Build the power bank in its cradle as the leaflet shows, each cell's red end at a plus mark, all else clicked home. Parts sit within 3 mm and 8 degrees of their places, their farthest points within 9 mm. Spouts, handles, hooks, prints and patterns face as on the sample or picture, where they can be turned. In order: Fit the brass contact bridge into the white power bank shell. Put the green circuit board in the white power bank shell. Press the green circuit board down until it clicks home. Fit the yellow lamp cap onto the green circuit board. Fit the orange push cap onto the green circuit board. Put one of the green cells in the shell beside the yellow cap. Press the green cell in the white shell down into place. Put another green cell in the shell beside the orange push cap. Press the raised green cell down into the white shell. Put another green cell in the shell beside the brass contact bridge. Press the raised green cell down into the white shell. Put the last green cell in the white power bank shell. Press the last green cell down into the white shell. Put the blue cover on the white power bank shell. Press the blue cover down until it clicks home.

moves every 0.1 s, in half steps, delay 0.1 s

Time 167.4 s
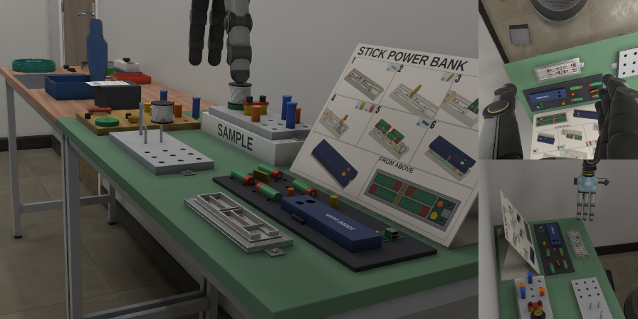C515 R492526458499600500478500597152t500408676i530590678m500590678r470590678e406390418

hold
Ri500503499r500503499
Ri500513494r500513494
Ri500520490r500520490
Ri500527483r500527483
Ri500521485r500521485
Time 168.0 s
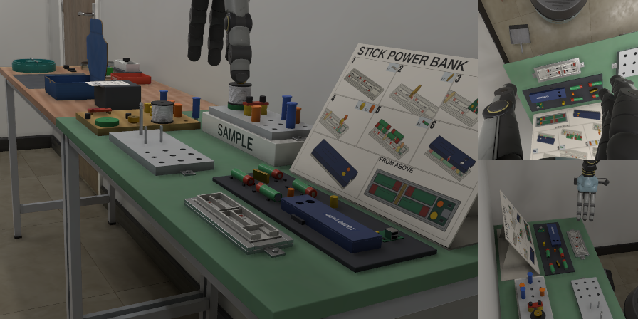C515 R492526458499600500478500597152t500408676i530606671m500590678r470606671e406390418

Ri500513489r500513489
Ri500507494r500507494
hold
hold
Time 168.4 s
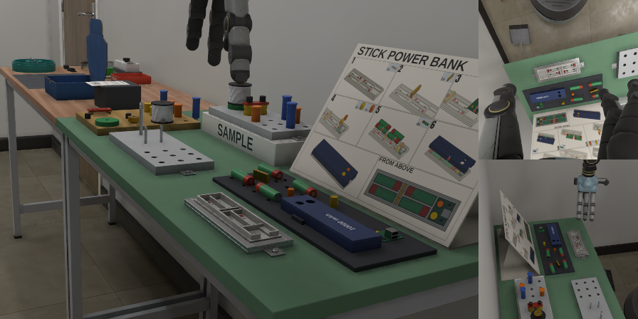C515 R492526458499600500478500597152t500407676i530625657m500590678r470625657e406390418

R500500502t500504500m500497500
R501502504t500507500m500493500
R504506513500496500500t500510500m500490500
R509512522500494500500t500510499m500490499
R511518532502492500500t500509499m500490499
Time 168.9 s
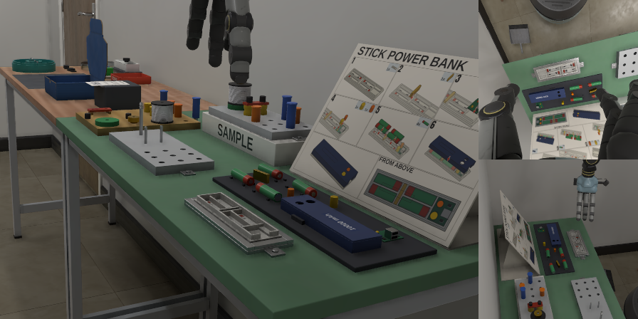C515 R493527459499600500477500597145t500415676i530625657m500582679r470625657e407391419

R514522539502490500500t500508500m500490500
R516524541502488500500t500507500m500490500
R515524543502488500500t500506500m500490500
R513524545502490498500t500507500m500489500
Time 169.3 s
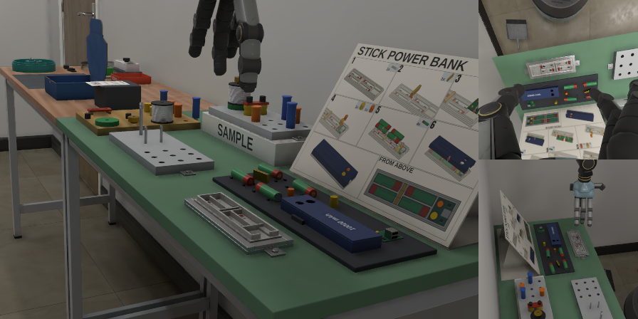C515 R495531466499600501470499595121t500425676i530625657m500569678r470625657e413394420

R513522543502490498500t500507500m500495500
R513524543502490500500t500508499m500495500
R515524543502490500500t500509500m500496500
R515524543502488500500t500509500m500496500
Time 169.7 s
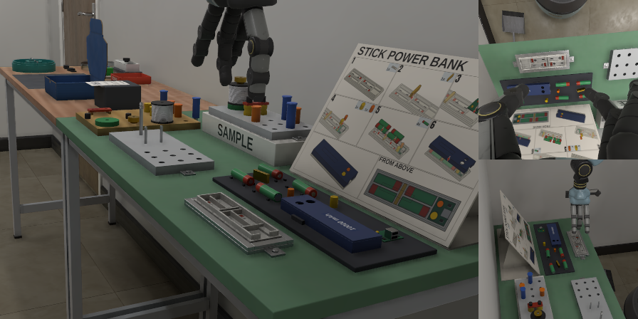C515 R498536475498600502463498593105t500433676i530625657m500560678r470625657e420398423

R513522543502488500500t500503501i500497502m500489500r500497502
R515524543502488500500t500497500i500500501m500499500r500500501
R515524543502490498500t500500499
R515524545502490498500t500501499m500502500
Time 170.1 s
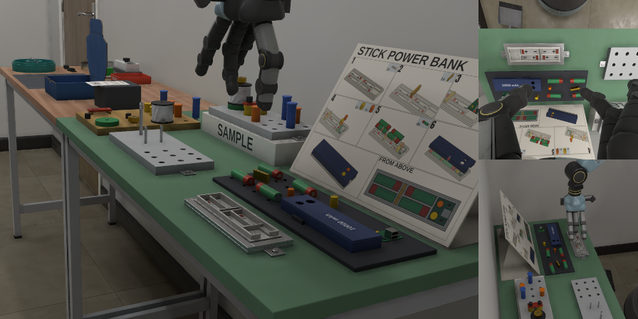C515 R501541484497600503456497590092t500438677i530623658m500553678r470623658e427403426

R513522543502490500500t500504500m500502500
R514524541502488500500t500503500
R514522541502488500500
R512518536500490500500
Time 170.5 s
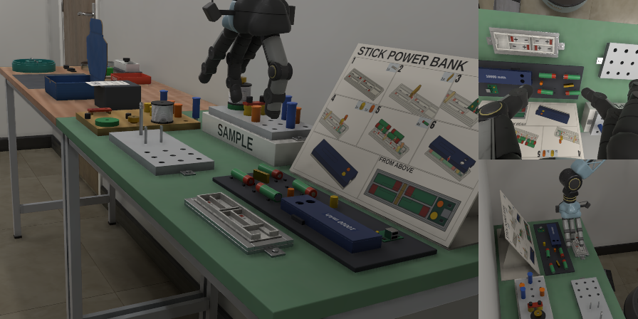C515 R504546493497600503449496586093t500440676i530624657m500556678r470624657e434408430

R510516528500494500500
R507510517
R503504507502498498500
hold
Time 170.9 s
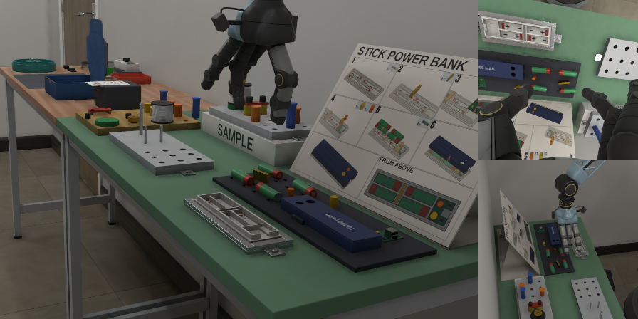C515 R506549499497600503445495583092t500441676i530624657m500556678r470624657e438412434

hold
hold
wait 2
R500502500t500501500m500498500
R502506502t500505500m500494500
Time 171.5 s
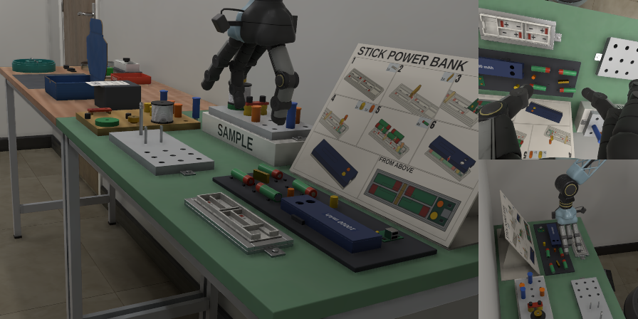C515 R506549499497600504444495583092t500441676i530624657m500556678r470624657e438412433

R503518507500498500500t500508500m500491500
R502528511t500511499m500489496
R504538515500496500500t500511495m500489491
R505540517500496500500t500511490m500489486
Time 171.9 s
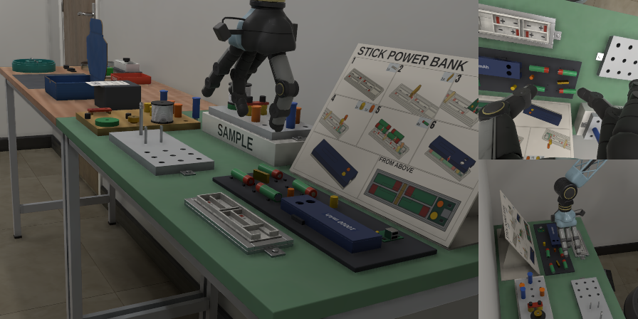C515 R507554500497600504443495582073t500449675i530624657m500545676r470624657e440414434

R505544519500496500500t500511485m500490486
R507544517500496500500t500510487m500496493
R505544517502496500500t500508491m500497496
R505544517502496500500t500504500m500499500
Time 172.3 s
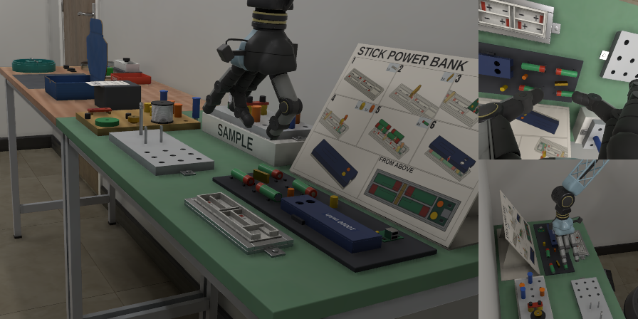C515 R508563504496600504441495580047t500464660i530624657m500534661r470624657e445420438

R505544517500494500500t500500507i500495504m500490496r500495504
R507544517t500494504i500501500m500499499r500501500
R506544515500496498500t500498498m500501500
R506538513502496498500t500500497i500502498m500501501r500502498
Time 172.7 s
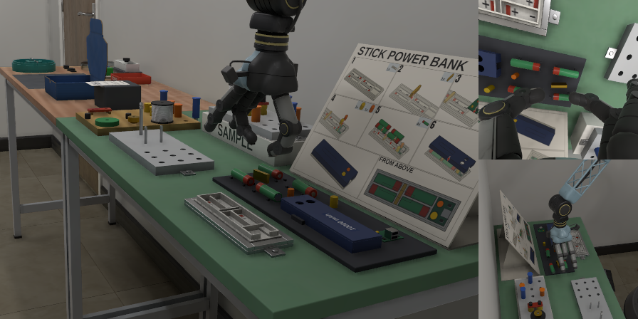C515 R509572508496600504438494579042t500464663i530623658m500529659r470623658e450426441

R504528513t500506496i500496504m500491497r500496504
R503518509t500500498i500501500m500501500r500501500
R499510504500498500500i500501499m500502501r500501499
Rt500500499m500505502
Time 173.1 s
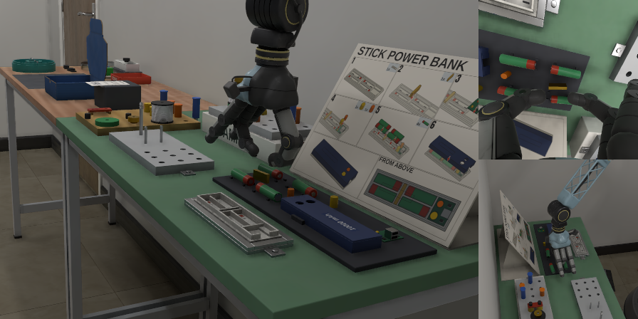C515 R510577510496600505437494577039t500466658i530624658m500528659r470624658e452431443

hold
R500498500i500504496r500504496
Rt500501500
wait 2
R500504500i500504496r500504496
R500510500500502500500
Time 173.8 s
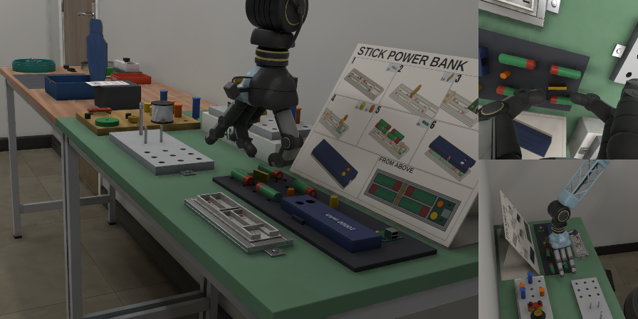C515 R510577510496600504436494577041t500466658i530622659m500531660r470622659e453431443

R500520500
R500528500i500503497r500503497
R500524498
R500516498t500503500i500503497m500498500r500503497
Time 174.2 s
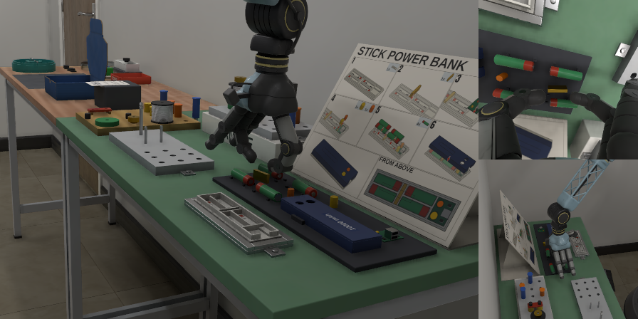C515 R510581510496600504437494577041t500466658i530622660m500531660r470622660e454433444

Rt500506500m500495500
R500502500m500495500
Rt500504500m500495500
Rt500503500m500495500
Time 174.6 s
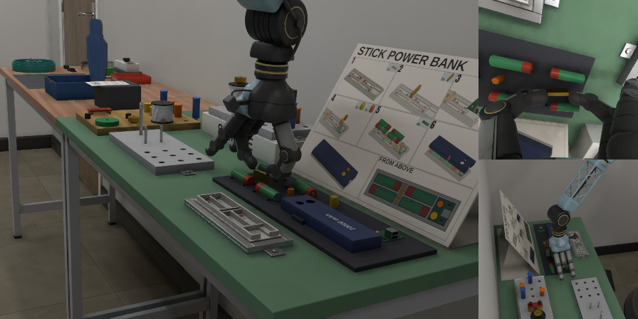C515 R510583510496600504437494577033t500471658i530621660m500527660r470621660e455434445

Rt500498500m500499500
Rt500501498i500502498m500494497r500502498
Rt500505497i500498502m500489495r500498502
R500496500t500509496i500494505m500485493r500494505
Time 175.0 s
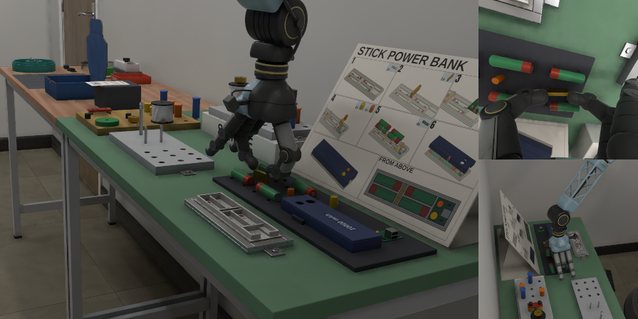C515 R510583510496600504437494577031t500471658i530621661m500525660r470621661e455434445

R500484500i500493506m500486494r500493506
R498468498500498500500t500510496i500492506r500492506
R494456487500490500500i500494504r500494504
R490454472500478500500i500495503r500495503
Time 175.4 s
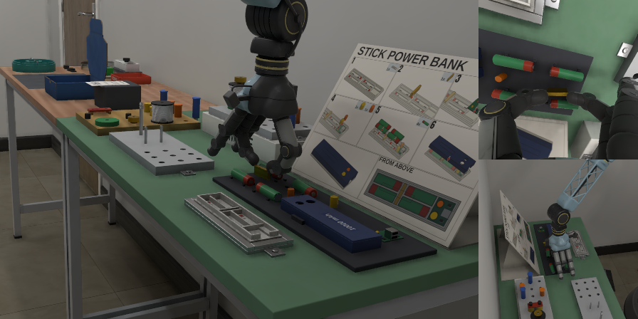C515 R510580510496600504437494577031t500471658i530613667m500525660r470613667e454433444

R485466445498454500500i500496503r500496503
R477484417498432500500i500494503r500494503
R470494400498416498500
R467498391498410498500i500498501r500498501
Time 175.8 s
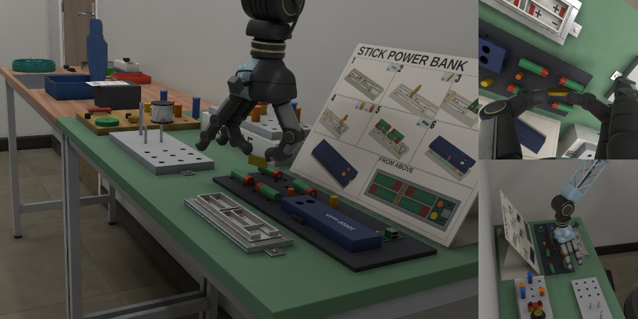C515 R507573500496600503417495555031t500471658i530607671m500525660r470607671e451427434

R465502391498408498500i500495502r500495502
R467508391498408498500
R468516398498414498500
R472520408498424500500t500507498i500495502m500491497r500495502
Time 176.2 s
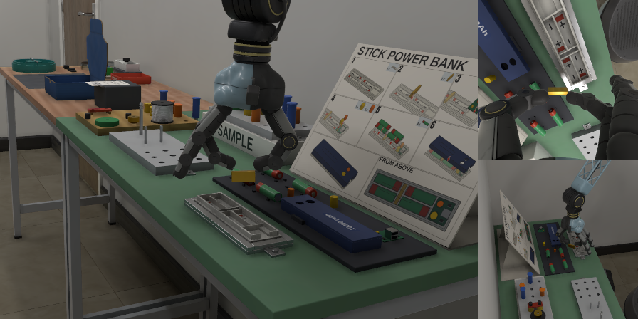C515 R500574477497600500400497493020t500475657i530600674m500518657r470600674e449422415

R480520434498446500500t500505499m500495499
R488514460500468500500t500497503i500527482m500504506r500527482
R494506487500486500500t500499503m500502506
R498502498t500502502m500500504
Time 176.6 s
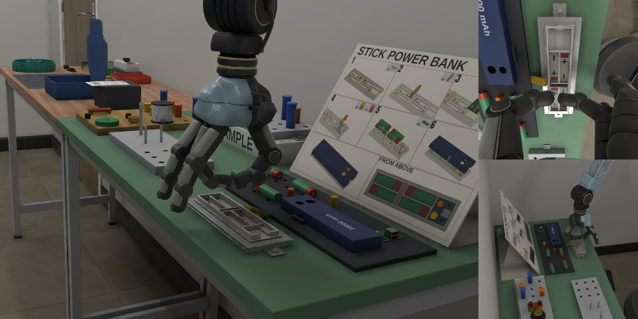C515 R496577463499600499411498454006t500481655i530603672m500510656r470603672e447422403

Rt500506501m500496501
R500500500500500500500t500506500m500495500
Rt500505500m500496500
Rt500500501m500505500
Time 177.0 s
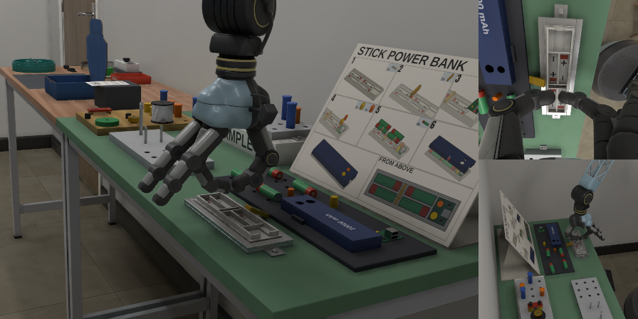C515 R495577463499600499412498452002t500484658i530624657m500509660r470624657e447422402

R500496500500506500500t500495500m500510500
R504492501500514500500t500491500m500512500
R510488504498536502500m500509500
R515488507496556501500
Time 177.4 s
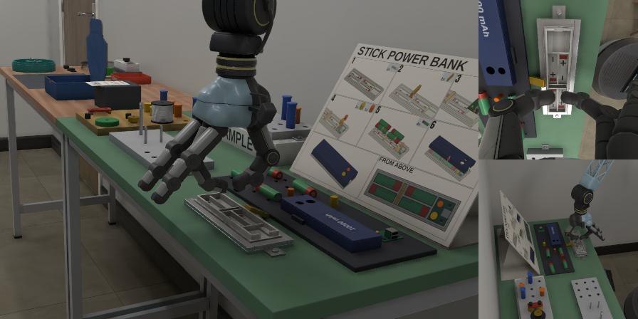C515 R496577463499600499410498456012t500481658i530624657m500516660r470624657e447422402

R519490507496576501500
R521494506495586503500
R523498506497592506500
R525502508497592506500
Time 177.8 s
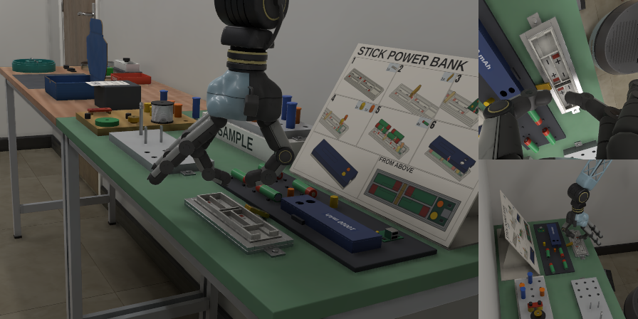C515 R499575464496600497400496504021t500477658i530624657m500521660r470624657e446420410

R525502506497592506500
R523504506497590506500
R522512504499584506500
R517516505501572506500
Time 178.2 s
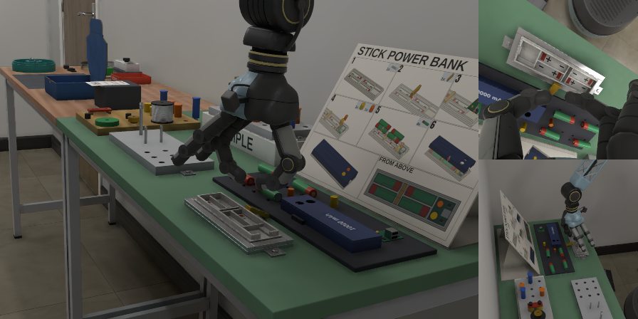C515 R504575465490600499423493564021t500477658i530624657m500521660r470624657e448421417

R514516502501550504500
R508510501500528502500
R502506500500512500500
hold
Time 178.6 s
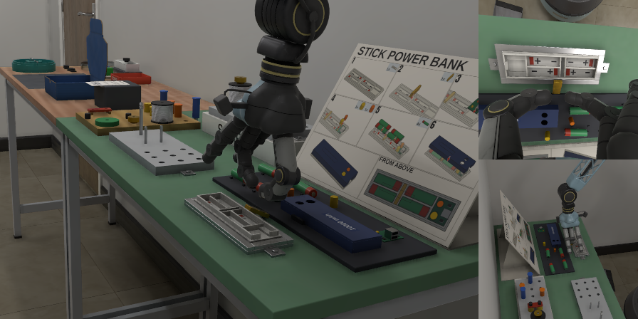C515 R507578466488599503454491588021t500477658i530624657m500521660r470624657e450424419

hold
hold
hold
R500502500498500502500
R500506500495500505500
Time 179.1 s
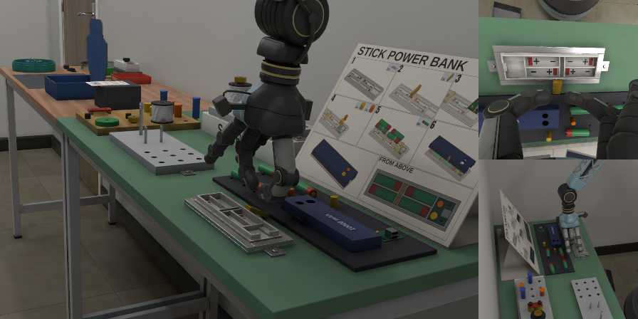C515 R507579466488599504455491589021t500477658i530624657m500521660r470624657e450424419

R502516500495500507500
R502526500495500507500
R500530500497500506500
R498530502
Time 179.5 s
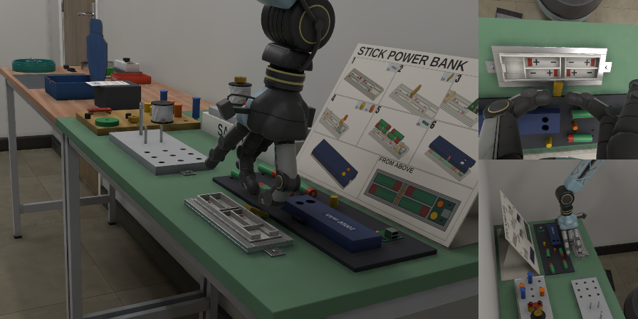C515 R507581466484599501456492589021t500477658i530624657m500521660r470624657e453428421

R500520500
R500510498t500503500m500498500
Rt500506500m500495500
R500502500
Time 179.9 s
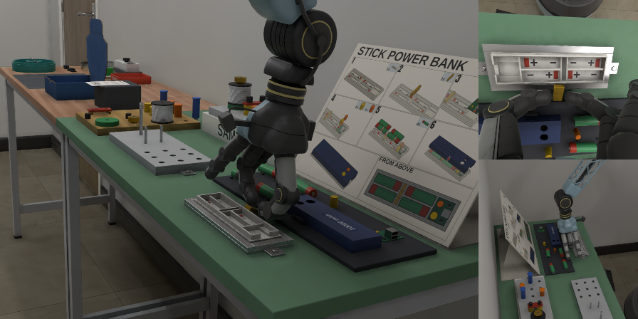C515 R507586466483598500456492589021t500477658i530624657m500521660r470624657e455431422

R500502500t500504500m500495500
Rt500503500m500495500
Rt500498500m500499500
Rt500501499i500498502m500496498r500498502
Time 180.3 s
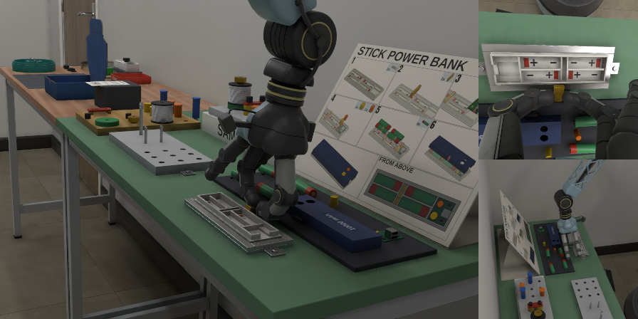C515 R507586466483598500456492589011t500482658i530624657m500517660r470624657e455431422

R500500500t500501498i500493506m500495497r500493506
R500496500t500503499m500495498
R500482500i500493505r500493505
R498466500t500504498i500493505m500494497r500493505
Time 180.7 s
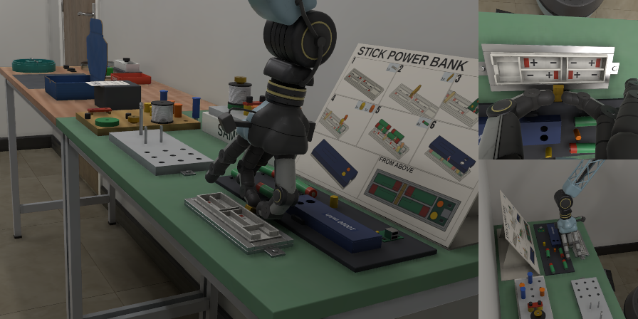C515 R507586466483598500456492589011t500481658i530619662m500515660r470619662e455431422

R491448505500496498500i500492506m500493497r500492506
R480442513503490494500t500505497i500492505r500492505
R454452531506480489500i500492505m500492496r500492505
R432470546511470484500t500506497i500493504m500491496r500493504
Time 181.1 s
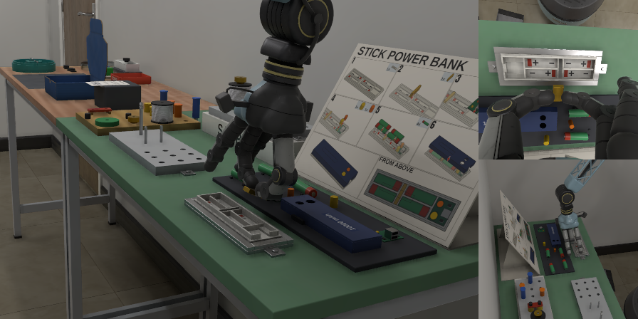C515 R505577467484599500453492588011t500481658i530610668m500515660r470610668e450424421

R413488559515462480500i500492505m500490495r500492505
R405498563518458479500i500492504r500492504
R402510565520456479500
R402522565522456479500t500507496i500495502r500495502
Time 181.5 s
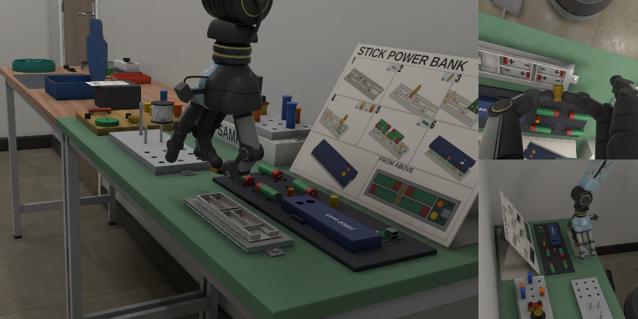C515 R489573478497600507432492573011t500481658i530601674m500515660r470601674e440413422

R409536560523458483500
R416540555523462485500
R439536541518472491500
R461524526513482496500
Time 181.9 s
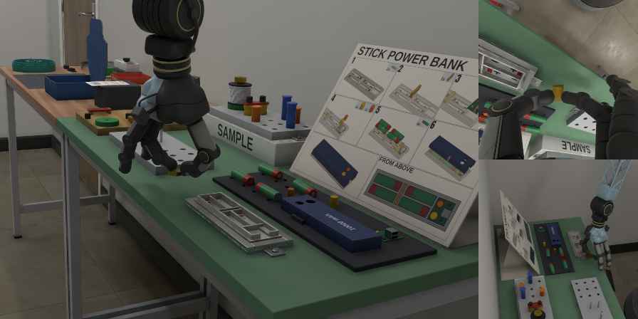C515 R471579491505597523413493549011t500481658i530596675m500515660r470596675e437411426

R484512510506492499500i500498501r500498501
hold
hold
hold
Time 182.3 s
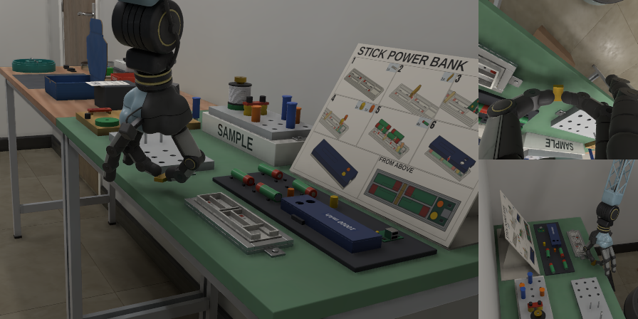C515 R466582495506596528409493541011t500481658i530595676m500515660r470595676e439412428

hold
hold
hold
R500502500
R500506500
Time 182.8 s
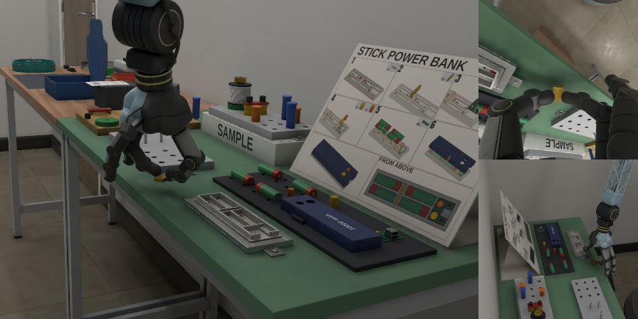C515 R466582494505596528409493541011t500481658i530595676m500515660r470595676e439412428

R500512500
R500516500
R500520500
R500518502
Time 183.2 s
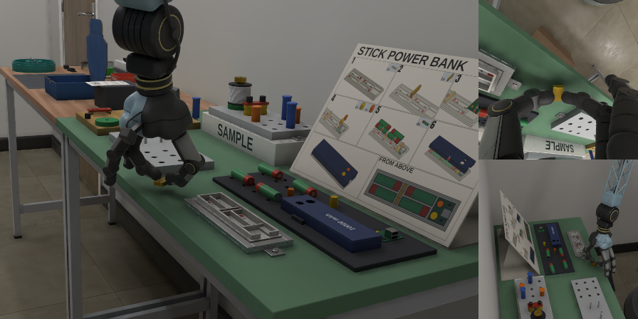C515 R466585494505596528409493541011t500481658i530595676m500515660r470595676e440414429

R500512500
R500506500t500505497m500493497
Rt500502499m500497499
R500502500t500499500m500501500
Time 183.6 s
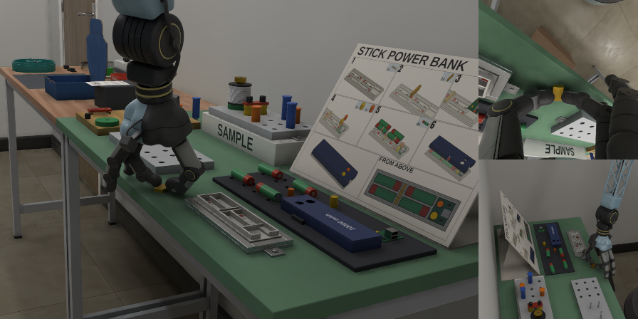C515 R466587494505596528409493541011t500481658i530595676m500515660r470595676e441415431

hold
Rt500498500
Rt500497500i500507497m500503500r500507497
Rt500494500i500518490m500506500r500518490
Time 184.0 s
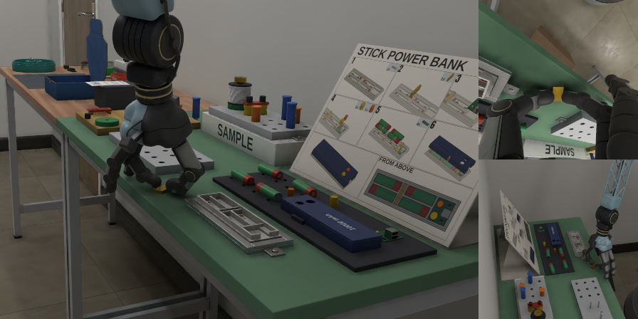C515 R466588494505596528409493541012t500481658i530595676m500516660r470595676e442416431

Rt500492500i500520489m500509500r500520489
R500496500t500490501i500518488m500511500r500518488
R500482500t500490501i500513490m500510500r500513490
R500466500500498500500i500505495r500505495
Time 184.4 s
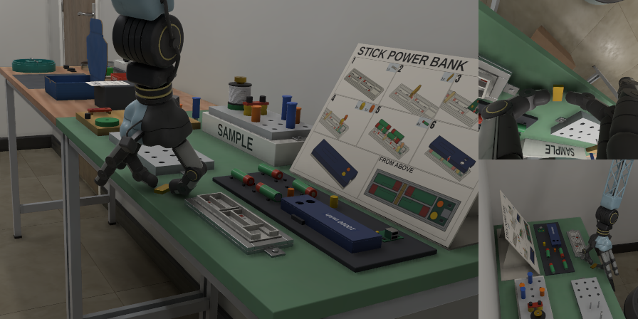C515 R466588495505596528409493541028t500473658i530616664m500525660r470616664e441415431

R500452498502492498500t500496500i500505496r500505496
R500446498504482499500t500499499i500503497r500505496
R501460496507468497500i500508493r500508493e506504412
R503480496509458497500i500505496r500504496e526528405
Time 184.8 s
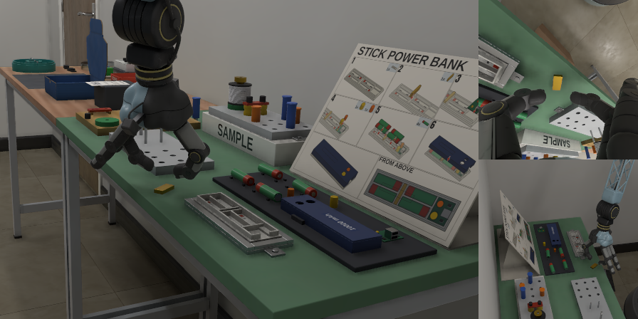C515 R466579495505595530407493536041t500467658i530619662m500531660r470620661e438412422

R502494498509452497500e541548397
R504496499511450498500i500502498
R502498498512446498500
R504502499512444498500
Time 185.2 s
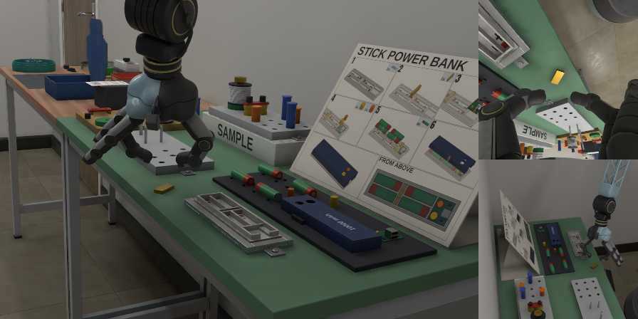C515 R466576494496593535400495504041t500467658i530624658m500531660r470624657e445419402

R504502499512444500500
R504502499514444502500
R504502499513444504500
R504504501513442504500
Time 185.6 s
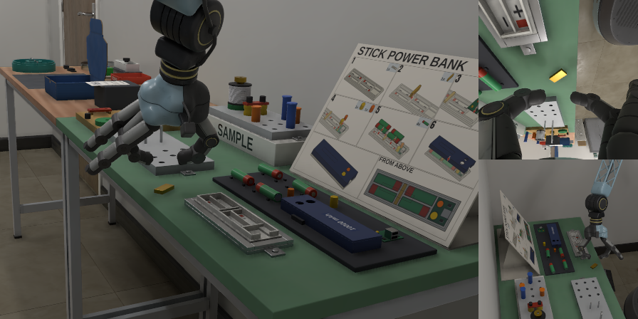C515 R466575494482590539407497464041t500467658i530625657m500531660r470624657e454440381

R504506503511440506500
R504510503511438508500
R502510502509448508500e535602496
R500508502505466505500e525598486
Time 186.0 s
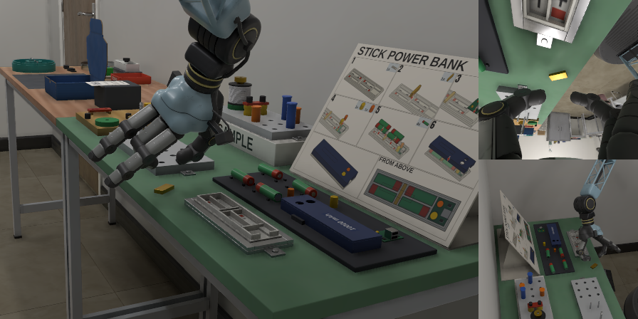C515 R467576494462586535430498428041t500467658i530625657m500531660r470624657e462463372

R500508502504480503500e517600481
R502508502504484503500e515608482
R500508502502482502500e512612486
R500508502502482502500e510620491
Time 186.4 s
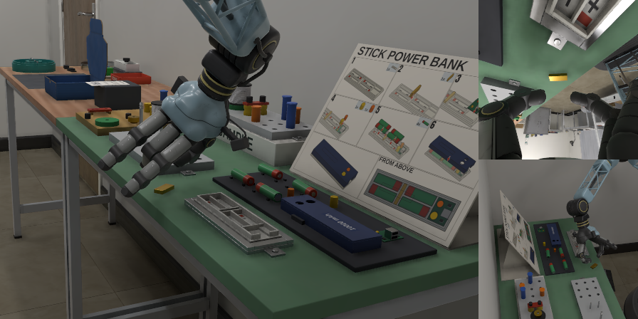C515 R467578494453583530446499416041t500467658i530625657m500531660r470624657e467484369

R500508500502482502500
R500508500502486502500
R500504502502490502500e498594500
hold
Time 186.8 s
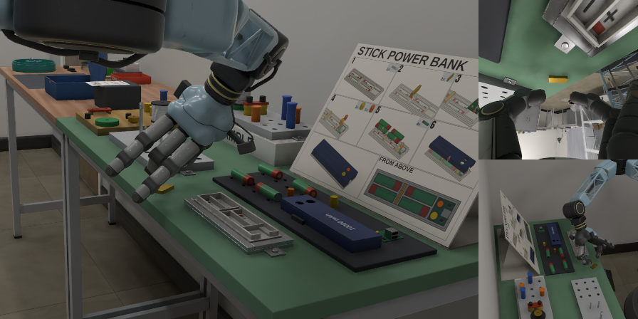C515 R467579494449582525456500410041t500467658i530625657m500531660r470624657e468504368

hold
R500500500
hold
hold
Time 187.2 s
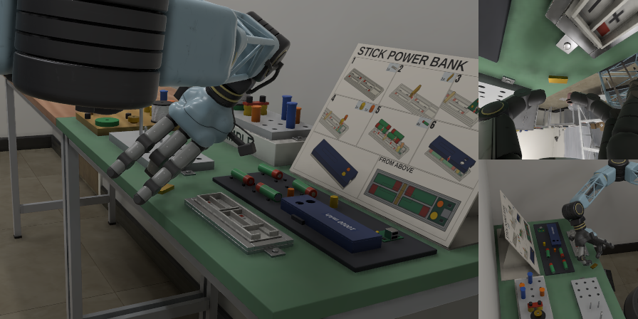C515 R467580494448582524458500409041t500467658i530625657m500531660r470624657e468513368

hold
R500502502
R500504502
R498512502
R498518502e500516502
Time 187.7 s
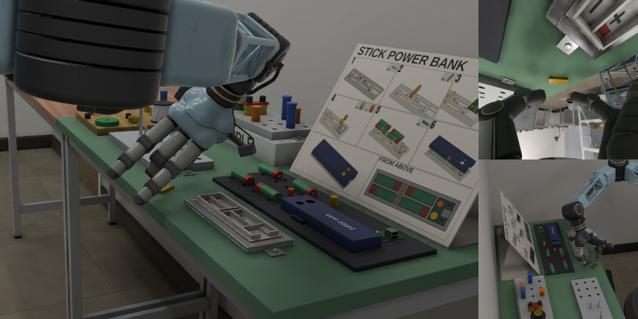C515 R467580495448582524458500409041t500467658i530625657m500531660r470624657e468513368

R500524502e498522500
R500526502500502500500e498526502
R500526500e498524502
R500524500e498524502
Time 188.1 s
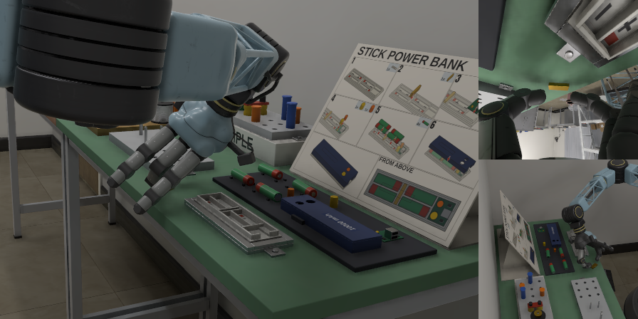C515 R467584495448582524458500409041t500467658i530625657m500531660r470624657e468516368

R500514500
Rt500502500m500498500
Rt500505500m500495500
R500504500t500505500
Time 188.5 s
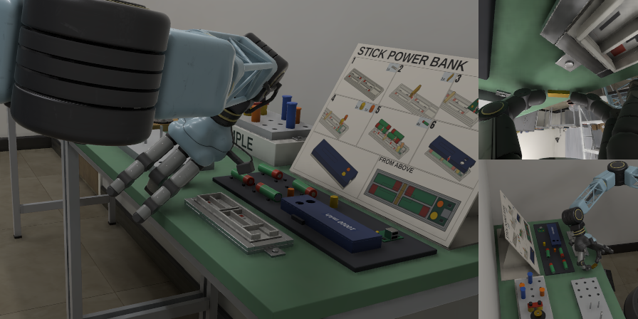C515 R467588495448582525457500410041t500467658i530625657m500531660r470624657e467520368

Rt500504500m500495500
Rt500503500m500495500
Rt500499500i500499501m500498500r500499501
Rt500501499i500495504m500496498r500495505
R500502500i500493506r500493506
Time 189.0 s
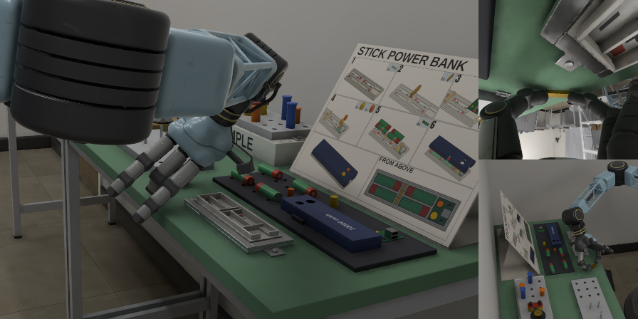C515 R467588495448582525457500409033t500471658i530625657m500527660r470624657e467519368

R500498500t500502499i500492506m500495498r500493506
R500488500i500492506r500495504
R500476500i500492506r500494504
R500474500i500492505m500496499r500494504
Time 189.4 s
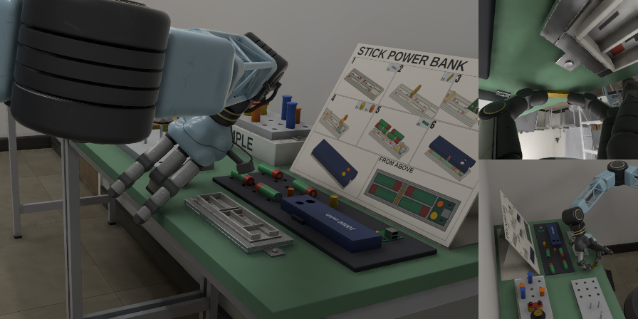C515 R467587495448582525457500409032t500471657i530616664m500526659r470617664e467519368

R498480500i500493504m500498500r500495504
R500486500r500495503e500500500
R500484500i500499501m500497500r500497502
R500474500498500498500r500501499
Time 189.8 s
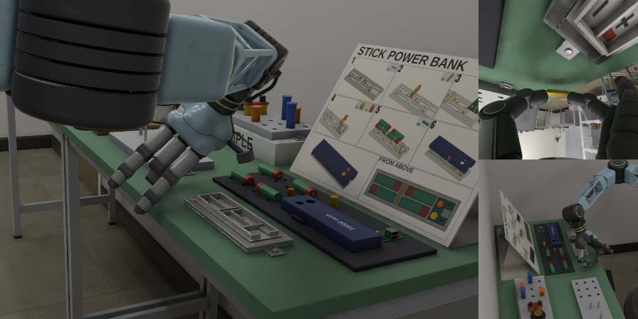C515 R467583495448582525458500409032t500471657i530607670m500526660r470611668e467517368

R498462500495504491500t500503500r500499500
R498464500488510476500
R496476497478518460500e504404503
R494486497470522450500t500503499m500496498e508400524
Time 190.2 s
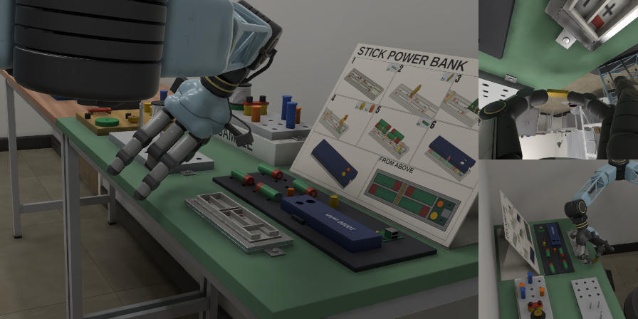C515 R467577495455586523455500411032t500471658i530607670m500526660r470608669e468508367

R496492499466524448500i500498501m500495498r500498501e513392547
R496496501464524447500t500504498i500495503m500494497r500495503e516380574
R496500499462524449500i500493504m500493497r500493504
R496500501459524451500t500505498i500493504r500492504e516392624
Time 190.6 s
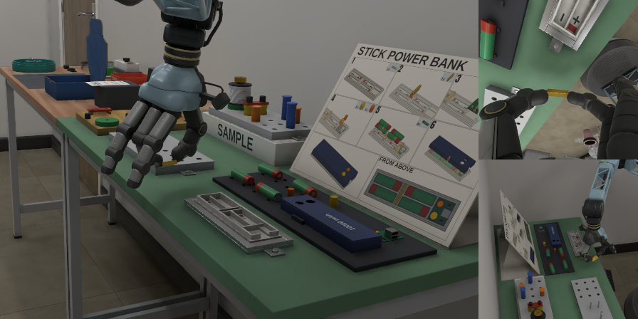C515 R467575494491599506440499420031t500471658i530605671m500525660r470605671e470487376

R498500502459524455500i500494503m500492497r500493504
R498500502460524459500i500496502r500495503e510440648
R500502502459522463500i500497501
R500504502459522465500i500497501r500498501
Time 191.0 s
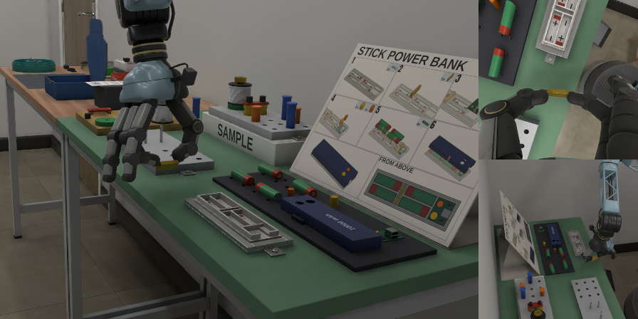C515 R467576493521595478428500431031t500471658i530598675m500525660r470597675e473468402

R500510502457520469500e497492654
R498514502456520471500e496516647
R500518500456520471500
R500520500460520473500e482520635
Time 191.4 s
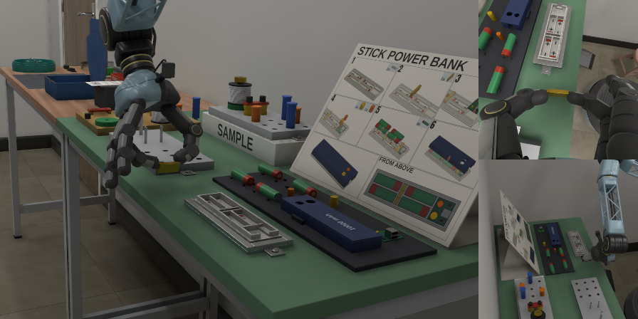C515 R468577493536578449418500442031t500471658i530595676m500525660r470595676e472466431

R500522502467516480500e474510619
R500520500480510489500e476500583
R498516500490504496500e484494548
R498518498t500504498m500495499r500499500e490494527
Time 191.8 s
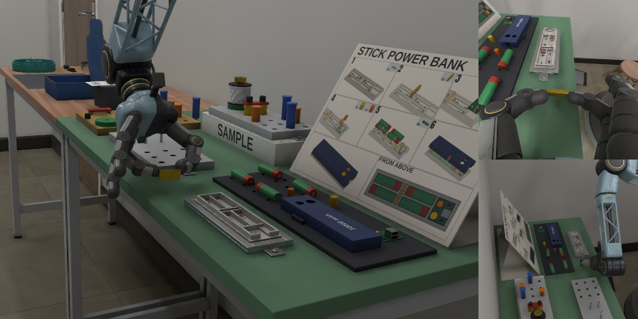C515 R468580492540558429413500451031t500471658i530595676m500525660r470595676e468468454

R500522500t500503498i500503498m500497499r500503498e490494523
R500524500500500500500i500507497r500507496e490496523
R500520500i500509496r500509496e491494521
R500512500i500508496r500508496e489488518
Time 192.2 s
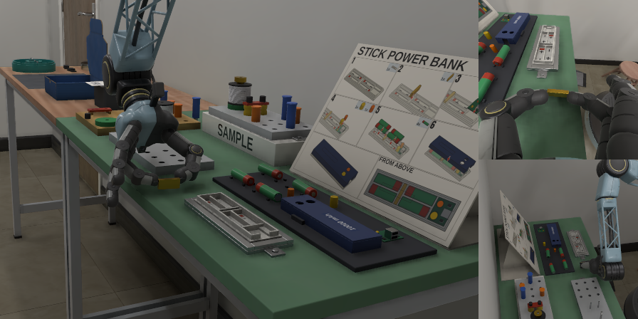C515 R468585492540557428412500452031t500471658i530598675m500525660r470598675e466467460

R500506502e490484514
Re492488509
Ri500502499r500502499
hold
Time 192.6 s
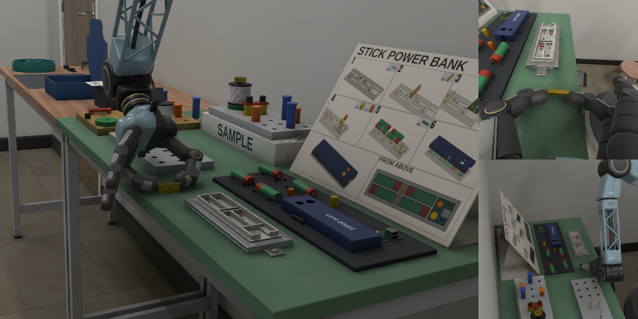C515 R468586492540557428412500452031t500471658i530605671m500526660r470605671e464465463

hold
Rt500501499m500498499
Rt500501500i500499500m500499500r500499500
Rt500499500m500501500
hold
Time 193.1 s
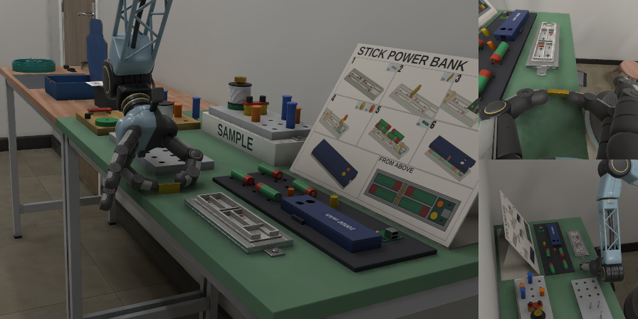C515 R468586492540557428412500452032t500471658i530606670m500526660r470606670e464465463

Rt500498500m500502500
Rt500498500
Rt500496500i500509495m500504500r500509495
Ri500512492r500512493
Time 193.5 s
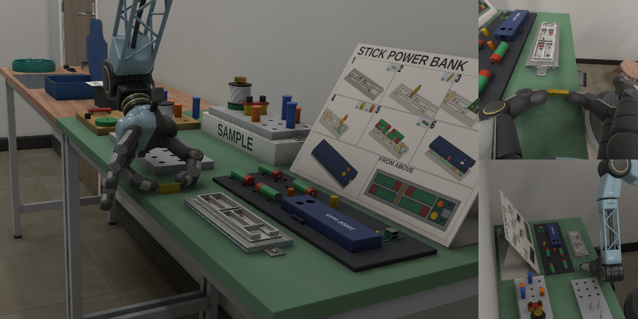C515 R468586492540557428412500452035t500469658i530606670m500528660r470606670e464465463

Ri500513491r500513491
Ri500510492r500509492
hold
Ri500504497r500505496
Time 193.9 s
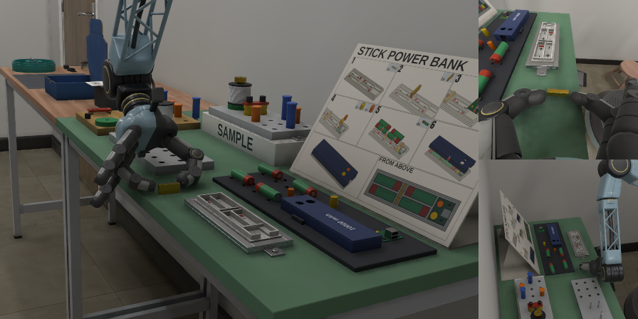C515 R468586492540557428412500452041t500467658i530622660m500531660r470619662e464465463

R500498498
R500494498i500501499e490484509
R500484500502500500500r500505496e482464511
R498468502504500501500i500502498e477448504
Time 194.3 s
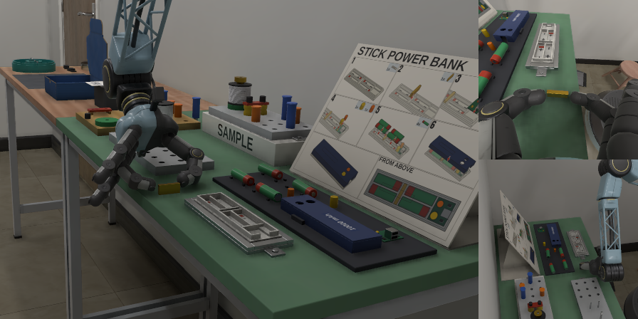C515 R468586492540557428412500452041t500466658i530623659m500531660r470622659e463464463

R500462498513500508500i500503497r500502498
R501464494530500517500
R505470493542500525500e501422385
R503480492552500529500e483404382
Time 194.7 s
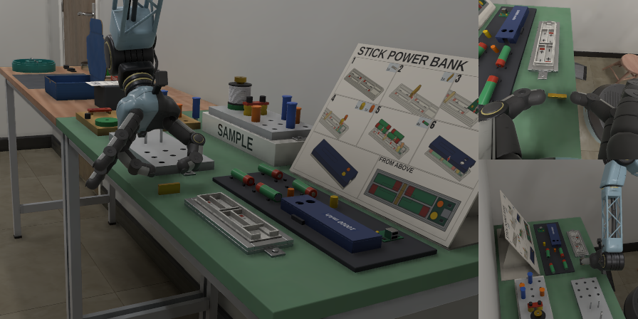C515 R468579492535569437413500452041t500466658i530622659m500531660r470625657e461452457

R503490494556500531500e468398385
R503494494558500532500e459404388
R505496493558500532500e457418390
R505496493558500532500e463436391
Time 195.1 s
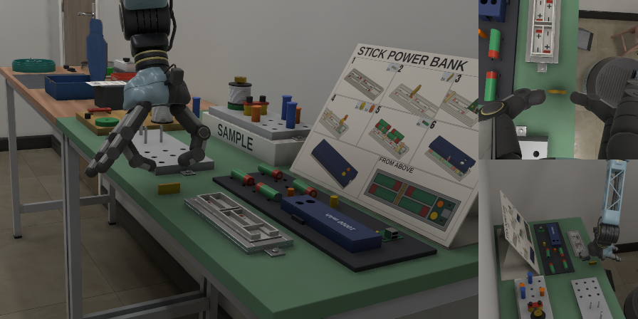C515 R468578492518593467412500452041t500466658i530622659m500531660r470625657e456433435

R505498493550500528500e481468394
R505498493539500523500e500500399
R503502496524500514500
hold
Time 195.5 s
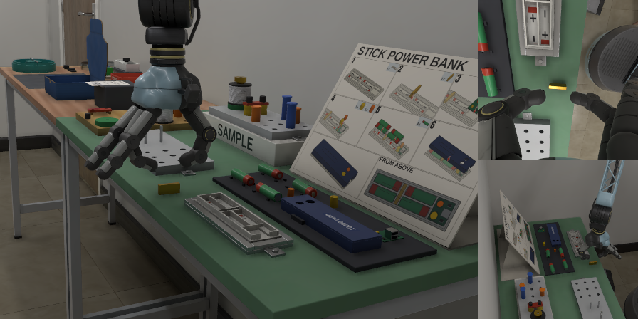C515 R468577491501600497412499452041t500466658i530622659m500531660r470625657e451425416

hold
R500506502502502500500
R502514500502504500500
R500528502502506500500
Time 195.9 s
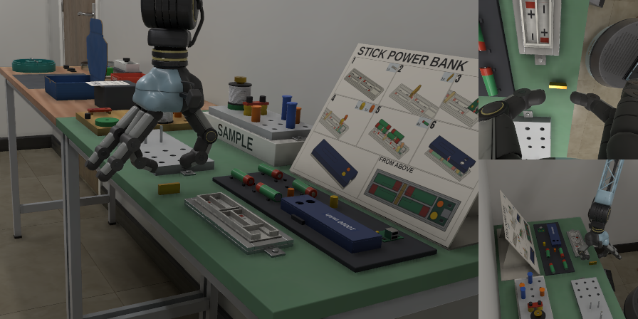C515 R468578491500600500412500453041t500466658i530622659m500531660r470625657e452426411

R499536504500506500500
R500532502
R500520500t500503500i500502498m500498500
R500508500t500506500m500495500
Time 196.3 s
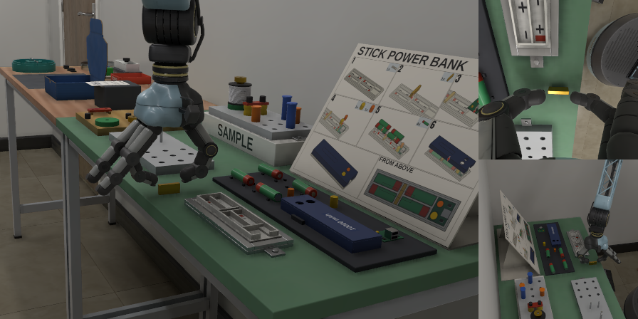C515 R469585492500600500411500455041t500466658i530622659m500531660r470625657e454430414

Rm500495500
R500500500t500504500i500503497m500495500
Rt500503500m500495500
Rt500499499m500497498r500499501
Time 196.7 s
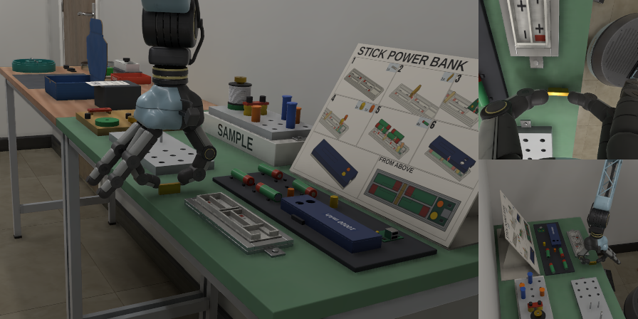C515 R468585492500600500411500455032t500471658i530621660m500526661r470625657e455430415

Rt500503498i500501499m500492496r500495505
Rt500506496i500497503m500488494r500493506
R500496500t500508496i500493505m500488495r500492507
R500482500t500509496i500492506m500487495r500491507
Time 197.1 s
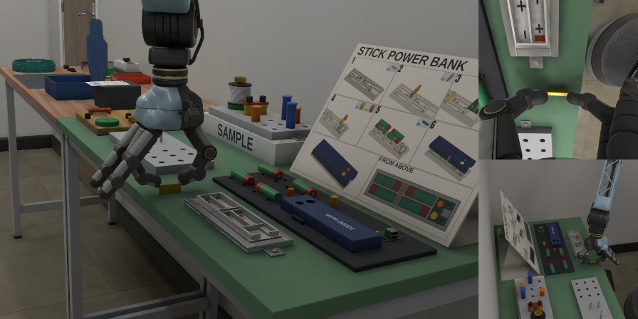C515 R468585492500600500411500455031t500470658i530618663m500525659r470618663e455430415

R500466498i500492506r500493505
R508452491i500492505r500494504
R518448479i500495504m500486494r500495503
R537460457500498500500r500495503e485488443
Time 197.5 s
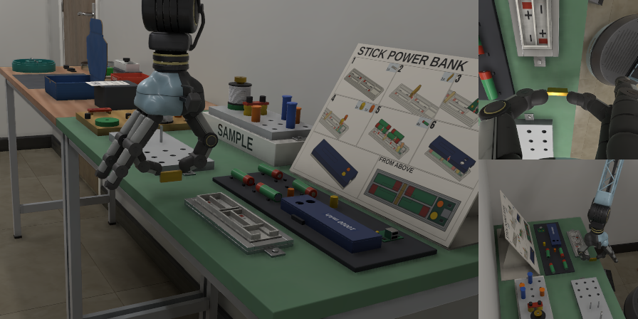C515 R469578491500600500411500455031t500471658i530607670m500525660r470609669e452427412

R555478438i500496502r500494503
R571494422500496500500i500498501r500494503
R579502416500496500500t500510496i500498501r500495503
R577510415500496500500i500497501r500494503
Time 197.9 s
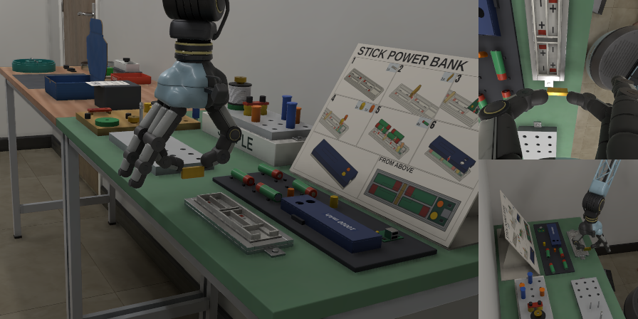C515 R479574480500600500411500454031t500470658i530604672m500525660r470603673e450426400

R569516422
R552518442500498500500i500496502r500497501
R535516461i500495502r500497501
R515510482
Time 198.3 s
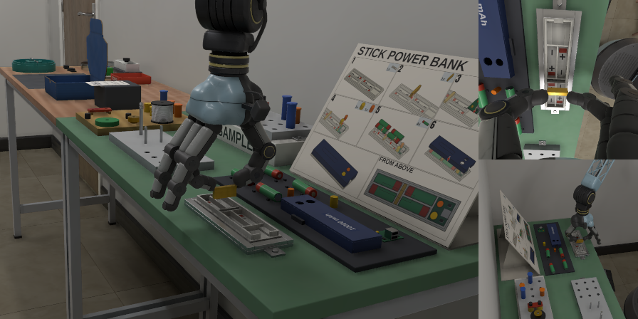C515 R494577464499600501413500451031t500471658i530600674m500525660r470597675e451431388

R507504495
Ri500497501r500499500
hold
hold
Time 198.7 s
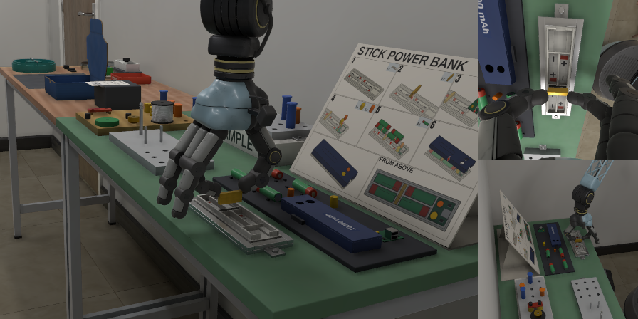C515 R495578463500600500413500452031t500471658i530595676m500525660r470594676e451432387

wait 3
R498502502
R500508502
R500514502
R500516500
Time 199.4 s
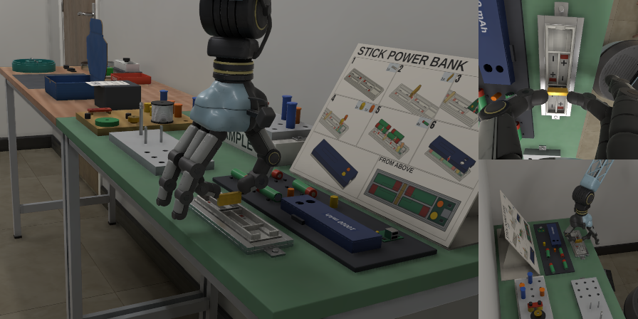C515 R495579463500600500413500452031t500471658i530594676m500525660r470595676e451432388

R500514500e508512499
R500510500e506510499
R500506500e504506501
Re502502500
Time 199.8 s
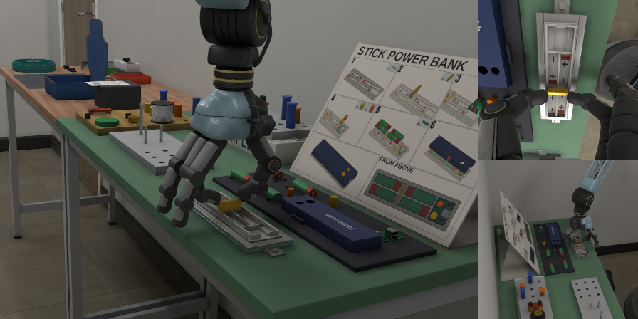C515 R495581463500600500413500452031t500471658i530594676m500525660r470595676e453434388

hold
hold
hold
R500502502t500514493i500502499m500480491r500502500
R500504500t500516491i500501500m500476488r500501500
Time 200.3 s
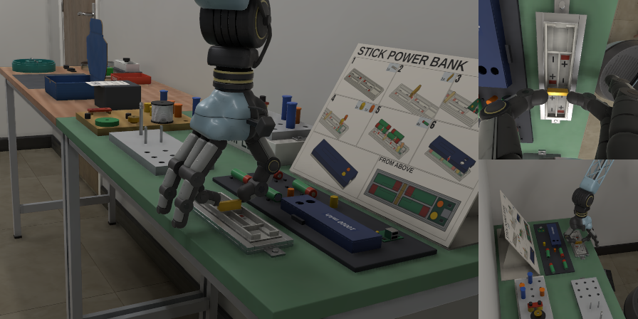C515 R495582463500600500413500452031t500471658i530594676m500525660r470595676e453434388

R500510500t500517491m500475487
R500516500m500474487r500499500
R500520500i500499500r500499500
R500524500
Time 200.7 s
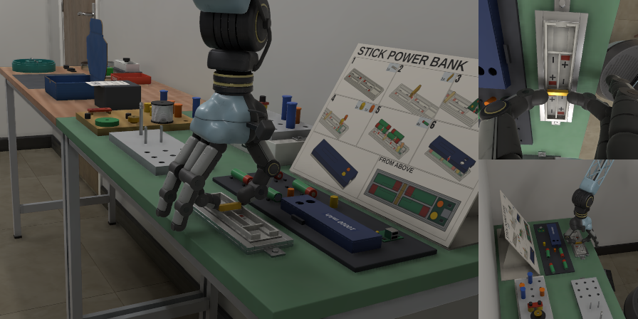C515 R495583463500600500413500452031t500471658i530596676m500525660r470595676e454435388

R500526500t500517492m500473486
R500526500
hold
R498524498
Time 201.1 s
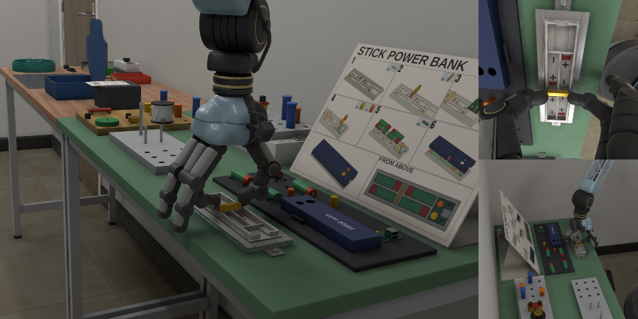C515 R495583463500600500413500451032t500471657i530595676m500526658r470595676e454435389

hold
Rm500473489
hold
R498520498
R498514498
R498506498
R498496500
R500492500
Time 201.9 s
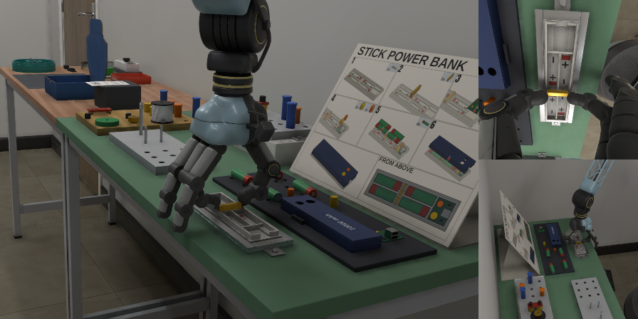C515 R495583463500600501413500452031t500471658i530595676m500525659r470595676e454435388

R500492500
R500494500m500474485
hold
hold
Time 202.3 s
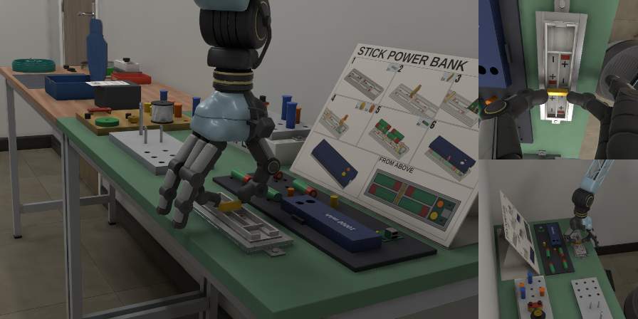C515 R495582463500600500413500452030t500471659i530595676m500524661r470595676e453434388

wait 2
R500494500
R500488500
R500480500
R498476500
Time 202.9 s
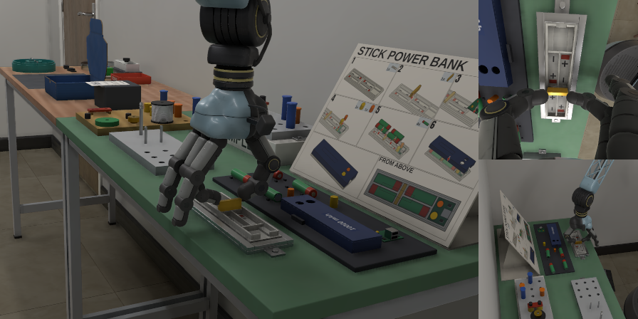C515 R495581463500600500413500452030t500471659i530595676m500524661r470595676e453433388

R498472502498498500500
R493472507492498497500e488480512
R478478525480492489500e498480548
R458488544465486480500e510486585
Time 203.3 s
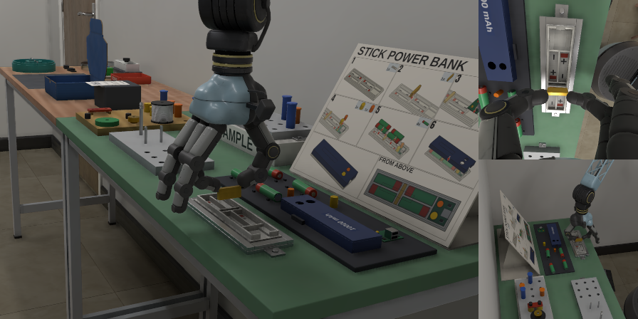C515 R494575464501600498413500451030t500471659i530595676m500524661r470595676e450430389

R448496558456482473500e524500611
R445502562453482468500e535522621
R444506560453482466500e542544626
R444512560455482464500e547566631
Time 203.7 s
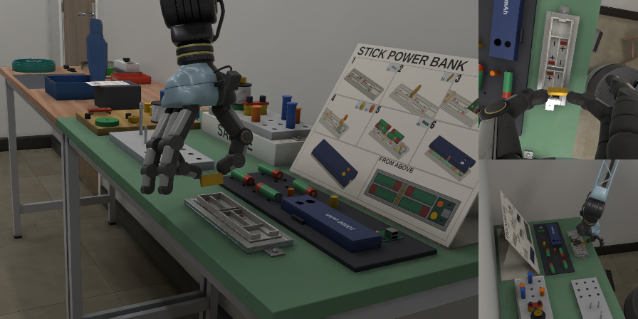C515 R486574473519595473419500441030t500471659i530595676m500524661r470595676e454430407

R446518558457484463500e551588636
R446522556457484463500e548604644
R449526552461484463500e528596650
R454528547467484466500e506580649
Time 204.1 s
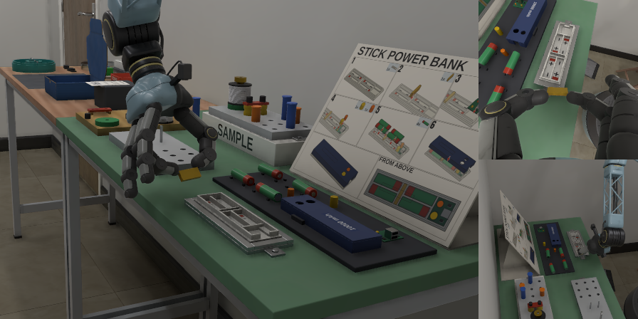C515 R476576483544576452426500432030t500471659i530595676m500524661r470595676e464446433

R457526542471486469500e491568644
R467524531478490476500e483550619
R481522519486494486500e480528584
R491520507493498493500e484510550
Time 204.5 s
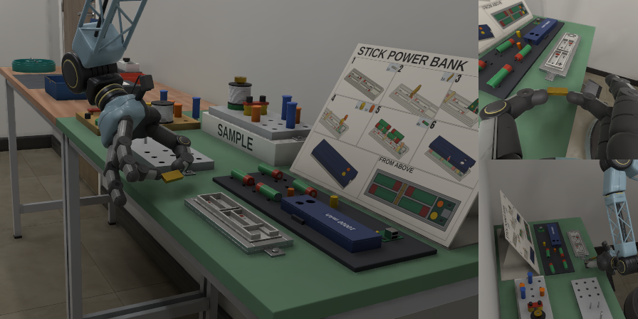C515 R468581492563554444434500425030t500471659i530595676m500524661r470595676e463459460

R498520502e486504534
R500522502e488498526
R500520500e486494524
R500514500e487490520
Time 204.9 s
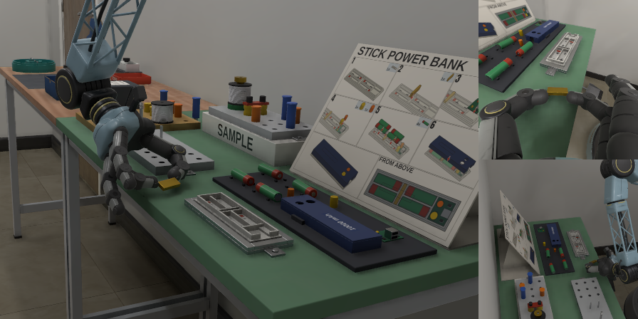C515 R467585492565550443434500425030t500471659i530595676m500524661r470595676e460461469

R498508500e485486520
Re488486514
hold
hold
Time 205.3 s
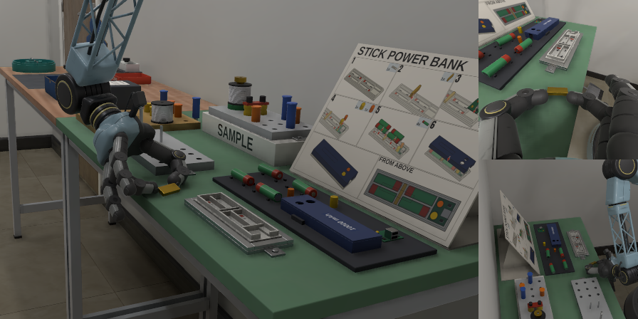C515 R467587492565550443434500425030t500471659i530595676m500524661r470595676e457459474

Rt500512495m500480490
R500498500t500504499m500494498
Rt500499500m500501500
hold
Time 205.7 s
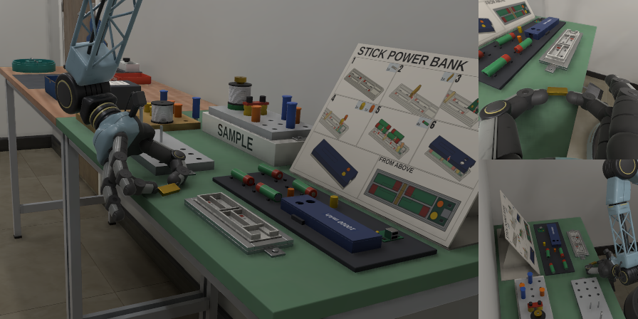C515 R467587492565550443434500425030t500471659i530595676m500524661r470595676e457458474

Rt500499500m500502500
Rt500498500i500505498m500503500r500505497
Rt500496499i500515492m500506499r500517491
Rt500496499i500517491m500506499r500520488
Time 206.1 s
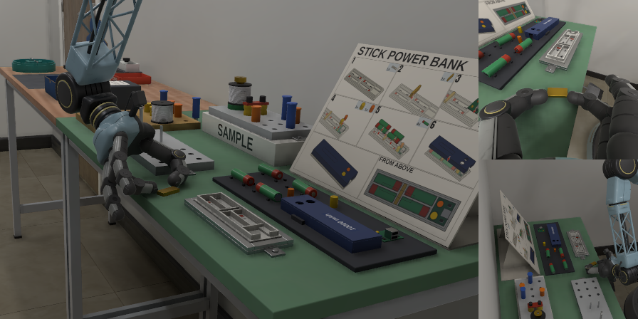C515 R467587492565550443434500425033t500470659i530596676m500526661r470596675e457458473

R500494500i500516490r500516490
R500488500i500514490m500502500r500512491
R500476500502500502500i500512491r500509494
R500468498505500507500r500507495
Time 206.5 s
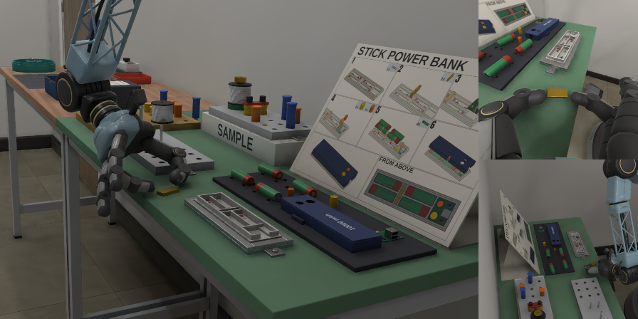C515 R467586493565550443434500425042t500466658i530616664m500532660r470617663e456457473

R503468496517500519500i500504496r500504497e508446428
R505474495527500531500t500501500
R507482493533500536500i500501499r500501499e505426383
R505490495532500538500
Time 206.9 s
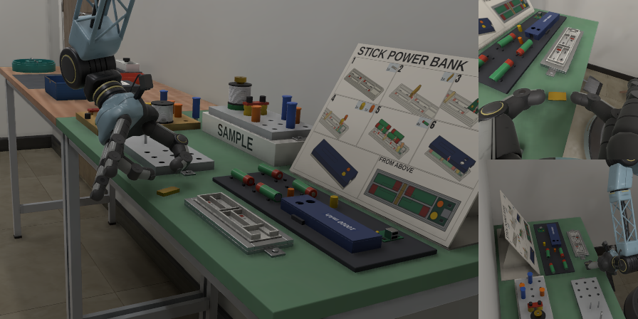C515 R467580492559563449434500425042t500466658i530623658m500532660r470624658e457447461

R504494499532500538500
R507496495534500538500
R507496493534500538500r500502498
R505498495534500538500e512500362
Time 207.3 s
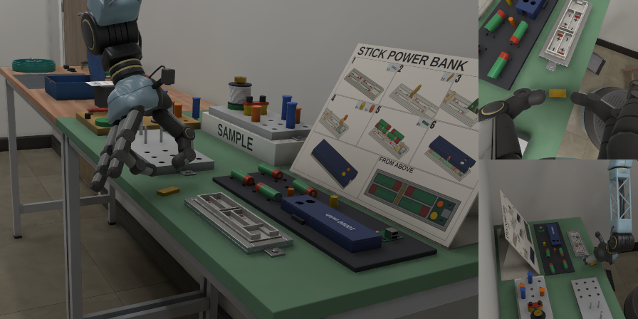C515 R467579492542582463434500425042t500467658i530625657m500532660r470623658e458437438

R507500495532500538500
R507500493534498540500
R507500495536498540500
R507500493536500540500e515566357
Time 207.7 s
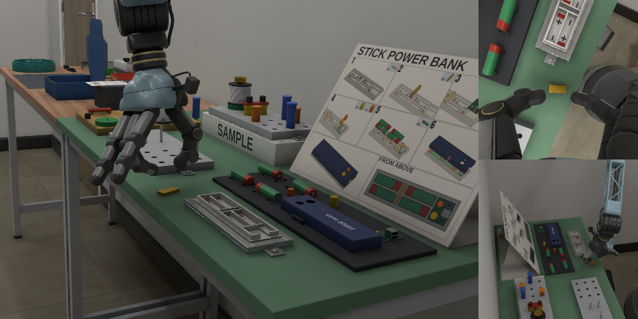C515 R468579492516598485434499424042t500467658i530625657m500532660r470623659e460438412

R507502493536500540500e517588359
R507504493536500540500e516604365
R507504495536500540500e512614376
R507504495536500540500
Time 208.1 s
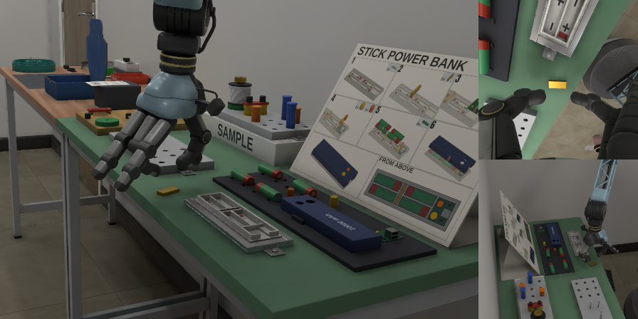C515 R468579491489599509435499424042t500467658i530625657m500532660r470623659e463453385

R507504495534500538500
R505504495531502535500
R505504497527502531500
R502504498517500519500
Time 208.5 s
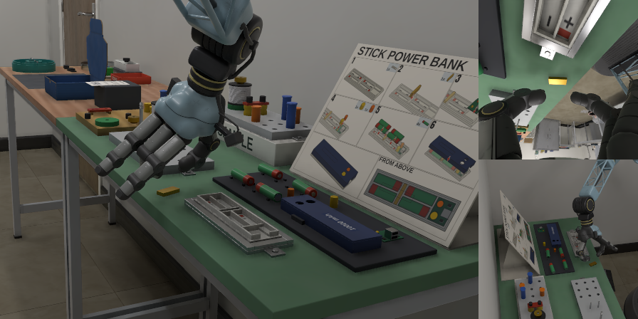C515 R469579491464588531434500425042t500467658i530625657m500532660r470623659e464477365

hold
R498500502502500502500
hold
hold
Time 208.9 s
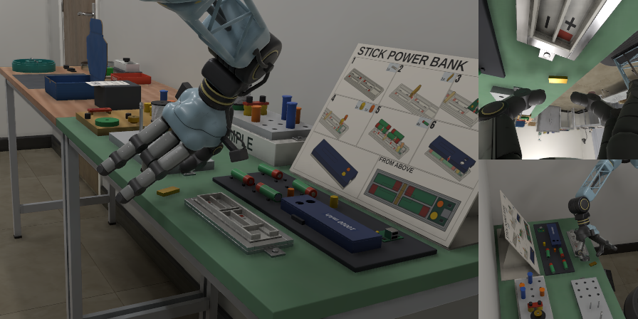C515 R469579491457582538434500425042t500467658i530624657m500532660r470623659e463486361

hold
hold
hold
R500502502
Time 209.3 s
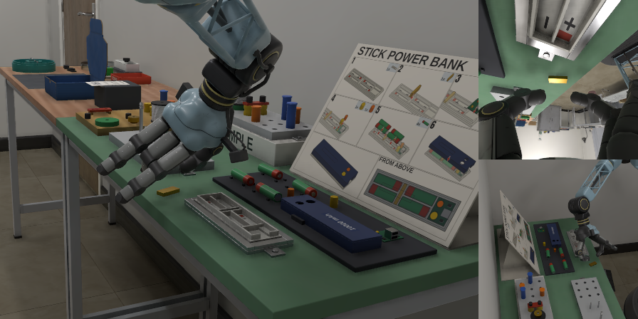C515 R469579491457582538434500425042t500467658i530624657m500532660r470623659e463486360

R497504504500498500500
R497512506
R495520507500498500500
R497526506500498500500
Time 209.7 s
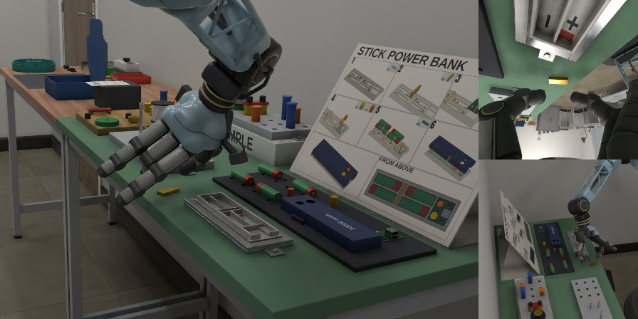C515 R469581491456582537435500424042t500467658i530624657m500532660r470623659e464487361

R498528502
R500528500e504520503
R500524500e502516500
R500514500e500512498
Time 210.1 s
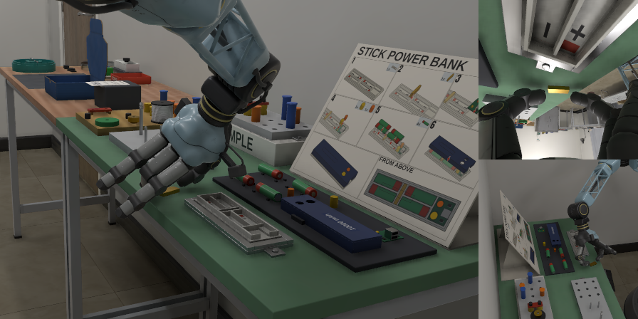C515 R468586492456582537436500424042t500467658i530624657m500532660r470623659e465490363

R500506500t500502500m500498500r500502498
Rt500505500m500495500
R500504500t500505500
Rt500504500m500495500
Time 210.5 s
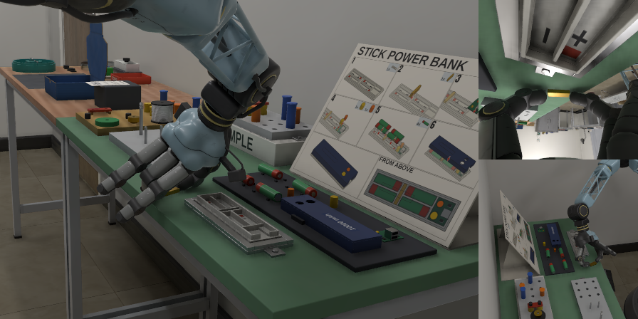C515 R468588492456582537436500424036t500469658i530624657m500529660r470622659e465492363

Rt500503500m500495500
Rt500499500m500499500
Rt500500499i500496503m500496498r500500499
Rt500501499i500493506r500497502
R500498500t500502499i500492506m500495498r500497503
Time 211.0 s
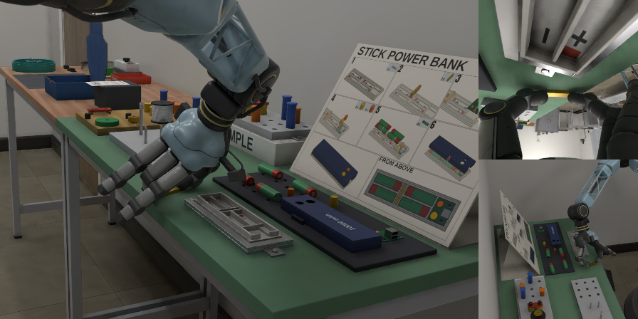C515 R468588492456582537436500424033t500470657i530622659m500526659r470620661e465492363

R500488500i500492506m500496499r500499501
R500476500t500503500i500492506r500499500
R500476500i500493505r500497502
R500480500t500502500i500493505m500497500
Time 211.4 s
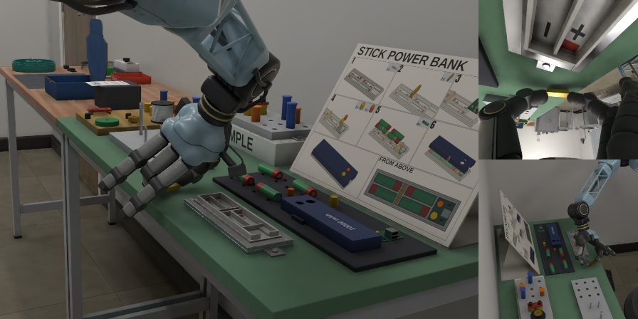C515 R468585492456582537435500424032t500471658i530612666m500525659r470615665e465491362

R498484500t500502499r500495503
R498482500t500503499i500498501
R500474502498500498500r500496503
R500464502493502493500m500496499r500497502e497460506
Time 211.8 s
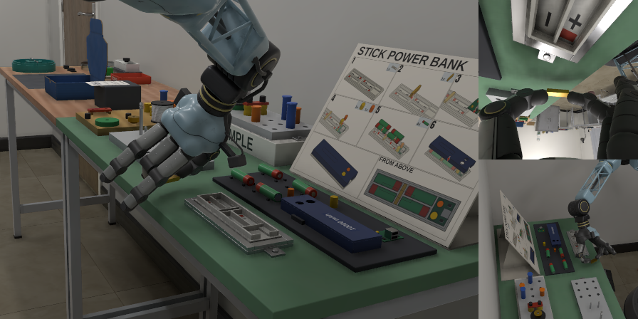C515 R468581492456582537435500424032t500471658i530607670m500526660r470610668e464488362

R498466502479506478500e498442514
R494476501467510464500e503438533
R493488505457514454500e513440559
R495494507451516451500t500503499i500498501m500495498r500498501e523448581
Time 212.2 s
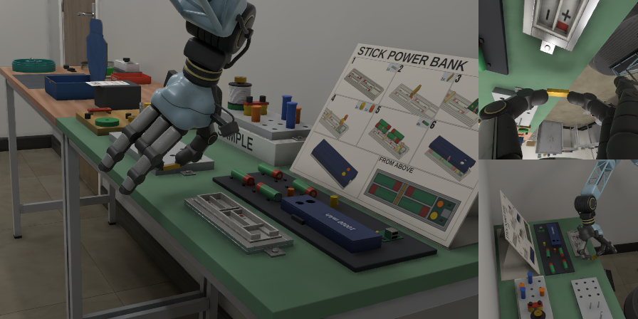C515 R468576492473593525432499427031t500471658i530607670m500526660r470607670e464479365

R495498507451516453500t500504498i500494503m500494497r500495503e528446604
R497498508454514458500t500505498i500492504m500493497r500494504e522432623
R497498506456512460500i500493504m500492497r500493504e516426638
R497500506457512465500i500494503
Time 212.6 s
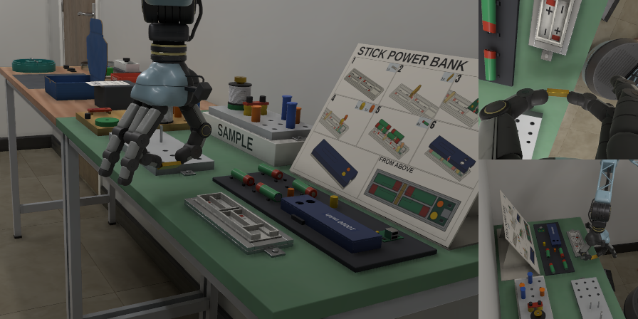C515 R468576492504600495424499435031t500471658i530601673m500525660r470603673e468467384

R497502506457512467500i500495502
R497504506456514469500r500498501e501466654
R497504506457512469500t500506497i500498501r500497501
R497508504456512469500e496502651
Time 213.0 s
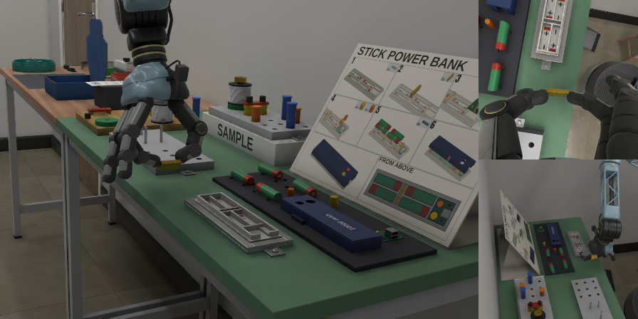C515 R468576492524591465419500442031t500471658i530595675m500525660r470598675e469457413

R497512504456512471500e494518649
R497518504456512473500r500498501e493538643
R499520504458512475500e486538636
R497520504465510480500e476522622
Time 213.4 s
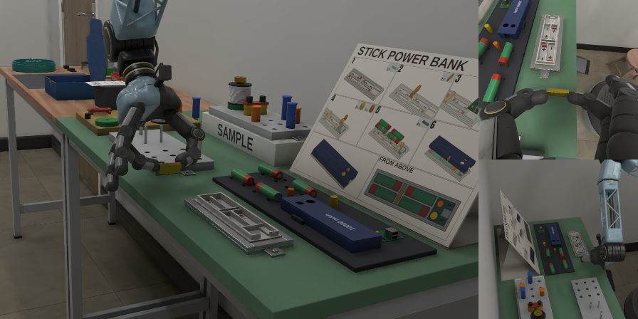C515 R468578492536570439414500449031t500471658i530595676m500525660r470595676e468459441

R498518502476506486500e472504595
R498516500487502494500e478496559
R500518500t500505498m500494498e484496536
R500520500t500503499m500496499r500501499e488496526
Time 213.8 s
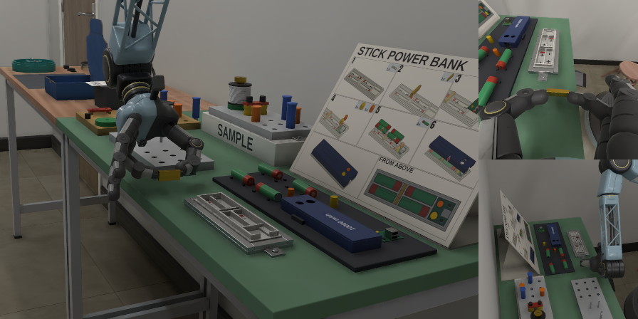C515 R468581492539557428412500452031t500471658i530595676m500525660r470594677e464461460

R500522500i500505498m500497499r500505497e493502519
R500520500i500508496r500508496e498506512
R500516498i500509496r500509496
R500508500i500507497r500507496
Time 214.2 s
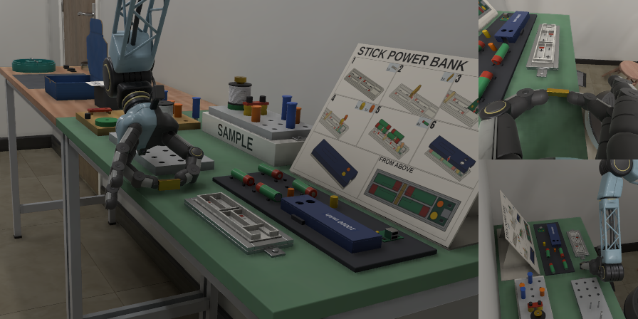C515 R468586492539557428412500452031t500471658i530600673m500525660r470600674e462462465

hold
Ri500502499r500503498
hold
Ri500502499
hold
Rt500502499i500500499m500498499
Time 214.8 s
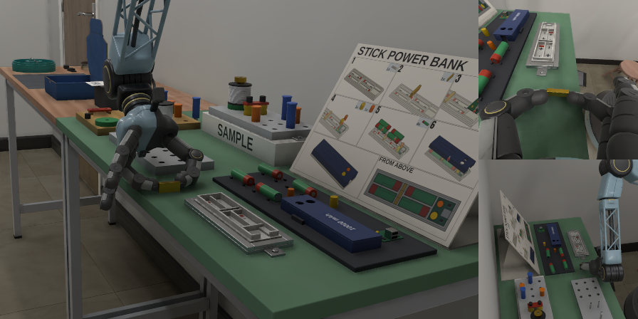C515 R468586492539557428412500452031t500471658i530608670m500525660r470607670e462462465

Rt500501500i500499501m500499500
Rt500499500m500501500
Ri500499501
Rt500498500i500499500m500501500
Rt500497500i500504497m500503500r500505497
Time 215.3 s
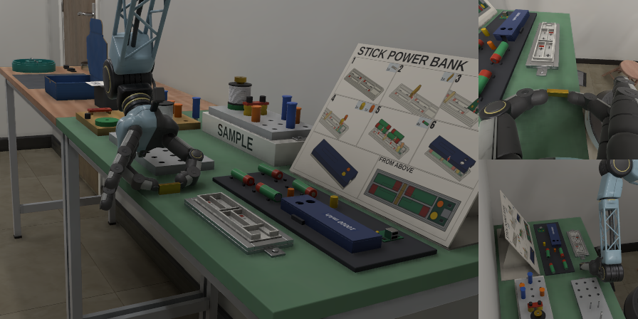C515 R468586492539557428412500452033t500470658i530607671m500526660r470607670e462462465

Rt500496500i500510493m500505500r500511493
Ri500512491r500513491
Ri500511491r500511492
Ri500509493r500507494
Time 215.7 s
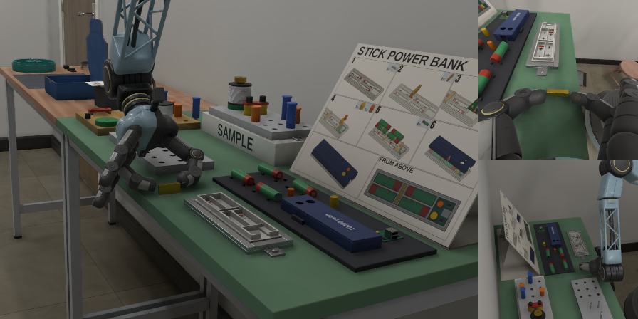C515 R468586492539557428412500452041t500467658i530617664m500531660r470618662e462462465

Ri500506495r500504496
Rr500502498
Rr500503497
R500496500i500501499r500503497
R500486500r500505496
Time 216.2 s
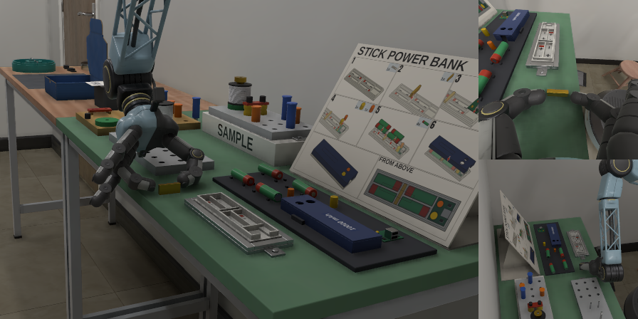C515 R468586492539557428412500452042t500466658i530624658m500531660r470621661e462462465

R500472498504500501500r500503497
R500462498511500506500
R503460496526500514500r500505496e505444420
R503468494539500523500r500505496e504430387
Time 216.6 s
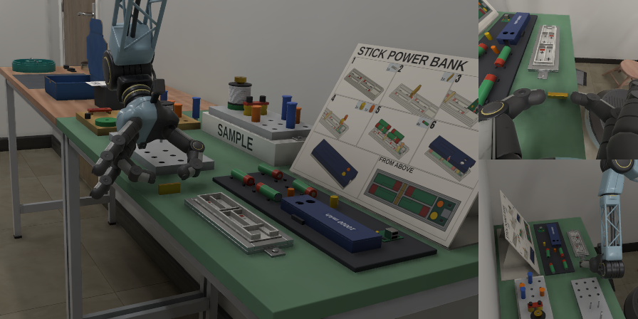C515 R468582492539560430412500452042t500466658i530625657m500531660r470619662e462457462

R505480493550500528500e490410377
R503490492556500531500r500503497e471398382
R503494494560500532500e458398384
R503496492560500532500e456412385
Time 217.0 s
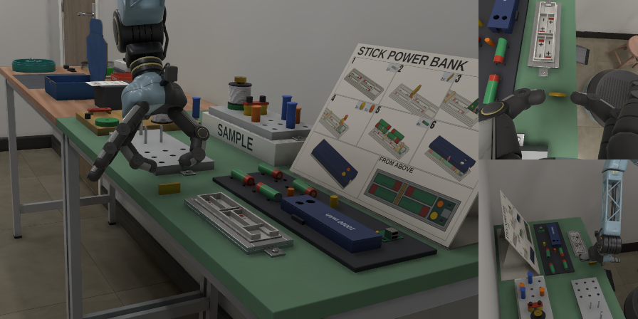C515 R468578492526584453412500452042t500466658i530625657m500531660r470624658e460441440

R503496492558500532500e460430388
R505498493550500528500e477464391
R507498495541500523500e497496396
R505500497528500515500
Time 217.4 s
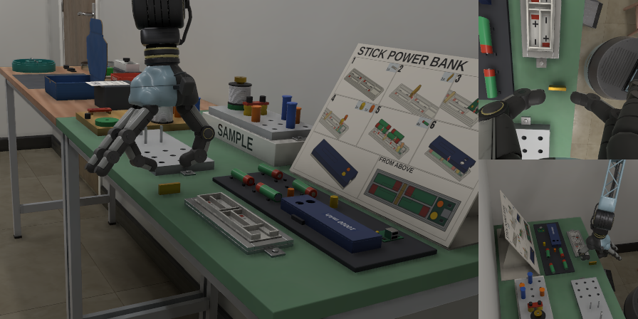C515 R468578492507599488412500452042t500466658i530625657m500531660r470625657e452427419

hold
hold
hold
hold
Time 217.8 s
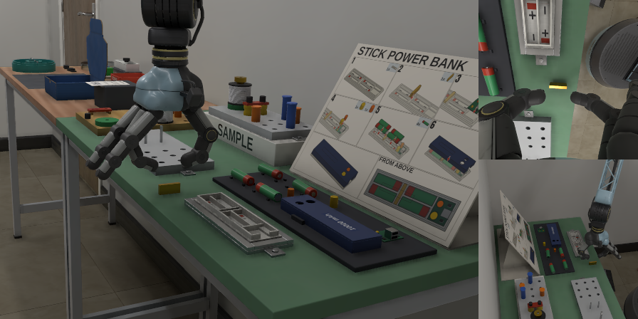C515 R469577492500600500412500452042t500466658i530625657m500531660r470625657e453428409

hold
R500506500
R500514500500502500500
R500526500
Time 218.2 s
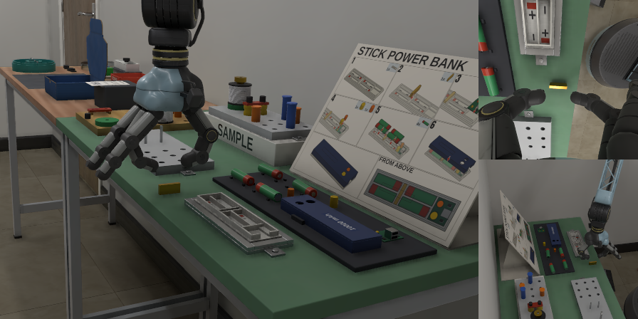C515 R469578491500600500412500452042t500466658i530625657m500531660r470625657e453428409

R500536500500502500500
R500530498
R500520498t500503500m500498500
R500508500t500506500m500495500
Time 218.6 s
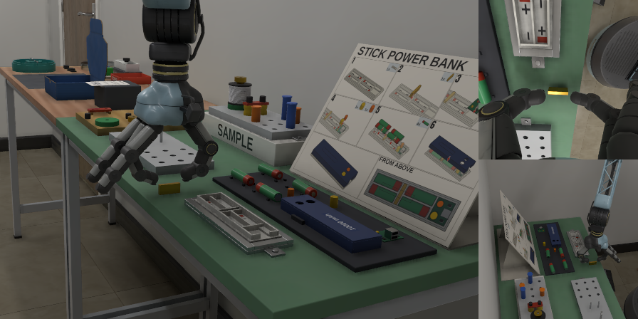C515 R469584491500600500412500453042t500466658i530625657m500531660r470625657e456431411

Rm500495500
Rt500505500m500495500
R500500500m500495500
Rt500499499m500497498r500499501
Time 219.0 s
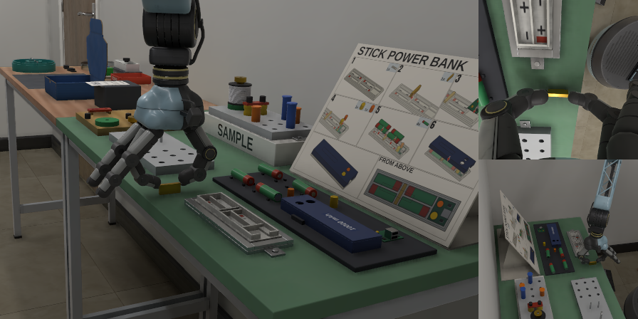C515 R469585491500600500412500453033t500471658i530625657m500527661r470625657e456432412

Rt500501498i500496504m500495497r500496504
Rt500502498i500493505m500494497r500493506
R500496500t500503499i500494505m500495499
R500482500t500504499i500495504
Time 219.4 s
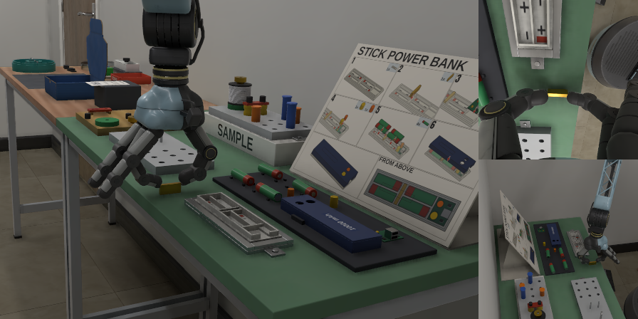C515 R469585491500600500412500453031t500471658i530621660m500525659r470621660e456432412

R500466498t500505498i500493505m500494498r500495504
R506452491i500493505m500492497r500494504
R517448481t500506498i500493505m500491497r500494504e478478460
R537460457i500493504r500495504
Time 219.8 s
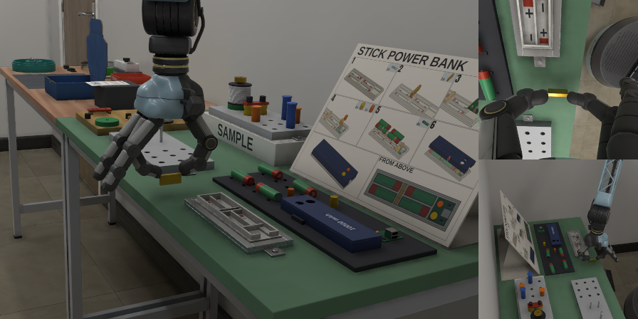C515 R469579491500600500412500453031t500471658i530613666m500525660r470615665e453428410

R557478436t500507497i500494504m500490496r500493504
R572492421500498502500t500508496i500494503m500488495r500495503
R576500417i500495503
R574512417t500509496i500495503m500487494r500495503
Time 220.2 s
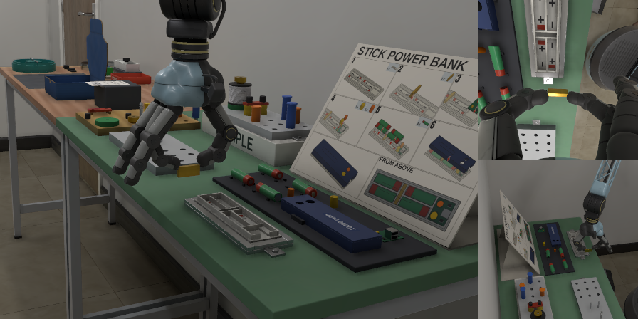C515 R480573480500600500412500453031t500471658i530606671m500525660r470606670e450427398

R569518424i500495503m500486494r500494503e505528444
R552518442t500510496i500495503m500485494r500494503
R534514463500498498500i500496502r500495503
R515508484i500497501r500495503
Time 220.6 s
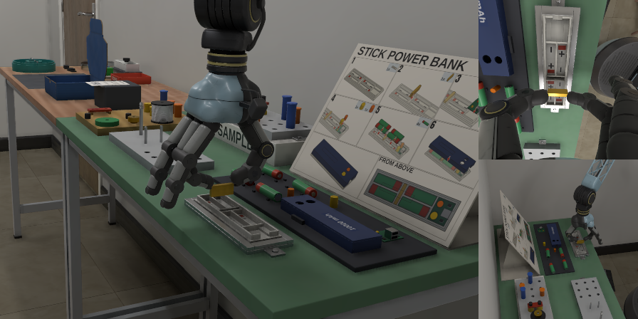C515 R493576465499600500412499452031t500471658i530599674m500525660r470601673e451433386

R505504495
Ri500498501m500485493r500498501
hold
hold
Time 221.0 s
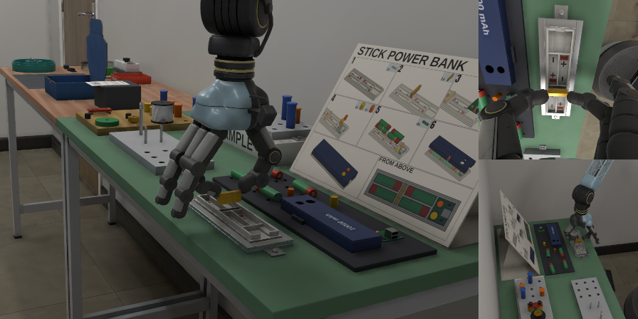C515 R495578462500600500413500451031t500471658i530596676m500525661r470597676e452434385

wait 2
R500500500500502500500
R500502502
R502508502
R502512502
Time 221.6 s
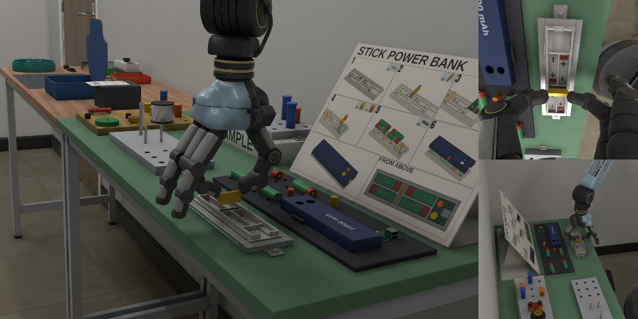C515 R495578463500600500412500452031t500471658i530595676m500525661r470596676e452434385

R500516500
R500516500
R500512500
R500506500
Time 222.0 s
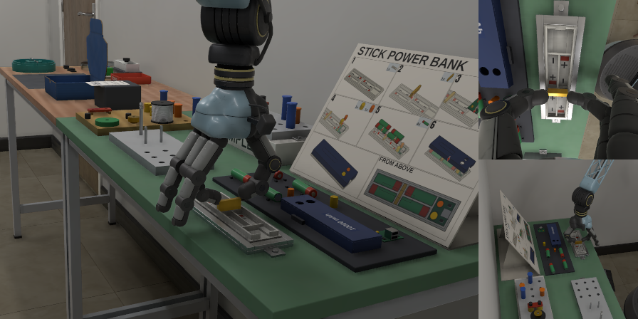C515 R496581463500600500412500452031t500471658i530595676m500525661r470596676e453435386

hold
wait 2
R500502500t500513493i500501499m500479489r500500499
R500504500t500516492m500475486
R500510500t500517492i500500499m500474486r500499500
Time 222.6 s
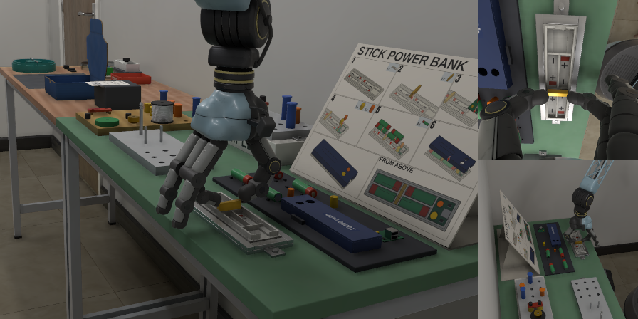C515 R495582463500600500412500452031t500471658i530595676m500525661r470596676e453436386

R500514500i500499500
R500520500
R500526500
R500528500
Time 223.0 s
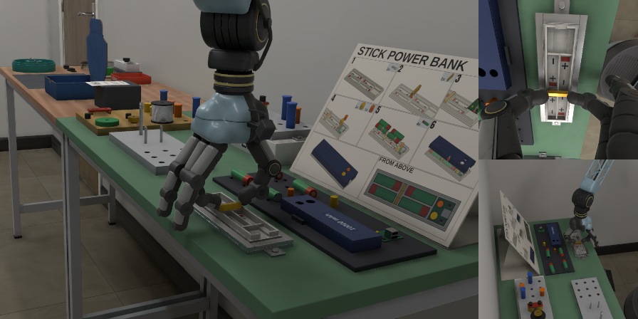C515 R496583463500600500412500452031t500471658i530595676m500525660r470595676e454436386

hold
hold
R498526498
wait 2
R498522500
R498518500
R498508500
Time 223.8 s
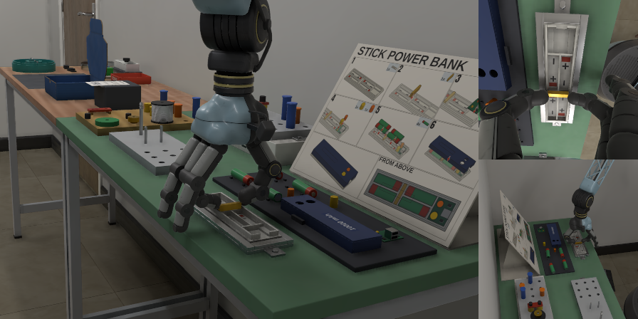C515 R496583463501600500412501452032t500472657i530595676m500526659r470595676e454437387

R498498500
R498494500
R498492500
hold
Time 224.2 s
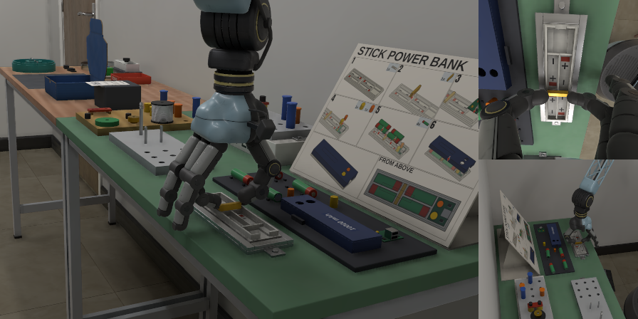C515 R495582463500600500412500452030t500471659i530595676m500525660r470595676e454436386

R500496500
hold
hold
hold
R500504500
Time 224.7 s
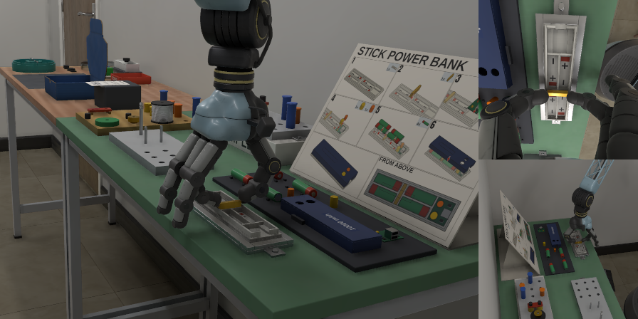C515 R495582463500600500412500452030t500471659i530595676m500525661r470595676e453436386

R500508500t500513493m500480490
R500508500t500505498m500493497
R500506500t500499500m500499500
Rm500501500
Rt500498500
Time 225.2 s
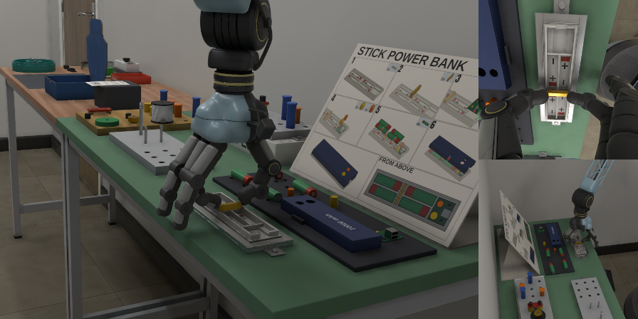C515 R495583463500600500412500452031t500471659i530595676m500525660r470595676e454436387

Rm500502500
Rt500496501i500502499m500504501r500502499
Rt500495500m500506501
R500500500t500497500m500505501
R500494500t500499500i500510495m500502500r500510495
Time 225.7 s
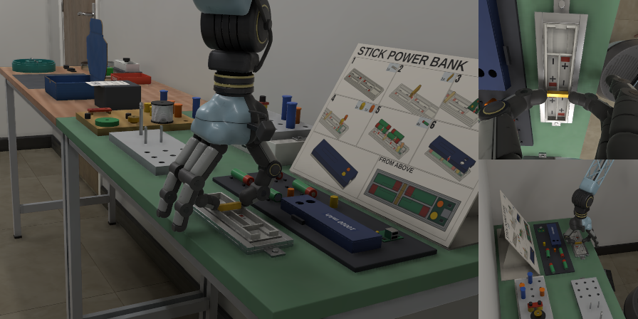C515 R495583463500600500412500452038t500468659i530596675m500529661r470596675e454436387

R500484500t500501500i500515492m500499500r500519489e495496493
R502468498t500502499i500520488r500520488e488486488
R509454495i500517489r500515489e484480487
R530452493i500513491m500499499r500510492e488488488
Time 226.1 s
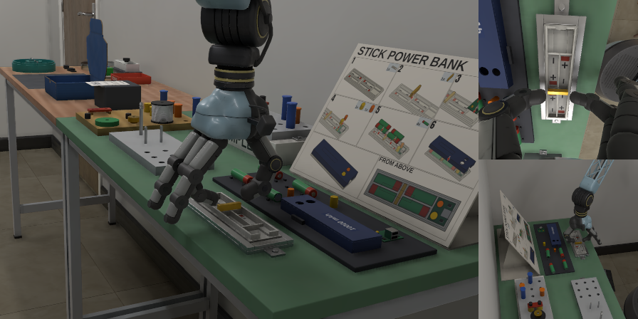C515 R496580463500600500412500452039t500467658i530611667m500530661r470614666e453435385

R553464486498500502500t500502500i500508493m500498500r500507494e500508486
R583482477497500504500t500505500m500494500e516532488
R602494472t500508500i500502498m500491500e528546492
R612500472499498504500t500510500m500494500e533554497
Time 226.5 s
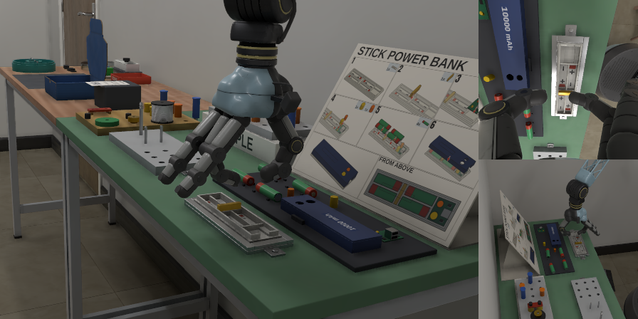C515 R506572460499600499412499452035t500470658i530621660m500527661r470624657e452436383

R612500472497498504500t500503500m500494500e536558502
R614502470t500502500
R614504470498500502500t500501500
R612512470498500502500t500503499
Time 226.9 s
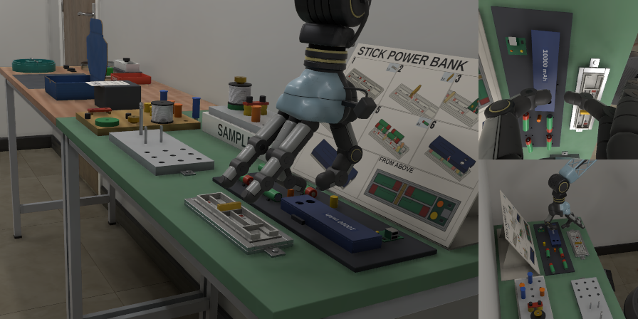C515 R529572454496600498413495451020t500476658i530622660m500519661r470625657e460448383

R608520473t500501498i500502498m500496498r500499501
R591524476498498500500t500501500i500503497m500500499r500500499
R568524483t500501500i500504496m500501500r500500499
R538518490r500501499
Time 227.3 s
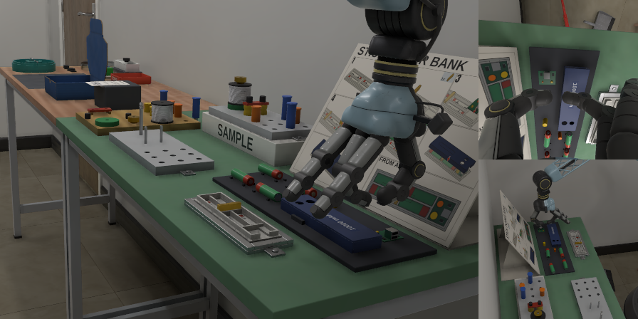C515 R550576448493600497413493451016t500478657i530621660m500517659r470624658e467461388

R517508497
R504500501t500501500i500503497
hold
hold
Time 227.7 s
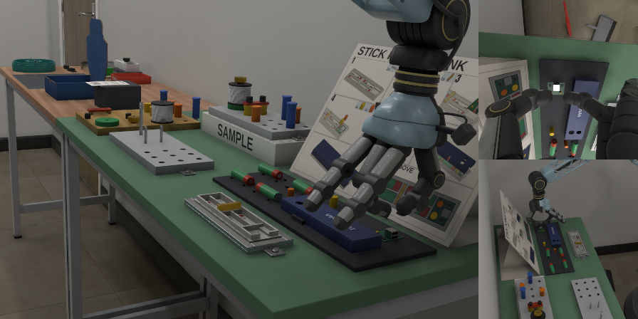C515 R555578447494600497413493450017t500479658i530621660m500518660r470625656e469466390

Ri500503497
hold
Ri500503497
Ri500503497
Ri500503497
R500500500i500507494
R500504500
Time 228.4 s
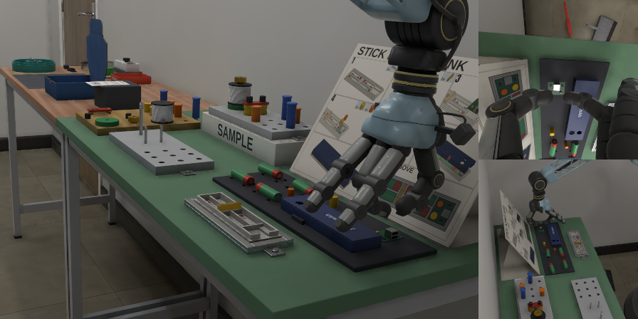C515 R555578447494600497413493450016t500479658i530618663m500518660r470625657e469465390

R502510500i500507493
R502522500i500503497
R502530500i500502498e508524499
R500526500i500502498
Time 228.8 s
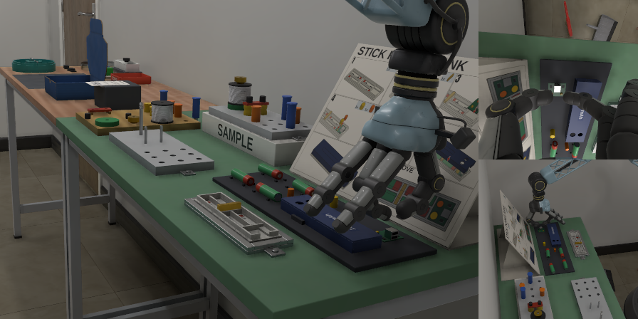C515 R555580447494600497413493450016t500479658i530622659m500518660r470625657e470467391

R500516498t500502500m500498500
R500506500t500505500m500495500
hold
Rt500504500m500495500
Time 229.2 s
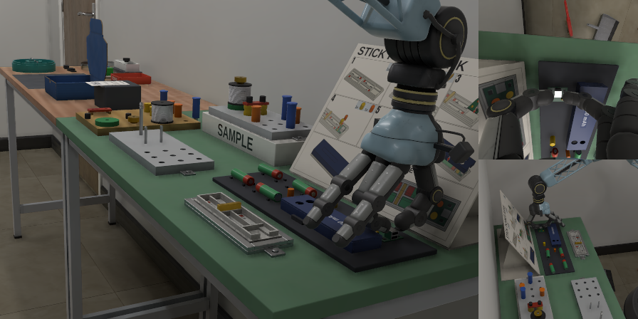C515 R555584447494600497413493450013t500481658i530621660m500517660r470625657e471470390

Rt500504500m500495500
Ri500504496m500495500
Rt500503497i500503498m500494496r500497502
Rt500507495i500499501m500487492r500493506
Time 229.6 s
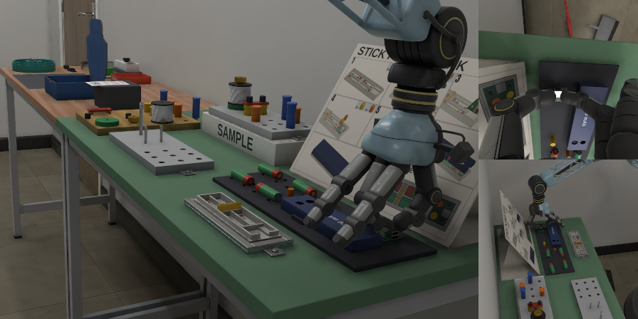C515 R556584447494600497413493450006t500484659i530621660m500513661r470625657e471469390

R500498500t500510492i500494504m500481487r500493506
R500484500i500492506m500482488r500492506
R498468500t500512493i500492506m500480488r500492506
R486452498i500492505r500492506
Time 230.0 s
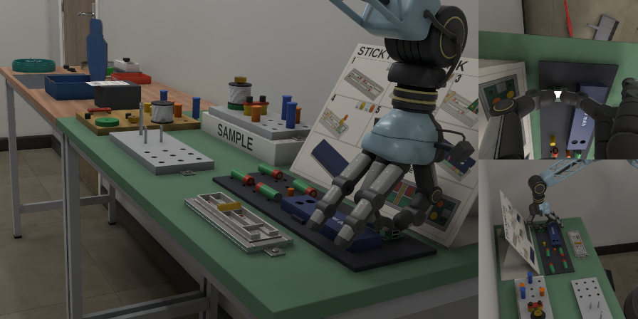C515 R556583447494600497413493450006t500484658i530616664m500513660r470617663e470469390

R472448497i500492505r500492505
R444460493i500492505r500492505
R417480488500502498500t500513492i500492505m500481488r500492505e463440453
R395494487i500492505r500492505
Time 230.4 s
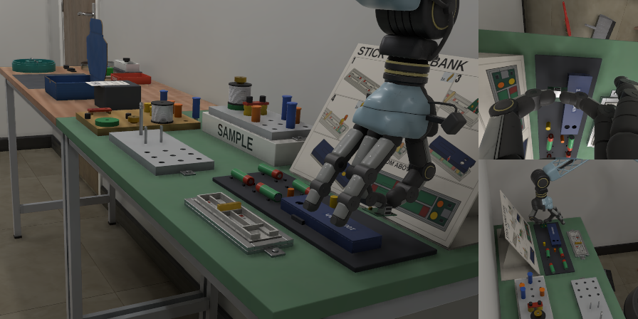C515 R550574447495600497413494450005t500483659i530607670m500512660r470607670e466460387

R387498486502502498500i500493503r500492504
R383502487
R383508485502500500500e452446460
R393516487502500500500i500497501r500497501e459456467
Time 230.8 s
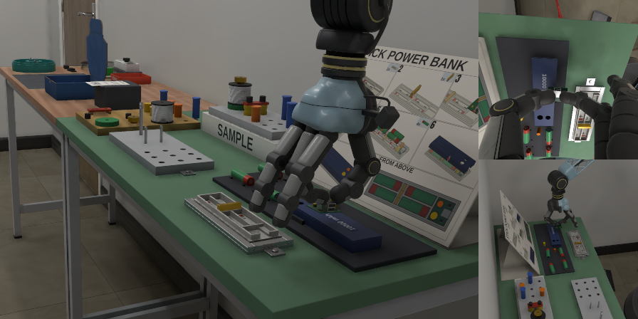C515 R528573444497600498413496452005t500483659i530597675m500512660r470597675e456446377

R409524489502500500500e470468475
R436520494e482482485
R464514496
R486506498
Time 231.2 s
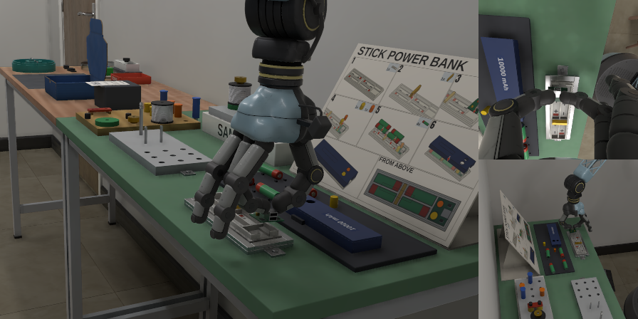C515 R509577442498600499413498452005t500483659i530595676m500512660r470595676e450438372

R496502499500500500500
hold
hold
hold
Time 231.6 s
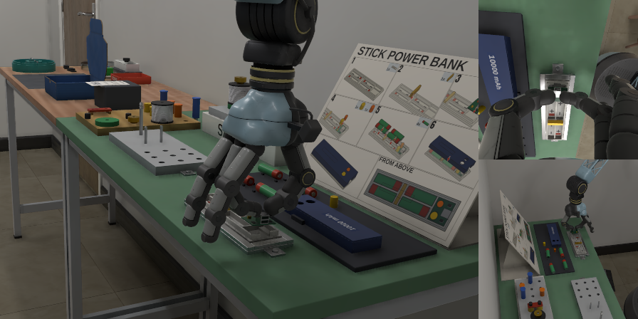C515 R507578441498600499413498452005t500483659i530595676m500512660r470595676e449438372

R498502500502500498500
R498504502503500494500
R498508500503500492500
R498512500503500494500
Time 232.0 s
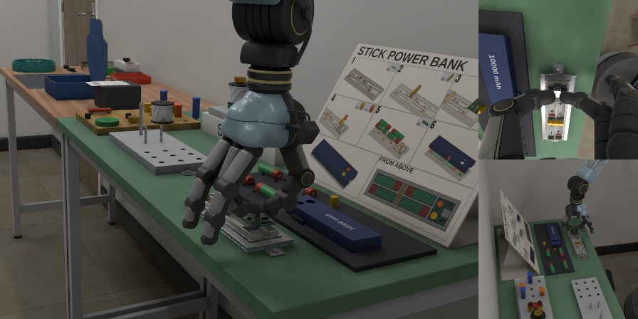C515 R507578442500600500412500452005t500483659i530595676m500512660r470595676e449437372

R498514500503500496500
R500514500
R500510500
R500506500t500513491m500482489
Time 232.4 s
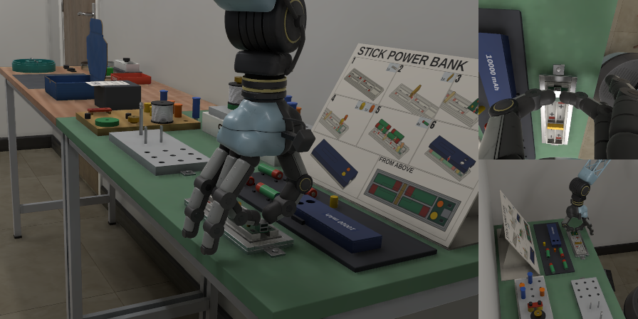C515 R507581442503600501413503452005t500483659i530595676m500512660r470595676e449438371

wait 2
R500500500
hold
Rt500510493m500486492
Rt500504498m500495498
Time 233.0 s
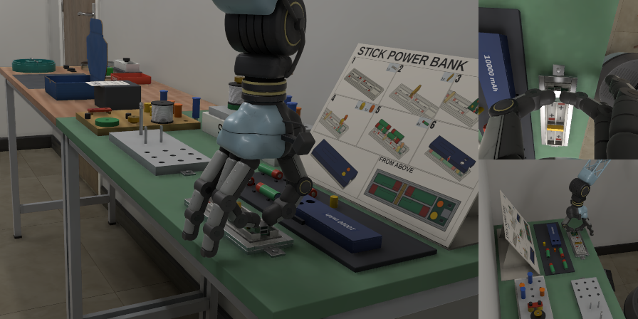C515 R507582442503600501413503452005t500483659i530595676m500512660r470595676e449438371

R500502500t500499500m500501500
hold
Rt500498500
Rt500498500i500505498m500503500r500505497
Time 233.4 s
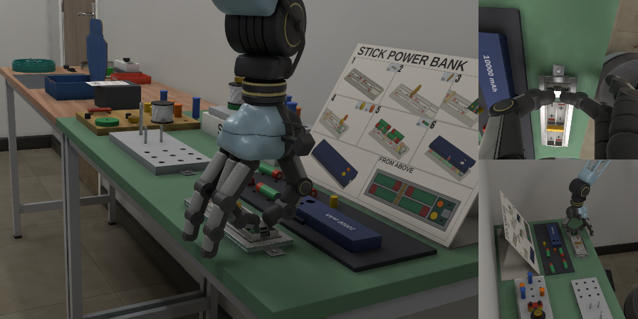C515 R507582442503600501413503452006t500483659i530595676m500512660r470595676e449438371

Rt500497500i500515492m500504500r500516491
Rt500499499i500517491r500517491
Ri500516490r500520487
R500494500i500514490r500515489
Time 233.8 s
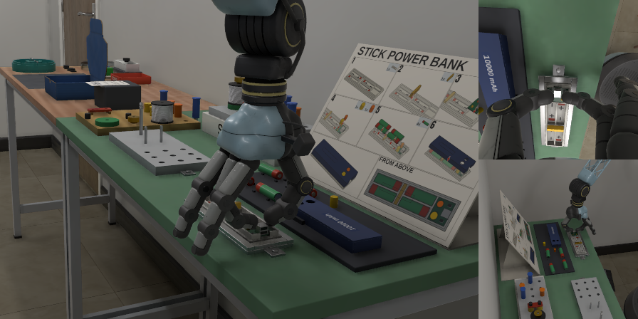C515 R507582442503600501413503452012t500481658i530610668m500516660r470610668e449438371

R500490500i500512491r500511492
R498488500500500502500i500508493r500506495
R494490499497500506500i500504496
R488494496491500515500r500501499
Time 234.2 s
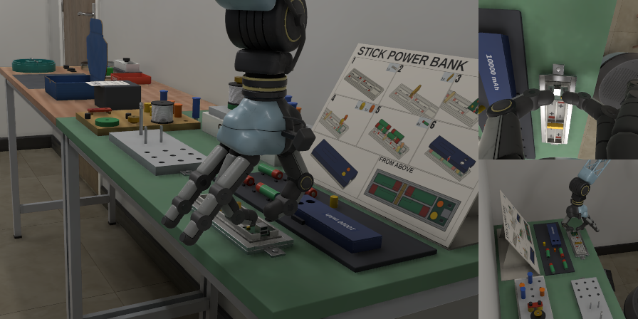C515 R507580441502600501413502452012t500481658i530623659m500516660r470623658e449437371

R483498495488500522500
R482502497488500524500
R486502498489500518500
R490506498492500511500
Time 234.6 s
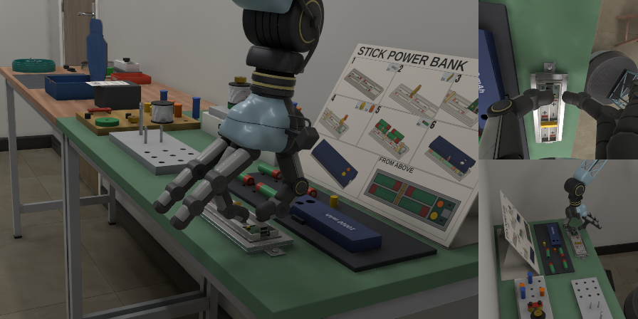C515 R503580440488599494413486452012t500481658i530624657m500517660r470625657e452440374

R496512499
R500518500
R502522500
R500528500
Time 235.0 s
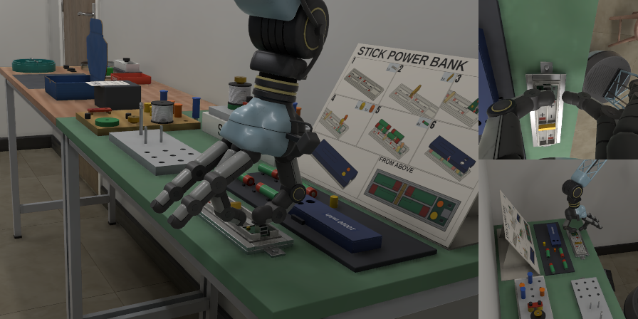C515 R503582440485599491414483452011t500483655i530624657m500517660r470625657e454442376

R498530498t500497504e513524496
R496530497e511524496
R494530497t500494508
Rt500492509
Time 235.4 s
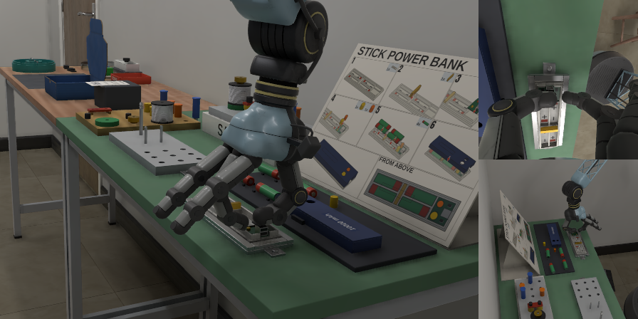C515 R504583441487599492414485452007t500486651i530624657m500517660r470625657e455444375

Rt500490511
R493528495t500489512
Rt500488513
Rt500486514
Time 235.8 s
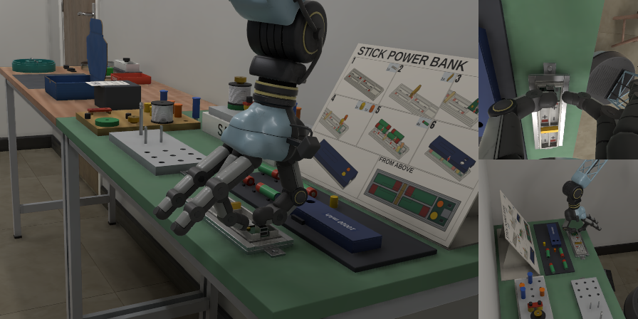C515 R504583441487599492414485452007t500486652i530624657m500517660r470625657e455444375

Rt500485515
Rt500484515
Rt500482515
Rt500481515
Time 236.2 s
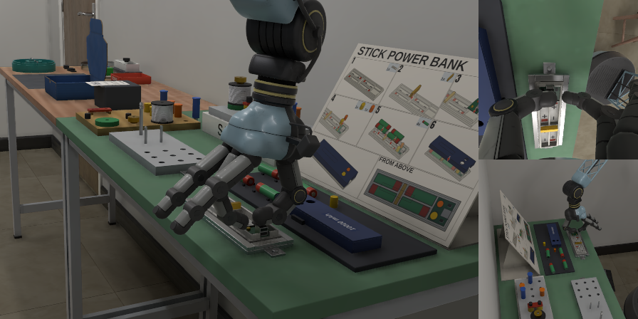C515 R504583441487599492414485452007t500486654i530624657m500517660r470625657e454443375

R494526497t500480516
R494518497
R496502497t500479515
R496486497
R500478500t500481511
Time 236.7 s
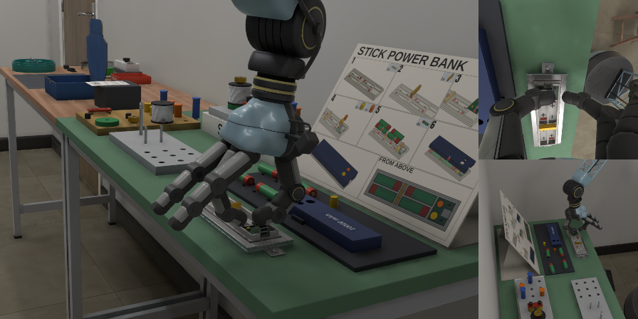C515 R503581440487599492414484452011t500482659i530624657m500517660r470624657e453442375

R502476502t500485506
R507474507500506502500
R514470514500514500500t500507494
R533476532503534496500t500514491
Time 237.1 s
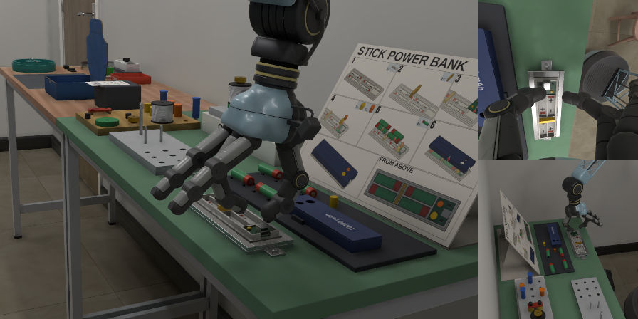C515 R503576441485599492413483453028t500465669i530624657m500517660r470624657e452440375

R550488553503552494500t500512491m500502500
R568498570503570492500t500507494
R576500581502578490500e530512564
R579498584500582488500e528508574
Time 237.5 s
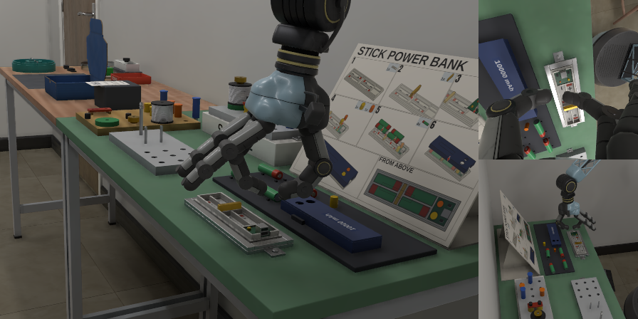C515 R512573450486599498402486485017t500478660i530624657m500518660r470625657e455440383

R579502586498582486500t500501499e527508583
R578508584498582488500e527510594
R574514581496578489500e527518598
R562518567495566491500
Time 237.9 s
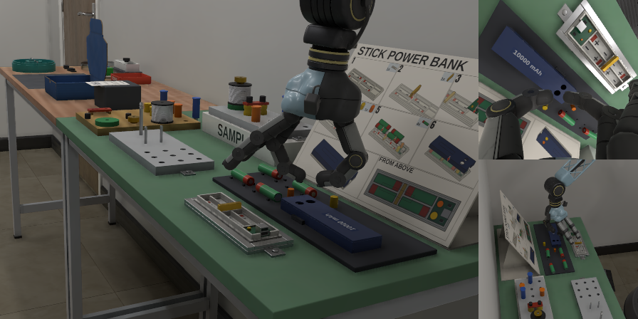C515 R529573468494600502409494542016t500479658i530624657m500518660r470624657e461442399

R547520550497548491500
R526514527499528494500
R511506508
hold
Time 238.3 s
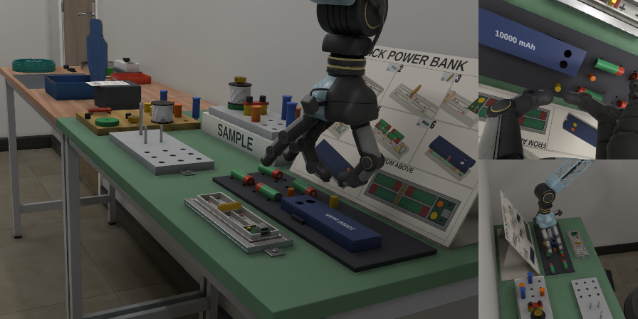C515 R539577478499600500430499572016t500480658i530624657m500518660r470624657e465446414

R500500498
hold
hold
hold
R500504500
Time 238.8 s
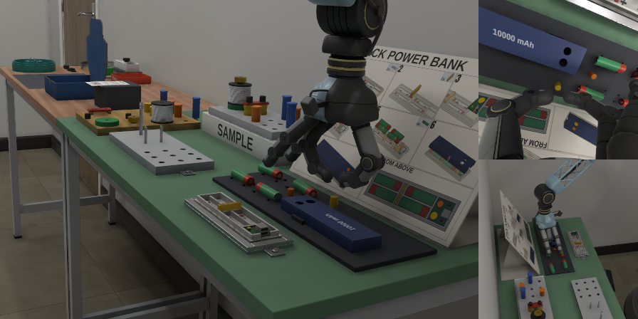C515 R539577479500600501431499572016t500480658i530624657m500518660r470624657e465446414

R500512500
R500524500
R500530500
R500524500
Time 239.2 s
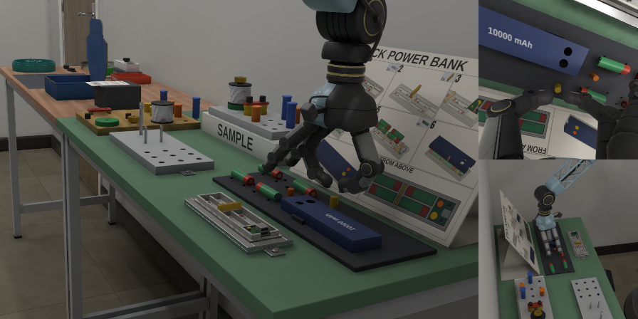C515 R539580479500600501431499572016t500480658i530624657m500518660r470624657e465448414

R500514500t500501500m500498500
R500508500t500505500m500494500
hold
Rt500504500m500494500
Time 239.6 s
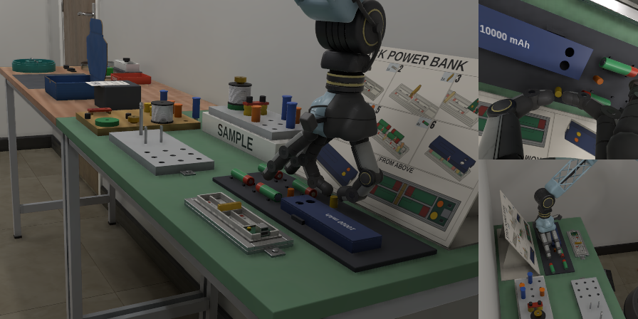C515 R539583479500600500431499572010t500482658i530624657m500515661r470624657e466450415

Rt500504500m500494500
Rt500499500m500499499
Rt500501498i500499502m500496497r500498502
Rt500503497i500496504m500494495r500493506
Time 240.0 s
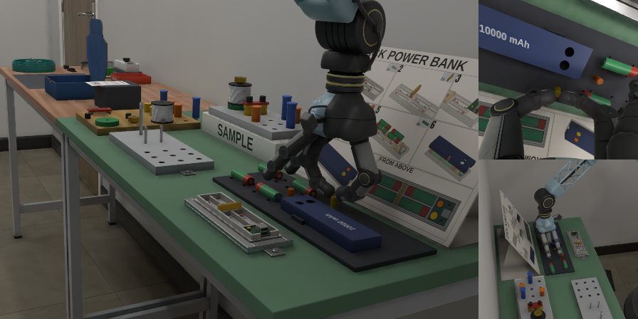C515 R539583479500600501431499572005t500483659i530624657m500512661r470624657e466450415

R500496500t500504497i500493506m500493496r500493506
R498482500i500493506r500492506
R498468498t500505497i500492506m500492496r500492506
R489456490498492500500i500492506r500492506
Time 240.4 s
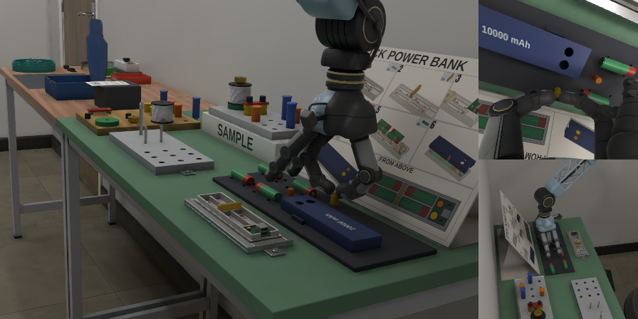C515 R539581479500600501431499572005t500483658i530618663m500512660r470616664e466449414

R479454478498478500500i500492506r500492505
R458466459500456500500i500492505r500492505
R439484439500436500500i500492505r500492505
R423496425500422502500i500493504r500492505e468468410
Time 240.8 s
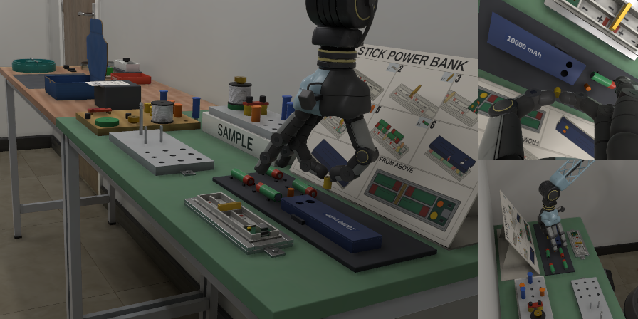C515 R533574473500600500417500556005t500483658i530607670m500512660r470606671e462441409

R418498422500416502500i500493504r500493504e463472403
R414504417500414502500e461476402
R416508419500414502500e460480408
R421514424498418502500i500497501e465490415
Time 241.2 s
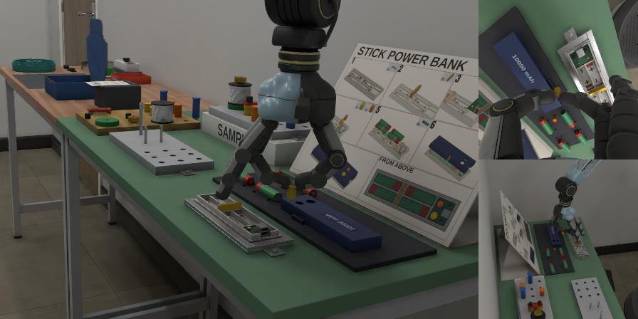C515 R516574457500600500400500499005t500483658i530600674m500512660r470599675e454435391

R430520434500428502500
R449520451500448502500
R470516471500470502500i500497501r500499500
R487508490500486500500
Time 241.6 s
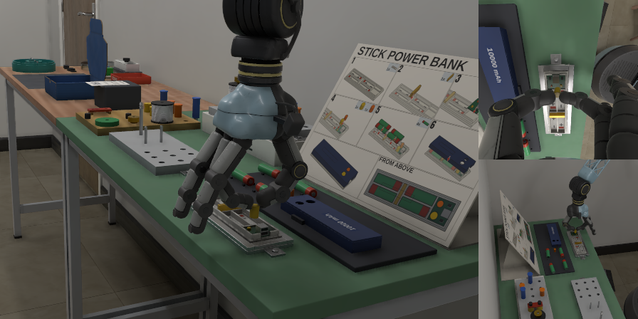C515 R504577445500600500411500455005t500483658i530597675m500512660r470598675e448433376

hold
Rm500493497r500497501
R502500500
hold
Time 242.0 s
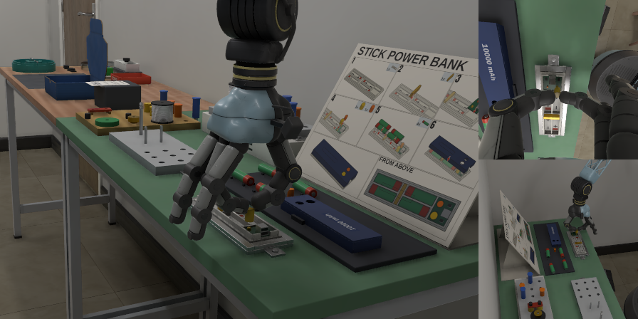C515 R503578444500600500412500452005t500483658i530595676m500512660r470596676e447433374

hold
hold
hold
R500504500
R500508502
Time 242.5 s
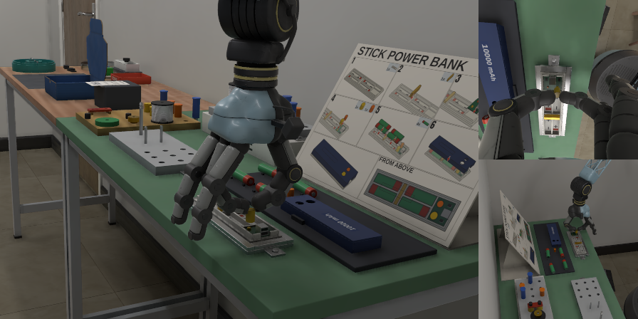C515 R503578444500600500412500452005t500483658i530595676m500512661r470595676e447434374

R500512502
R500514500
R500514498
R500510500
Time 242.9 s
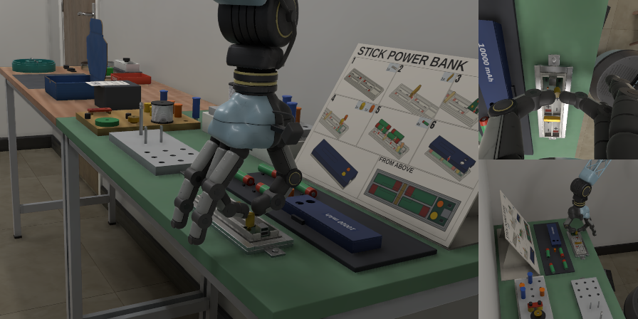C515 R503580444500600500412500452005t500483658i530595676m500512661r470595676e448435375

R500506500
R500502500
hold
hold
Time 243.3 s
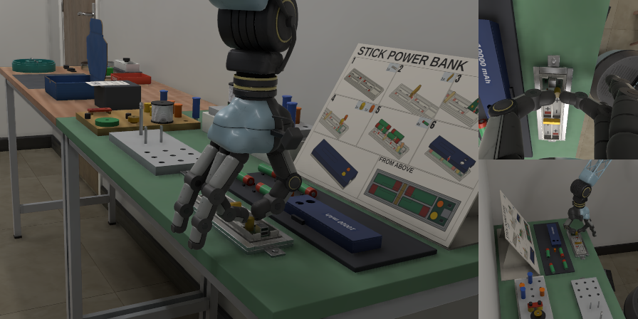C515 R503581444500600500412500452005t500483658i530595676m500512660r470595676e449435375

R500504500t500509495i500503499m500487492r500504498
R500506500t500514492i500504498m500479487
R500512500t500515491i500501499m500477485r500502499
R500518500i500499500m500476485r500499501
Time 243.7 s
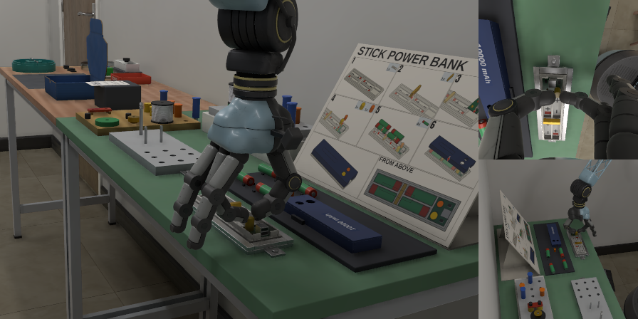C515 R503581444500600500412500452005t500483658i530597675m500512660r470597675e449435375

R500524500i500498501r500498501
R500528500i500498501m500475484r500498501
R500528500
R500528500
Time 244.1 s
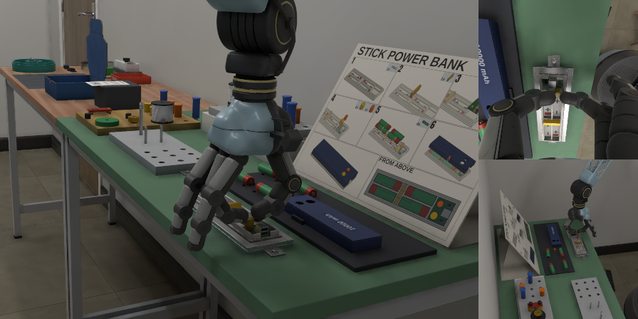C515 R503582444501600500412501452006t500484657i530596675m500513659r470596676e449436375

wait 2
R500522500
R500516500
R500506500
R500496500
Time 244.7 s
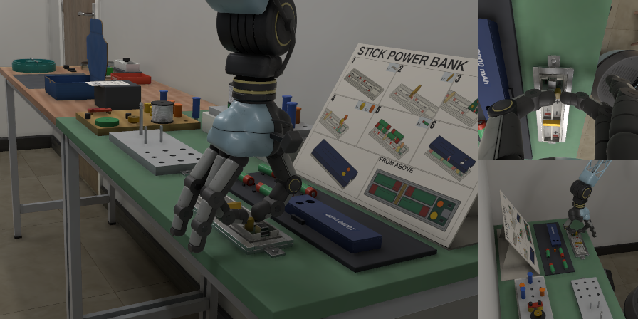C515 R503582444501600500412501452006t500483656i530595676m500513659r470596676e449436375

R500494500
R500492500
hold
hold
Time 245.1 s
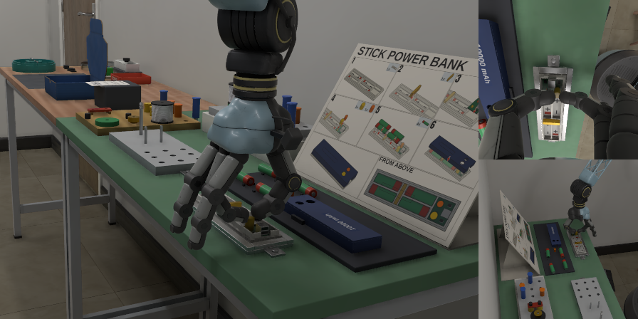C515 R503581444500600500412500452005t500483658i530595676m500511660r470596676e449435375

hold
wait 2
R502504500
R502508500t500512492m500482488r500499500
R500508500t500504498m500493497
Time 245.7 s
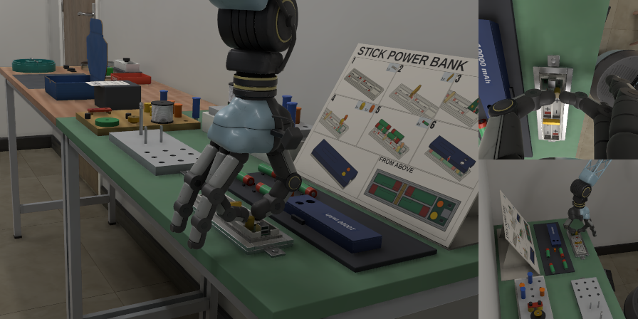C515 R503581444500600500412500452005t500483658i530595676m500511660r470596676e449435375

Rt500499500m500499500r500501500
Rm500501500r500501500
Rt500498500
Rm500502500
Rt500496500m500504500
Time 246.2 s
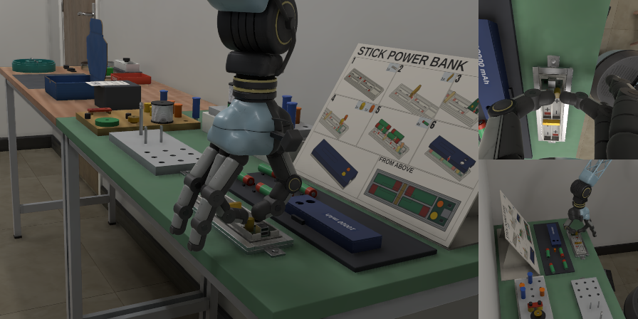C515 R503582444500600500412500452007t500482658i530595676m500512660r470596676e449435375

Rm500505501
Rt500498500i500502499r500502499
R500494500t500501500i500514493m500502500r500515492
R500486502i500520489r500519489
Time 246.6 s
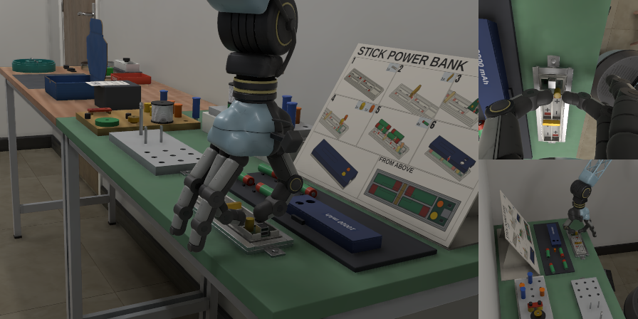C515 R503582444500600500412500452014t500479658i530595676m500516660r470596676e449436375

R501470504i500519488r500517489
R504460511500506500500i500515489r500514490e488484500
R513462531500518502500i500510492r500510492
R524474555500530502500t500499500i500507495m500501500r500507494
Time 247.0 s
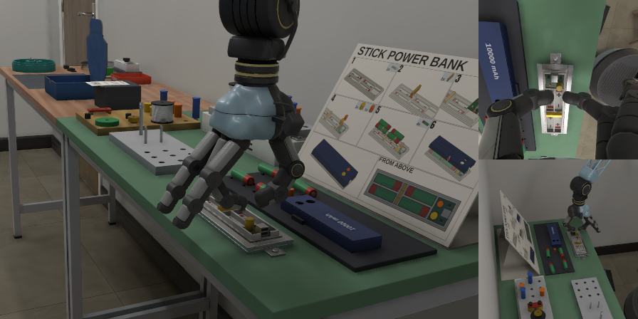C515 R503576446500600500411500455014t500480658i530620661m500517660r470619662e447433375

R537488583500542500500
R545496598500550500500i500501499m500501500r500502498
R547500607500556500500
R547502607500556500500i500502498
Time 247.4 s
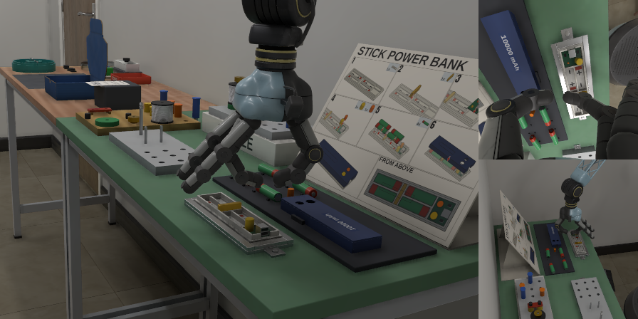C515 R511573462499600500401499484015t500480658i530623659m500518660r470624657e452433388

R544510602500554498500e536528591
R539516594500548498500e533532580
R529518568500536498500
R520514542500522498500
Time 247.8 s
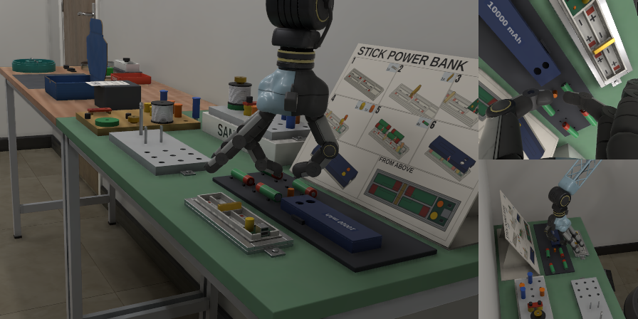C515 R520576483499600500402499521015t500480658i530623659m500518660r470624657e460439406

R509508518500510498500
hold
hold
hold
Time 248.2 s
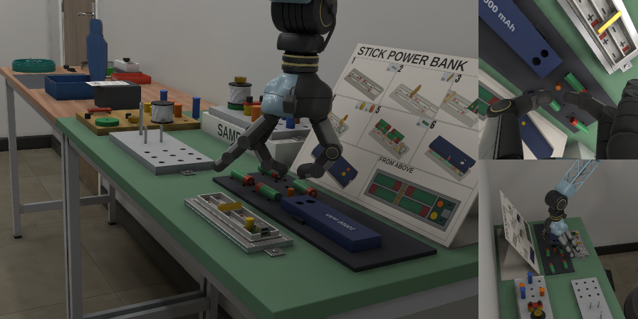C515 R522577486500600500404500528015t500480658i530623659m500518660r470624657e462442412

hold
R500500500
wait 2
R500504500
R500510500
R500522498
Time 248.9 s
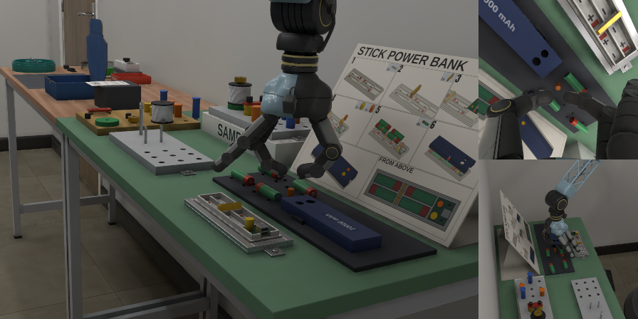C515 R522577486500600500404500528015t500480658i530623659m500518660r470624657e462442412

R500530498
R500526500
R500514502t500502500i500502498m500498500
R498506500t500505500m500495500
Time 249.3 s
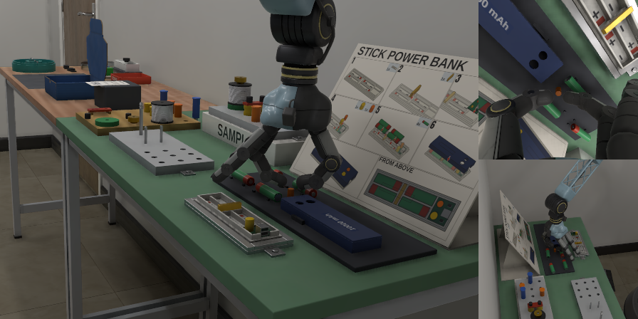C515 R522582486500600500404500528015t500480658i530623659m500518660r470624657e464444413

Rm500495500
R500502500t500504500m500495500
Rt500504500m500495500
Rm500495500
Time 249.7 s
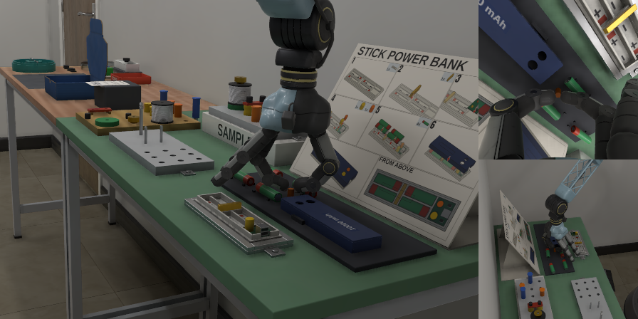C515 R522583486500600500404500528006t500484658i530622660m500513660r470624657e464445413

Rt500499499m500499499
Rt500501498i500502498m500496497r500498502
R500496500t500503497i500498502m500494496r500493506
R500482500t500505497i500494505m500493496r500493506
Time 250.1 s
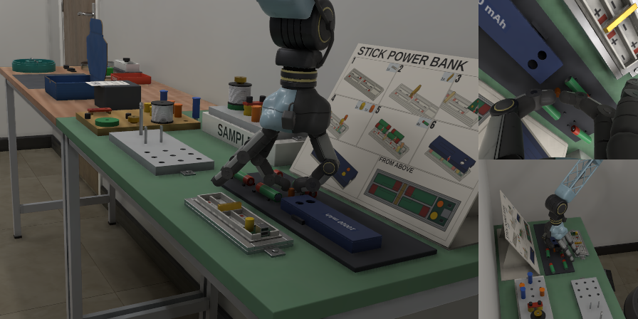C515 R522583486500600500404500528004t500484658i530622660m500511660r470624657e464445413

R498468498500502500500i500492506r500492506
R494458487i500492506m500492496r500492506
R490456472502506500500i500494504r500492506
R481468442502512502500i500498501r500492505
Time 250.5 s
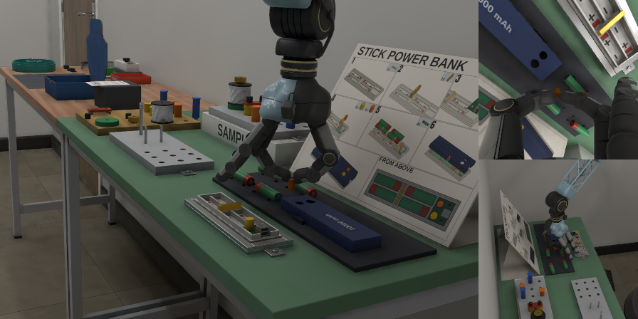C515 R521578485500600500404500528004t500484658i530611668m500511660r470615665e462441412

R471484416502516502500r500492505
R466496397500518502500i500503498r500492505
R463500391501520504500r500492505e465468429
R461508392501520504500i500504497r500493504e467476430
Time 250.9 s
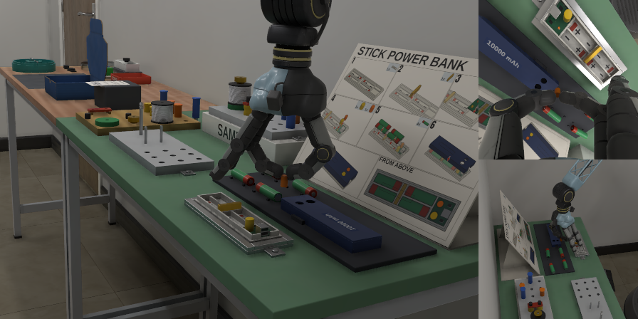C515 R516574470499600501407499538004t500484658i530604673m500511660r470605671e455433402

R464516399501520504500
R471518420500516502500
R481516444500510502500
R491512470500504502500
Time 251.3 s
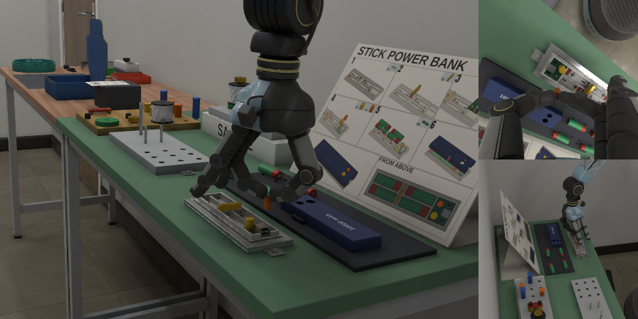C515 R509576450498600502414497550004t500484658i530602674m500511660r470598675e449428390

hold
hold
R500500500
hold
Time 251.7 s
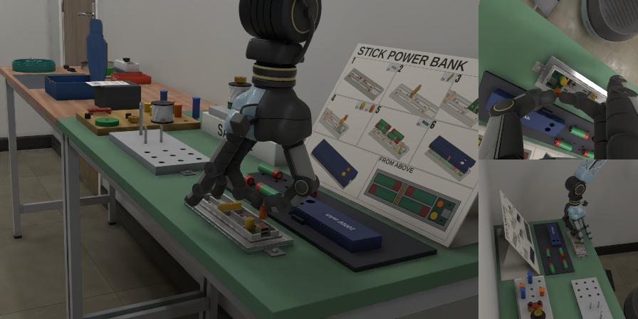C515 R508577447497600502414496552004t500484658i530602674m500511660r470598675e448428388

hold
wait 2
R498504500
R498508500
R500512500
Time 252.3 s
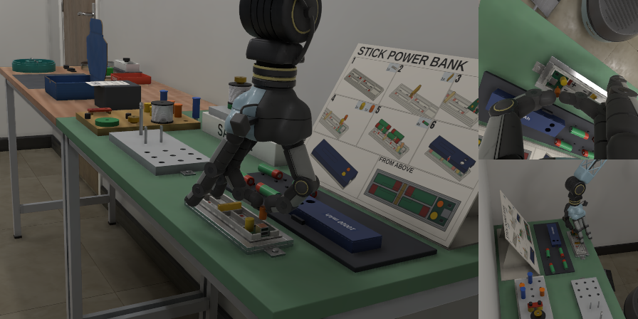C515 R508578446497600502414496552004t500484658i530602674m500511660r470598675e449428388

R500514500
R500514500
R500510502
R500506502
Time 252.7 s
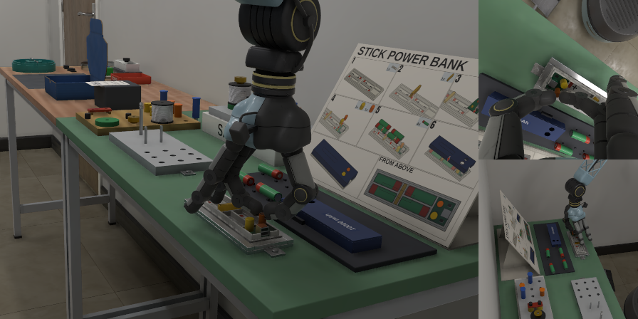C515 R508580446497600502414496552004t500484658i530602674m500511660r470598675e450430388

hold
R500502500
hold
hold
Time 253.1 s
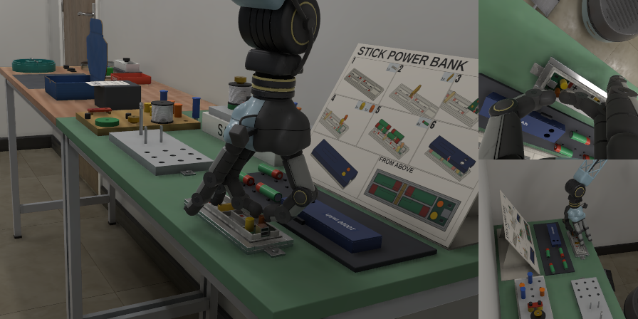C515 R507581447497600502414496552004t500484658i530602674m500511660r470598675e450430388

R500502500t500507496i500507495m500491495
R500504500t500512493i500508494m500484490r500501499
R500510500t500515490i500508495m500478485
R500516500i500506496m500477485r500499500
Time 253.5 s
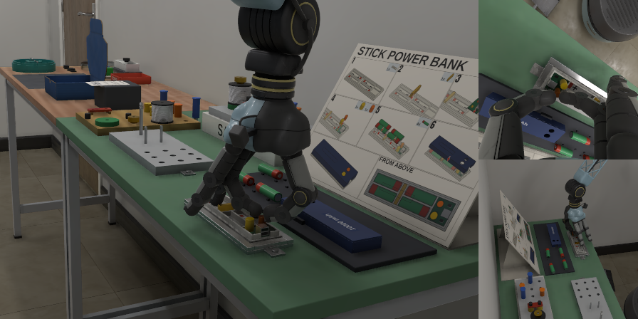C515 R508581447497600502414496552004t500484658i530602674m500511660r470598675e450430388

R500522500r500497501
R500526498t500515491
R500526498i500503498m500476485r500496502
R500528500
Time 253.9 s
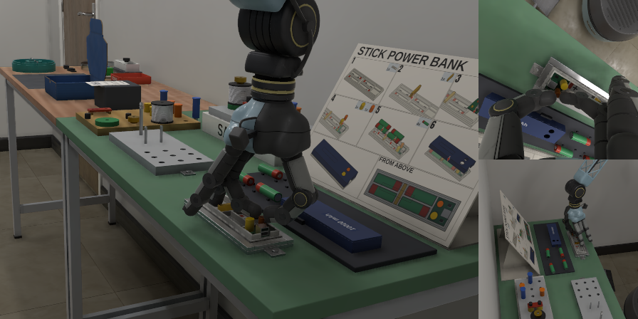C515 R508582447497600502414496552004t500485657i530604673m500512659r470599674e451431388

hold
R498526500
hold
hold
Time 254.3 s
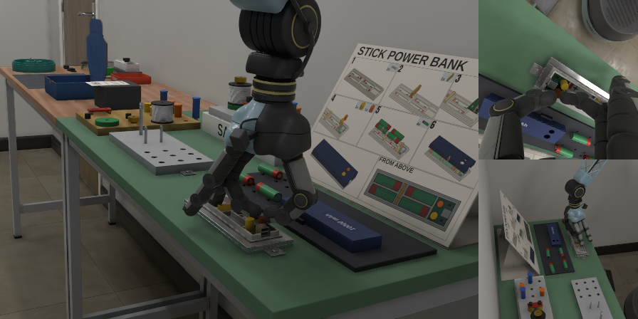C515 R508582447497600503414496552005t500485656i530605672m500513659r470599674e451431388

R498522500
R498518500
R498508500
R498498500
R498494500
R500492500
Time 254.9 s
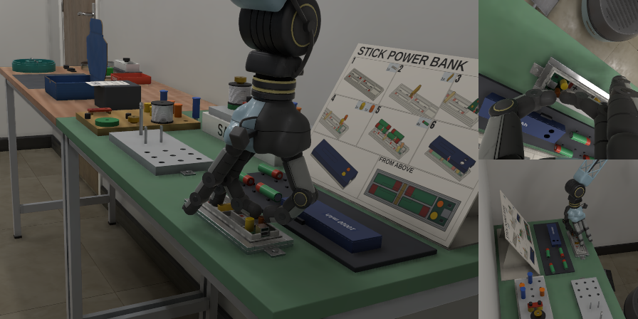C515 R507582447497600502414496552004t500485658i530605672m500512660r470597675e450430388

hold
hold
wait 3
R500504500
R500508500t500511493i500502499m500481488
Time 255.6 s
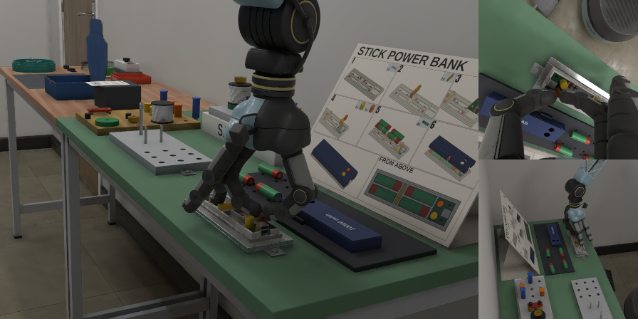C515 R507581447497600502414496552004t500485658i530605672m500512661r470595676e450430389

R500508498t500504498i500501500m500493497
R500506498t500499500m500501500
hold
Rt500499500
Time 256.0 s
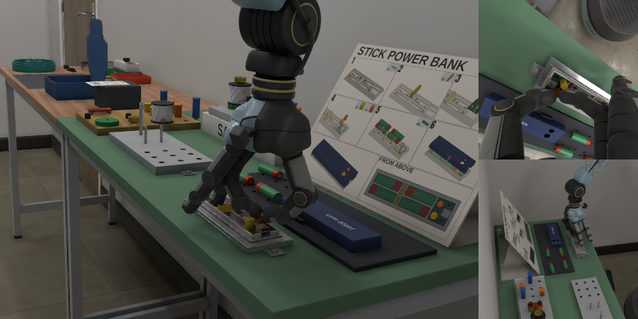C515 R508581447497600502414496552004t500485658i530606672m500512660r470596676e450430388

Rt500498500m500502500
Rt500496500i500502499m500504500r500501500
Rm500506501
Rm500504500
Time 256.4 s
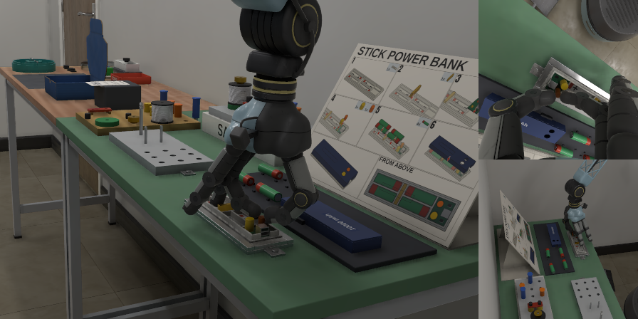C515 R508582446496600503415495552008t500483658i530605672m500514660r470597675e451431388

R498496502r500499500
R500486502
R501470504
R504458511500494500500i500509494m500499500r500513492
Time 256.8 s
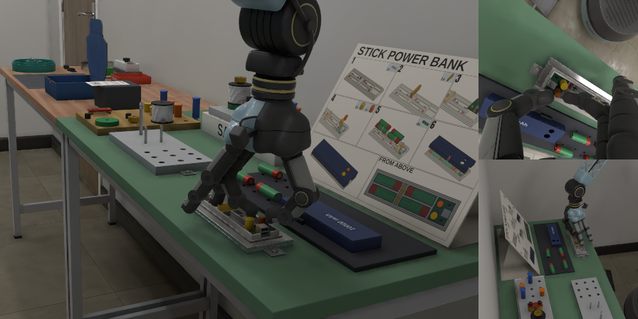C515 R507581447496600502415496552014t500481658i530607671m500518660r470597675e450430388

R513460531500482500500i500513490r500517490
R524472553500468500500t500498500i500512490m500501500r500516490
R535486581500454500500t500497500i500509492m500504500r500513491e536538526
R543496598500444502500i500507494r500511492e551556537
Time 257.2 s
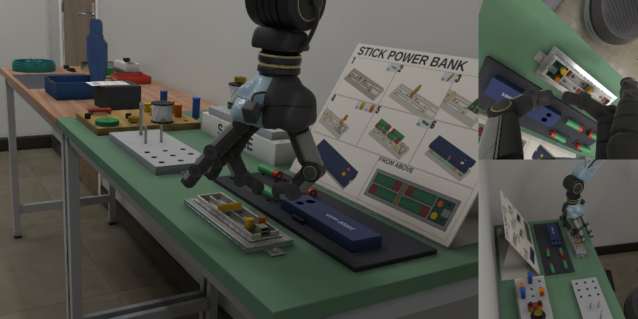C515 R510573452497600502409496541014t500480658i530617663m500517660r470612666e449428390

R547500607500440502500t500498500m500502500r500508493e555564549
R547502609500440500500i500503498r500505496e551564557
R545508609500440498500e551566563
R546514605500442500500e548568567
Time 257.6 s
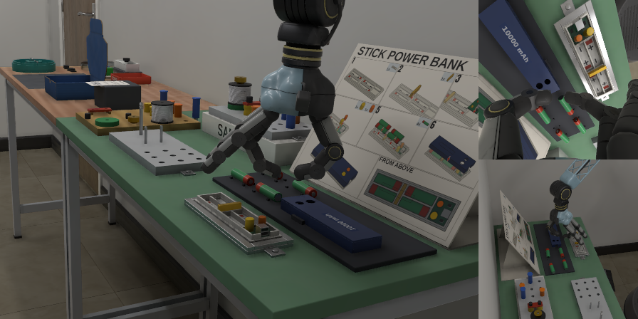C515 R519573473495600500400495501020t500478658i530624657m500521660r470623658e460441398

R540522592500448500500e540564563
R531524572500460498500e530554553
R518516541500476498500
R509508520500488498500
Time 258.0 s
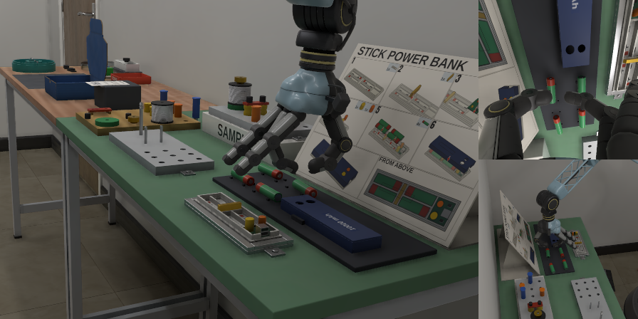C515 R527577492494600498406494465020t500478658i530625657m500521660r470625657e468454411

R503502505
hold
hold
hold
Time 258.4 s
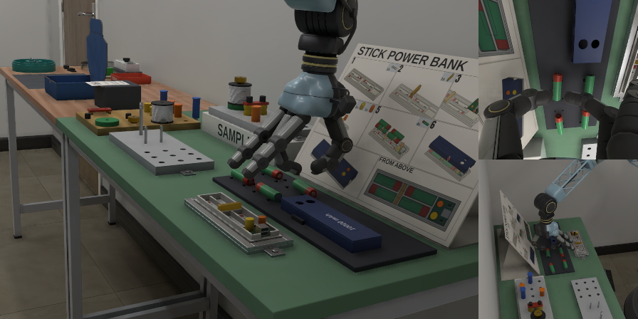C515 R529578494495600498409494460020t500478658i530625657m500521660r470625657e469456413

hold
R500506500
R500512500
R500526502
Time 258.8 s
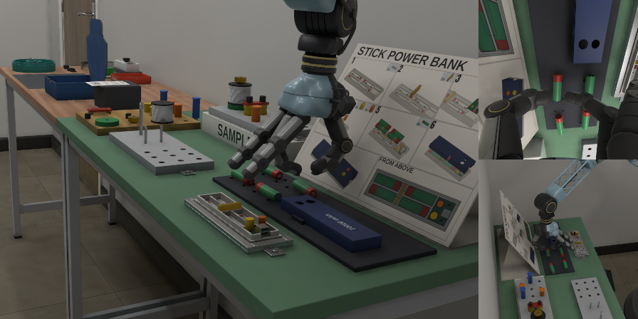C515 R529579494495600498408495460020t500478658i530625657m500521660r470625657e469456413

R502534502
R500530500
R500518498t500502500m500498500
R500506500t500505500m500495500
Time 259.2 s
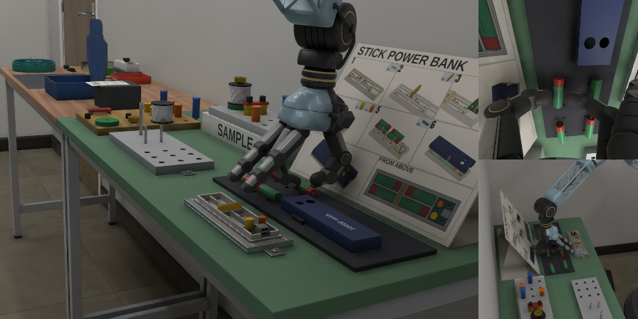C515 R529584495495600498408494460020t500478658i530625657m500521660r470625657e471459414

R500504500m500495500
Rt500504500m500495500
Rt500503500m500495500
Rt500498500m500499499
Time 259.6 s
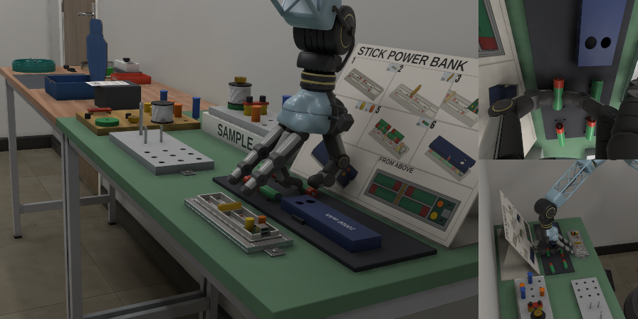C515 R529585494495600498408495460011t500482658i530625657m500516661r470625657e471460414

Rt500501498i500499501m500496497r500499501
Rt500503498i500495504m500493496r500495504
R502496500t500502499i500494505m500495498r500493506
R500482500t500503498i500494505m500493497r500494505
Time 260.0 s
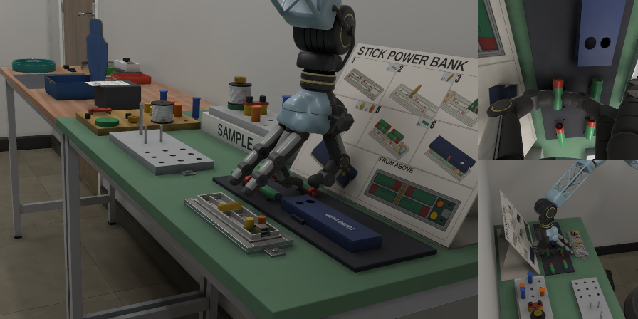C515 R529585494495600498408495460010t500481657i530621660m500515660r470621660e471460414

R498466498t500504498i500492506r500492506
R491450490t500505497i500492506m500492496r500493505
R483446479500498500500t500506497i500493505m500491496r500493505
R466458458500496498500i500493504r500493505e476454451
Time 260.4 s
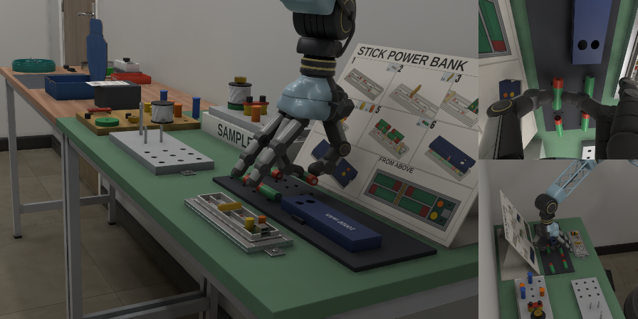C515 R528578493495600498408495460010t500481658i530613667m500514660r470613666e469456413

R452476435500496498500t500507497i500494504m500490495r500493504
R439490415502496498500t500508496i500493504m500489494r500494503
R432496408502494498500i500493504m500488494r500495503
R428504405500494498500r500493504
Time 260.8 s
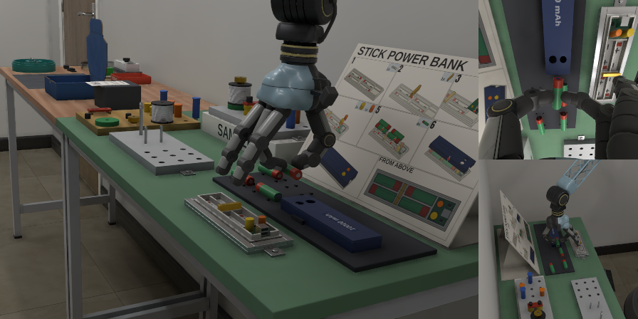C515 R518573480498600499410497458010t500481658i530604672m500514660r470604671e463445401

R428510405500494498500i500495503r500493504
R432520410500494500500i500495502r500496502e459468430
R437526415500494500500r500497501
R454528436500496500500
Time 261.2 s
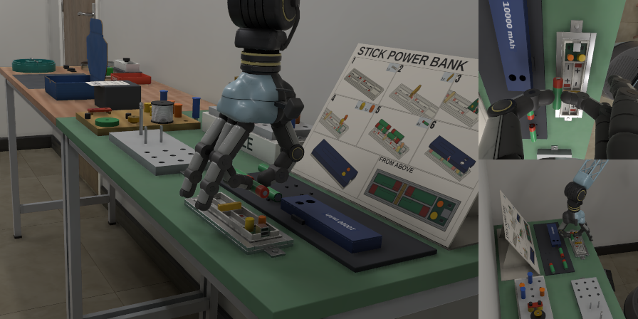C515 R503576461500600500412500453010t500481658i530597675m500514660r470598675e453435387

R468520460i500498501r500497501
R484512483
R495504493
R500500498500500500500
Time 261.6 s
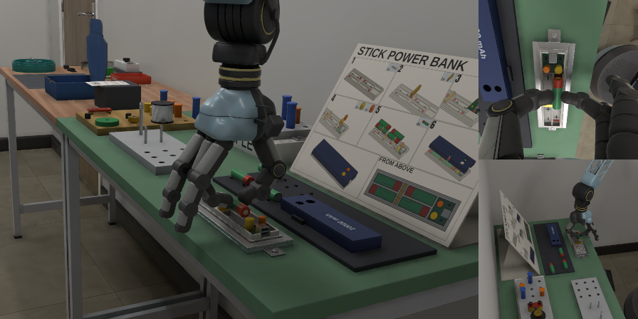C515 R498579453500600500412500452010t500481658i530595676m500514660r470595676e450433381

hold
hold
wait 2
R500500500502500500500
R500504500
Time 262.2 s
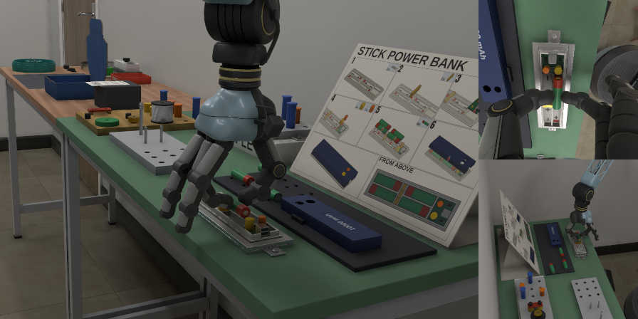C515 R498579453500600500412500452010t500481658i530595676m500514660r470595676e450433381

R498508500502498502500
R498512502502498502500
R500514502
R500514500502500500500
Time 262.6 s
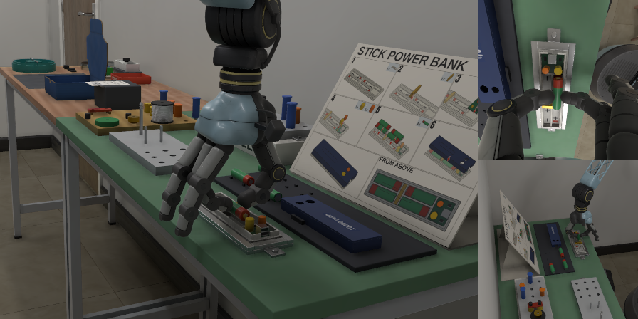C515 R497581453499600501413500451010t500481658i530595676m500514660r470595676e450435380

R500510500
hold
hold
R500500500
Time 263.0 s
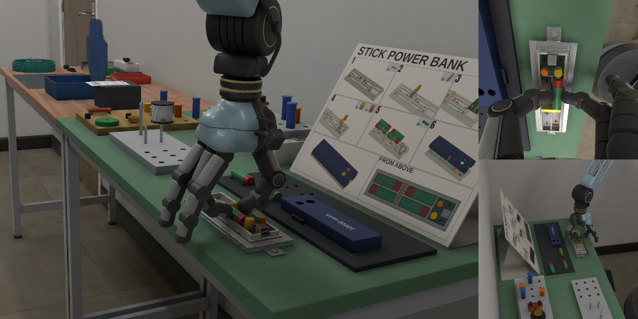C515 R497583453499600502413500451010t500481658i530595676m500514660r470595676e451436379

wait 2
R500502500t500504498m500494497
Rt500499500m500499500
Rm500501500
Rt500499500
Rt500498500m500502500
Rt500498500m500502500
Rt500497500m500503500
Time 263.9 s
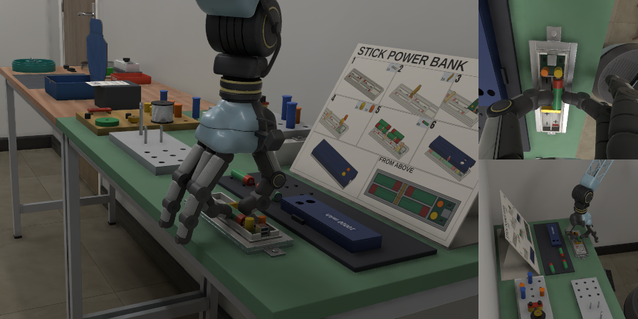C515 R498583453499600502413500451013t500480658i530595676m500516660r470595676e451437379

Rt500499500i500514492m500503500r500514492
R500496500i500517491r500517491
R500490500498500500500t500501500i500519488r500517490
R502484500496500497500i500516489r500515490
R502484502t500503500i500514489m500498500r500514489
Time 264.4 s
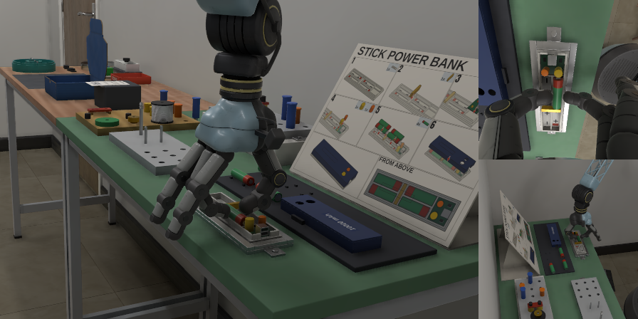C515 R498583453499600501413500451017t500479658i530611668m500519660r470611668e451436380

R502488500t500505500m500495500
Rt500505500m500495500
Rt500504500i500501499m500495500
Rt500501499m500497498r500499500
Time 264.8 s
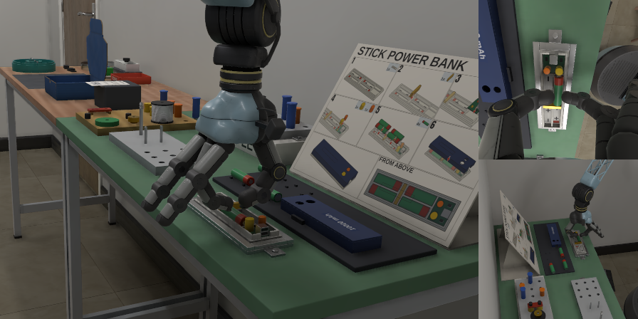C515 R498580453500600500413500451009t500483658i530625657m500515660r470624657e450434381

R500506500t500504497i500495504m500492495r500495505
R500512500t500501500i500500499m500499500r500501500
R500518500t500501500i500499500m500497500r500500501
R500518500t500499501i500503498m500503502r500502498
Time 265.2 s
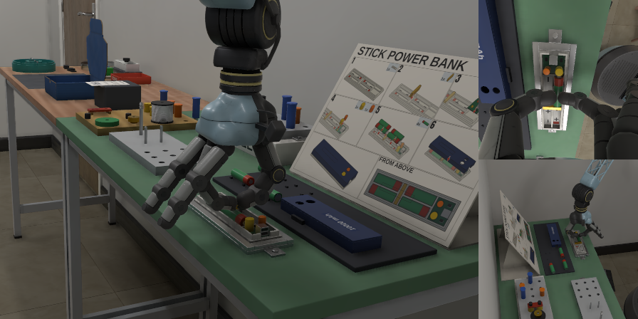C515 R498581453500600500413500451000t500486657i530622659m500509658r470623659e451435381

R500516500t500500501m500503502
R498514500m500505503
R498510500m500505504
hold
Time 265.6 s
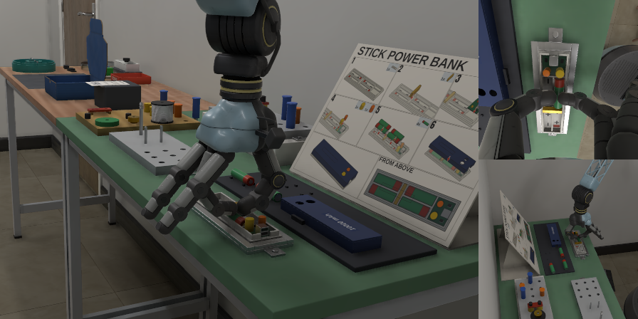C515 R498583453500600501413500452001t500485657i530625657m500509657r470625657e452436381

Rt500502499i500498501m500501502r500498502
Ri500495504m500499501r500493506
R498508500i500494505r500493506
R498504500i500492506r500493506
R498496500i500492506m500500502r500494505
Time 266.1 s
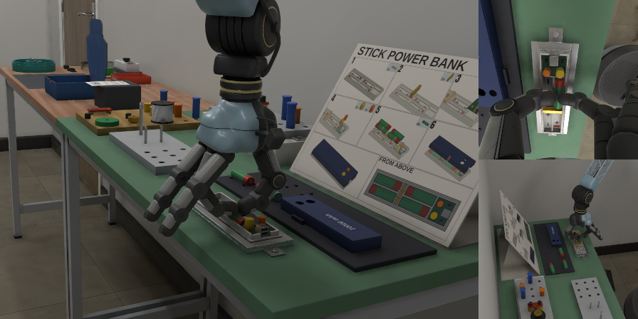C515 R498583454500600501413500452000t500485657i530620661m500509656r470619661e452436381

R498482500i500492505r500496503
R498468502t500502499i500494504m500500501r500499500e489486492
R504456511t500499501i500511492m500503502r500510491
R510458524498500502500t500497501i500514490m500505502
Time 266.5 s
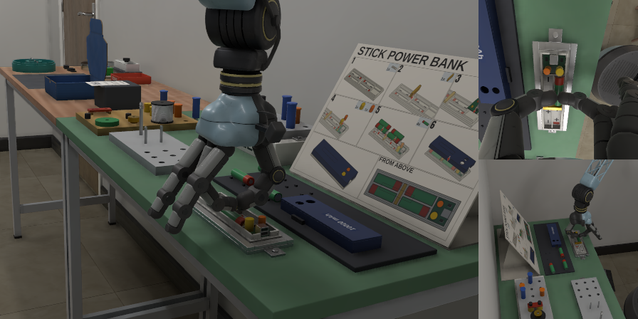C515 R498580454500600500413500451000t500486657i530611667m500509658r470614666e450434381

R522470552497500506500t500494501m500508502
R533484580497500508500t500491501m500510501
R543498598497500508500
R543504606495500507500t500496500
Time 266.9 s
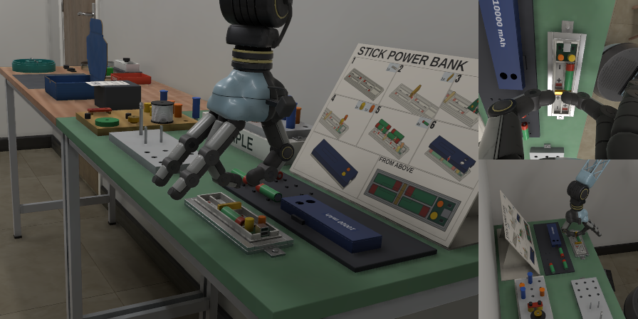C515 R502574463497600499413497452012t500481658i530624658m500516660r470624657e453435386

R540512602495502507500
R536518589497502506500e545558572
R527520561497500504500
R515514533
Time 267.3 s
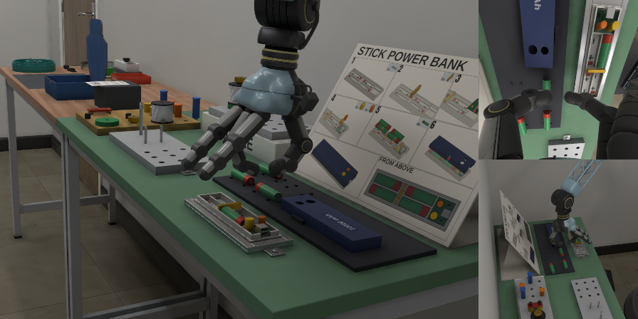C515 R510576483491599495413490452020t500478657i530624658m500521660r470624657e463446403

R506506513
hold
hold
hold
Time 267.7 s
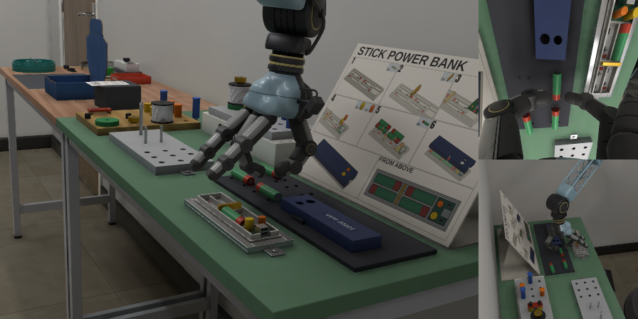C515 R512578488491599494413489452020t500478657i530624658m500521660r470624657e466449407

hold
R500504500
R500512500
R500526500
R502534500
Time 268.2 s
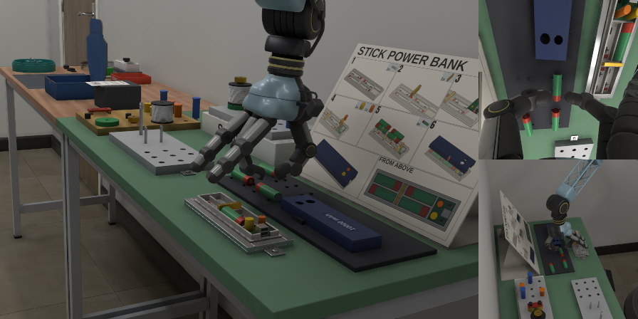C515 R512579488491599495413489452020t500478657i530624658m500521660r470624657e466450407

R502530500
R500520498t500503500m500498500
R500508498t500506500m500495500
hold
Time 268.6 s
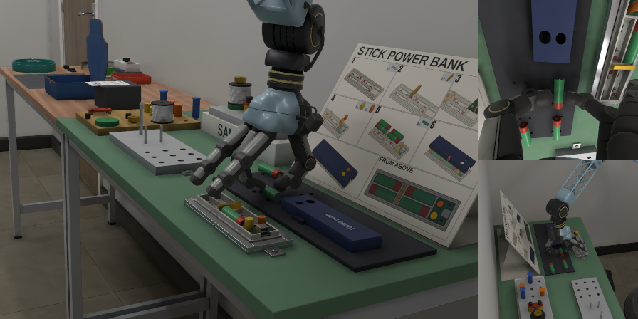C515 R512585488491599495413489452018t500479657i530624658m500520660r470624657e468453408

R500500500m500495500
Rt500503500m500495500
Rt500498500m500499499
Rt500501498i500499500m500495497r500498502
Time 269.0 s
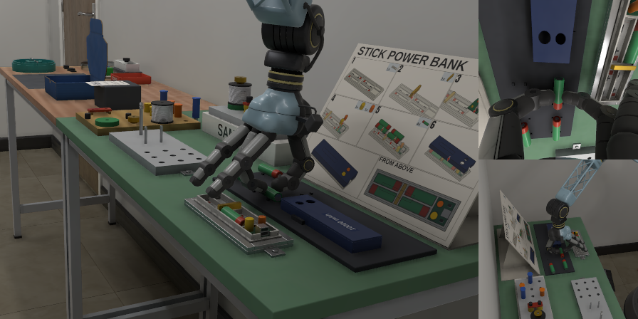C515 R512585488491599495413490452010t500483658i530624658m500516661r470624657e468453408

Rt500504497i500496504m500491495r500495505
R500496500t500506497i500492506m500489494r500493506
R500482500i500492506r500492506
R500466498t500507496i500492506m500488494r500492506
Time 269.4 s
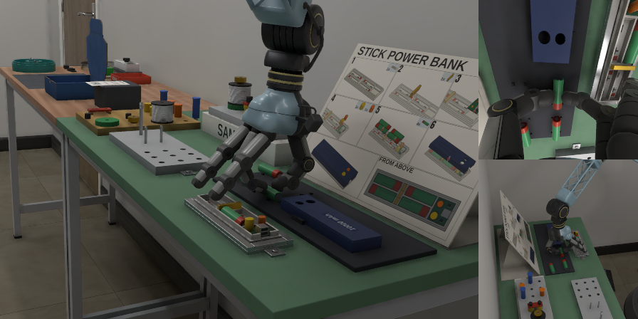C515 R512584488491599495413489452010t500482658i530616664m500515660r470619662e468453408

R498454489i500492505r500492506
R492450474500500502500i500492505r500492505
R482462446499500506500i500493505r500492505
R475480419497500508500i500492505r500492505e479478440
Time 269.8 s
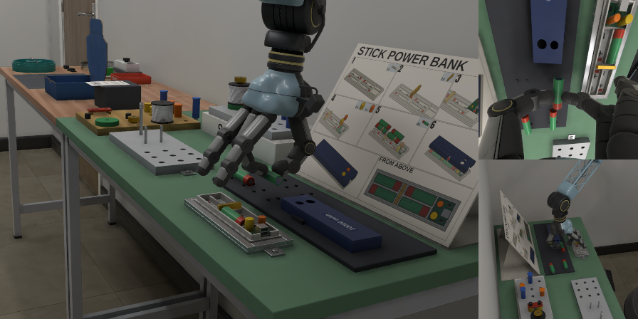C515 R511575484490599495413489452010t500482658i530607670m500515660r470608669e465447405

R470502400497500508500i500496502r500492505e479486430
R468514396497500508500i500501499r500492504e479490432
R471524406495500507500i500500499r500495502e483496444
R478524425495500507500i500497501r500497501
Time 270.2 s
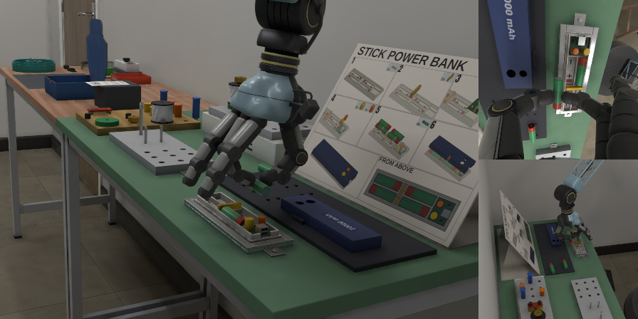C515 R505576464486599493414484452010t500482658i530603673m500515660r470599675e460443392

R485518455i500496502r500497501
R493510479i500495502r500497501
R497504493
Ri500496502
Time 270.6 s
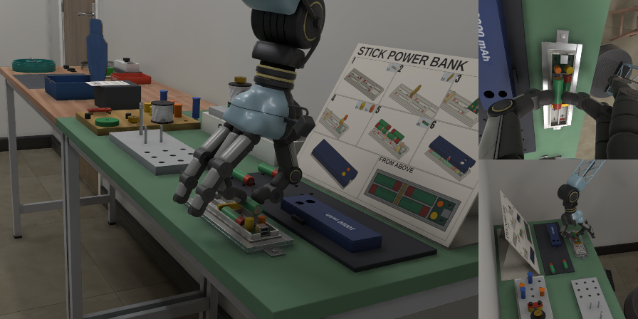C515 R502579456483598491414481453010t500482658i530597675m500515660r470595676e458443386

hold
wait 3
R500502500
R500508500502500500500
R500512500
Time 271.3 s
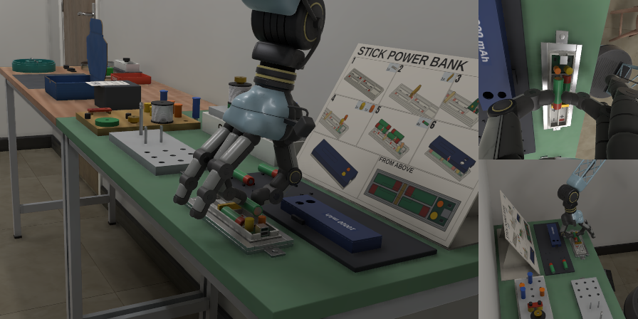C515 R502579456483598491414481453010t500482658i530595677m500515660r470595676e458444386

R500514500
R500512502
R500508502
R500504500
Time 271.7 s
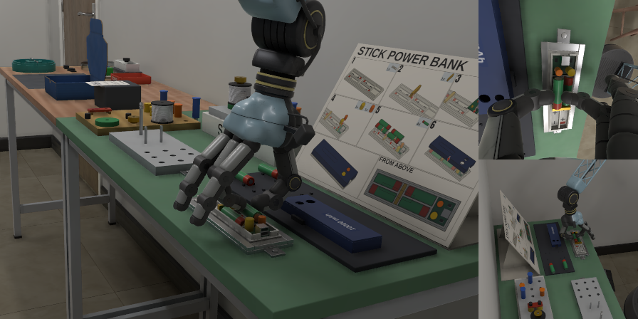C515 R502582456483598491414481452010t500482658i530595677m500515660r470595676e459445386

hold
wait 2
R500500500t500504498m500494497
R500502500t500499500m500499500
Rm500501500
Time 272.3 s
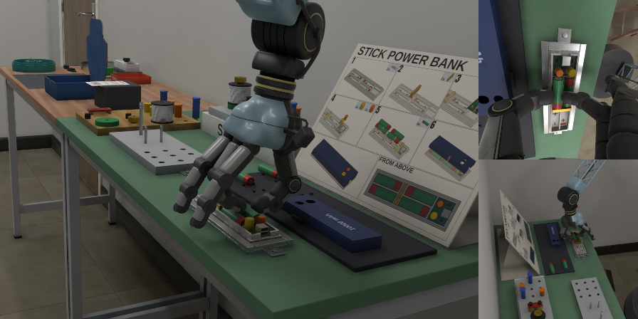C515 R502583456483598492414481453010t500482658i530595677m500515660r470595676e460446386

Rt500499500
Rt500498500m500502500
Rt500498500i500512493m500503500r500512494
Ri500517491r500517491
Ri500517490r500517490
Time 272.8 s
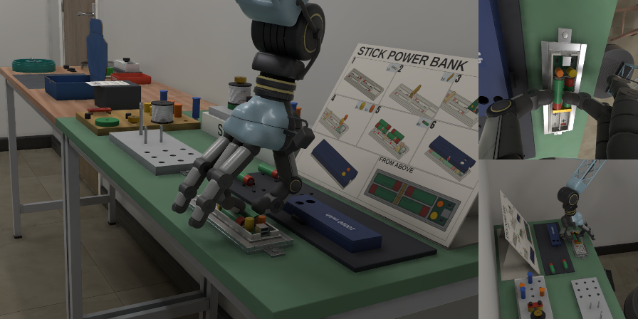C515 R503583456483598492414481453014t500480658i530601673m500517660r470601673e460446386

R500494500503500496500i500513491r500513491
R500490500506500491500i500508494r500508494
R500484500507500485500i500507495r500507495
R502484500507500483500t500502500i500509493m500498500r500509493
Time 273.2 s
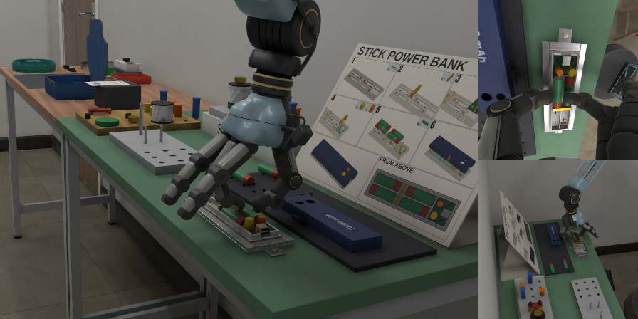C515 R503582456487599494413486452015t500480658i530617663m500518660r470617663e458444385

R502488502506500489500t500505500m500495500
R500494500
Rt500504500m500496500
R500500500t500502499i500499501m500495498r500499501
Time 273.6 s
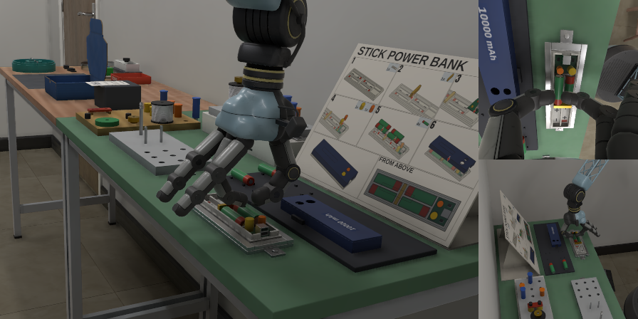C515 R503580456494600497413493452007t500484658i530625657m500514660r470624657e455439384

R500506500t500499500i500500499m500499500r500501500
R500514500t500500499m500499500
R500518500t500504498i500498501m500494497r500496503
R500520500t500501501i500503497m500501501r500499500
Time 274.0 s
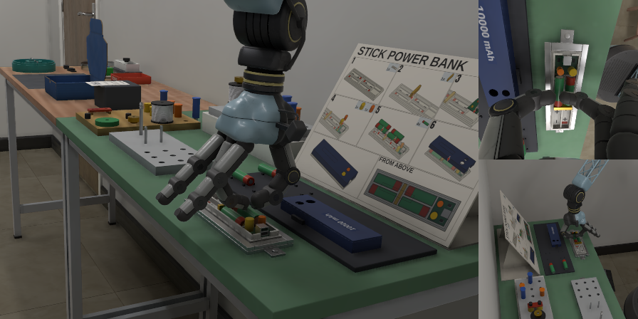C515 R503582456493600497413493452004t500484657i530621661m500511659r470625657e455440384

R500518500t500501500i500505496m500499500r500501499
R500514500t500500501i500508493m500504503r500503497
Rt500500501i500505496m500505504
Ri500503497m500505505r500505496
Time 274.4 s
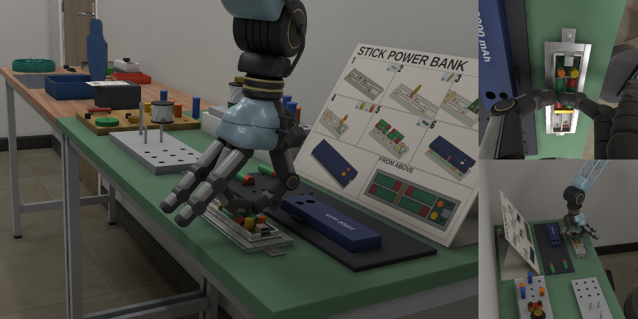C515 R503583456494600497413493452000t500486657i530623658m500509657r470619662e456441384

Rm500506506r500503497
Rt500500501m500507506
Rm500507507r500505496
R498504500m500508508
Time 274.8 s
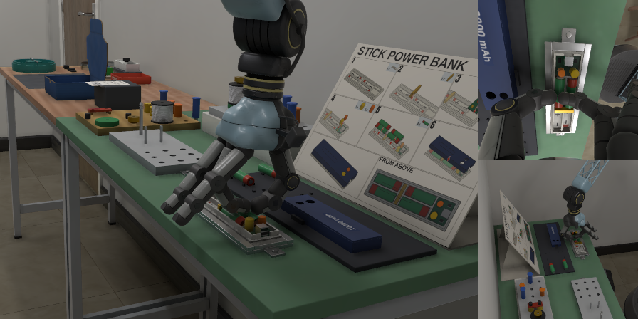C515 R503583456494600497413493452001t500485658i530625657m500509657r470617663e456441384

R498496500t500500499m500509508
R498484500m500509508r500505496
R498472500
R498458510m500501500r500502498
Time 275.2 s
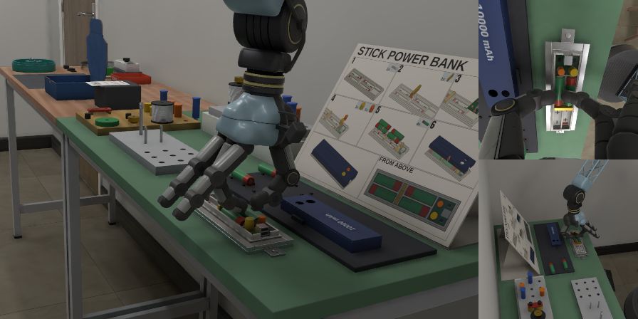C515 R503581456494600497413493452008t500486658i530625657m500517664r470624658e456440384

R498452526t500499500m500497496e491480507
R497464556t500495501m500500496e504490527
R497482583500500500500t500492500m500504497e518502550
R497496607500500498500m500505499e527512569
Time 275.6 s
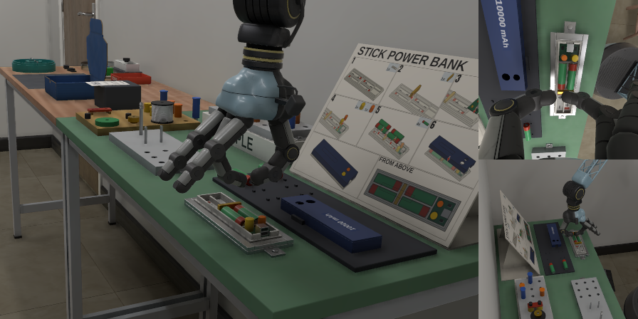C515 R503573464494600497413493452010t500483658i530625657m500516661r470625657e454437386

R495500615t500495500
R495502617
R495504617
R496512613502500498500
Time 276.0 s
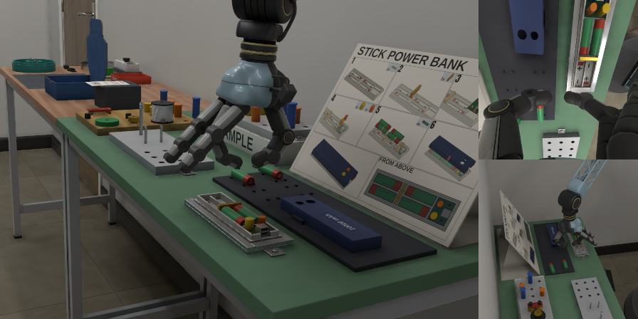C515 R502573487494600497412493452019t500478657i530625657m500520660r470625657e460440401

R495520603
R497520579
R498516552e512524536
R498510524
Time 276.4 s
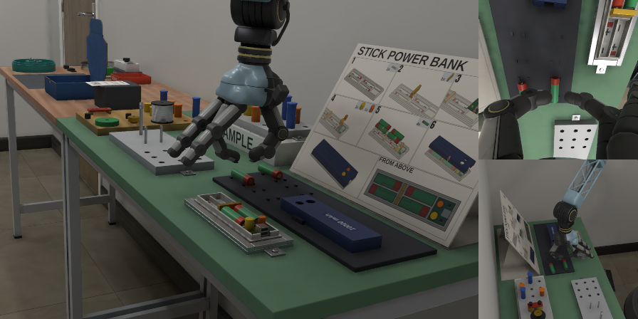C515 R501577506495600497412494452020t500477658i530625657m500520660r470625657e464445417

hold
hold
hold
hold
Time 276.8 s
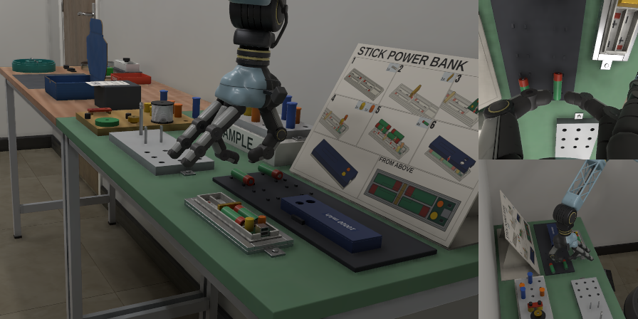C515 R501578508495600497412494452020t500477658i530625657m500520660r470625657e465447419

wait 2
R500506500
R500512498
R500526498
R500534498
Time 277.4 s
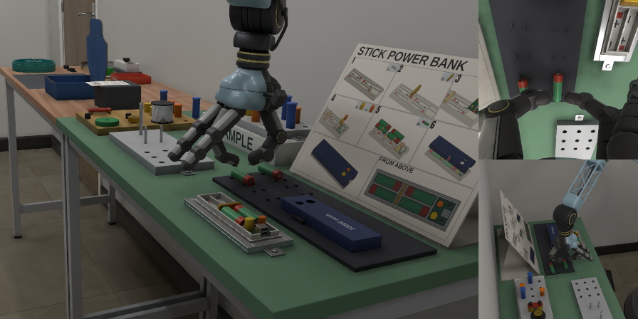C515 R501579508495600497412494452020t500477658i530625657m500520660r470625657e465448419

R500530500
R502518502t500503500m500498499
R500508500t500506500m500494499
Rm500495500
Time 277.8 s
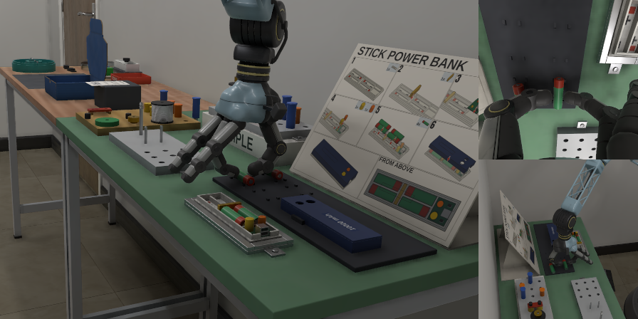C515 R501585508495600498412494452018t500478658i530625657m500519660r470625657e467451420

Rt500504500m500495500
R500500500t500503500m500501500
Rt500499499i500499501m500498498r500499501
Rt500502498i500495505m500493497r500495504
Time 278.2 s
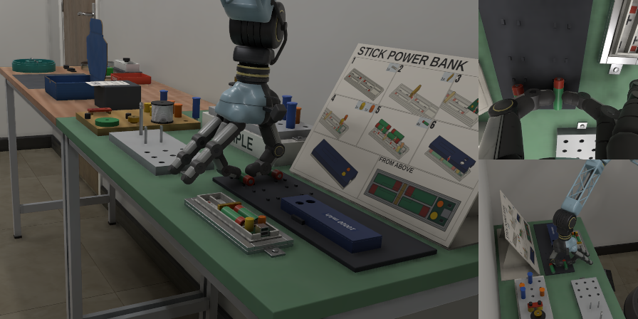C515 R501585508495600498412494452010t500483658i530625657m500516660r470625657e467451421

Rt500504497i500493506m500489495r500493506
R500496500t500505497i500493506m500489495r500493506
R500482500t500506496i500492506m500488494r500492506
R500466498t500507496i500492506r500492506
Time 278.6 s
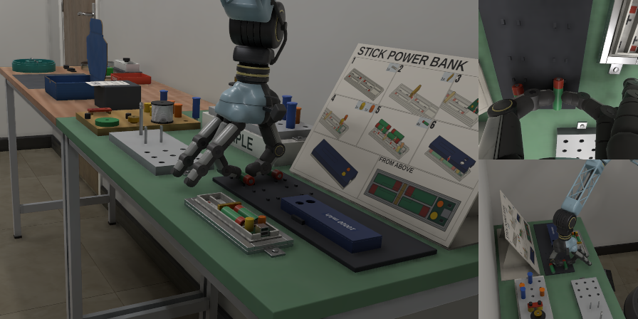C515 R501585508495600498412494452010t500482658i530618663m500515660r470618663e467451421

R498452488500500498500i500492506r500492506
R494448473i500492505r500492505
R487460445500500498500i500492505r500492505e478460448
R481478418502500498500
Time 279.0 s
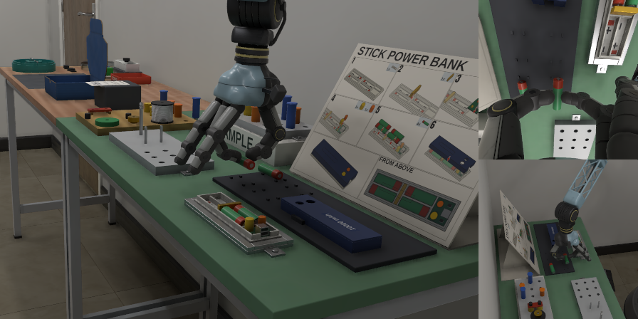C515 R500575504496600498412496452010t500482658i530607670m500515660r470607670e464444417

R477500395503500496500i500494503r500493504
R476510389
R476520397500500498500i500495502
R480526410500500498500i500495502r500497501
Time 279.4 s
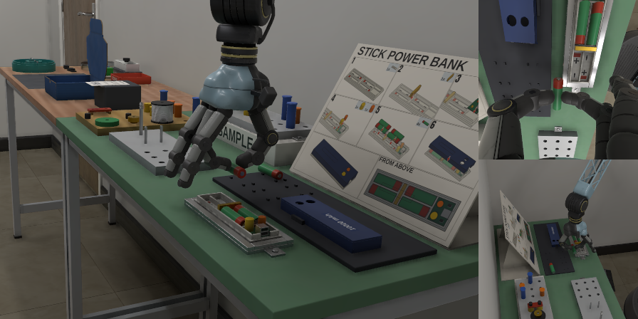C515 R496575483499600499412499452010t500482658i530601674m500515660r470600674e458436402

R486522437i500495502
R491514466r500498501
R498506489500500500500m500489495r500497501
hold
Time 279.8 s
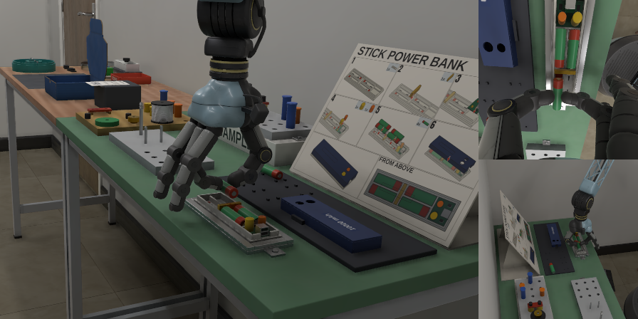C515 R493579472500600500412500452010t500482658i530595676m500515660r470597675e454434394

hold
R500500500
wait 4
R500502500
R500508500e505510495
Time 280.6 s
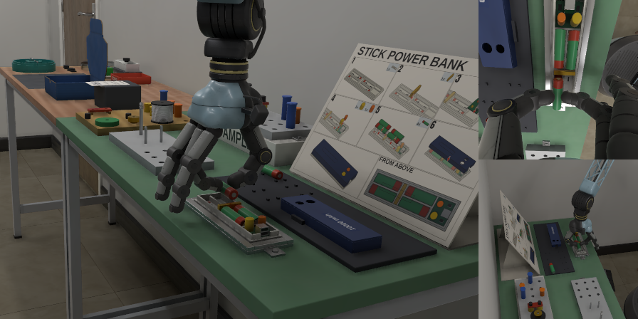C515 R493579472500600500412500452010t500482658i530595676m500515660r470595676e454434394

R500512500
R500514500
R500514500
R500510500
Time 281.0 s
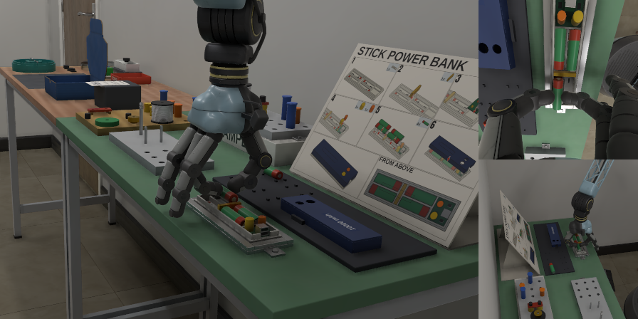C515 R493582472500600500412500452010t500482658i530595676m500515660r470595676e456436394

R500506500
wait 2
Rt500506497m500491496
R500502500t500502499m500497499
Rt500499500m500501500
hold
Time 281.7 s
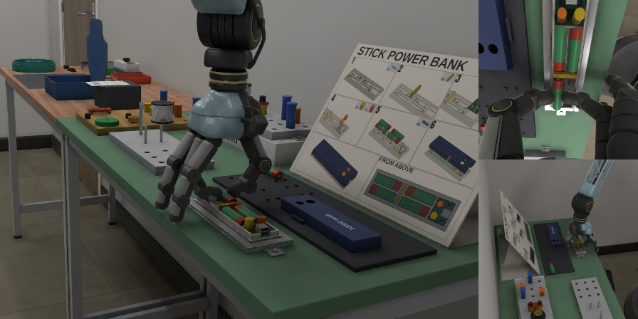C515 R493583472500600500412500452010t500481658i530595676m500515660r470595676e456436394

Rt500498500
Rm500502500
Rt500497500m500503500
Rt500498500
R500494500t500499500i500514493r500514492
R500490500i500520489r500517491
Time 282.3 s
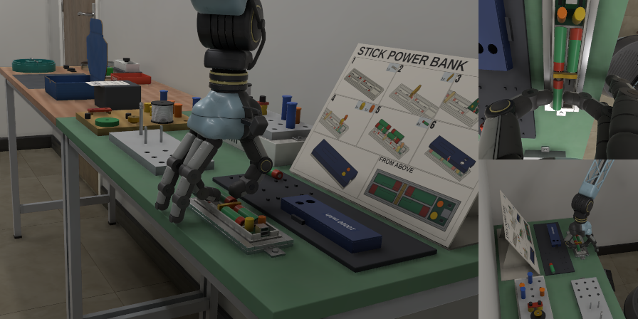C515 R493583472500600500412500452016t500479658i530596676m500518660r470595676e456437394

R500484500t500501500i500519488r500517490
R500484500t500503500i500518487m500498500r500519486
R500488500t500505500m500495500r500514489
R500494500t500505500
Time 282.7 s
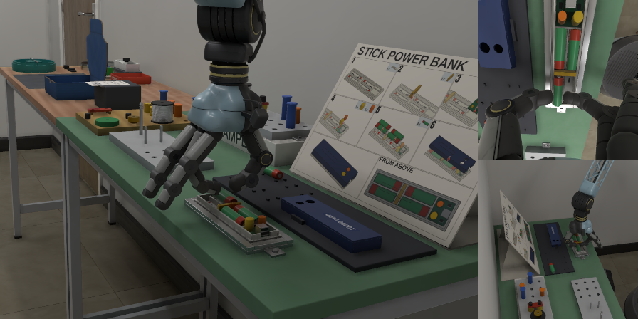C515 R493580472500600500412500452014t500480658i530620661m500517660r470619662e455435394

Rt500504500m500496500
R500502500t500500499m500498499r500501500
R500506500t500504498i500495504m500492496r500496504
R500512500t500502500i500500499m500499500r500501500
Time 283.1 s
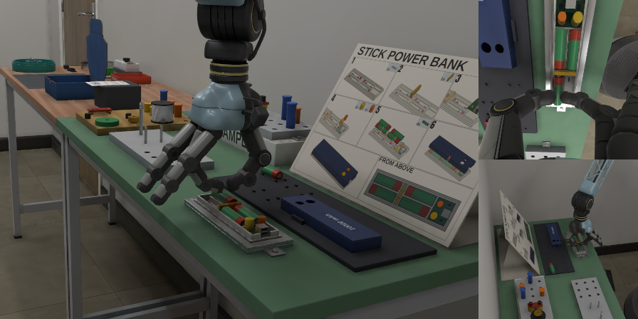C515 R493580472500600500412500452006t500484657i530624657m500513660r470625657e455435394

R500518500t500502499i500499501m500497499r500499501
R500520500t500500501i500503498m500503502r500502498
R500516500i500502499
R500514500m500504504
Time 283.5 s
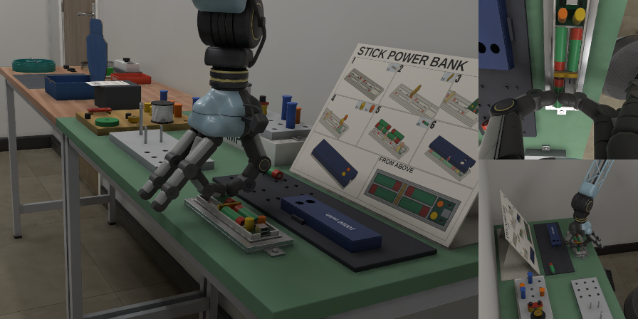C515 R493583472500600500412500452000t500486657i530625657m500509657r470623659e456436394

Rm500505504
Rt500500502m500505505
Rm500506505
Rm500505504r500502498
Rt500501500i500498501m500500502r500500499
R498504500t500502499i500495505m500499501r500497503
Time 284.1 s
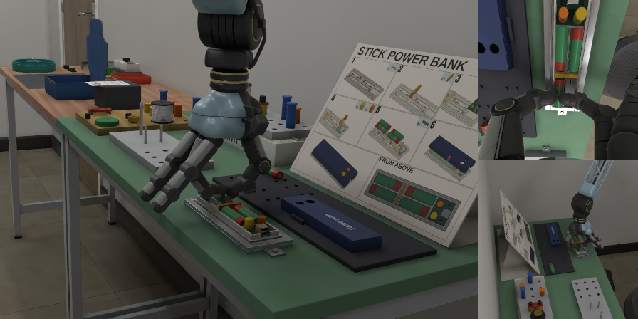C515 R494583473500600500412500452001t500486658i530625657m500510657r470622659e456436395

R498498500i500493506r500495504
R498484500500498500500i500492506m500499501r500496503
R500468502t500503499i500492506r500495504
R504454511t500499501i500507494m500503503r500508493
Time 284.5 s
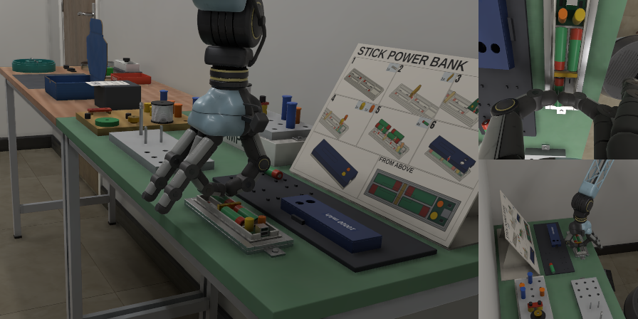C515 R493581472500600500413500451000t500487657i530616664m500509658r470616664e456436394

R510454524t500497501m500505502
R524466551500500502500t500494501m500508502r500505496
R534480575498498502500t500491500m500509500r500505496e529528543
R543494596497496504500m500507500r500504496e543546562
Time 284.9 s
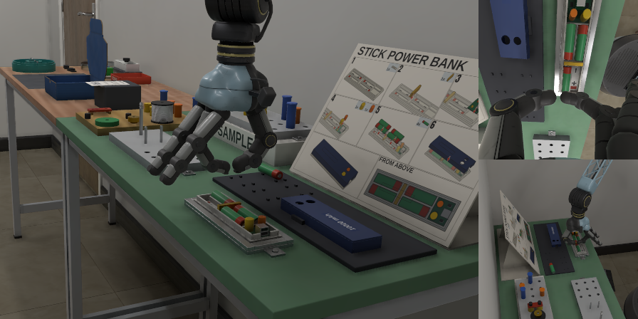C515 R497573479499600500413499451008t500483658i530624658m500515660r470621660e454433396

R546500605
R549502607500498502500r500503497
R549504607500496502500r500505496
R546512603500496502500
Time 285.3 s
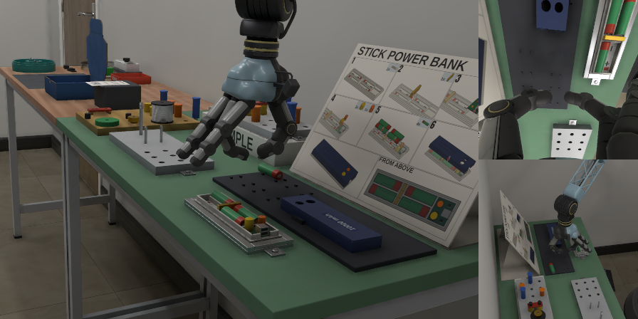C515 R506573500497600498414496449019t500478657i530624657m500520660r470621660e463443410

R541522594r500502498
R531522572498498500500
R521518546
R511510520
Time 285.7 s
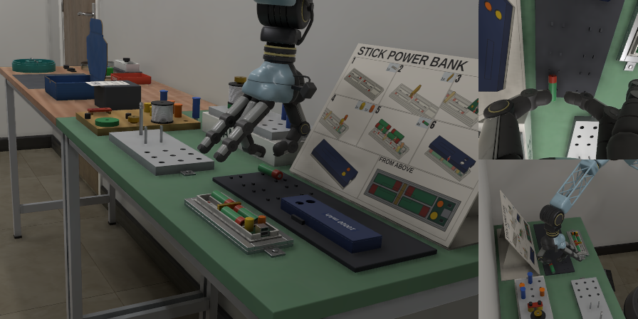C515 R514577518495600497415494447020t500477658i530624657m500520660r470624657e468454427

hold
hold
hold
hold
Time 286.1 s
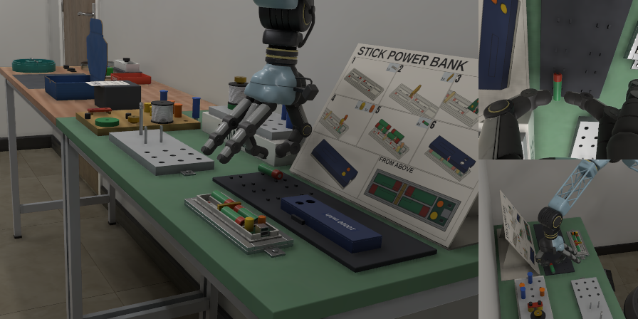C515 R515578519496600497415495447020t500477658i530624657m500520660r470624657e469456430

hold
R500498500
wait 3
R500506500
R500514500500498500500
R500526500e509522497
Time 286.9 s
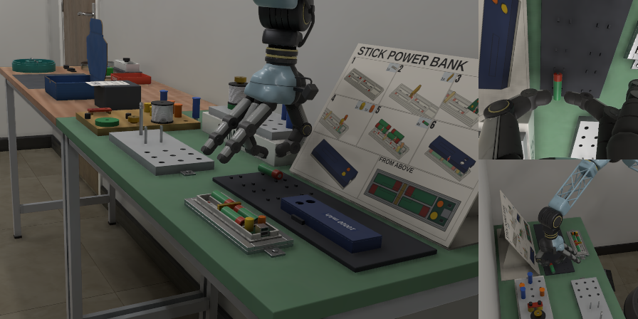C515 R515578519496600497415495447020t500477658i530624657m500520660r470624657e469456430

R500534500500498500500e510526500
R500530500
R500520500t500502500m500498500
Rt500505500m500495500
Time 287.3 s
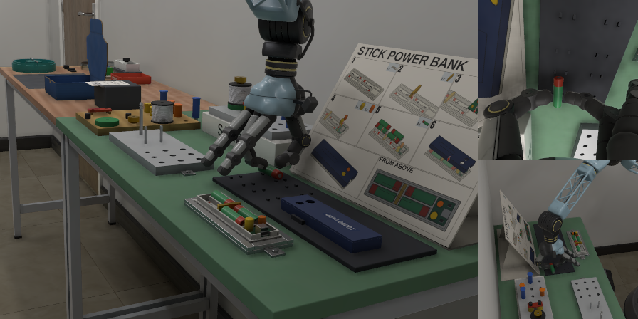C515 R515584519495600497416494446020t500477658i530624657m500520660r470624657e471460430

R500504500m500495500
Rt500504500m500495500
Rt500503500m500495500
Rt500503500m500499500
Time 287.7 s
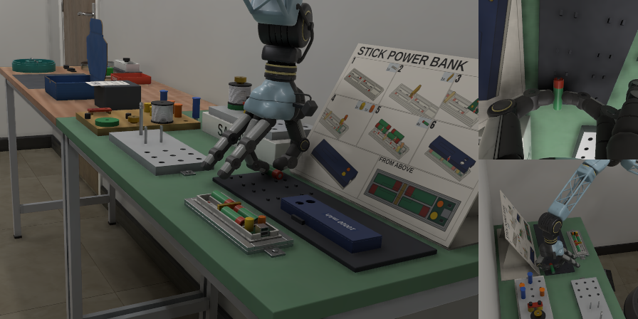C515 R515585519496600497416495446011t500481658i530624657m500515660r470624657e471461430

Rt500500499m500497498
Rt500502498i500495504m500493496r500495504
R500496500t500505496i500493506m500489493r500493506
R500482500i500492506m500488494r500492506
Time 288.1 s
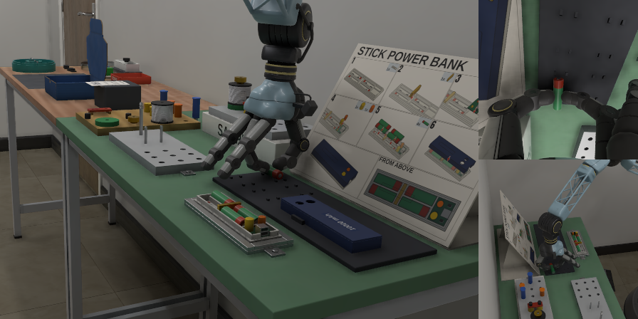C515 R515585519496600497416495446010t500482658i530623658m500515660r470623658e471461430

R500466498t500507496i500492506m500488494r500492506
R497450495500508500500i500492506r500492506
R494444489500520502500i500492505r500492505
R488456476500544502500i500492505r500492505
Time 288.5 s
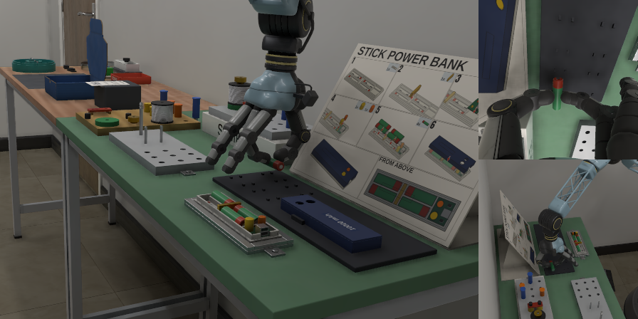C515 R514579519496600497415495448010t500481658i530613666m500514660r470613666e469457429

R484474463499564504500i500492505r500492505
R479490454499580504500i500492505r500492505
R477496452501588504500i500492505r500492505e481458468
R474498449501594504500e477456466
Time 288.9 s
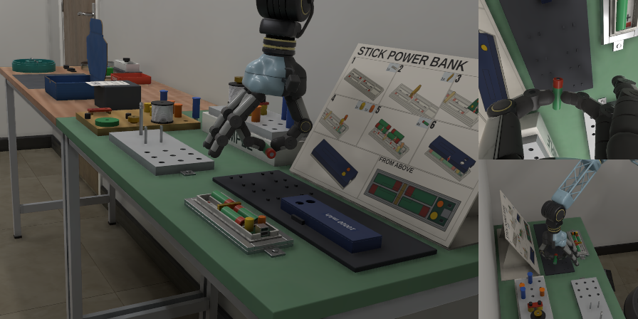C515 R511573513493600499401493486010t500481658i530603672m500514660r470603672e465447425

R474500447501594506500
R474500449503592505500
R474500449503592505500
R474498447503592505500
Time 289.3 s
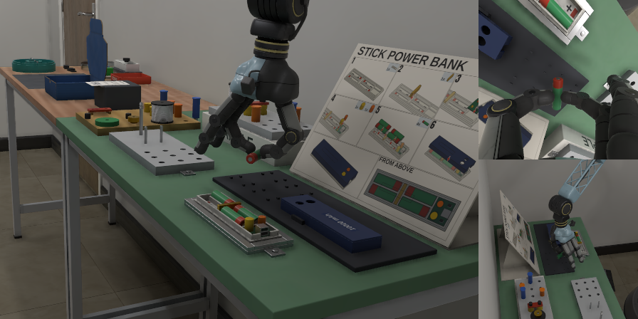C515 R506573502492600505414490550010t500481658i530598676m500514660r470598675e460437419

R474498449503592505500
R474498449504592503500
R472498449504594503500
R472500449506592501500
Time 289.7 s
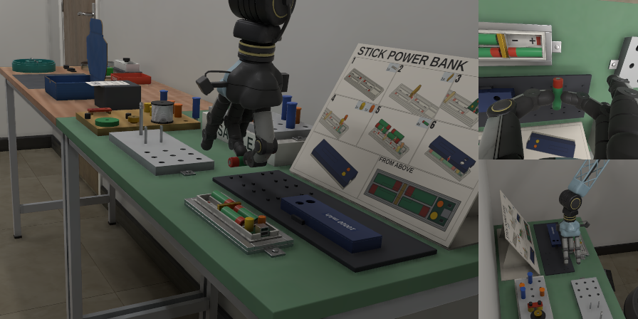C515 R501573492495599512463487592010t500481658i530598676m500514660r470598676e451425417

R472500449506592501500
R472500451504592501500
R472502451504592499500
R471512453502592498500
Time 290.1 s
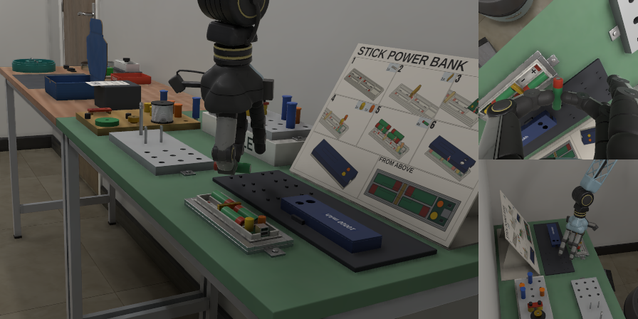C515 R495573482504599516527484595010t500481658i530598676m500514660r470598676e440414421

R473520453502588498500
R478528462502576498500
R482528471500558498500
R489520482500534500500
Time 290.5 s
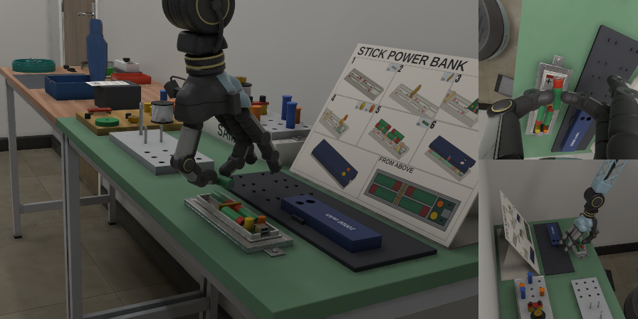C515 R490577472514598512577481561010t500481658i530598676m500514660r470598676e432407433

R495510493500516500500
hold
R500500500498500500500
hold
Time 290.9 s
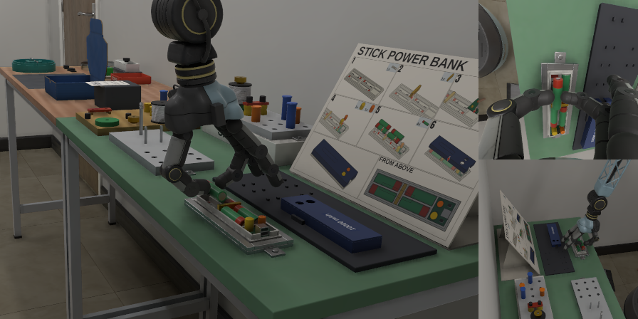C515 R489579470517598510586481547010t500481658i530598676m500514660r470598676e431408438

hold
hold
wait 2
R498502498
R498504498
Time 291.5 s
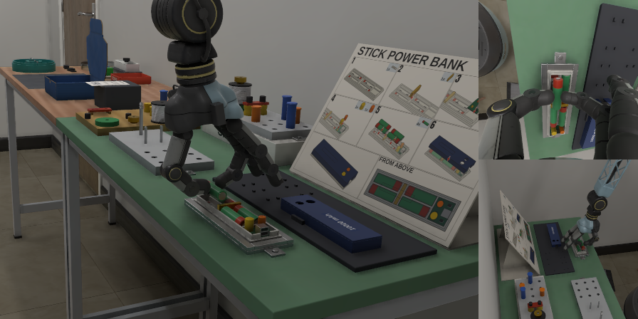C515 R489579470517598509586481548010t500481658i530598676m500514660r470598676e431408439

R500508498
R500510498
R500514498
R500514500
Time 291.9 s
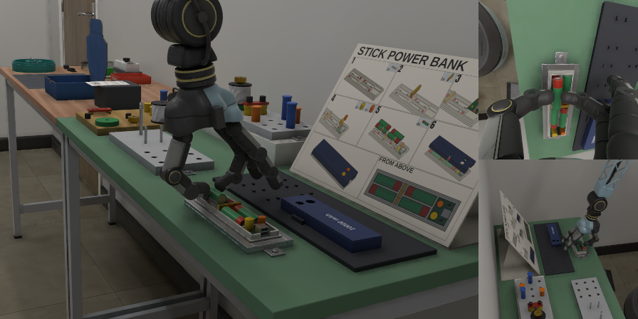C515 R489581469517598509586481548010t500481658i530598676m500514660r470598676e432408439

hold
R500504500
hold
hold
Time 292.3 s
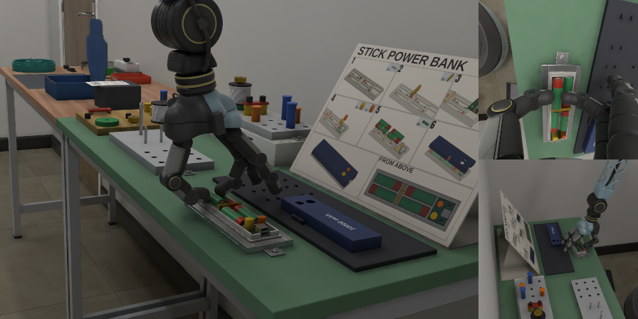C515 R489583469517598509586481548010t500481658i530598676m500514660r470598676e433410440

R500500500
hold
Rt500506496m500492496
R500502500t500502499m500497499
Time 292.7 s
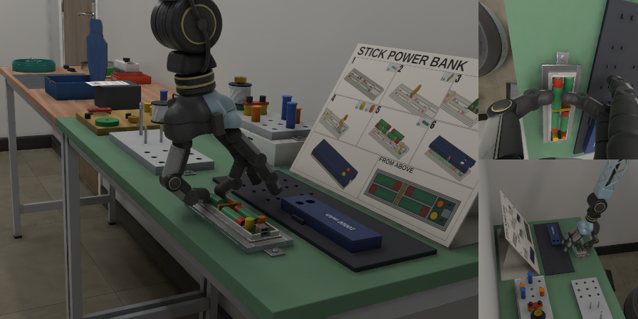C515 R489583469517598509586481548010t500481658i530598676m500514660r470598676e433410440

Rt500499500m500501500
hold
Rt500498500m500501500
Rt500497500i500508496m500504500r500508496
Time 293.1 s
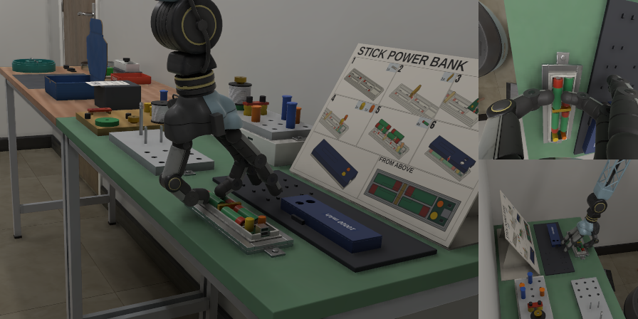C515 R489583469517598509586481548011t500481658i530598676m500515660r470598676e433410440

Rt500498500i500511494r500511494
hold
Rt500499500
R498496500497500504500
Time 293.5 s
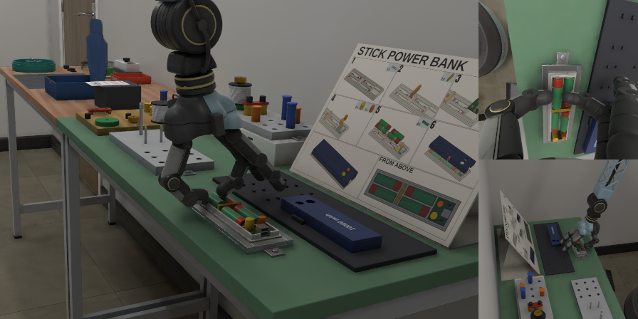C515 R489583469517598509586481548016t500479658i530608670m500518660r470608670e433410440

R498490500494500509500i500501499r500501499
R498484500493500515500t500501500i500505496r500505496
R498484498491500517500t500502500i500516487m500498500r500516487
R498488498t500505500m500495500
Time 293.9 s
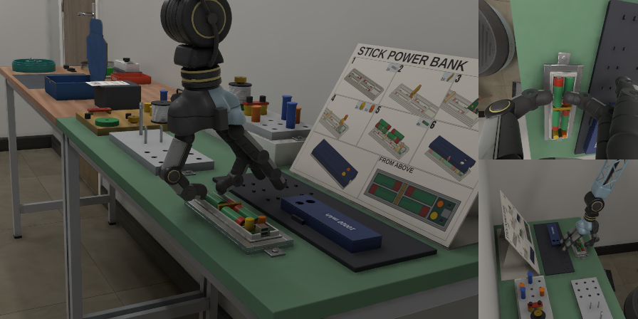C515 R488581469511599506587487548017t500479658i530609669m500518660r470609669e433410440

Rt500505500
Rm500496500
R500502498t500501500m500499500
R500506500t500502499i500499501m500495498r500499501
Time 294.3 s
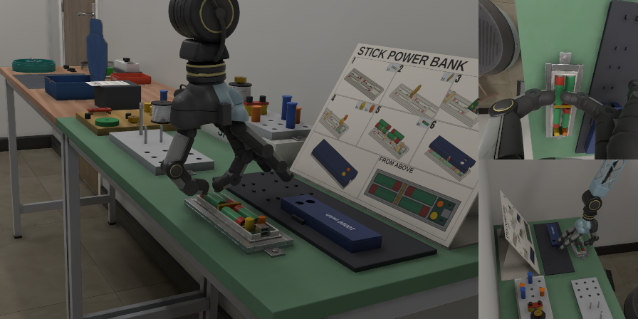C515 R488580469507600503587493549007t500483658i530624657m500513660r470624657e433410440

R500512500t500500501i500501500m500499500r500501500
R500518500t500501500m500499500
R500522500t500504498i500496503m500494497r500496503
R500518500t500507496i500493506m500490495r500493506
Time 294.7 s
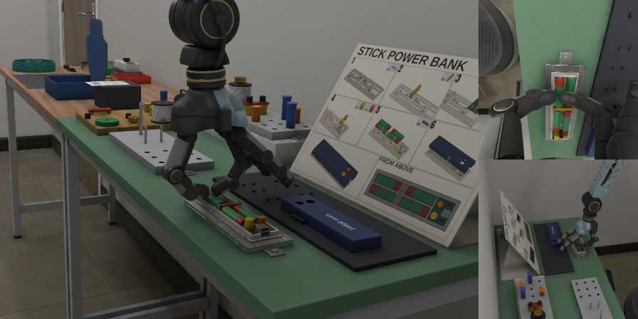C515 R488582469507600503587493549003t500484658i530625657m500510658r470625657e435411440

R500512500t500501500i500501499m500503503r500501499
R500508500m500506505
Rt500500501m500508506
R500508500500500502500t500500502m500509507
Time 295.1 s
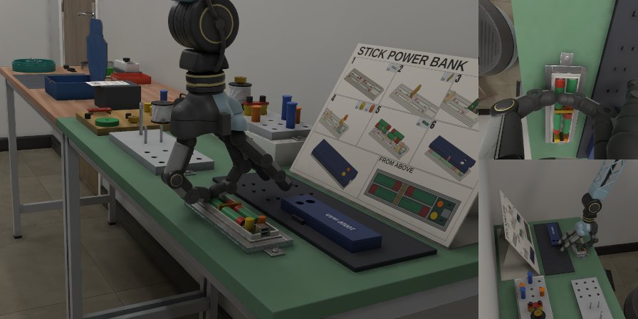C515 R488584469507600504587492549000t500486657i530623658m500507656r470623658e436412441

Rt500500501m500509507
Rm500509508
Rm500510509
Rm500511510
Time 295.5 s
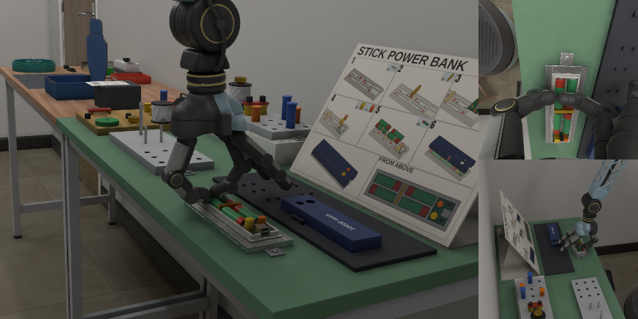C515 R488584469506600503587493549000t500486658i530624657m500509656r470624657e436412441

R500504500m500512510
R502496500m500513510
R502484500m500513510
R502468500m500512508
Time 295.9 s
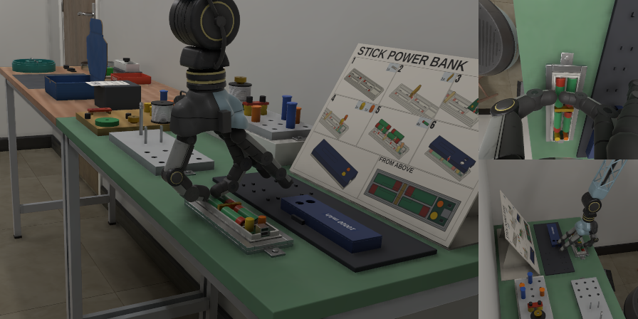C515 R488582469506600503587493549004t500486658i530624657m500513661r470624657e435411440

R507448497m500502501
R519434493m500494496
R543440487m500492494
R560458481500502502500m500493495
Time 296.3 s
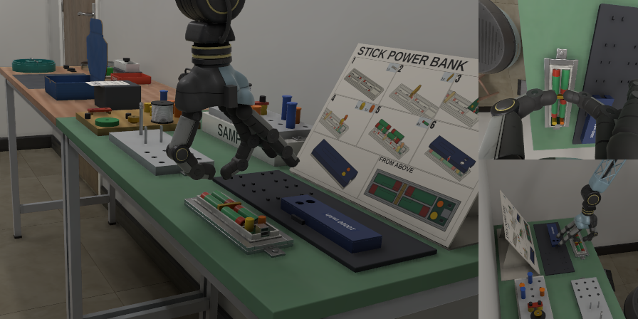C515 R491572468506600503587493549009t500486658i530624657m500517664r470624657e430406437

R558478481
R543492487
R523498494498500502500
hold
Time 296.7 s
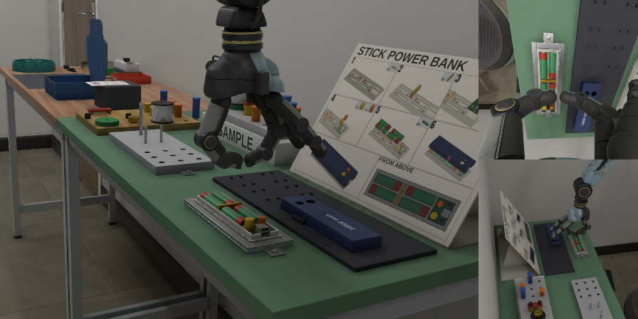C515 R501568465505600503588494548004t500486658i530624657m500512660r470624657e432407433

hold
hold
hold
hold
Rt500497503i500499501m500503502r500499501
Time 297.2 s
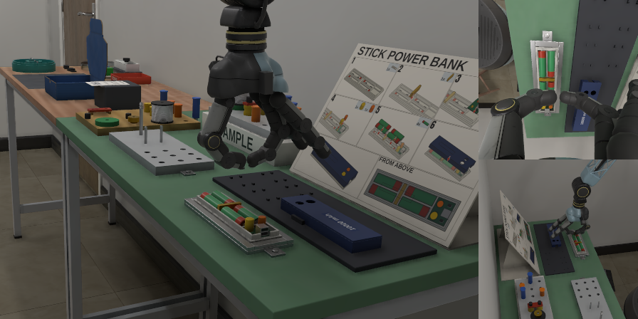C515 R502568465504600502588495548004t500486658i530624657m500512660r470624657e432408433

Rt500481515i500491507m500518513r500491507
Rt500454522i500479515m500548521r500479515
Rt500433515i500472518m500564515r500472518
Rt500444504i500476513m500556503r500475513
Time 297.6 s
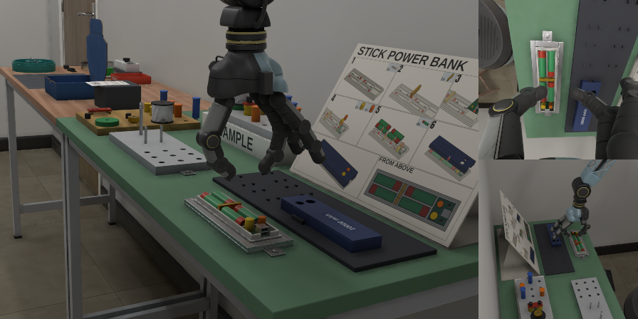C515 R501568465505600502588495548064t500458677i530610668m500545680r470610668e432408433

Rt500466497i500485507r500485507
Rt500482495m500514497
Rr500498501
Rt500494498
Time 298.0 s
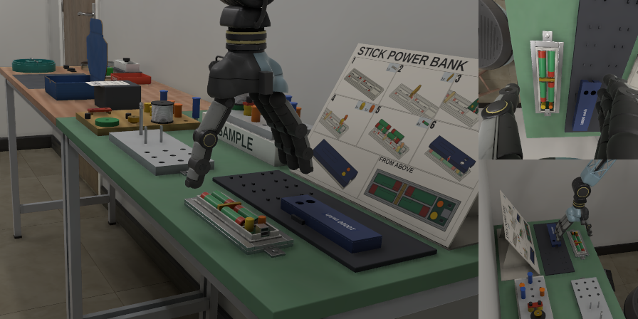C515 R501568465505600502588495548152t500411677i530591677m500589678r470591677e432408433

R500500498t500501499i500495501m500496500r500495501
R502500498t500506500i500492501m500492500r500492501
R507500497t500509500i500490500m500490500r500490500
R511500498t500510499i500490499m500491499r500490499
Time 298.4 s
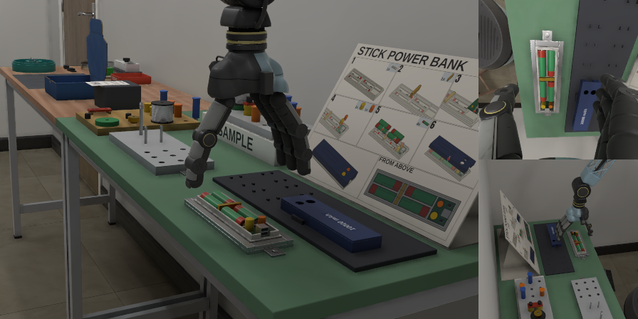C515 R502568465505600502588495548147t500413676i530584679m500583679r470584679e432408433

R515500494t500509499i500490499m500491499r500490499
R517500495t500508500i500490500m500490500r500490500
R521500493t500507500i500490500m500490500r500490500
R521500493t500507500i500489500m500489500r500489500
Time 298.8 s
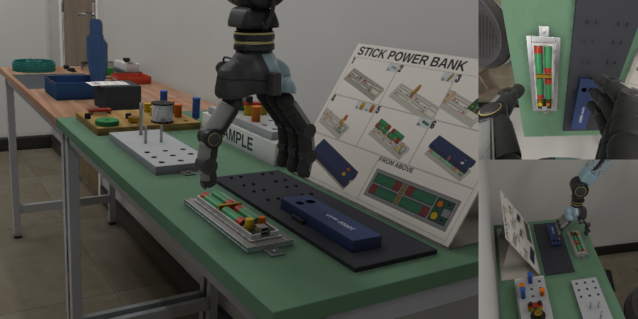C515 R504568464504600502588495548127t500423676i530573678m500573678r470572678e434409433

R522500491500502500500t500507500i500489500m500489500r500489500
R521498493t500508500i500489500m500489500r500489500
R521498493t500508499i500489500m500489500r500489500
R521500493t500509500i500489500m500489500r500489500
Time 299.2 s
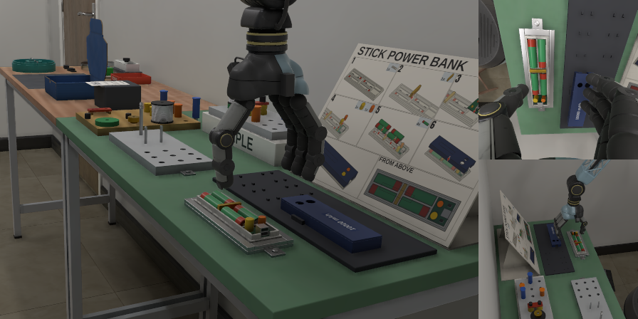C515 R509568463504600502588495547102t500432676i530558678m500557678r470557678e436410432

R521500493t500510500i500489500m500489500r500489500
R521500493500500502500t500510500i500495500m500490500r500495500
R519500493t500510500i500495500m500495500r500495500
R521500493t500510500i500495500m500496500r500496500
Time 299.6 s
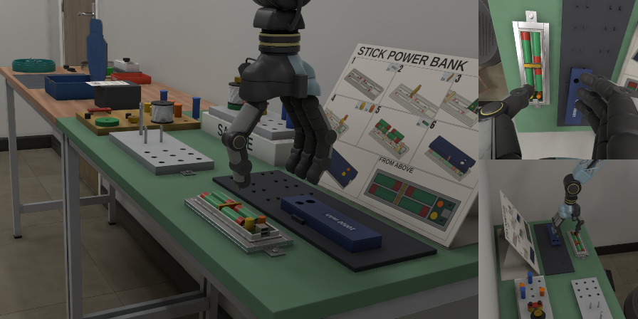C515 R514568461503600502588496547079t500443676i530547678m500545678r470547678e438412431

R521500493t500510500m500498500r500496500
R521500493t500502500i500499500m500498500r500498500
R521500493t500509498i500494499m500494499r500493499
R521500493t500502500i500499500m500499500r500499500
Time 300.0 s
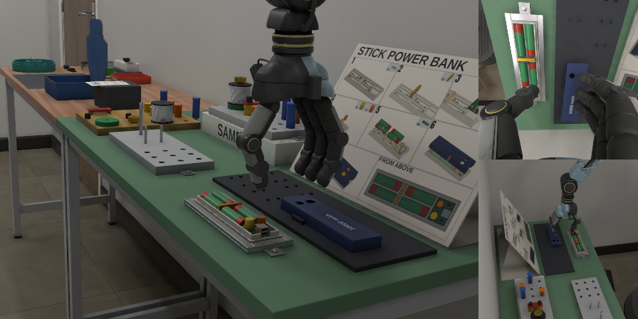C515 R518568460503600502588496547068t500451676i530543678m500542678r470543678e440414430

R521498493498502500500t500502500i500499500
R521500493t500501500i500502500m500503500
R519500493t500502500
R521500493i500501500m500501500
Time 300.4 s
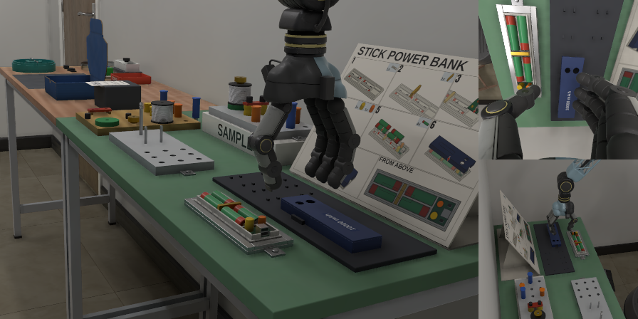C515 R522568459503600501588497547065t500454676i530542678m500542678r470542678e442416430

R521500493
R521500495
R521500493500500502500
R519500493
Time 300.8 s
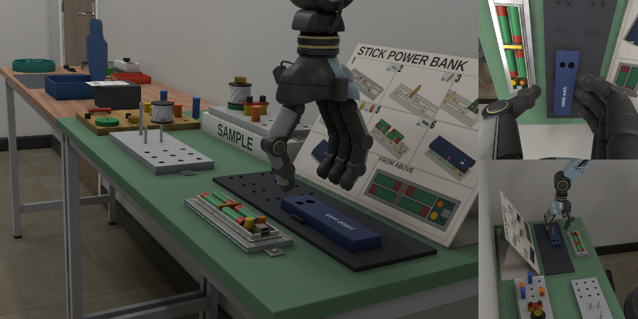C515 R527568457503600501588497547064t500455676i530542678m500542678r470542678e444418429

R521506493
R519514493
R519520493
R517528495
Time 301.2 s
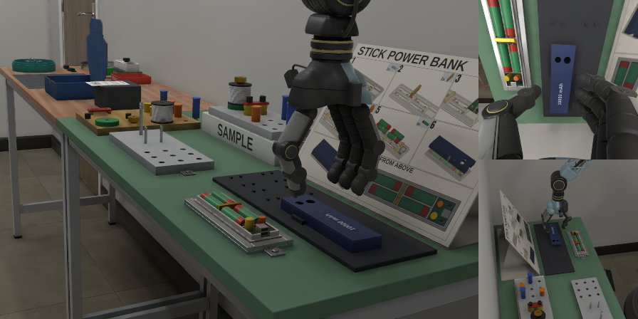C515 R531569456502600501588498547064t500455676i530542678m500542678r470542678e447421428

R511524496
R507514497
R502506498
hold
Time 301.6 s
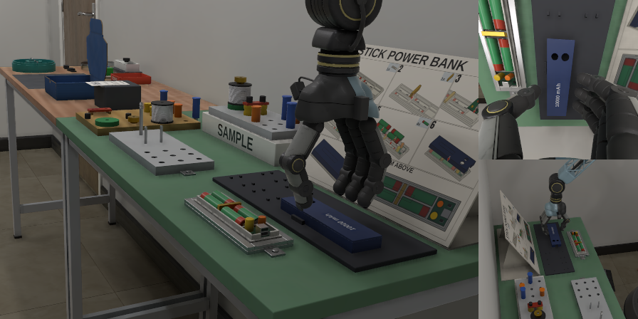C515 R533574455502600501588498547064t500455676i530542678m500542678r470542678e450425428

hold
hold
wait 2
R500506500
R500514500
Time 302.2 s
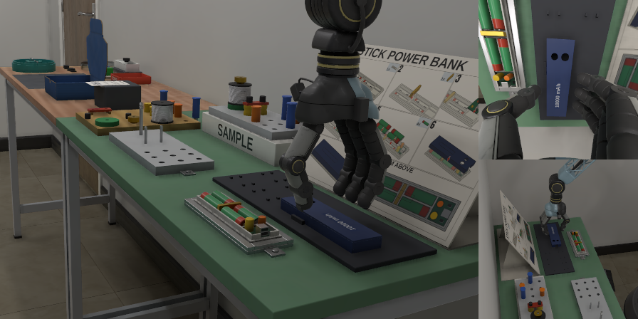C515 R533574455502600501588498547064t500455676i530542678m500542678r470542678e451425428

R500528502500502500500
R500536502
R500532500
R500520500t500502500i500499500m500498500r500498500
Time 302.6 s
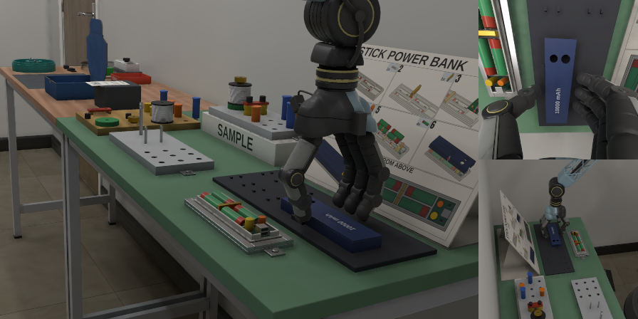C515 R533580455502600501589498546064t500455676i530542678m500542678r470542678e453428429

R500508500t500505500i500495500m500495500r500495500
R500504500
Rt500505500i500495500m500495500r500495500
Rt500505500i500496500m500495500r500495500
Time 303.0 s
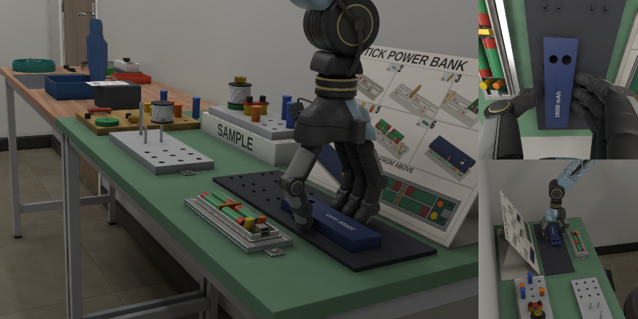C515 R533582455502600501589498546056t500459676i530538678m500538678r470538678e454430429

Rt500505500i500496500m500495500r500495500
Rt500505500i500496500m500495500r500495500
Rt500499500i500496500m500499500r500500499
Rt500504499i500499500m500498499r500498499
Rt500512497i500496499m500495499r500494499
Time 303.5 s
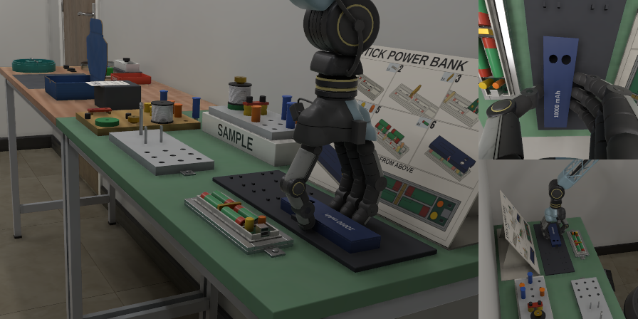C515 R533582455502600501589498546049t500462676i530534678m500534678r470534678e454430429

Rt500520495i500493498m500491498r500490498
Rt500520494i500491498m500490498r500490498
R500496500t500520495i500490498m500489498r500489498
R498484500
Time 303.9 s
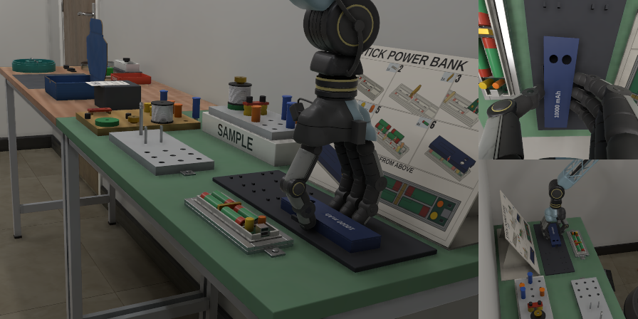C515 R533582455502600501589498546047t500464675i530534678m500534678r470534678e454430429

R498470500500498500500
R496460501500488500500
R493462503500474500500e487480478
R487476504500450502500e493486466
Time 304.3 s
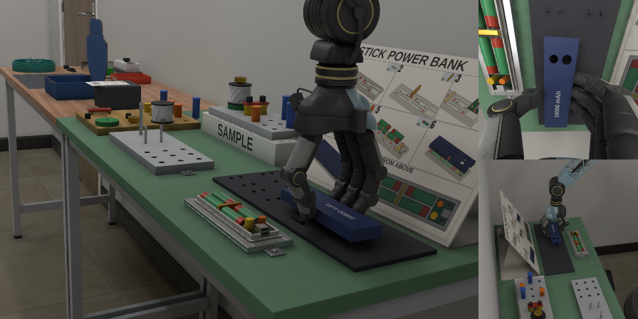C515 R533577455502600501587497549046t500464675i530534678m500534678r470533678e452427429

R481488505498430500500e498494461
R478498509498416500500e501498460
R476500510500410500500e501500460
R476500508500406502500e503504458
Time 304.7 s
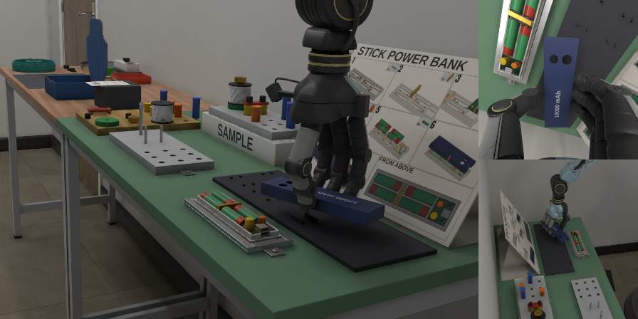C515 R529573457502600501558498582046t500464676i530534678m500534678r470533678e451425421

R474500508500406502500
R474500508500408500500
R474500510500408500500
R476500510500408500500
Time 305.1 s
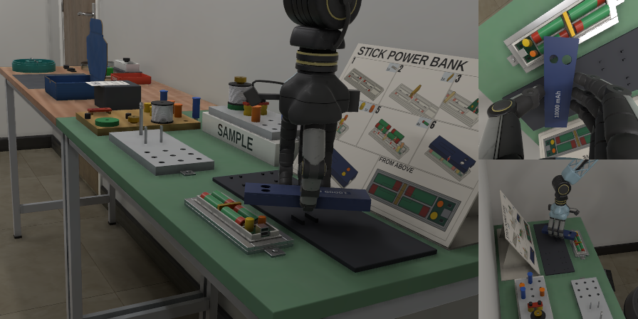C515 R524573459500600502495498600046t500464676i530534678m500534678r470533678e451425413

R476500510500408500500
R474500508500408500500
R474500508500406500500
R474500510500406500500
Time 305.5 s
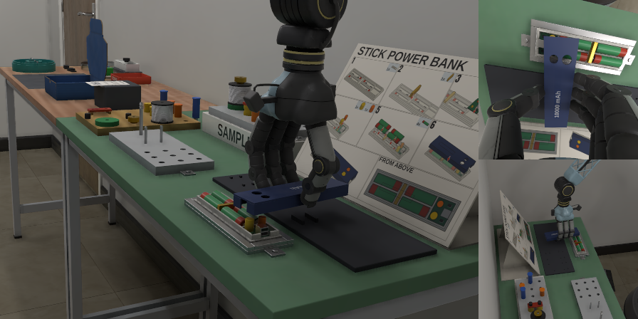C515 R519573461499600502435498576046t500464676i530534678m500534678r470533678e452427405

R476500510498408500500
R474500510498408500500
R476500510500408502500e508522463
R477500506500410502500e508522461
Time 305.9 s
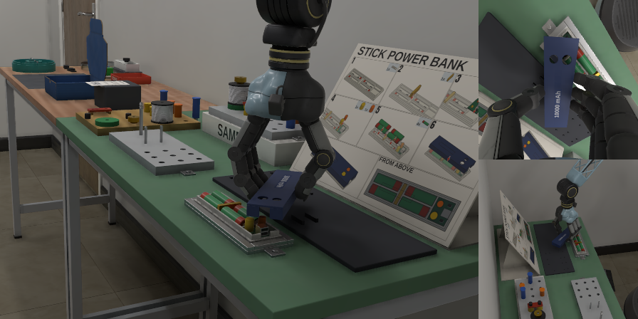C515 R514573463498600500402498520046t500464676i530534678m500534678r470533678e452429399

R476502508500416500500e507520469
R480502509500434500500
R487500506500454500500
R494498501500476500500
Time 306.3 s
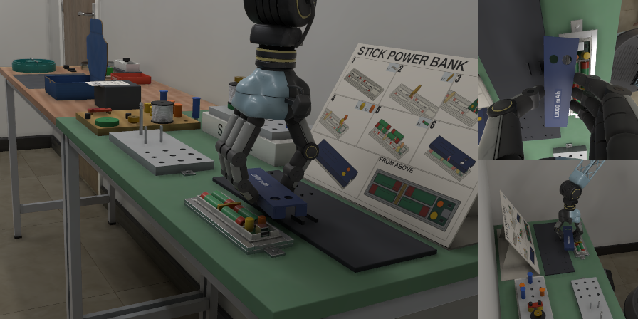C515 R509574464498600499407498462046t500464676i530534678m500534678r470533678e454433393

R496500499500490500500
R500500502
hold
hold
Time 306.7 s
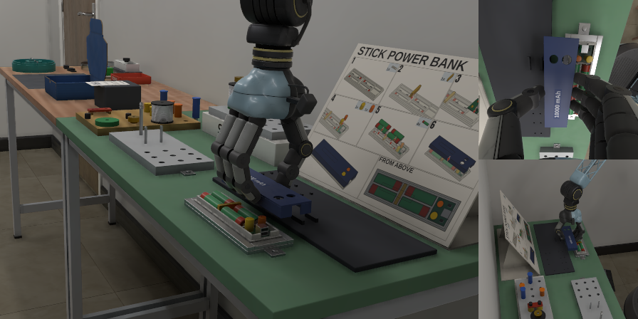C515 R508573464498600499412498452046t500464676i530534678m500534678r470533678e454434391

hold
hold
R496500497
R489500494
R474498486500498502500
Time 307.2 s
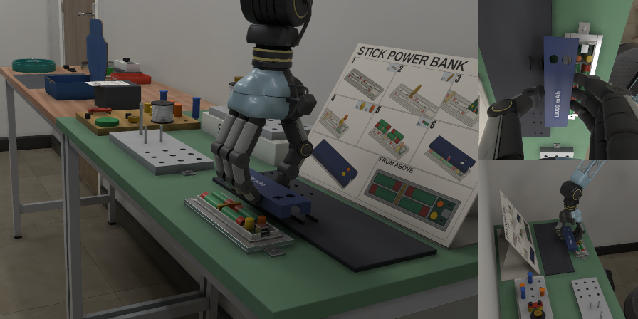C515 R508574464498600499412498452046t500464676i530534678m500534678r470533678e454434392

R463498480
R457500477499500504500
R459500479
R472504485
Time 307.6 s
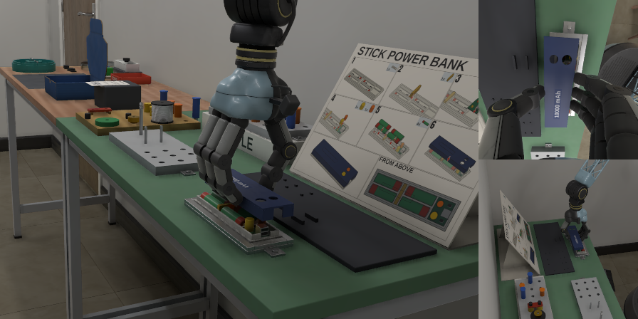C515 R501573460496600499413496452046t500464676i530534678m500534678r470533678e451431389

R485506491
R496512497
R500518500
R500520500
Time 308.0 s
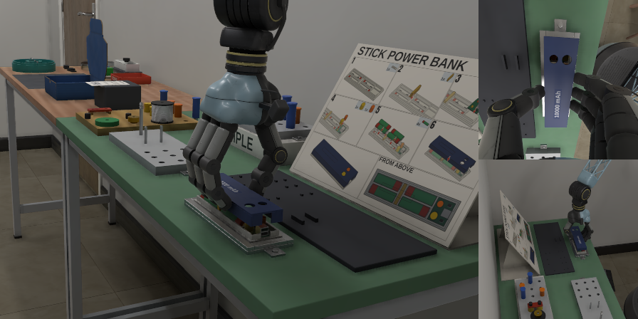C515 R498575459496600499413496452046t500464676i530534678m500534678r470533678e450430388

R500520500
R500516500
R500512500
hold
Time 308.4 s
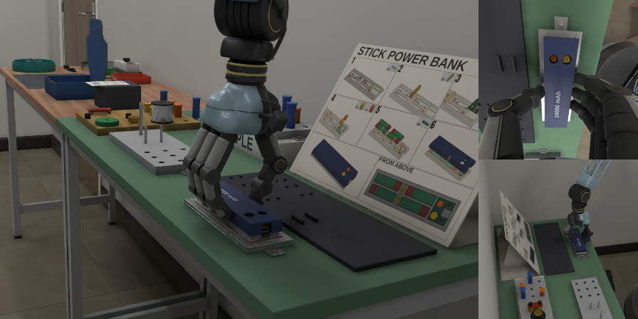C515 R498578459496600499412496452046t500464676i530534678m500534678r470533678e451432389

R500508500
hold
hold
hold
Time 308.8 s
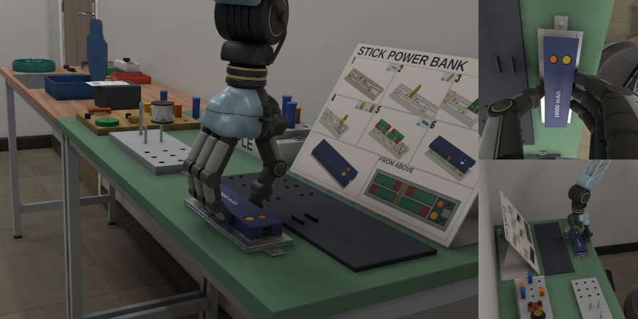C515 R498580459496600499413496452046t500464676i530534678m500534678r470534678e452432389

hold
R500502500t500514496i500492498m500492498r500491498
Rt500505499i500497499m500497499r500497499
Rt500499500i500501500m500501500r500501500
hold
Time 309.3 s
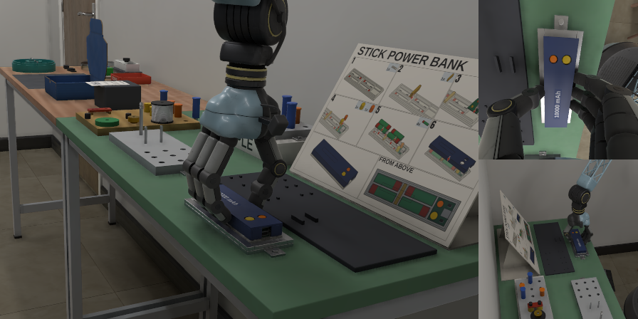C515 R498580459496600499413496452049t500463676i530535678m500535678r470534678e452432389

Ri500501500m500501500r500501500
Rt500499500i500501500m500501500r500501500
Rt500497500i500503500m500503500r500503500
Rt500494500i500506500m500506500r500507500
R500492500t500494500i500505500r500505500
R500482500t500497500
R502476502
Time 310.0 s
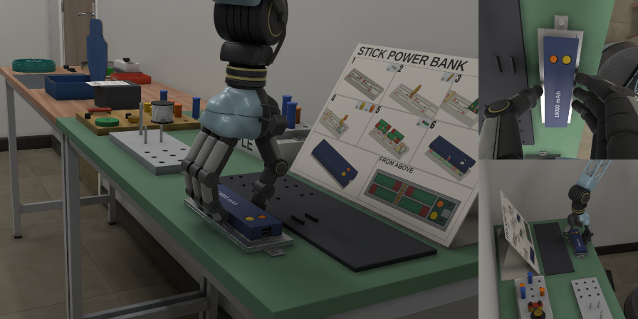C515 R498580459496600499412496452059t500458676i530540678m500540678r470540678e452432389

R507478505
R526486514500500498500
R541494521501500494500e513514508
R541500523501500494500
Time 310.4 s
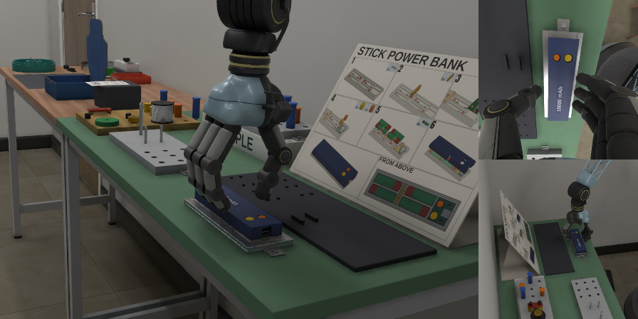C515 R500575460497600499413497452061t500457676i530541678m500541678r470541678e451431389

R532502517503500496500
R519504509
R508510503500500498500
R500516500
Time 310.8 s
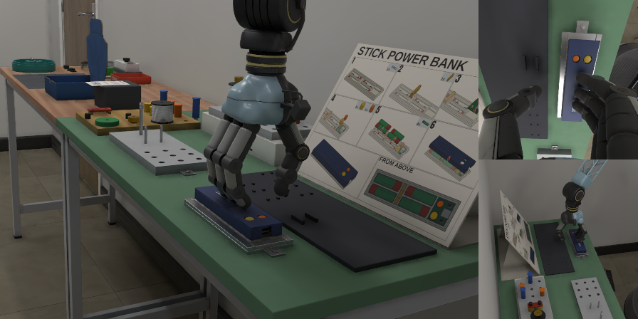C515 R507576464499600500413499452061t500457676i530541678m500541678r470541678e454434391

R498524500
R500530500
R500536500i500501501m500500501
R500538500
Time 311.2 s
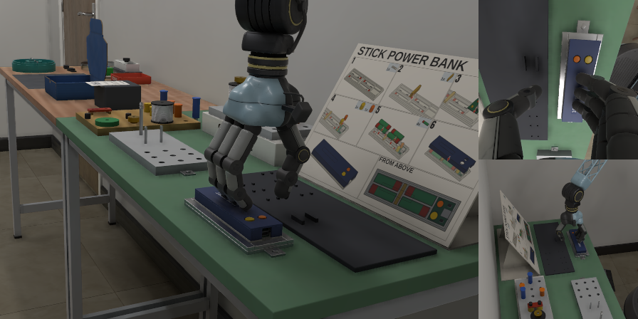C515 R507576464498600499413498451061t500457676i530540677m500541677r470541677e455435391

R500538500r500501502
R500538500i500502502m500501502
Rr500502502
hold
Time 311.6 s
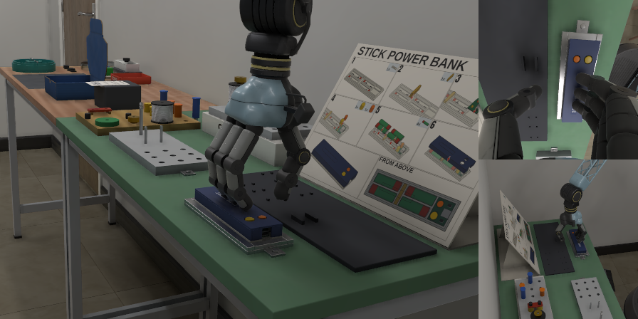C515 R507577464496600498413495451061t500457676i530540677m500541677r470540677e456436392

Ri500503503m500501503r500502503
hold
Rr500503503
Ri500504502m500502502
Ri500504502m500502502
R498538498
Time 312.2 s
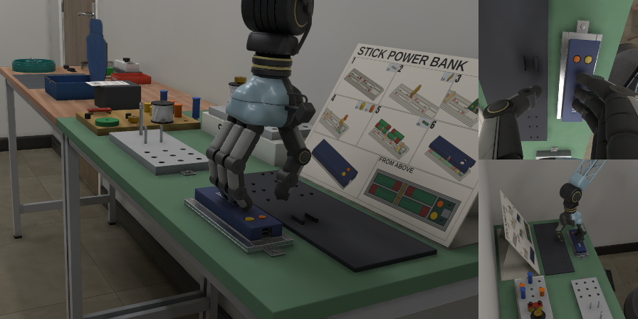C515 R507576464495600498413495451061t500457676i530540678m500541678r470541678e456437392

R498532498
R498524498r500504502
R498506498i500505502m500502502
R498488498m500502502r500504502
R496472499
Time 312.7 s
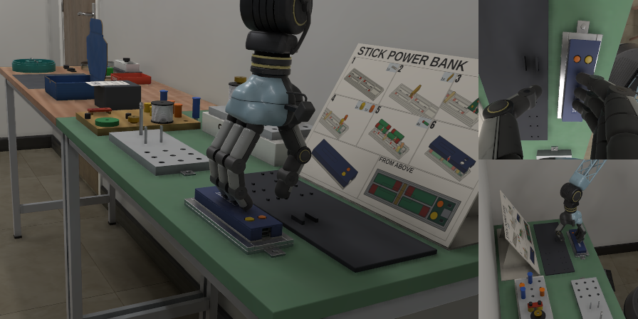C515 R507576464497600498413496451061t500457676i530542679m500541679r470542679e455436392

R496458499t500498501i500501500m500501500r500501500
R491438494t500495500i500502498m500503498r500502498
R482422489500500500500t500492500i500505498m500506498r500505498
R465412480499500504500t500491500i500507499m500508499r500508499
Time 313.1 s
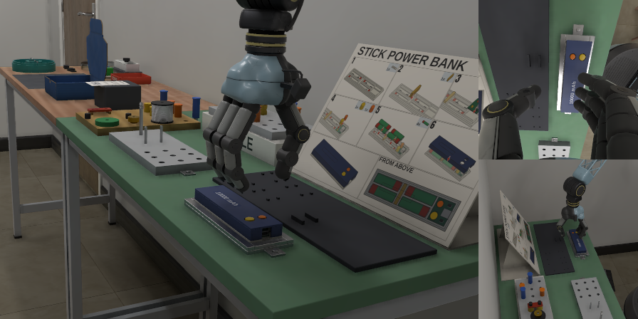C515 R506566463500600500413500452067t500454676i530545679m500544679r470545679e450429390

R455422478499500506500t500493500
R465448480499500506500m500504500
R480474489499500506500
R491492494
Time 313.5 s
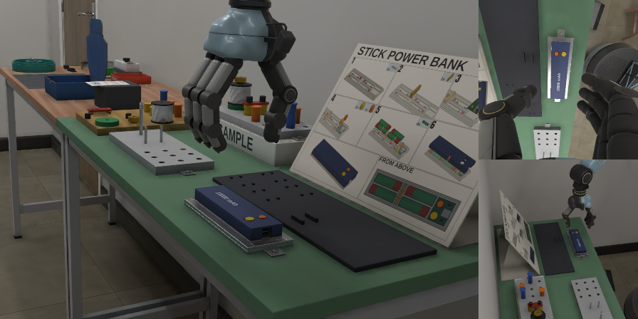C515 R499552459497600499412497452081t500447676i530551678m500551678r470552678e439418386

hold
hold
hold
hold
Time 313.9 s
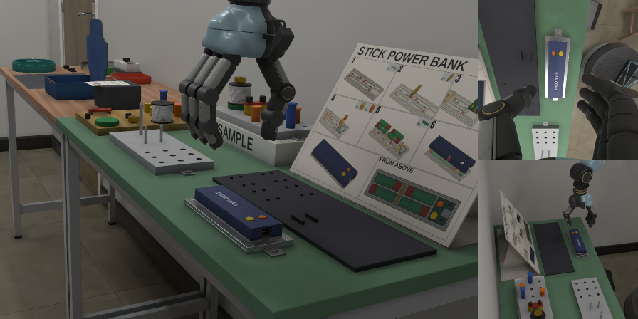C515 R498551459496600499413496452082t500446676i530551678m500552678r470552678e439418386

hold
hold
hold
hold
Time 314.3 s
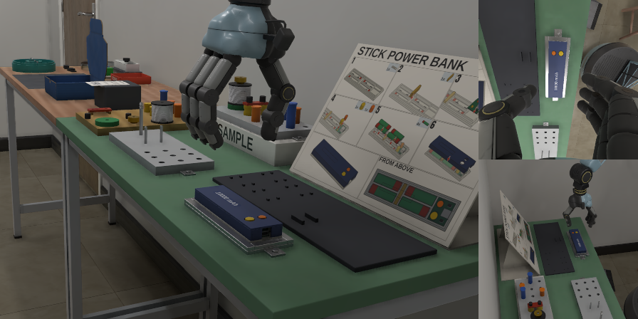C515 R498551459496600499413496452082t500446676i530551678m500552678r470552678e439418386

hold
hold
hold
hold
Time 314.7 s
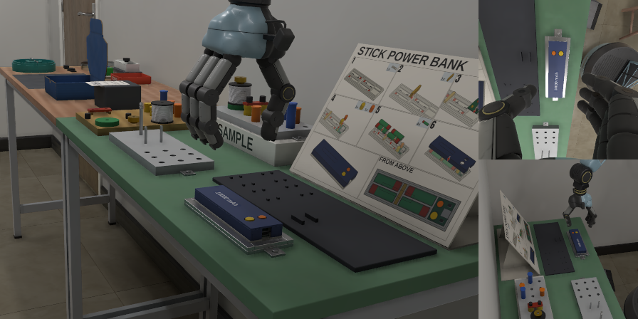C515 R498551459496600499413496452082t500446676i530551678m500552678r470552678e439418386

done
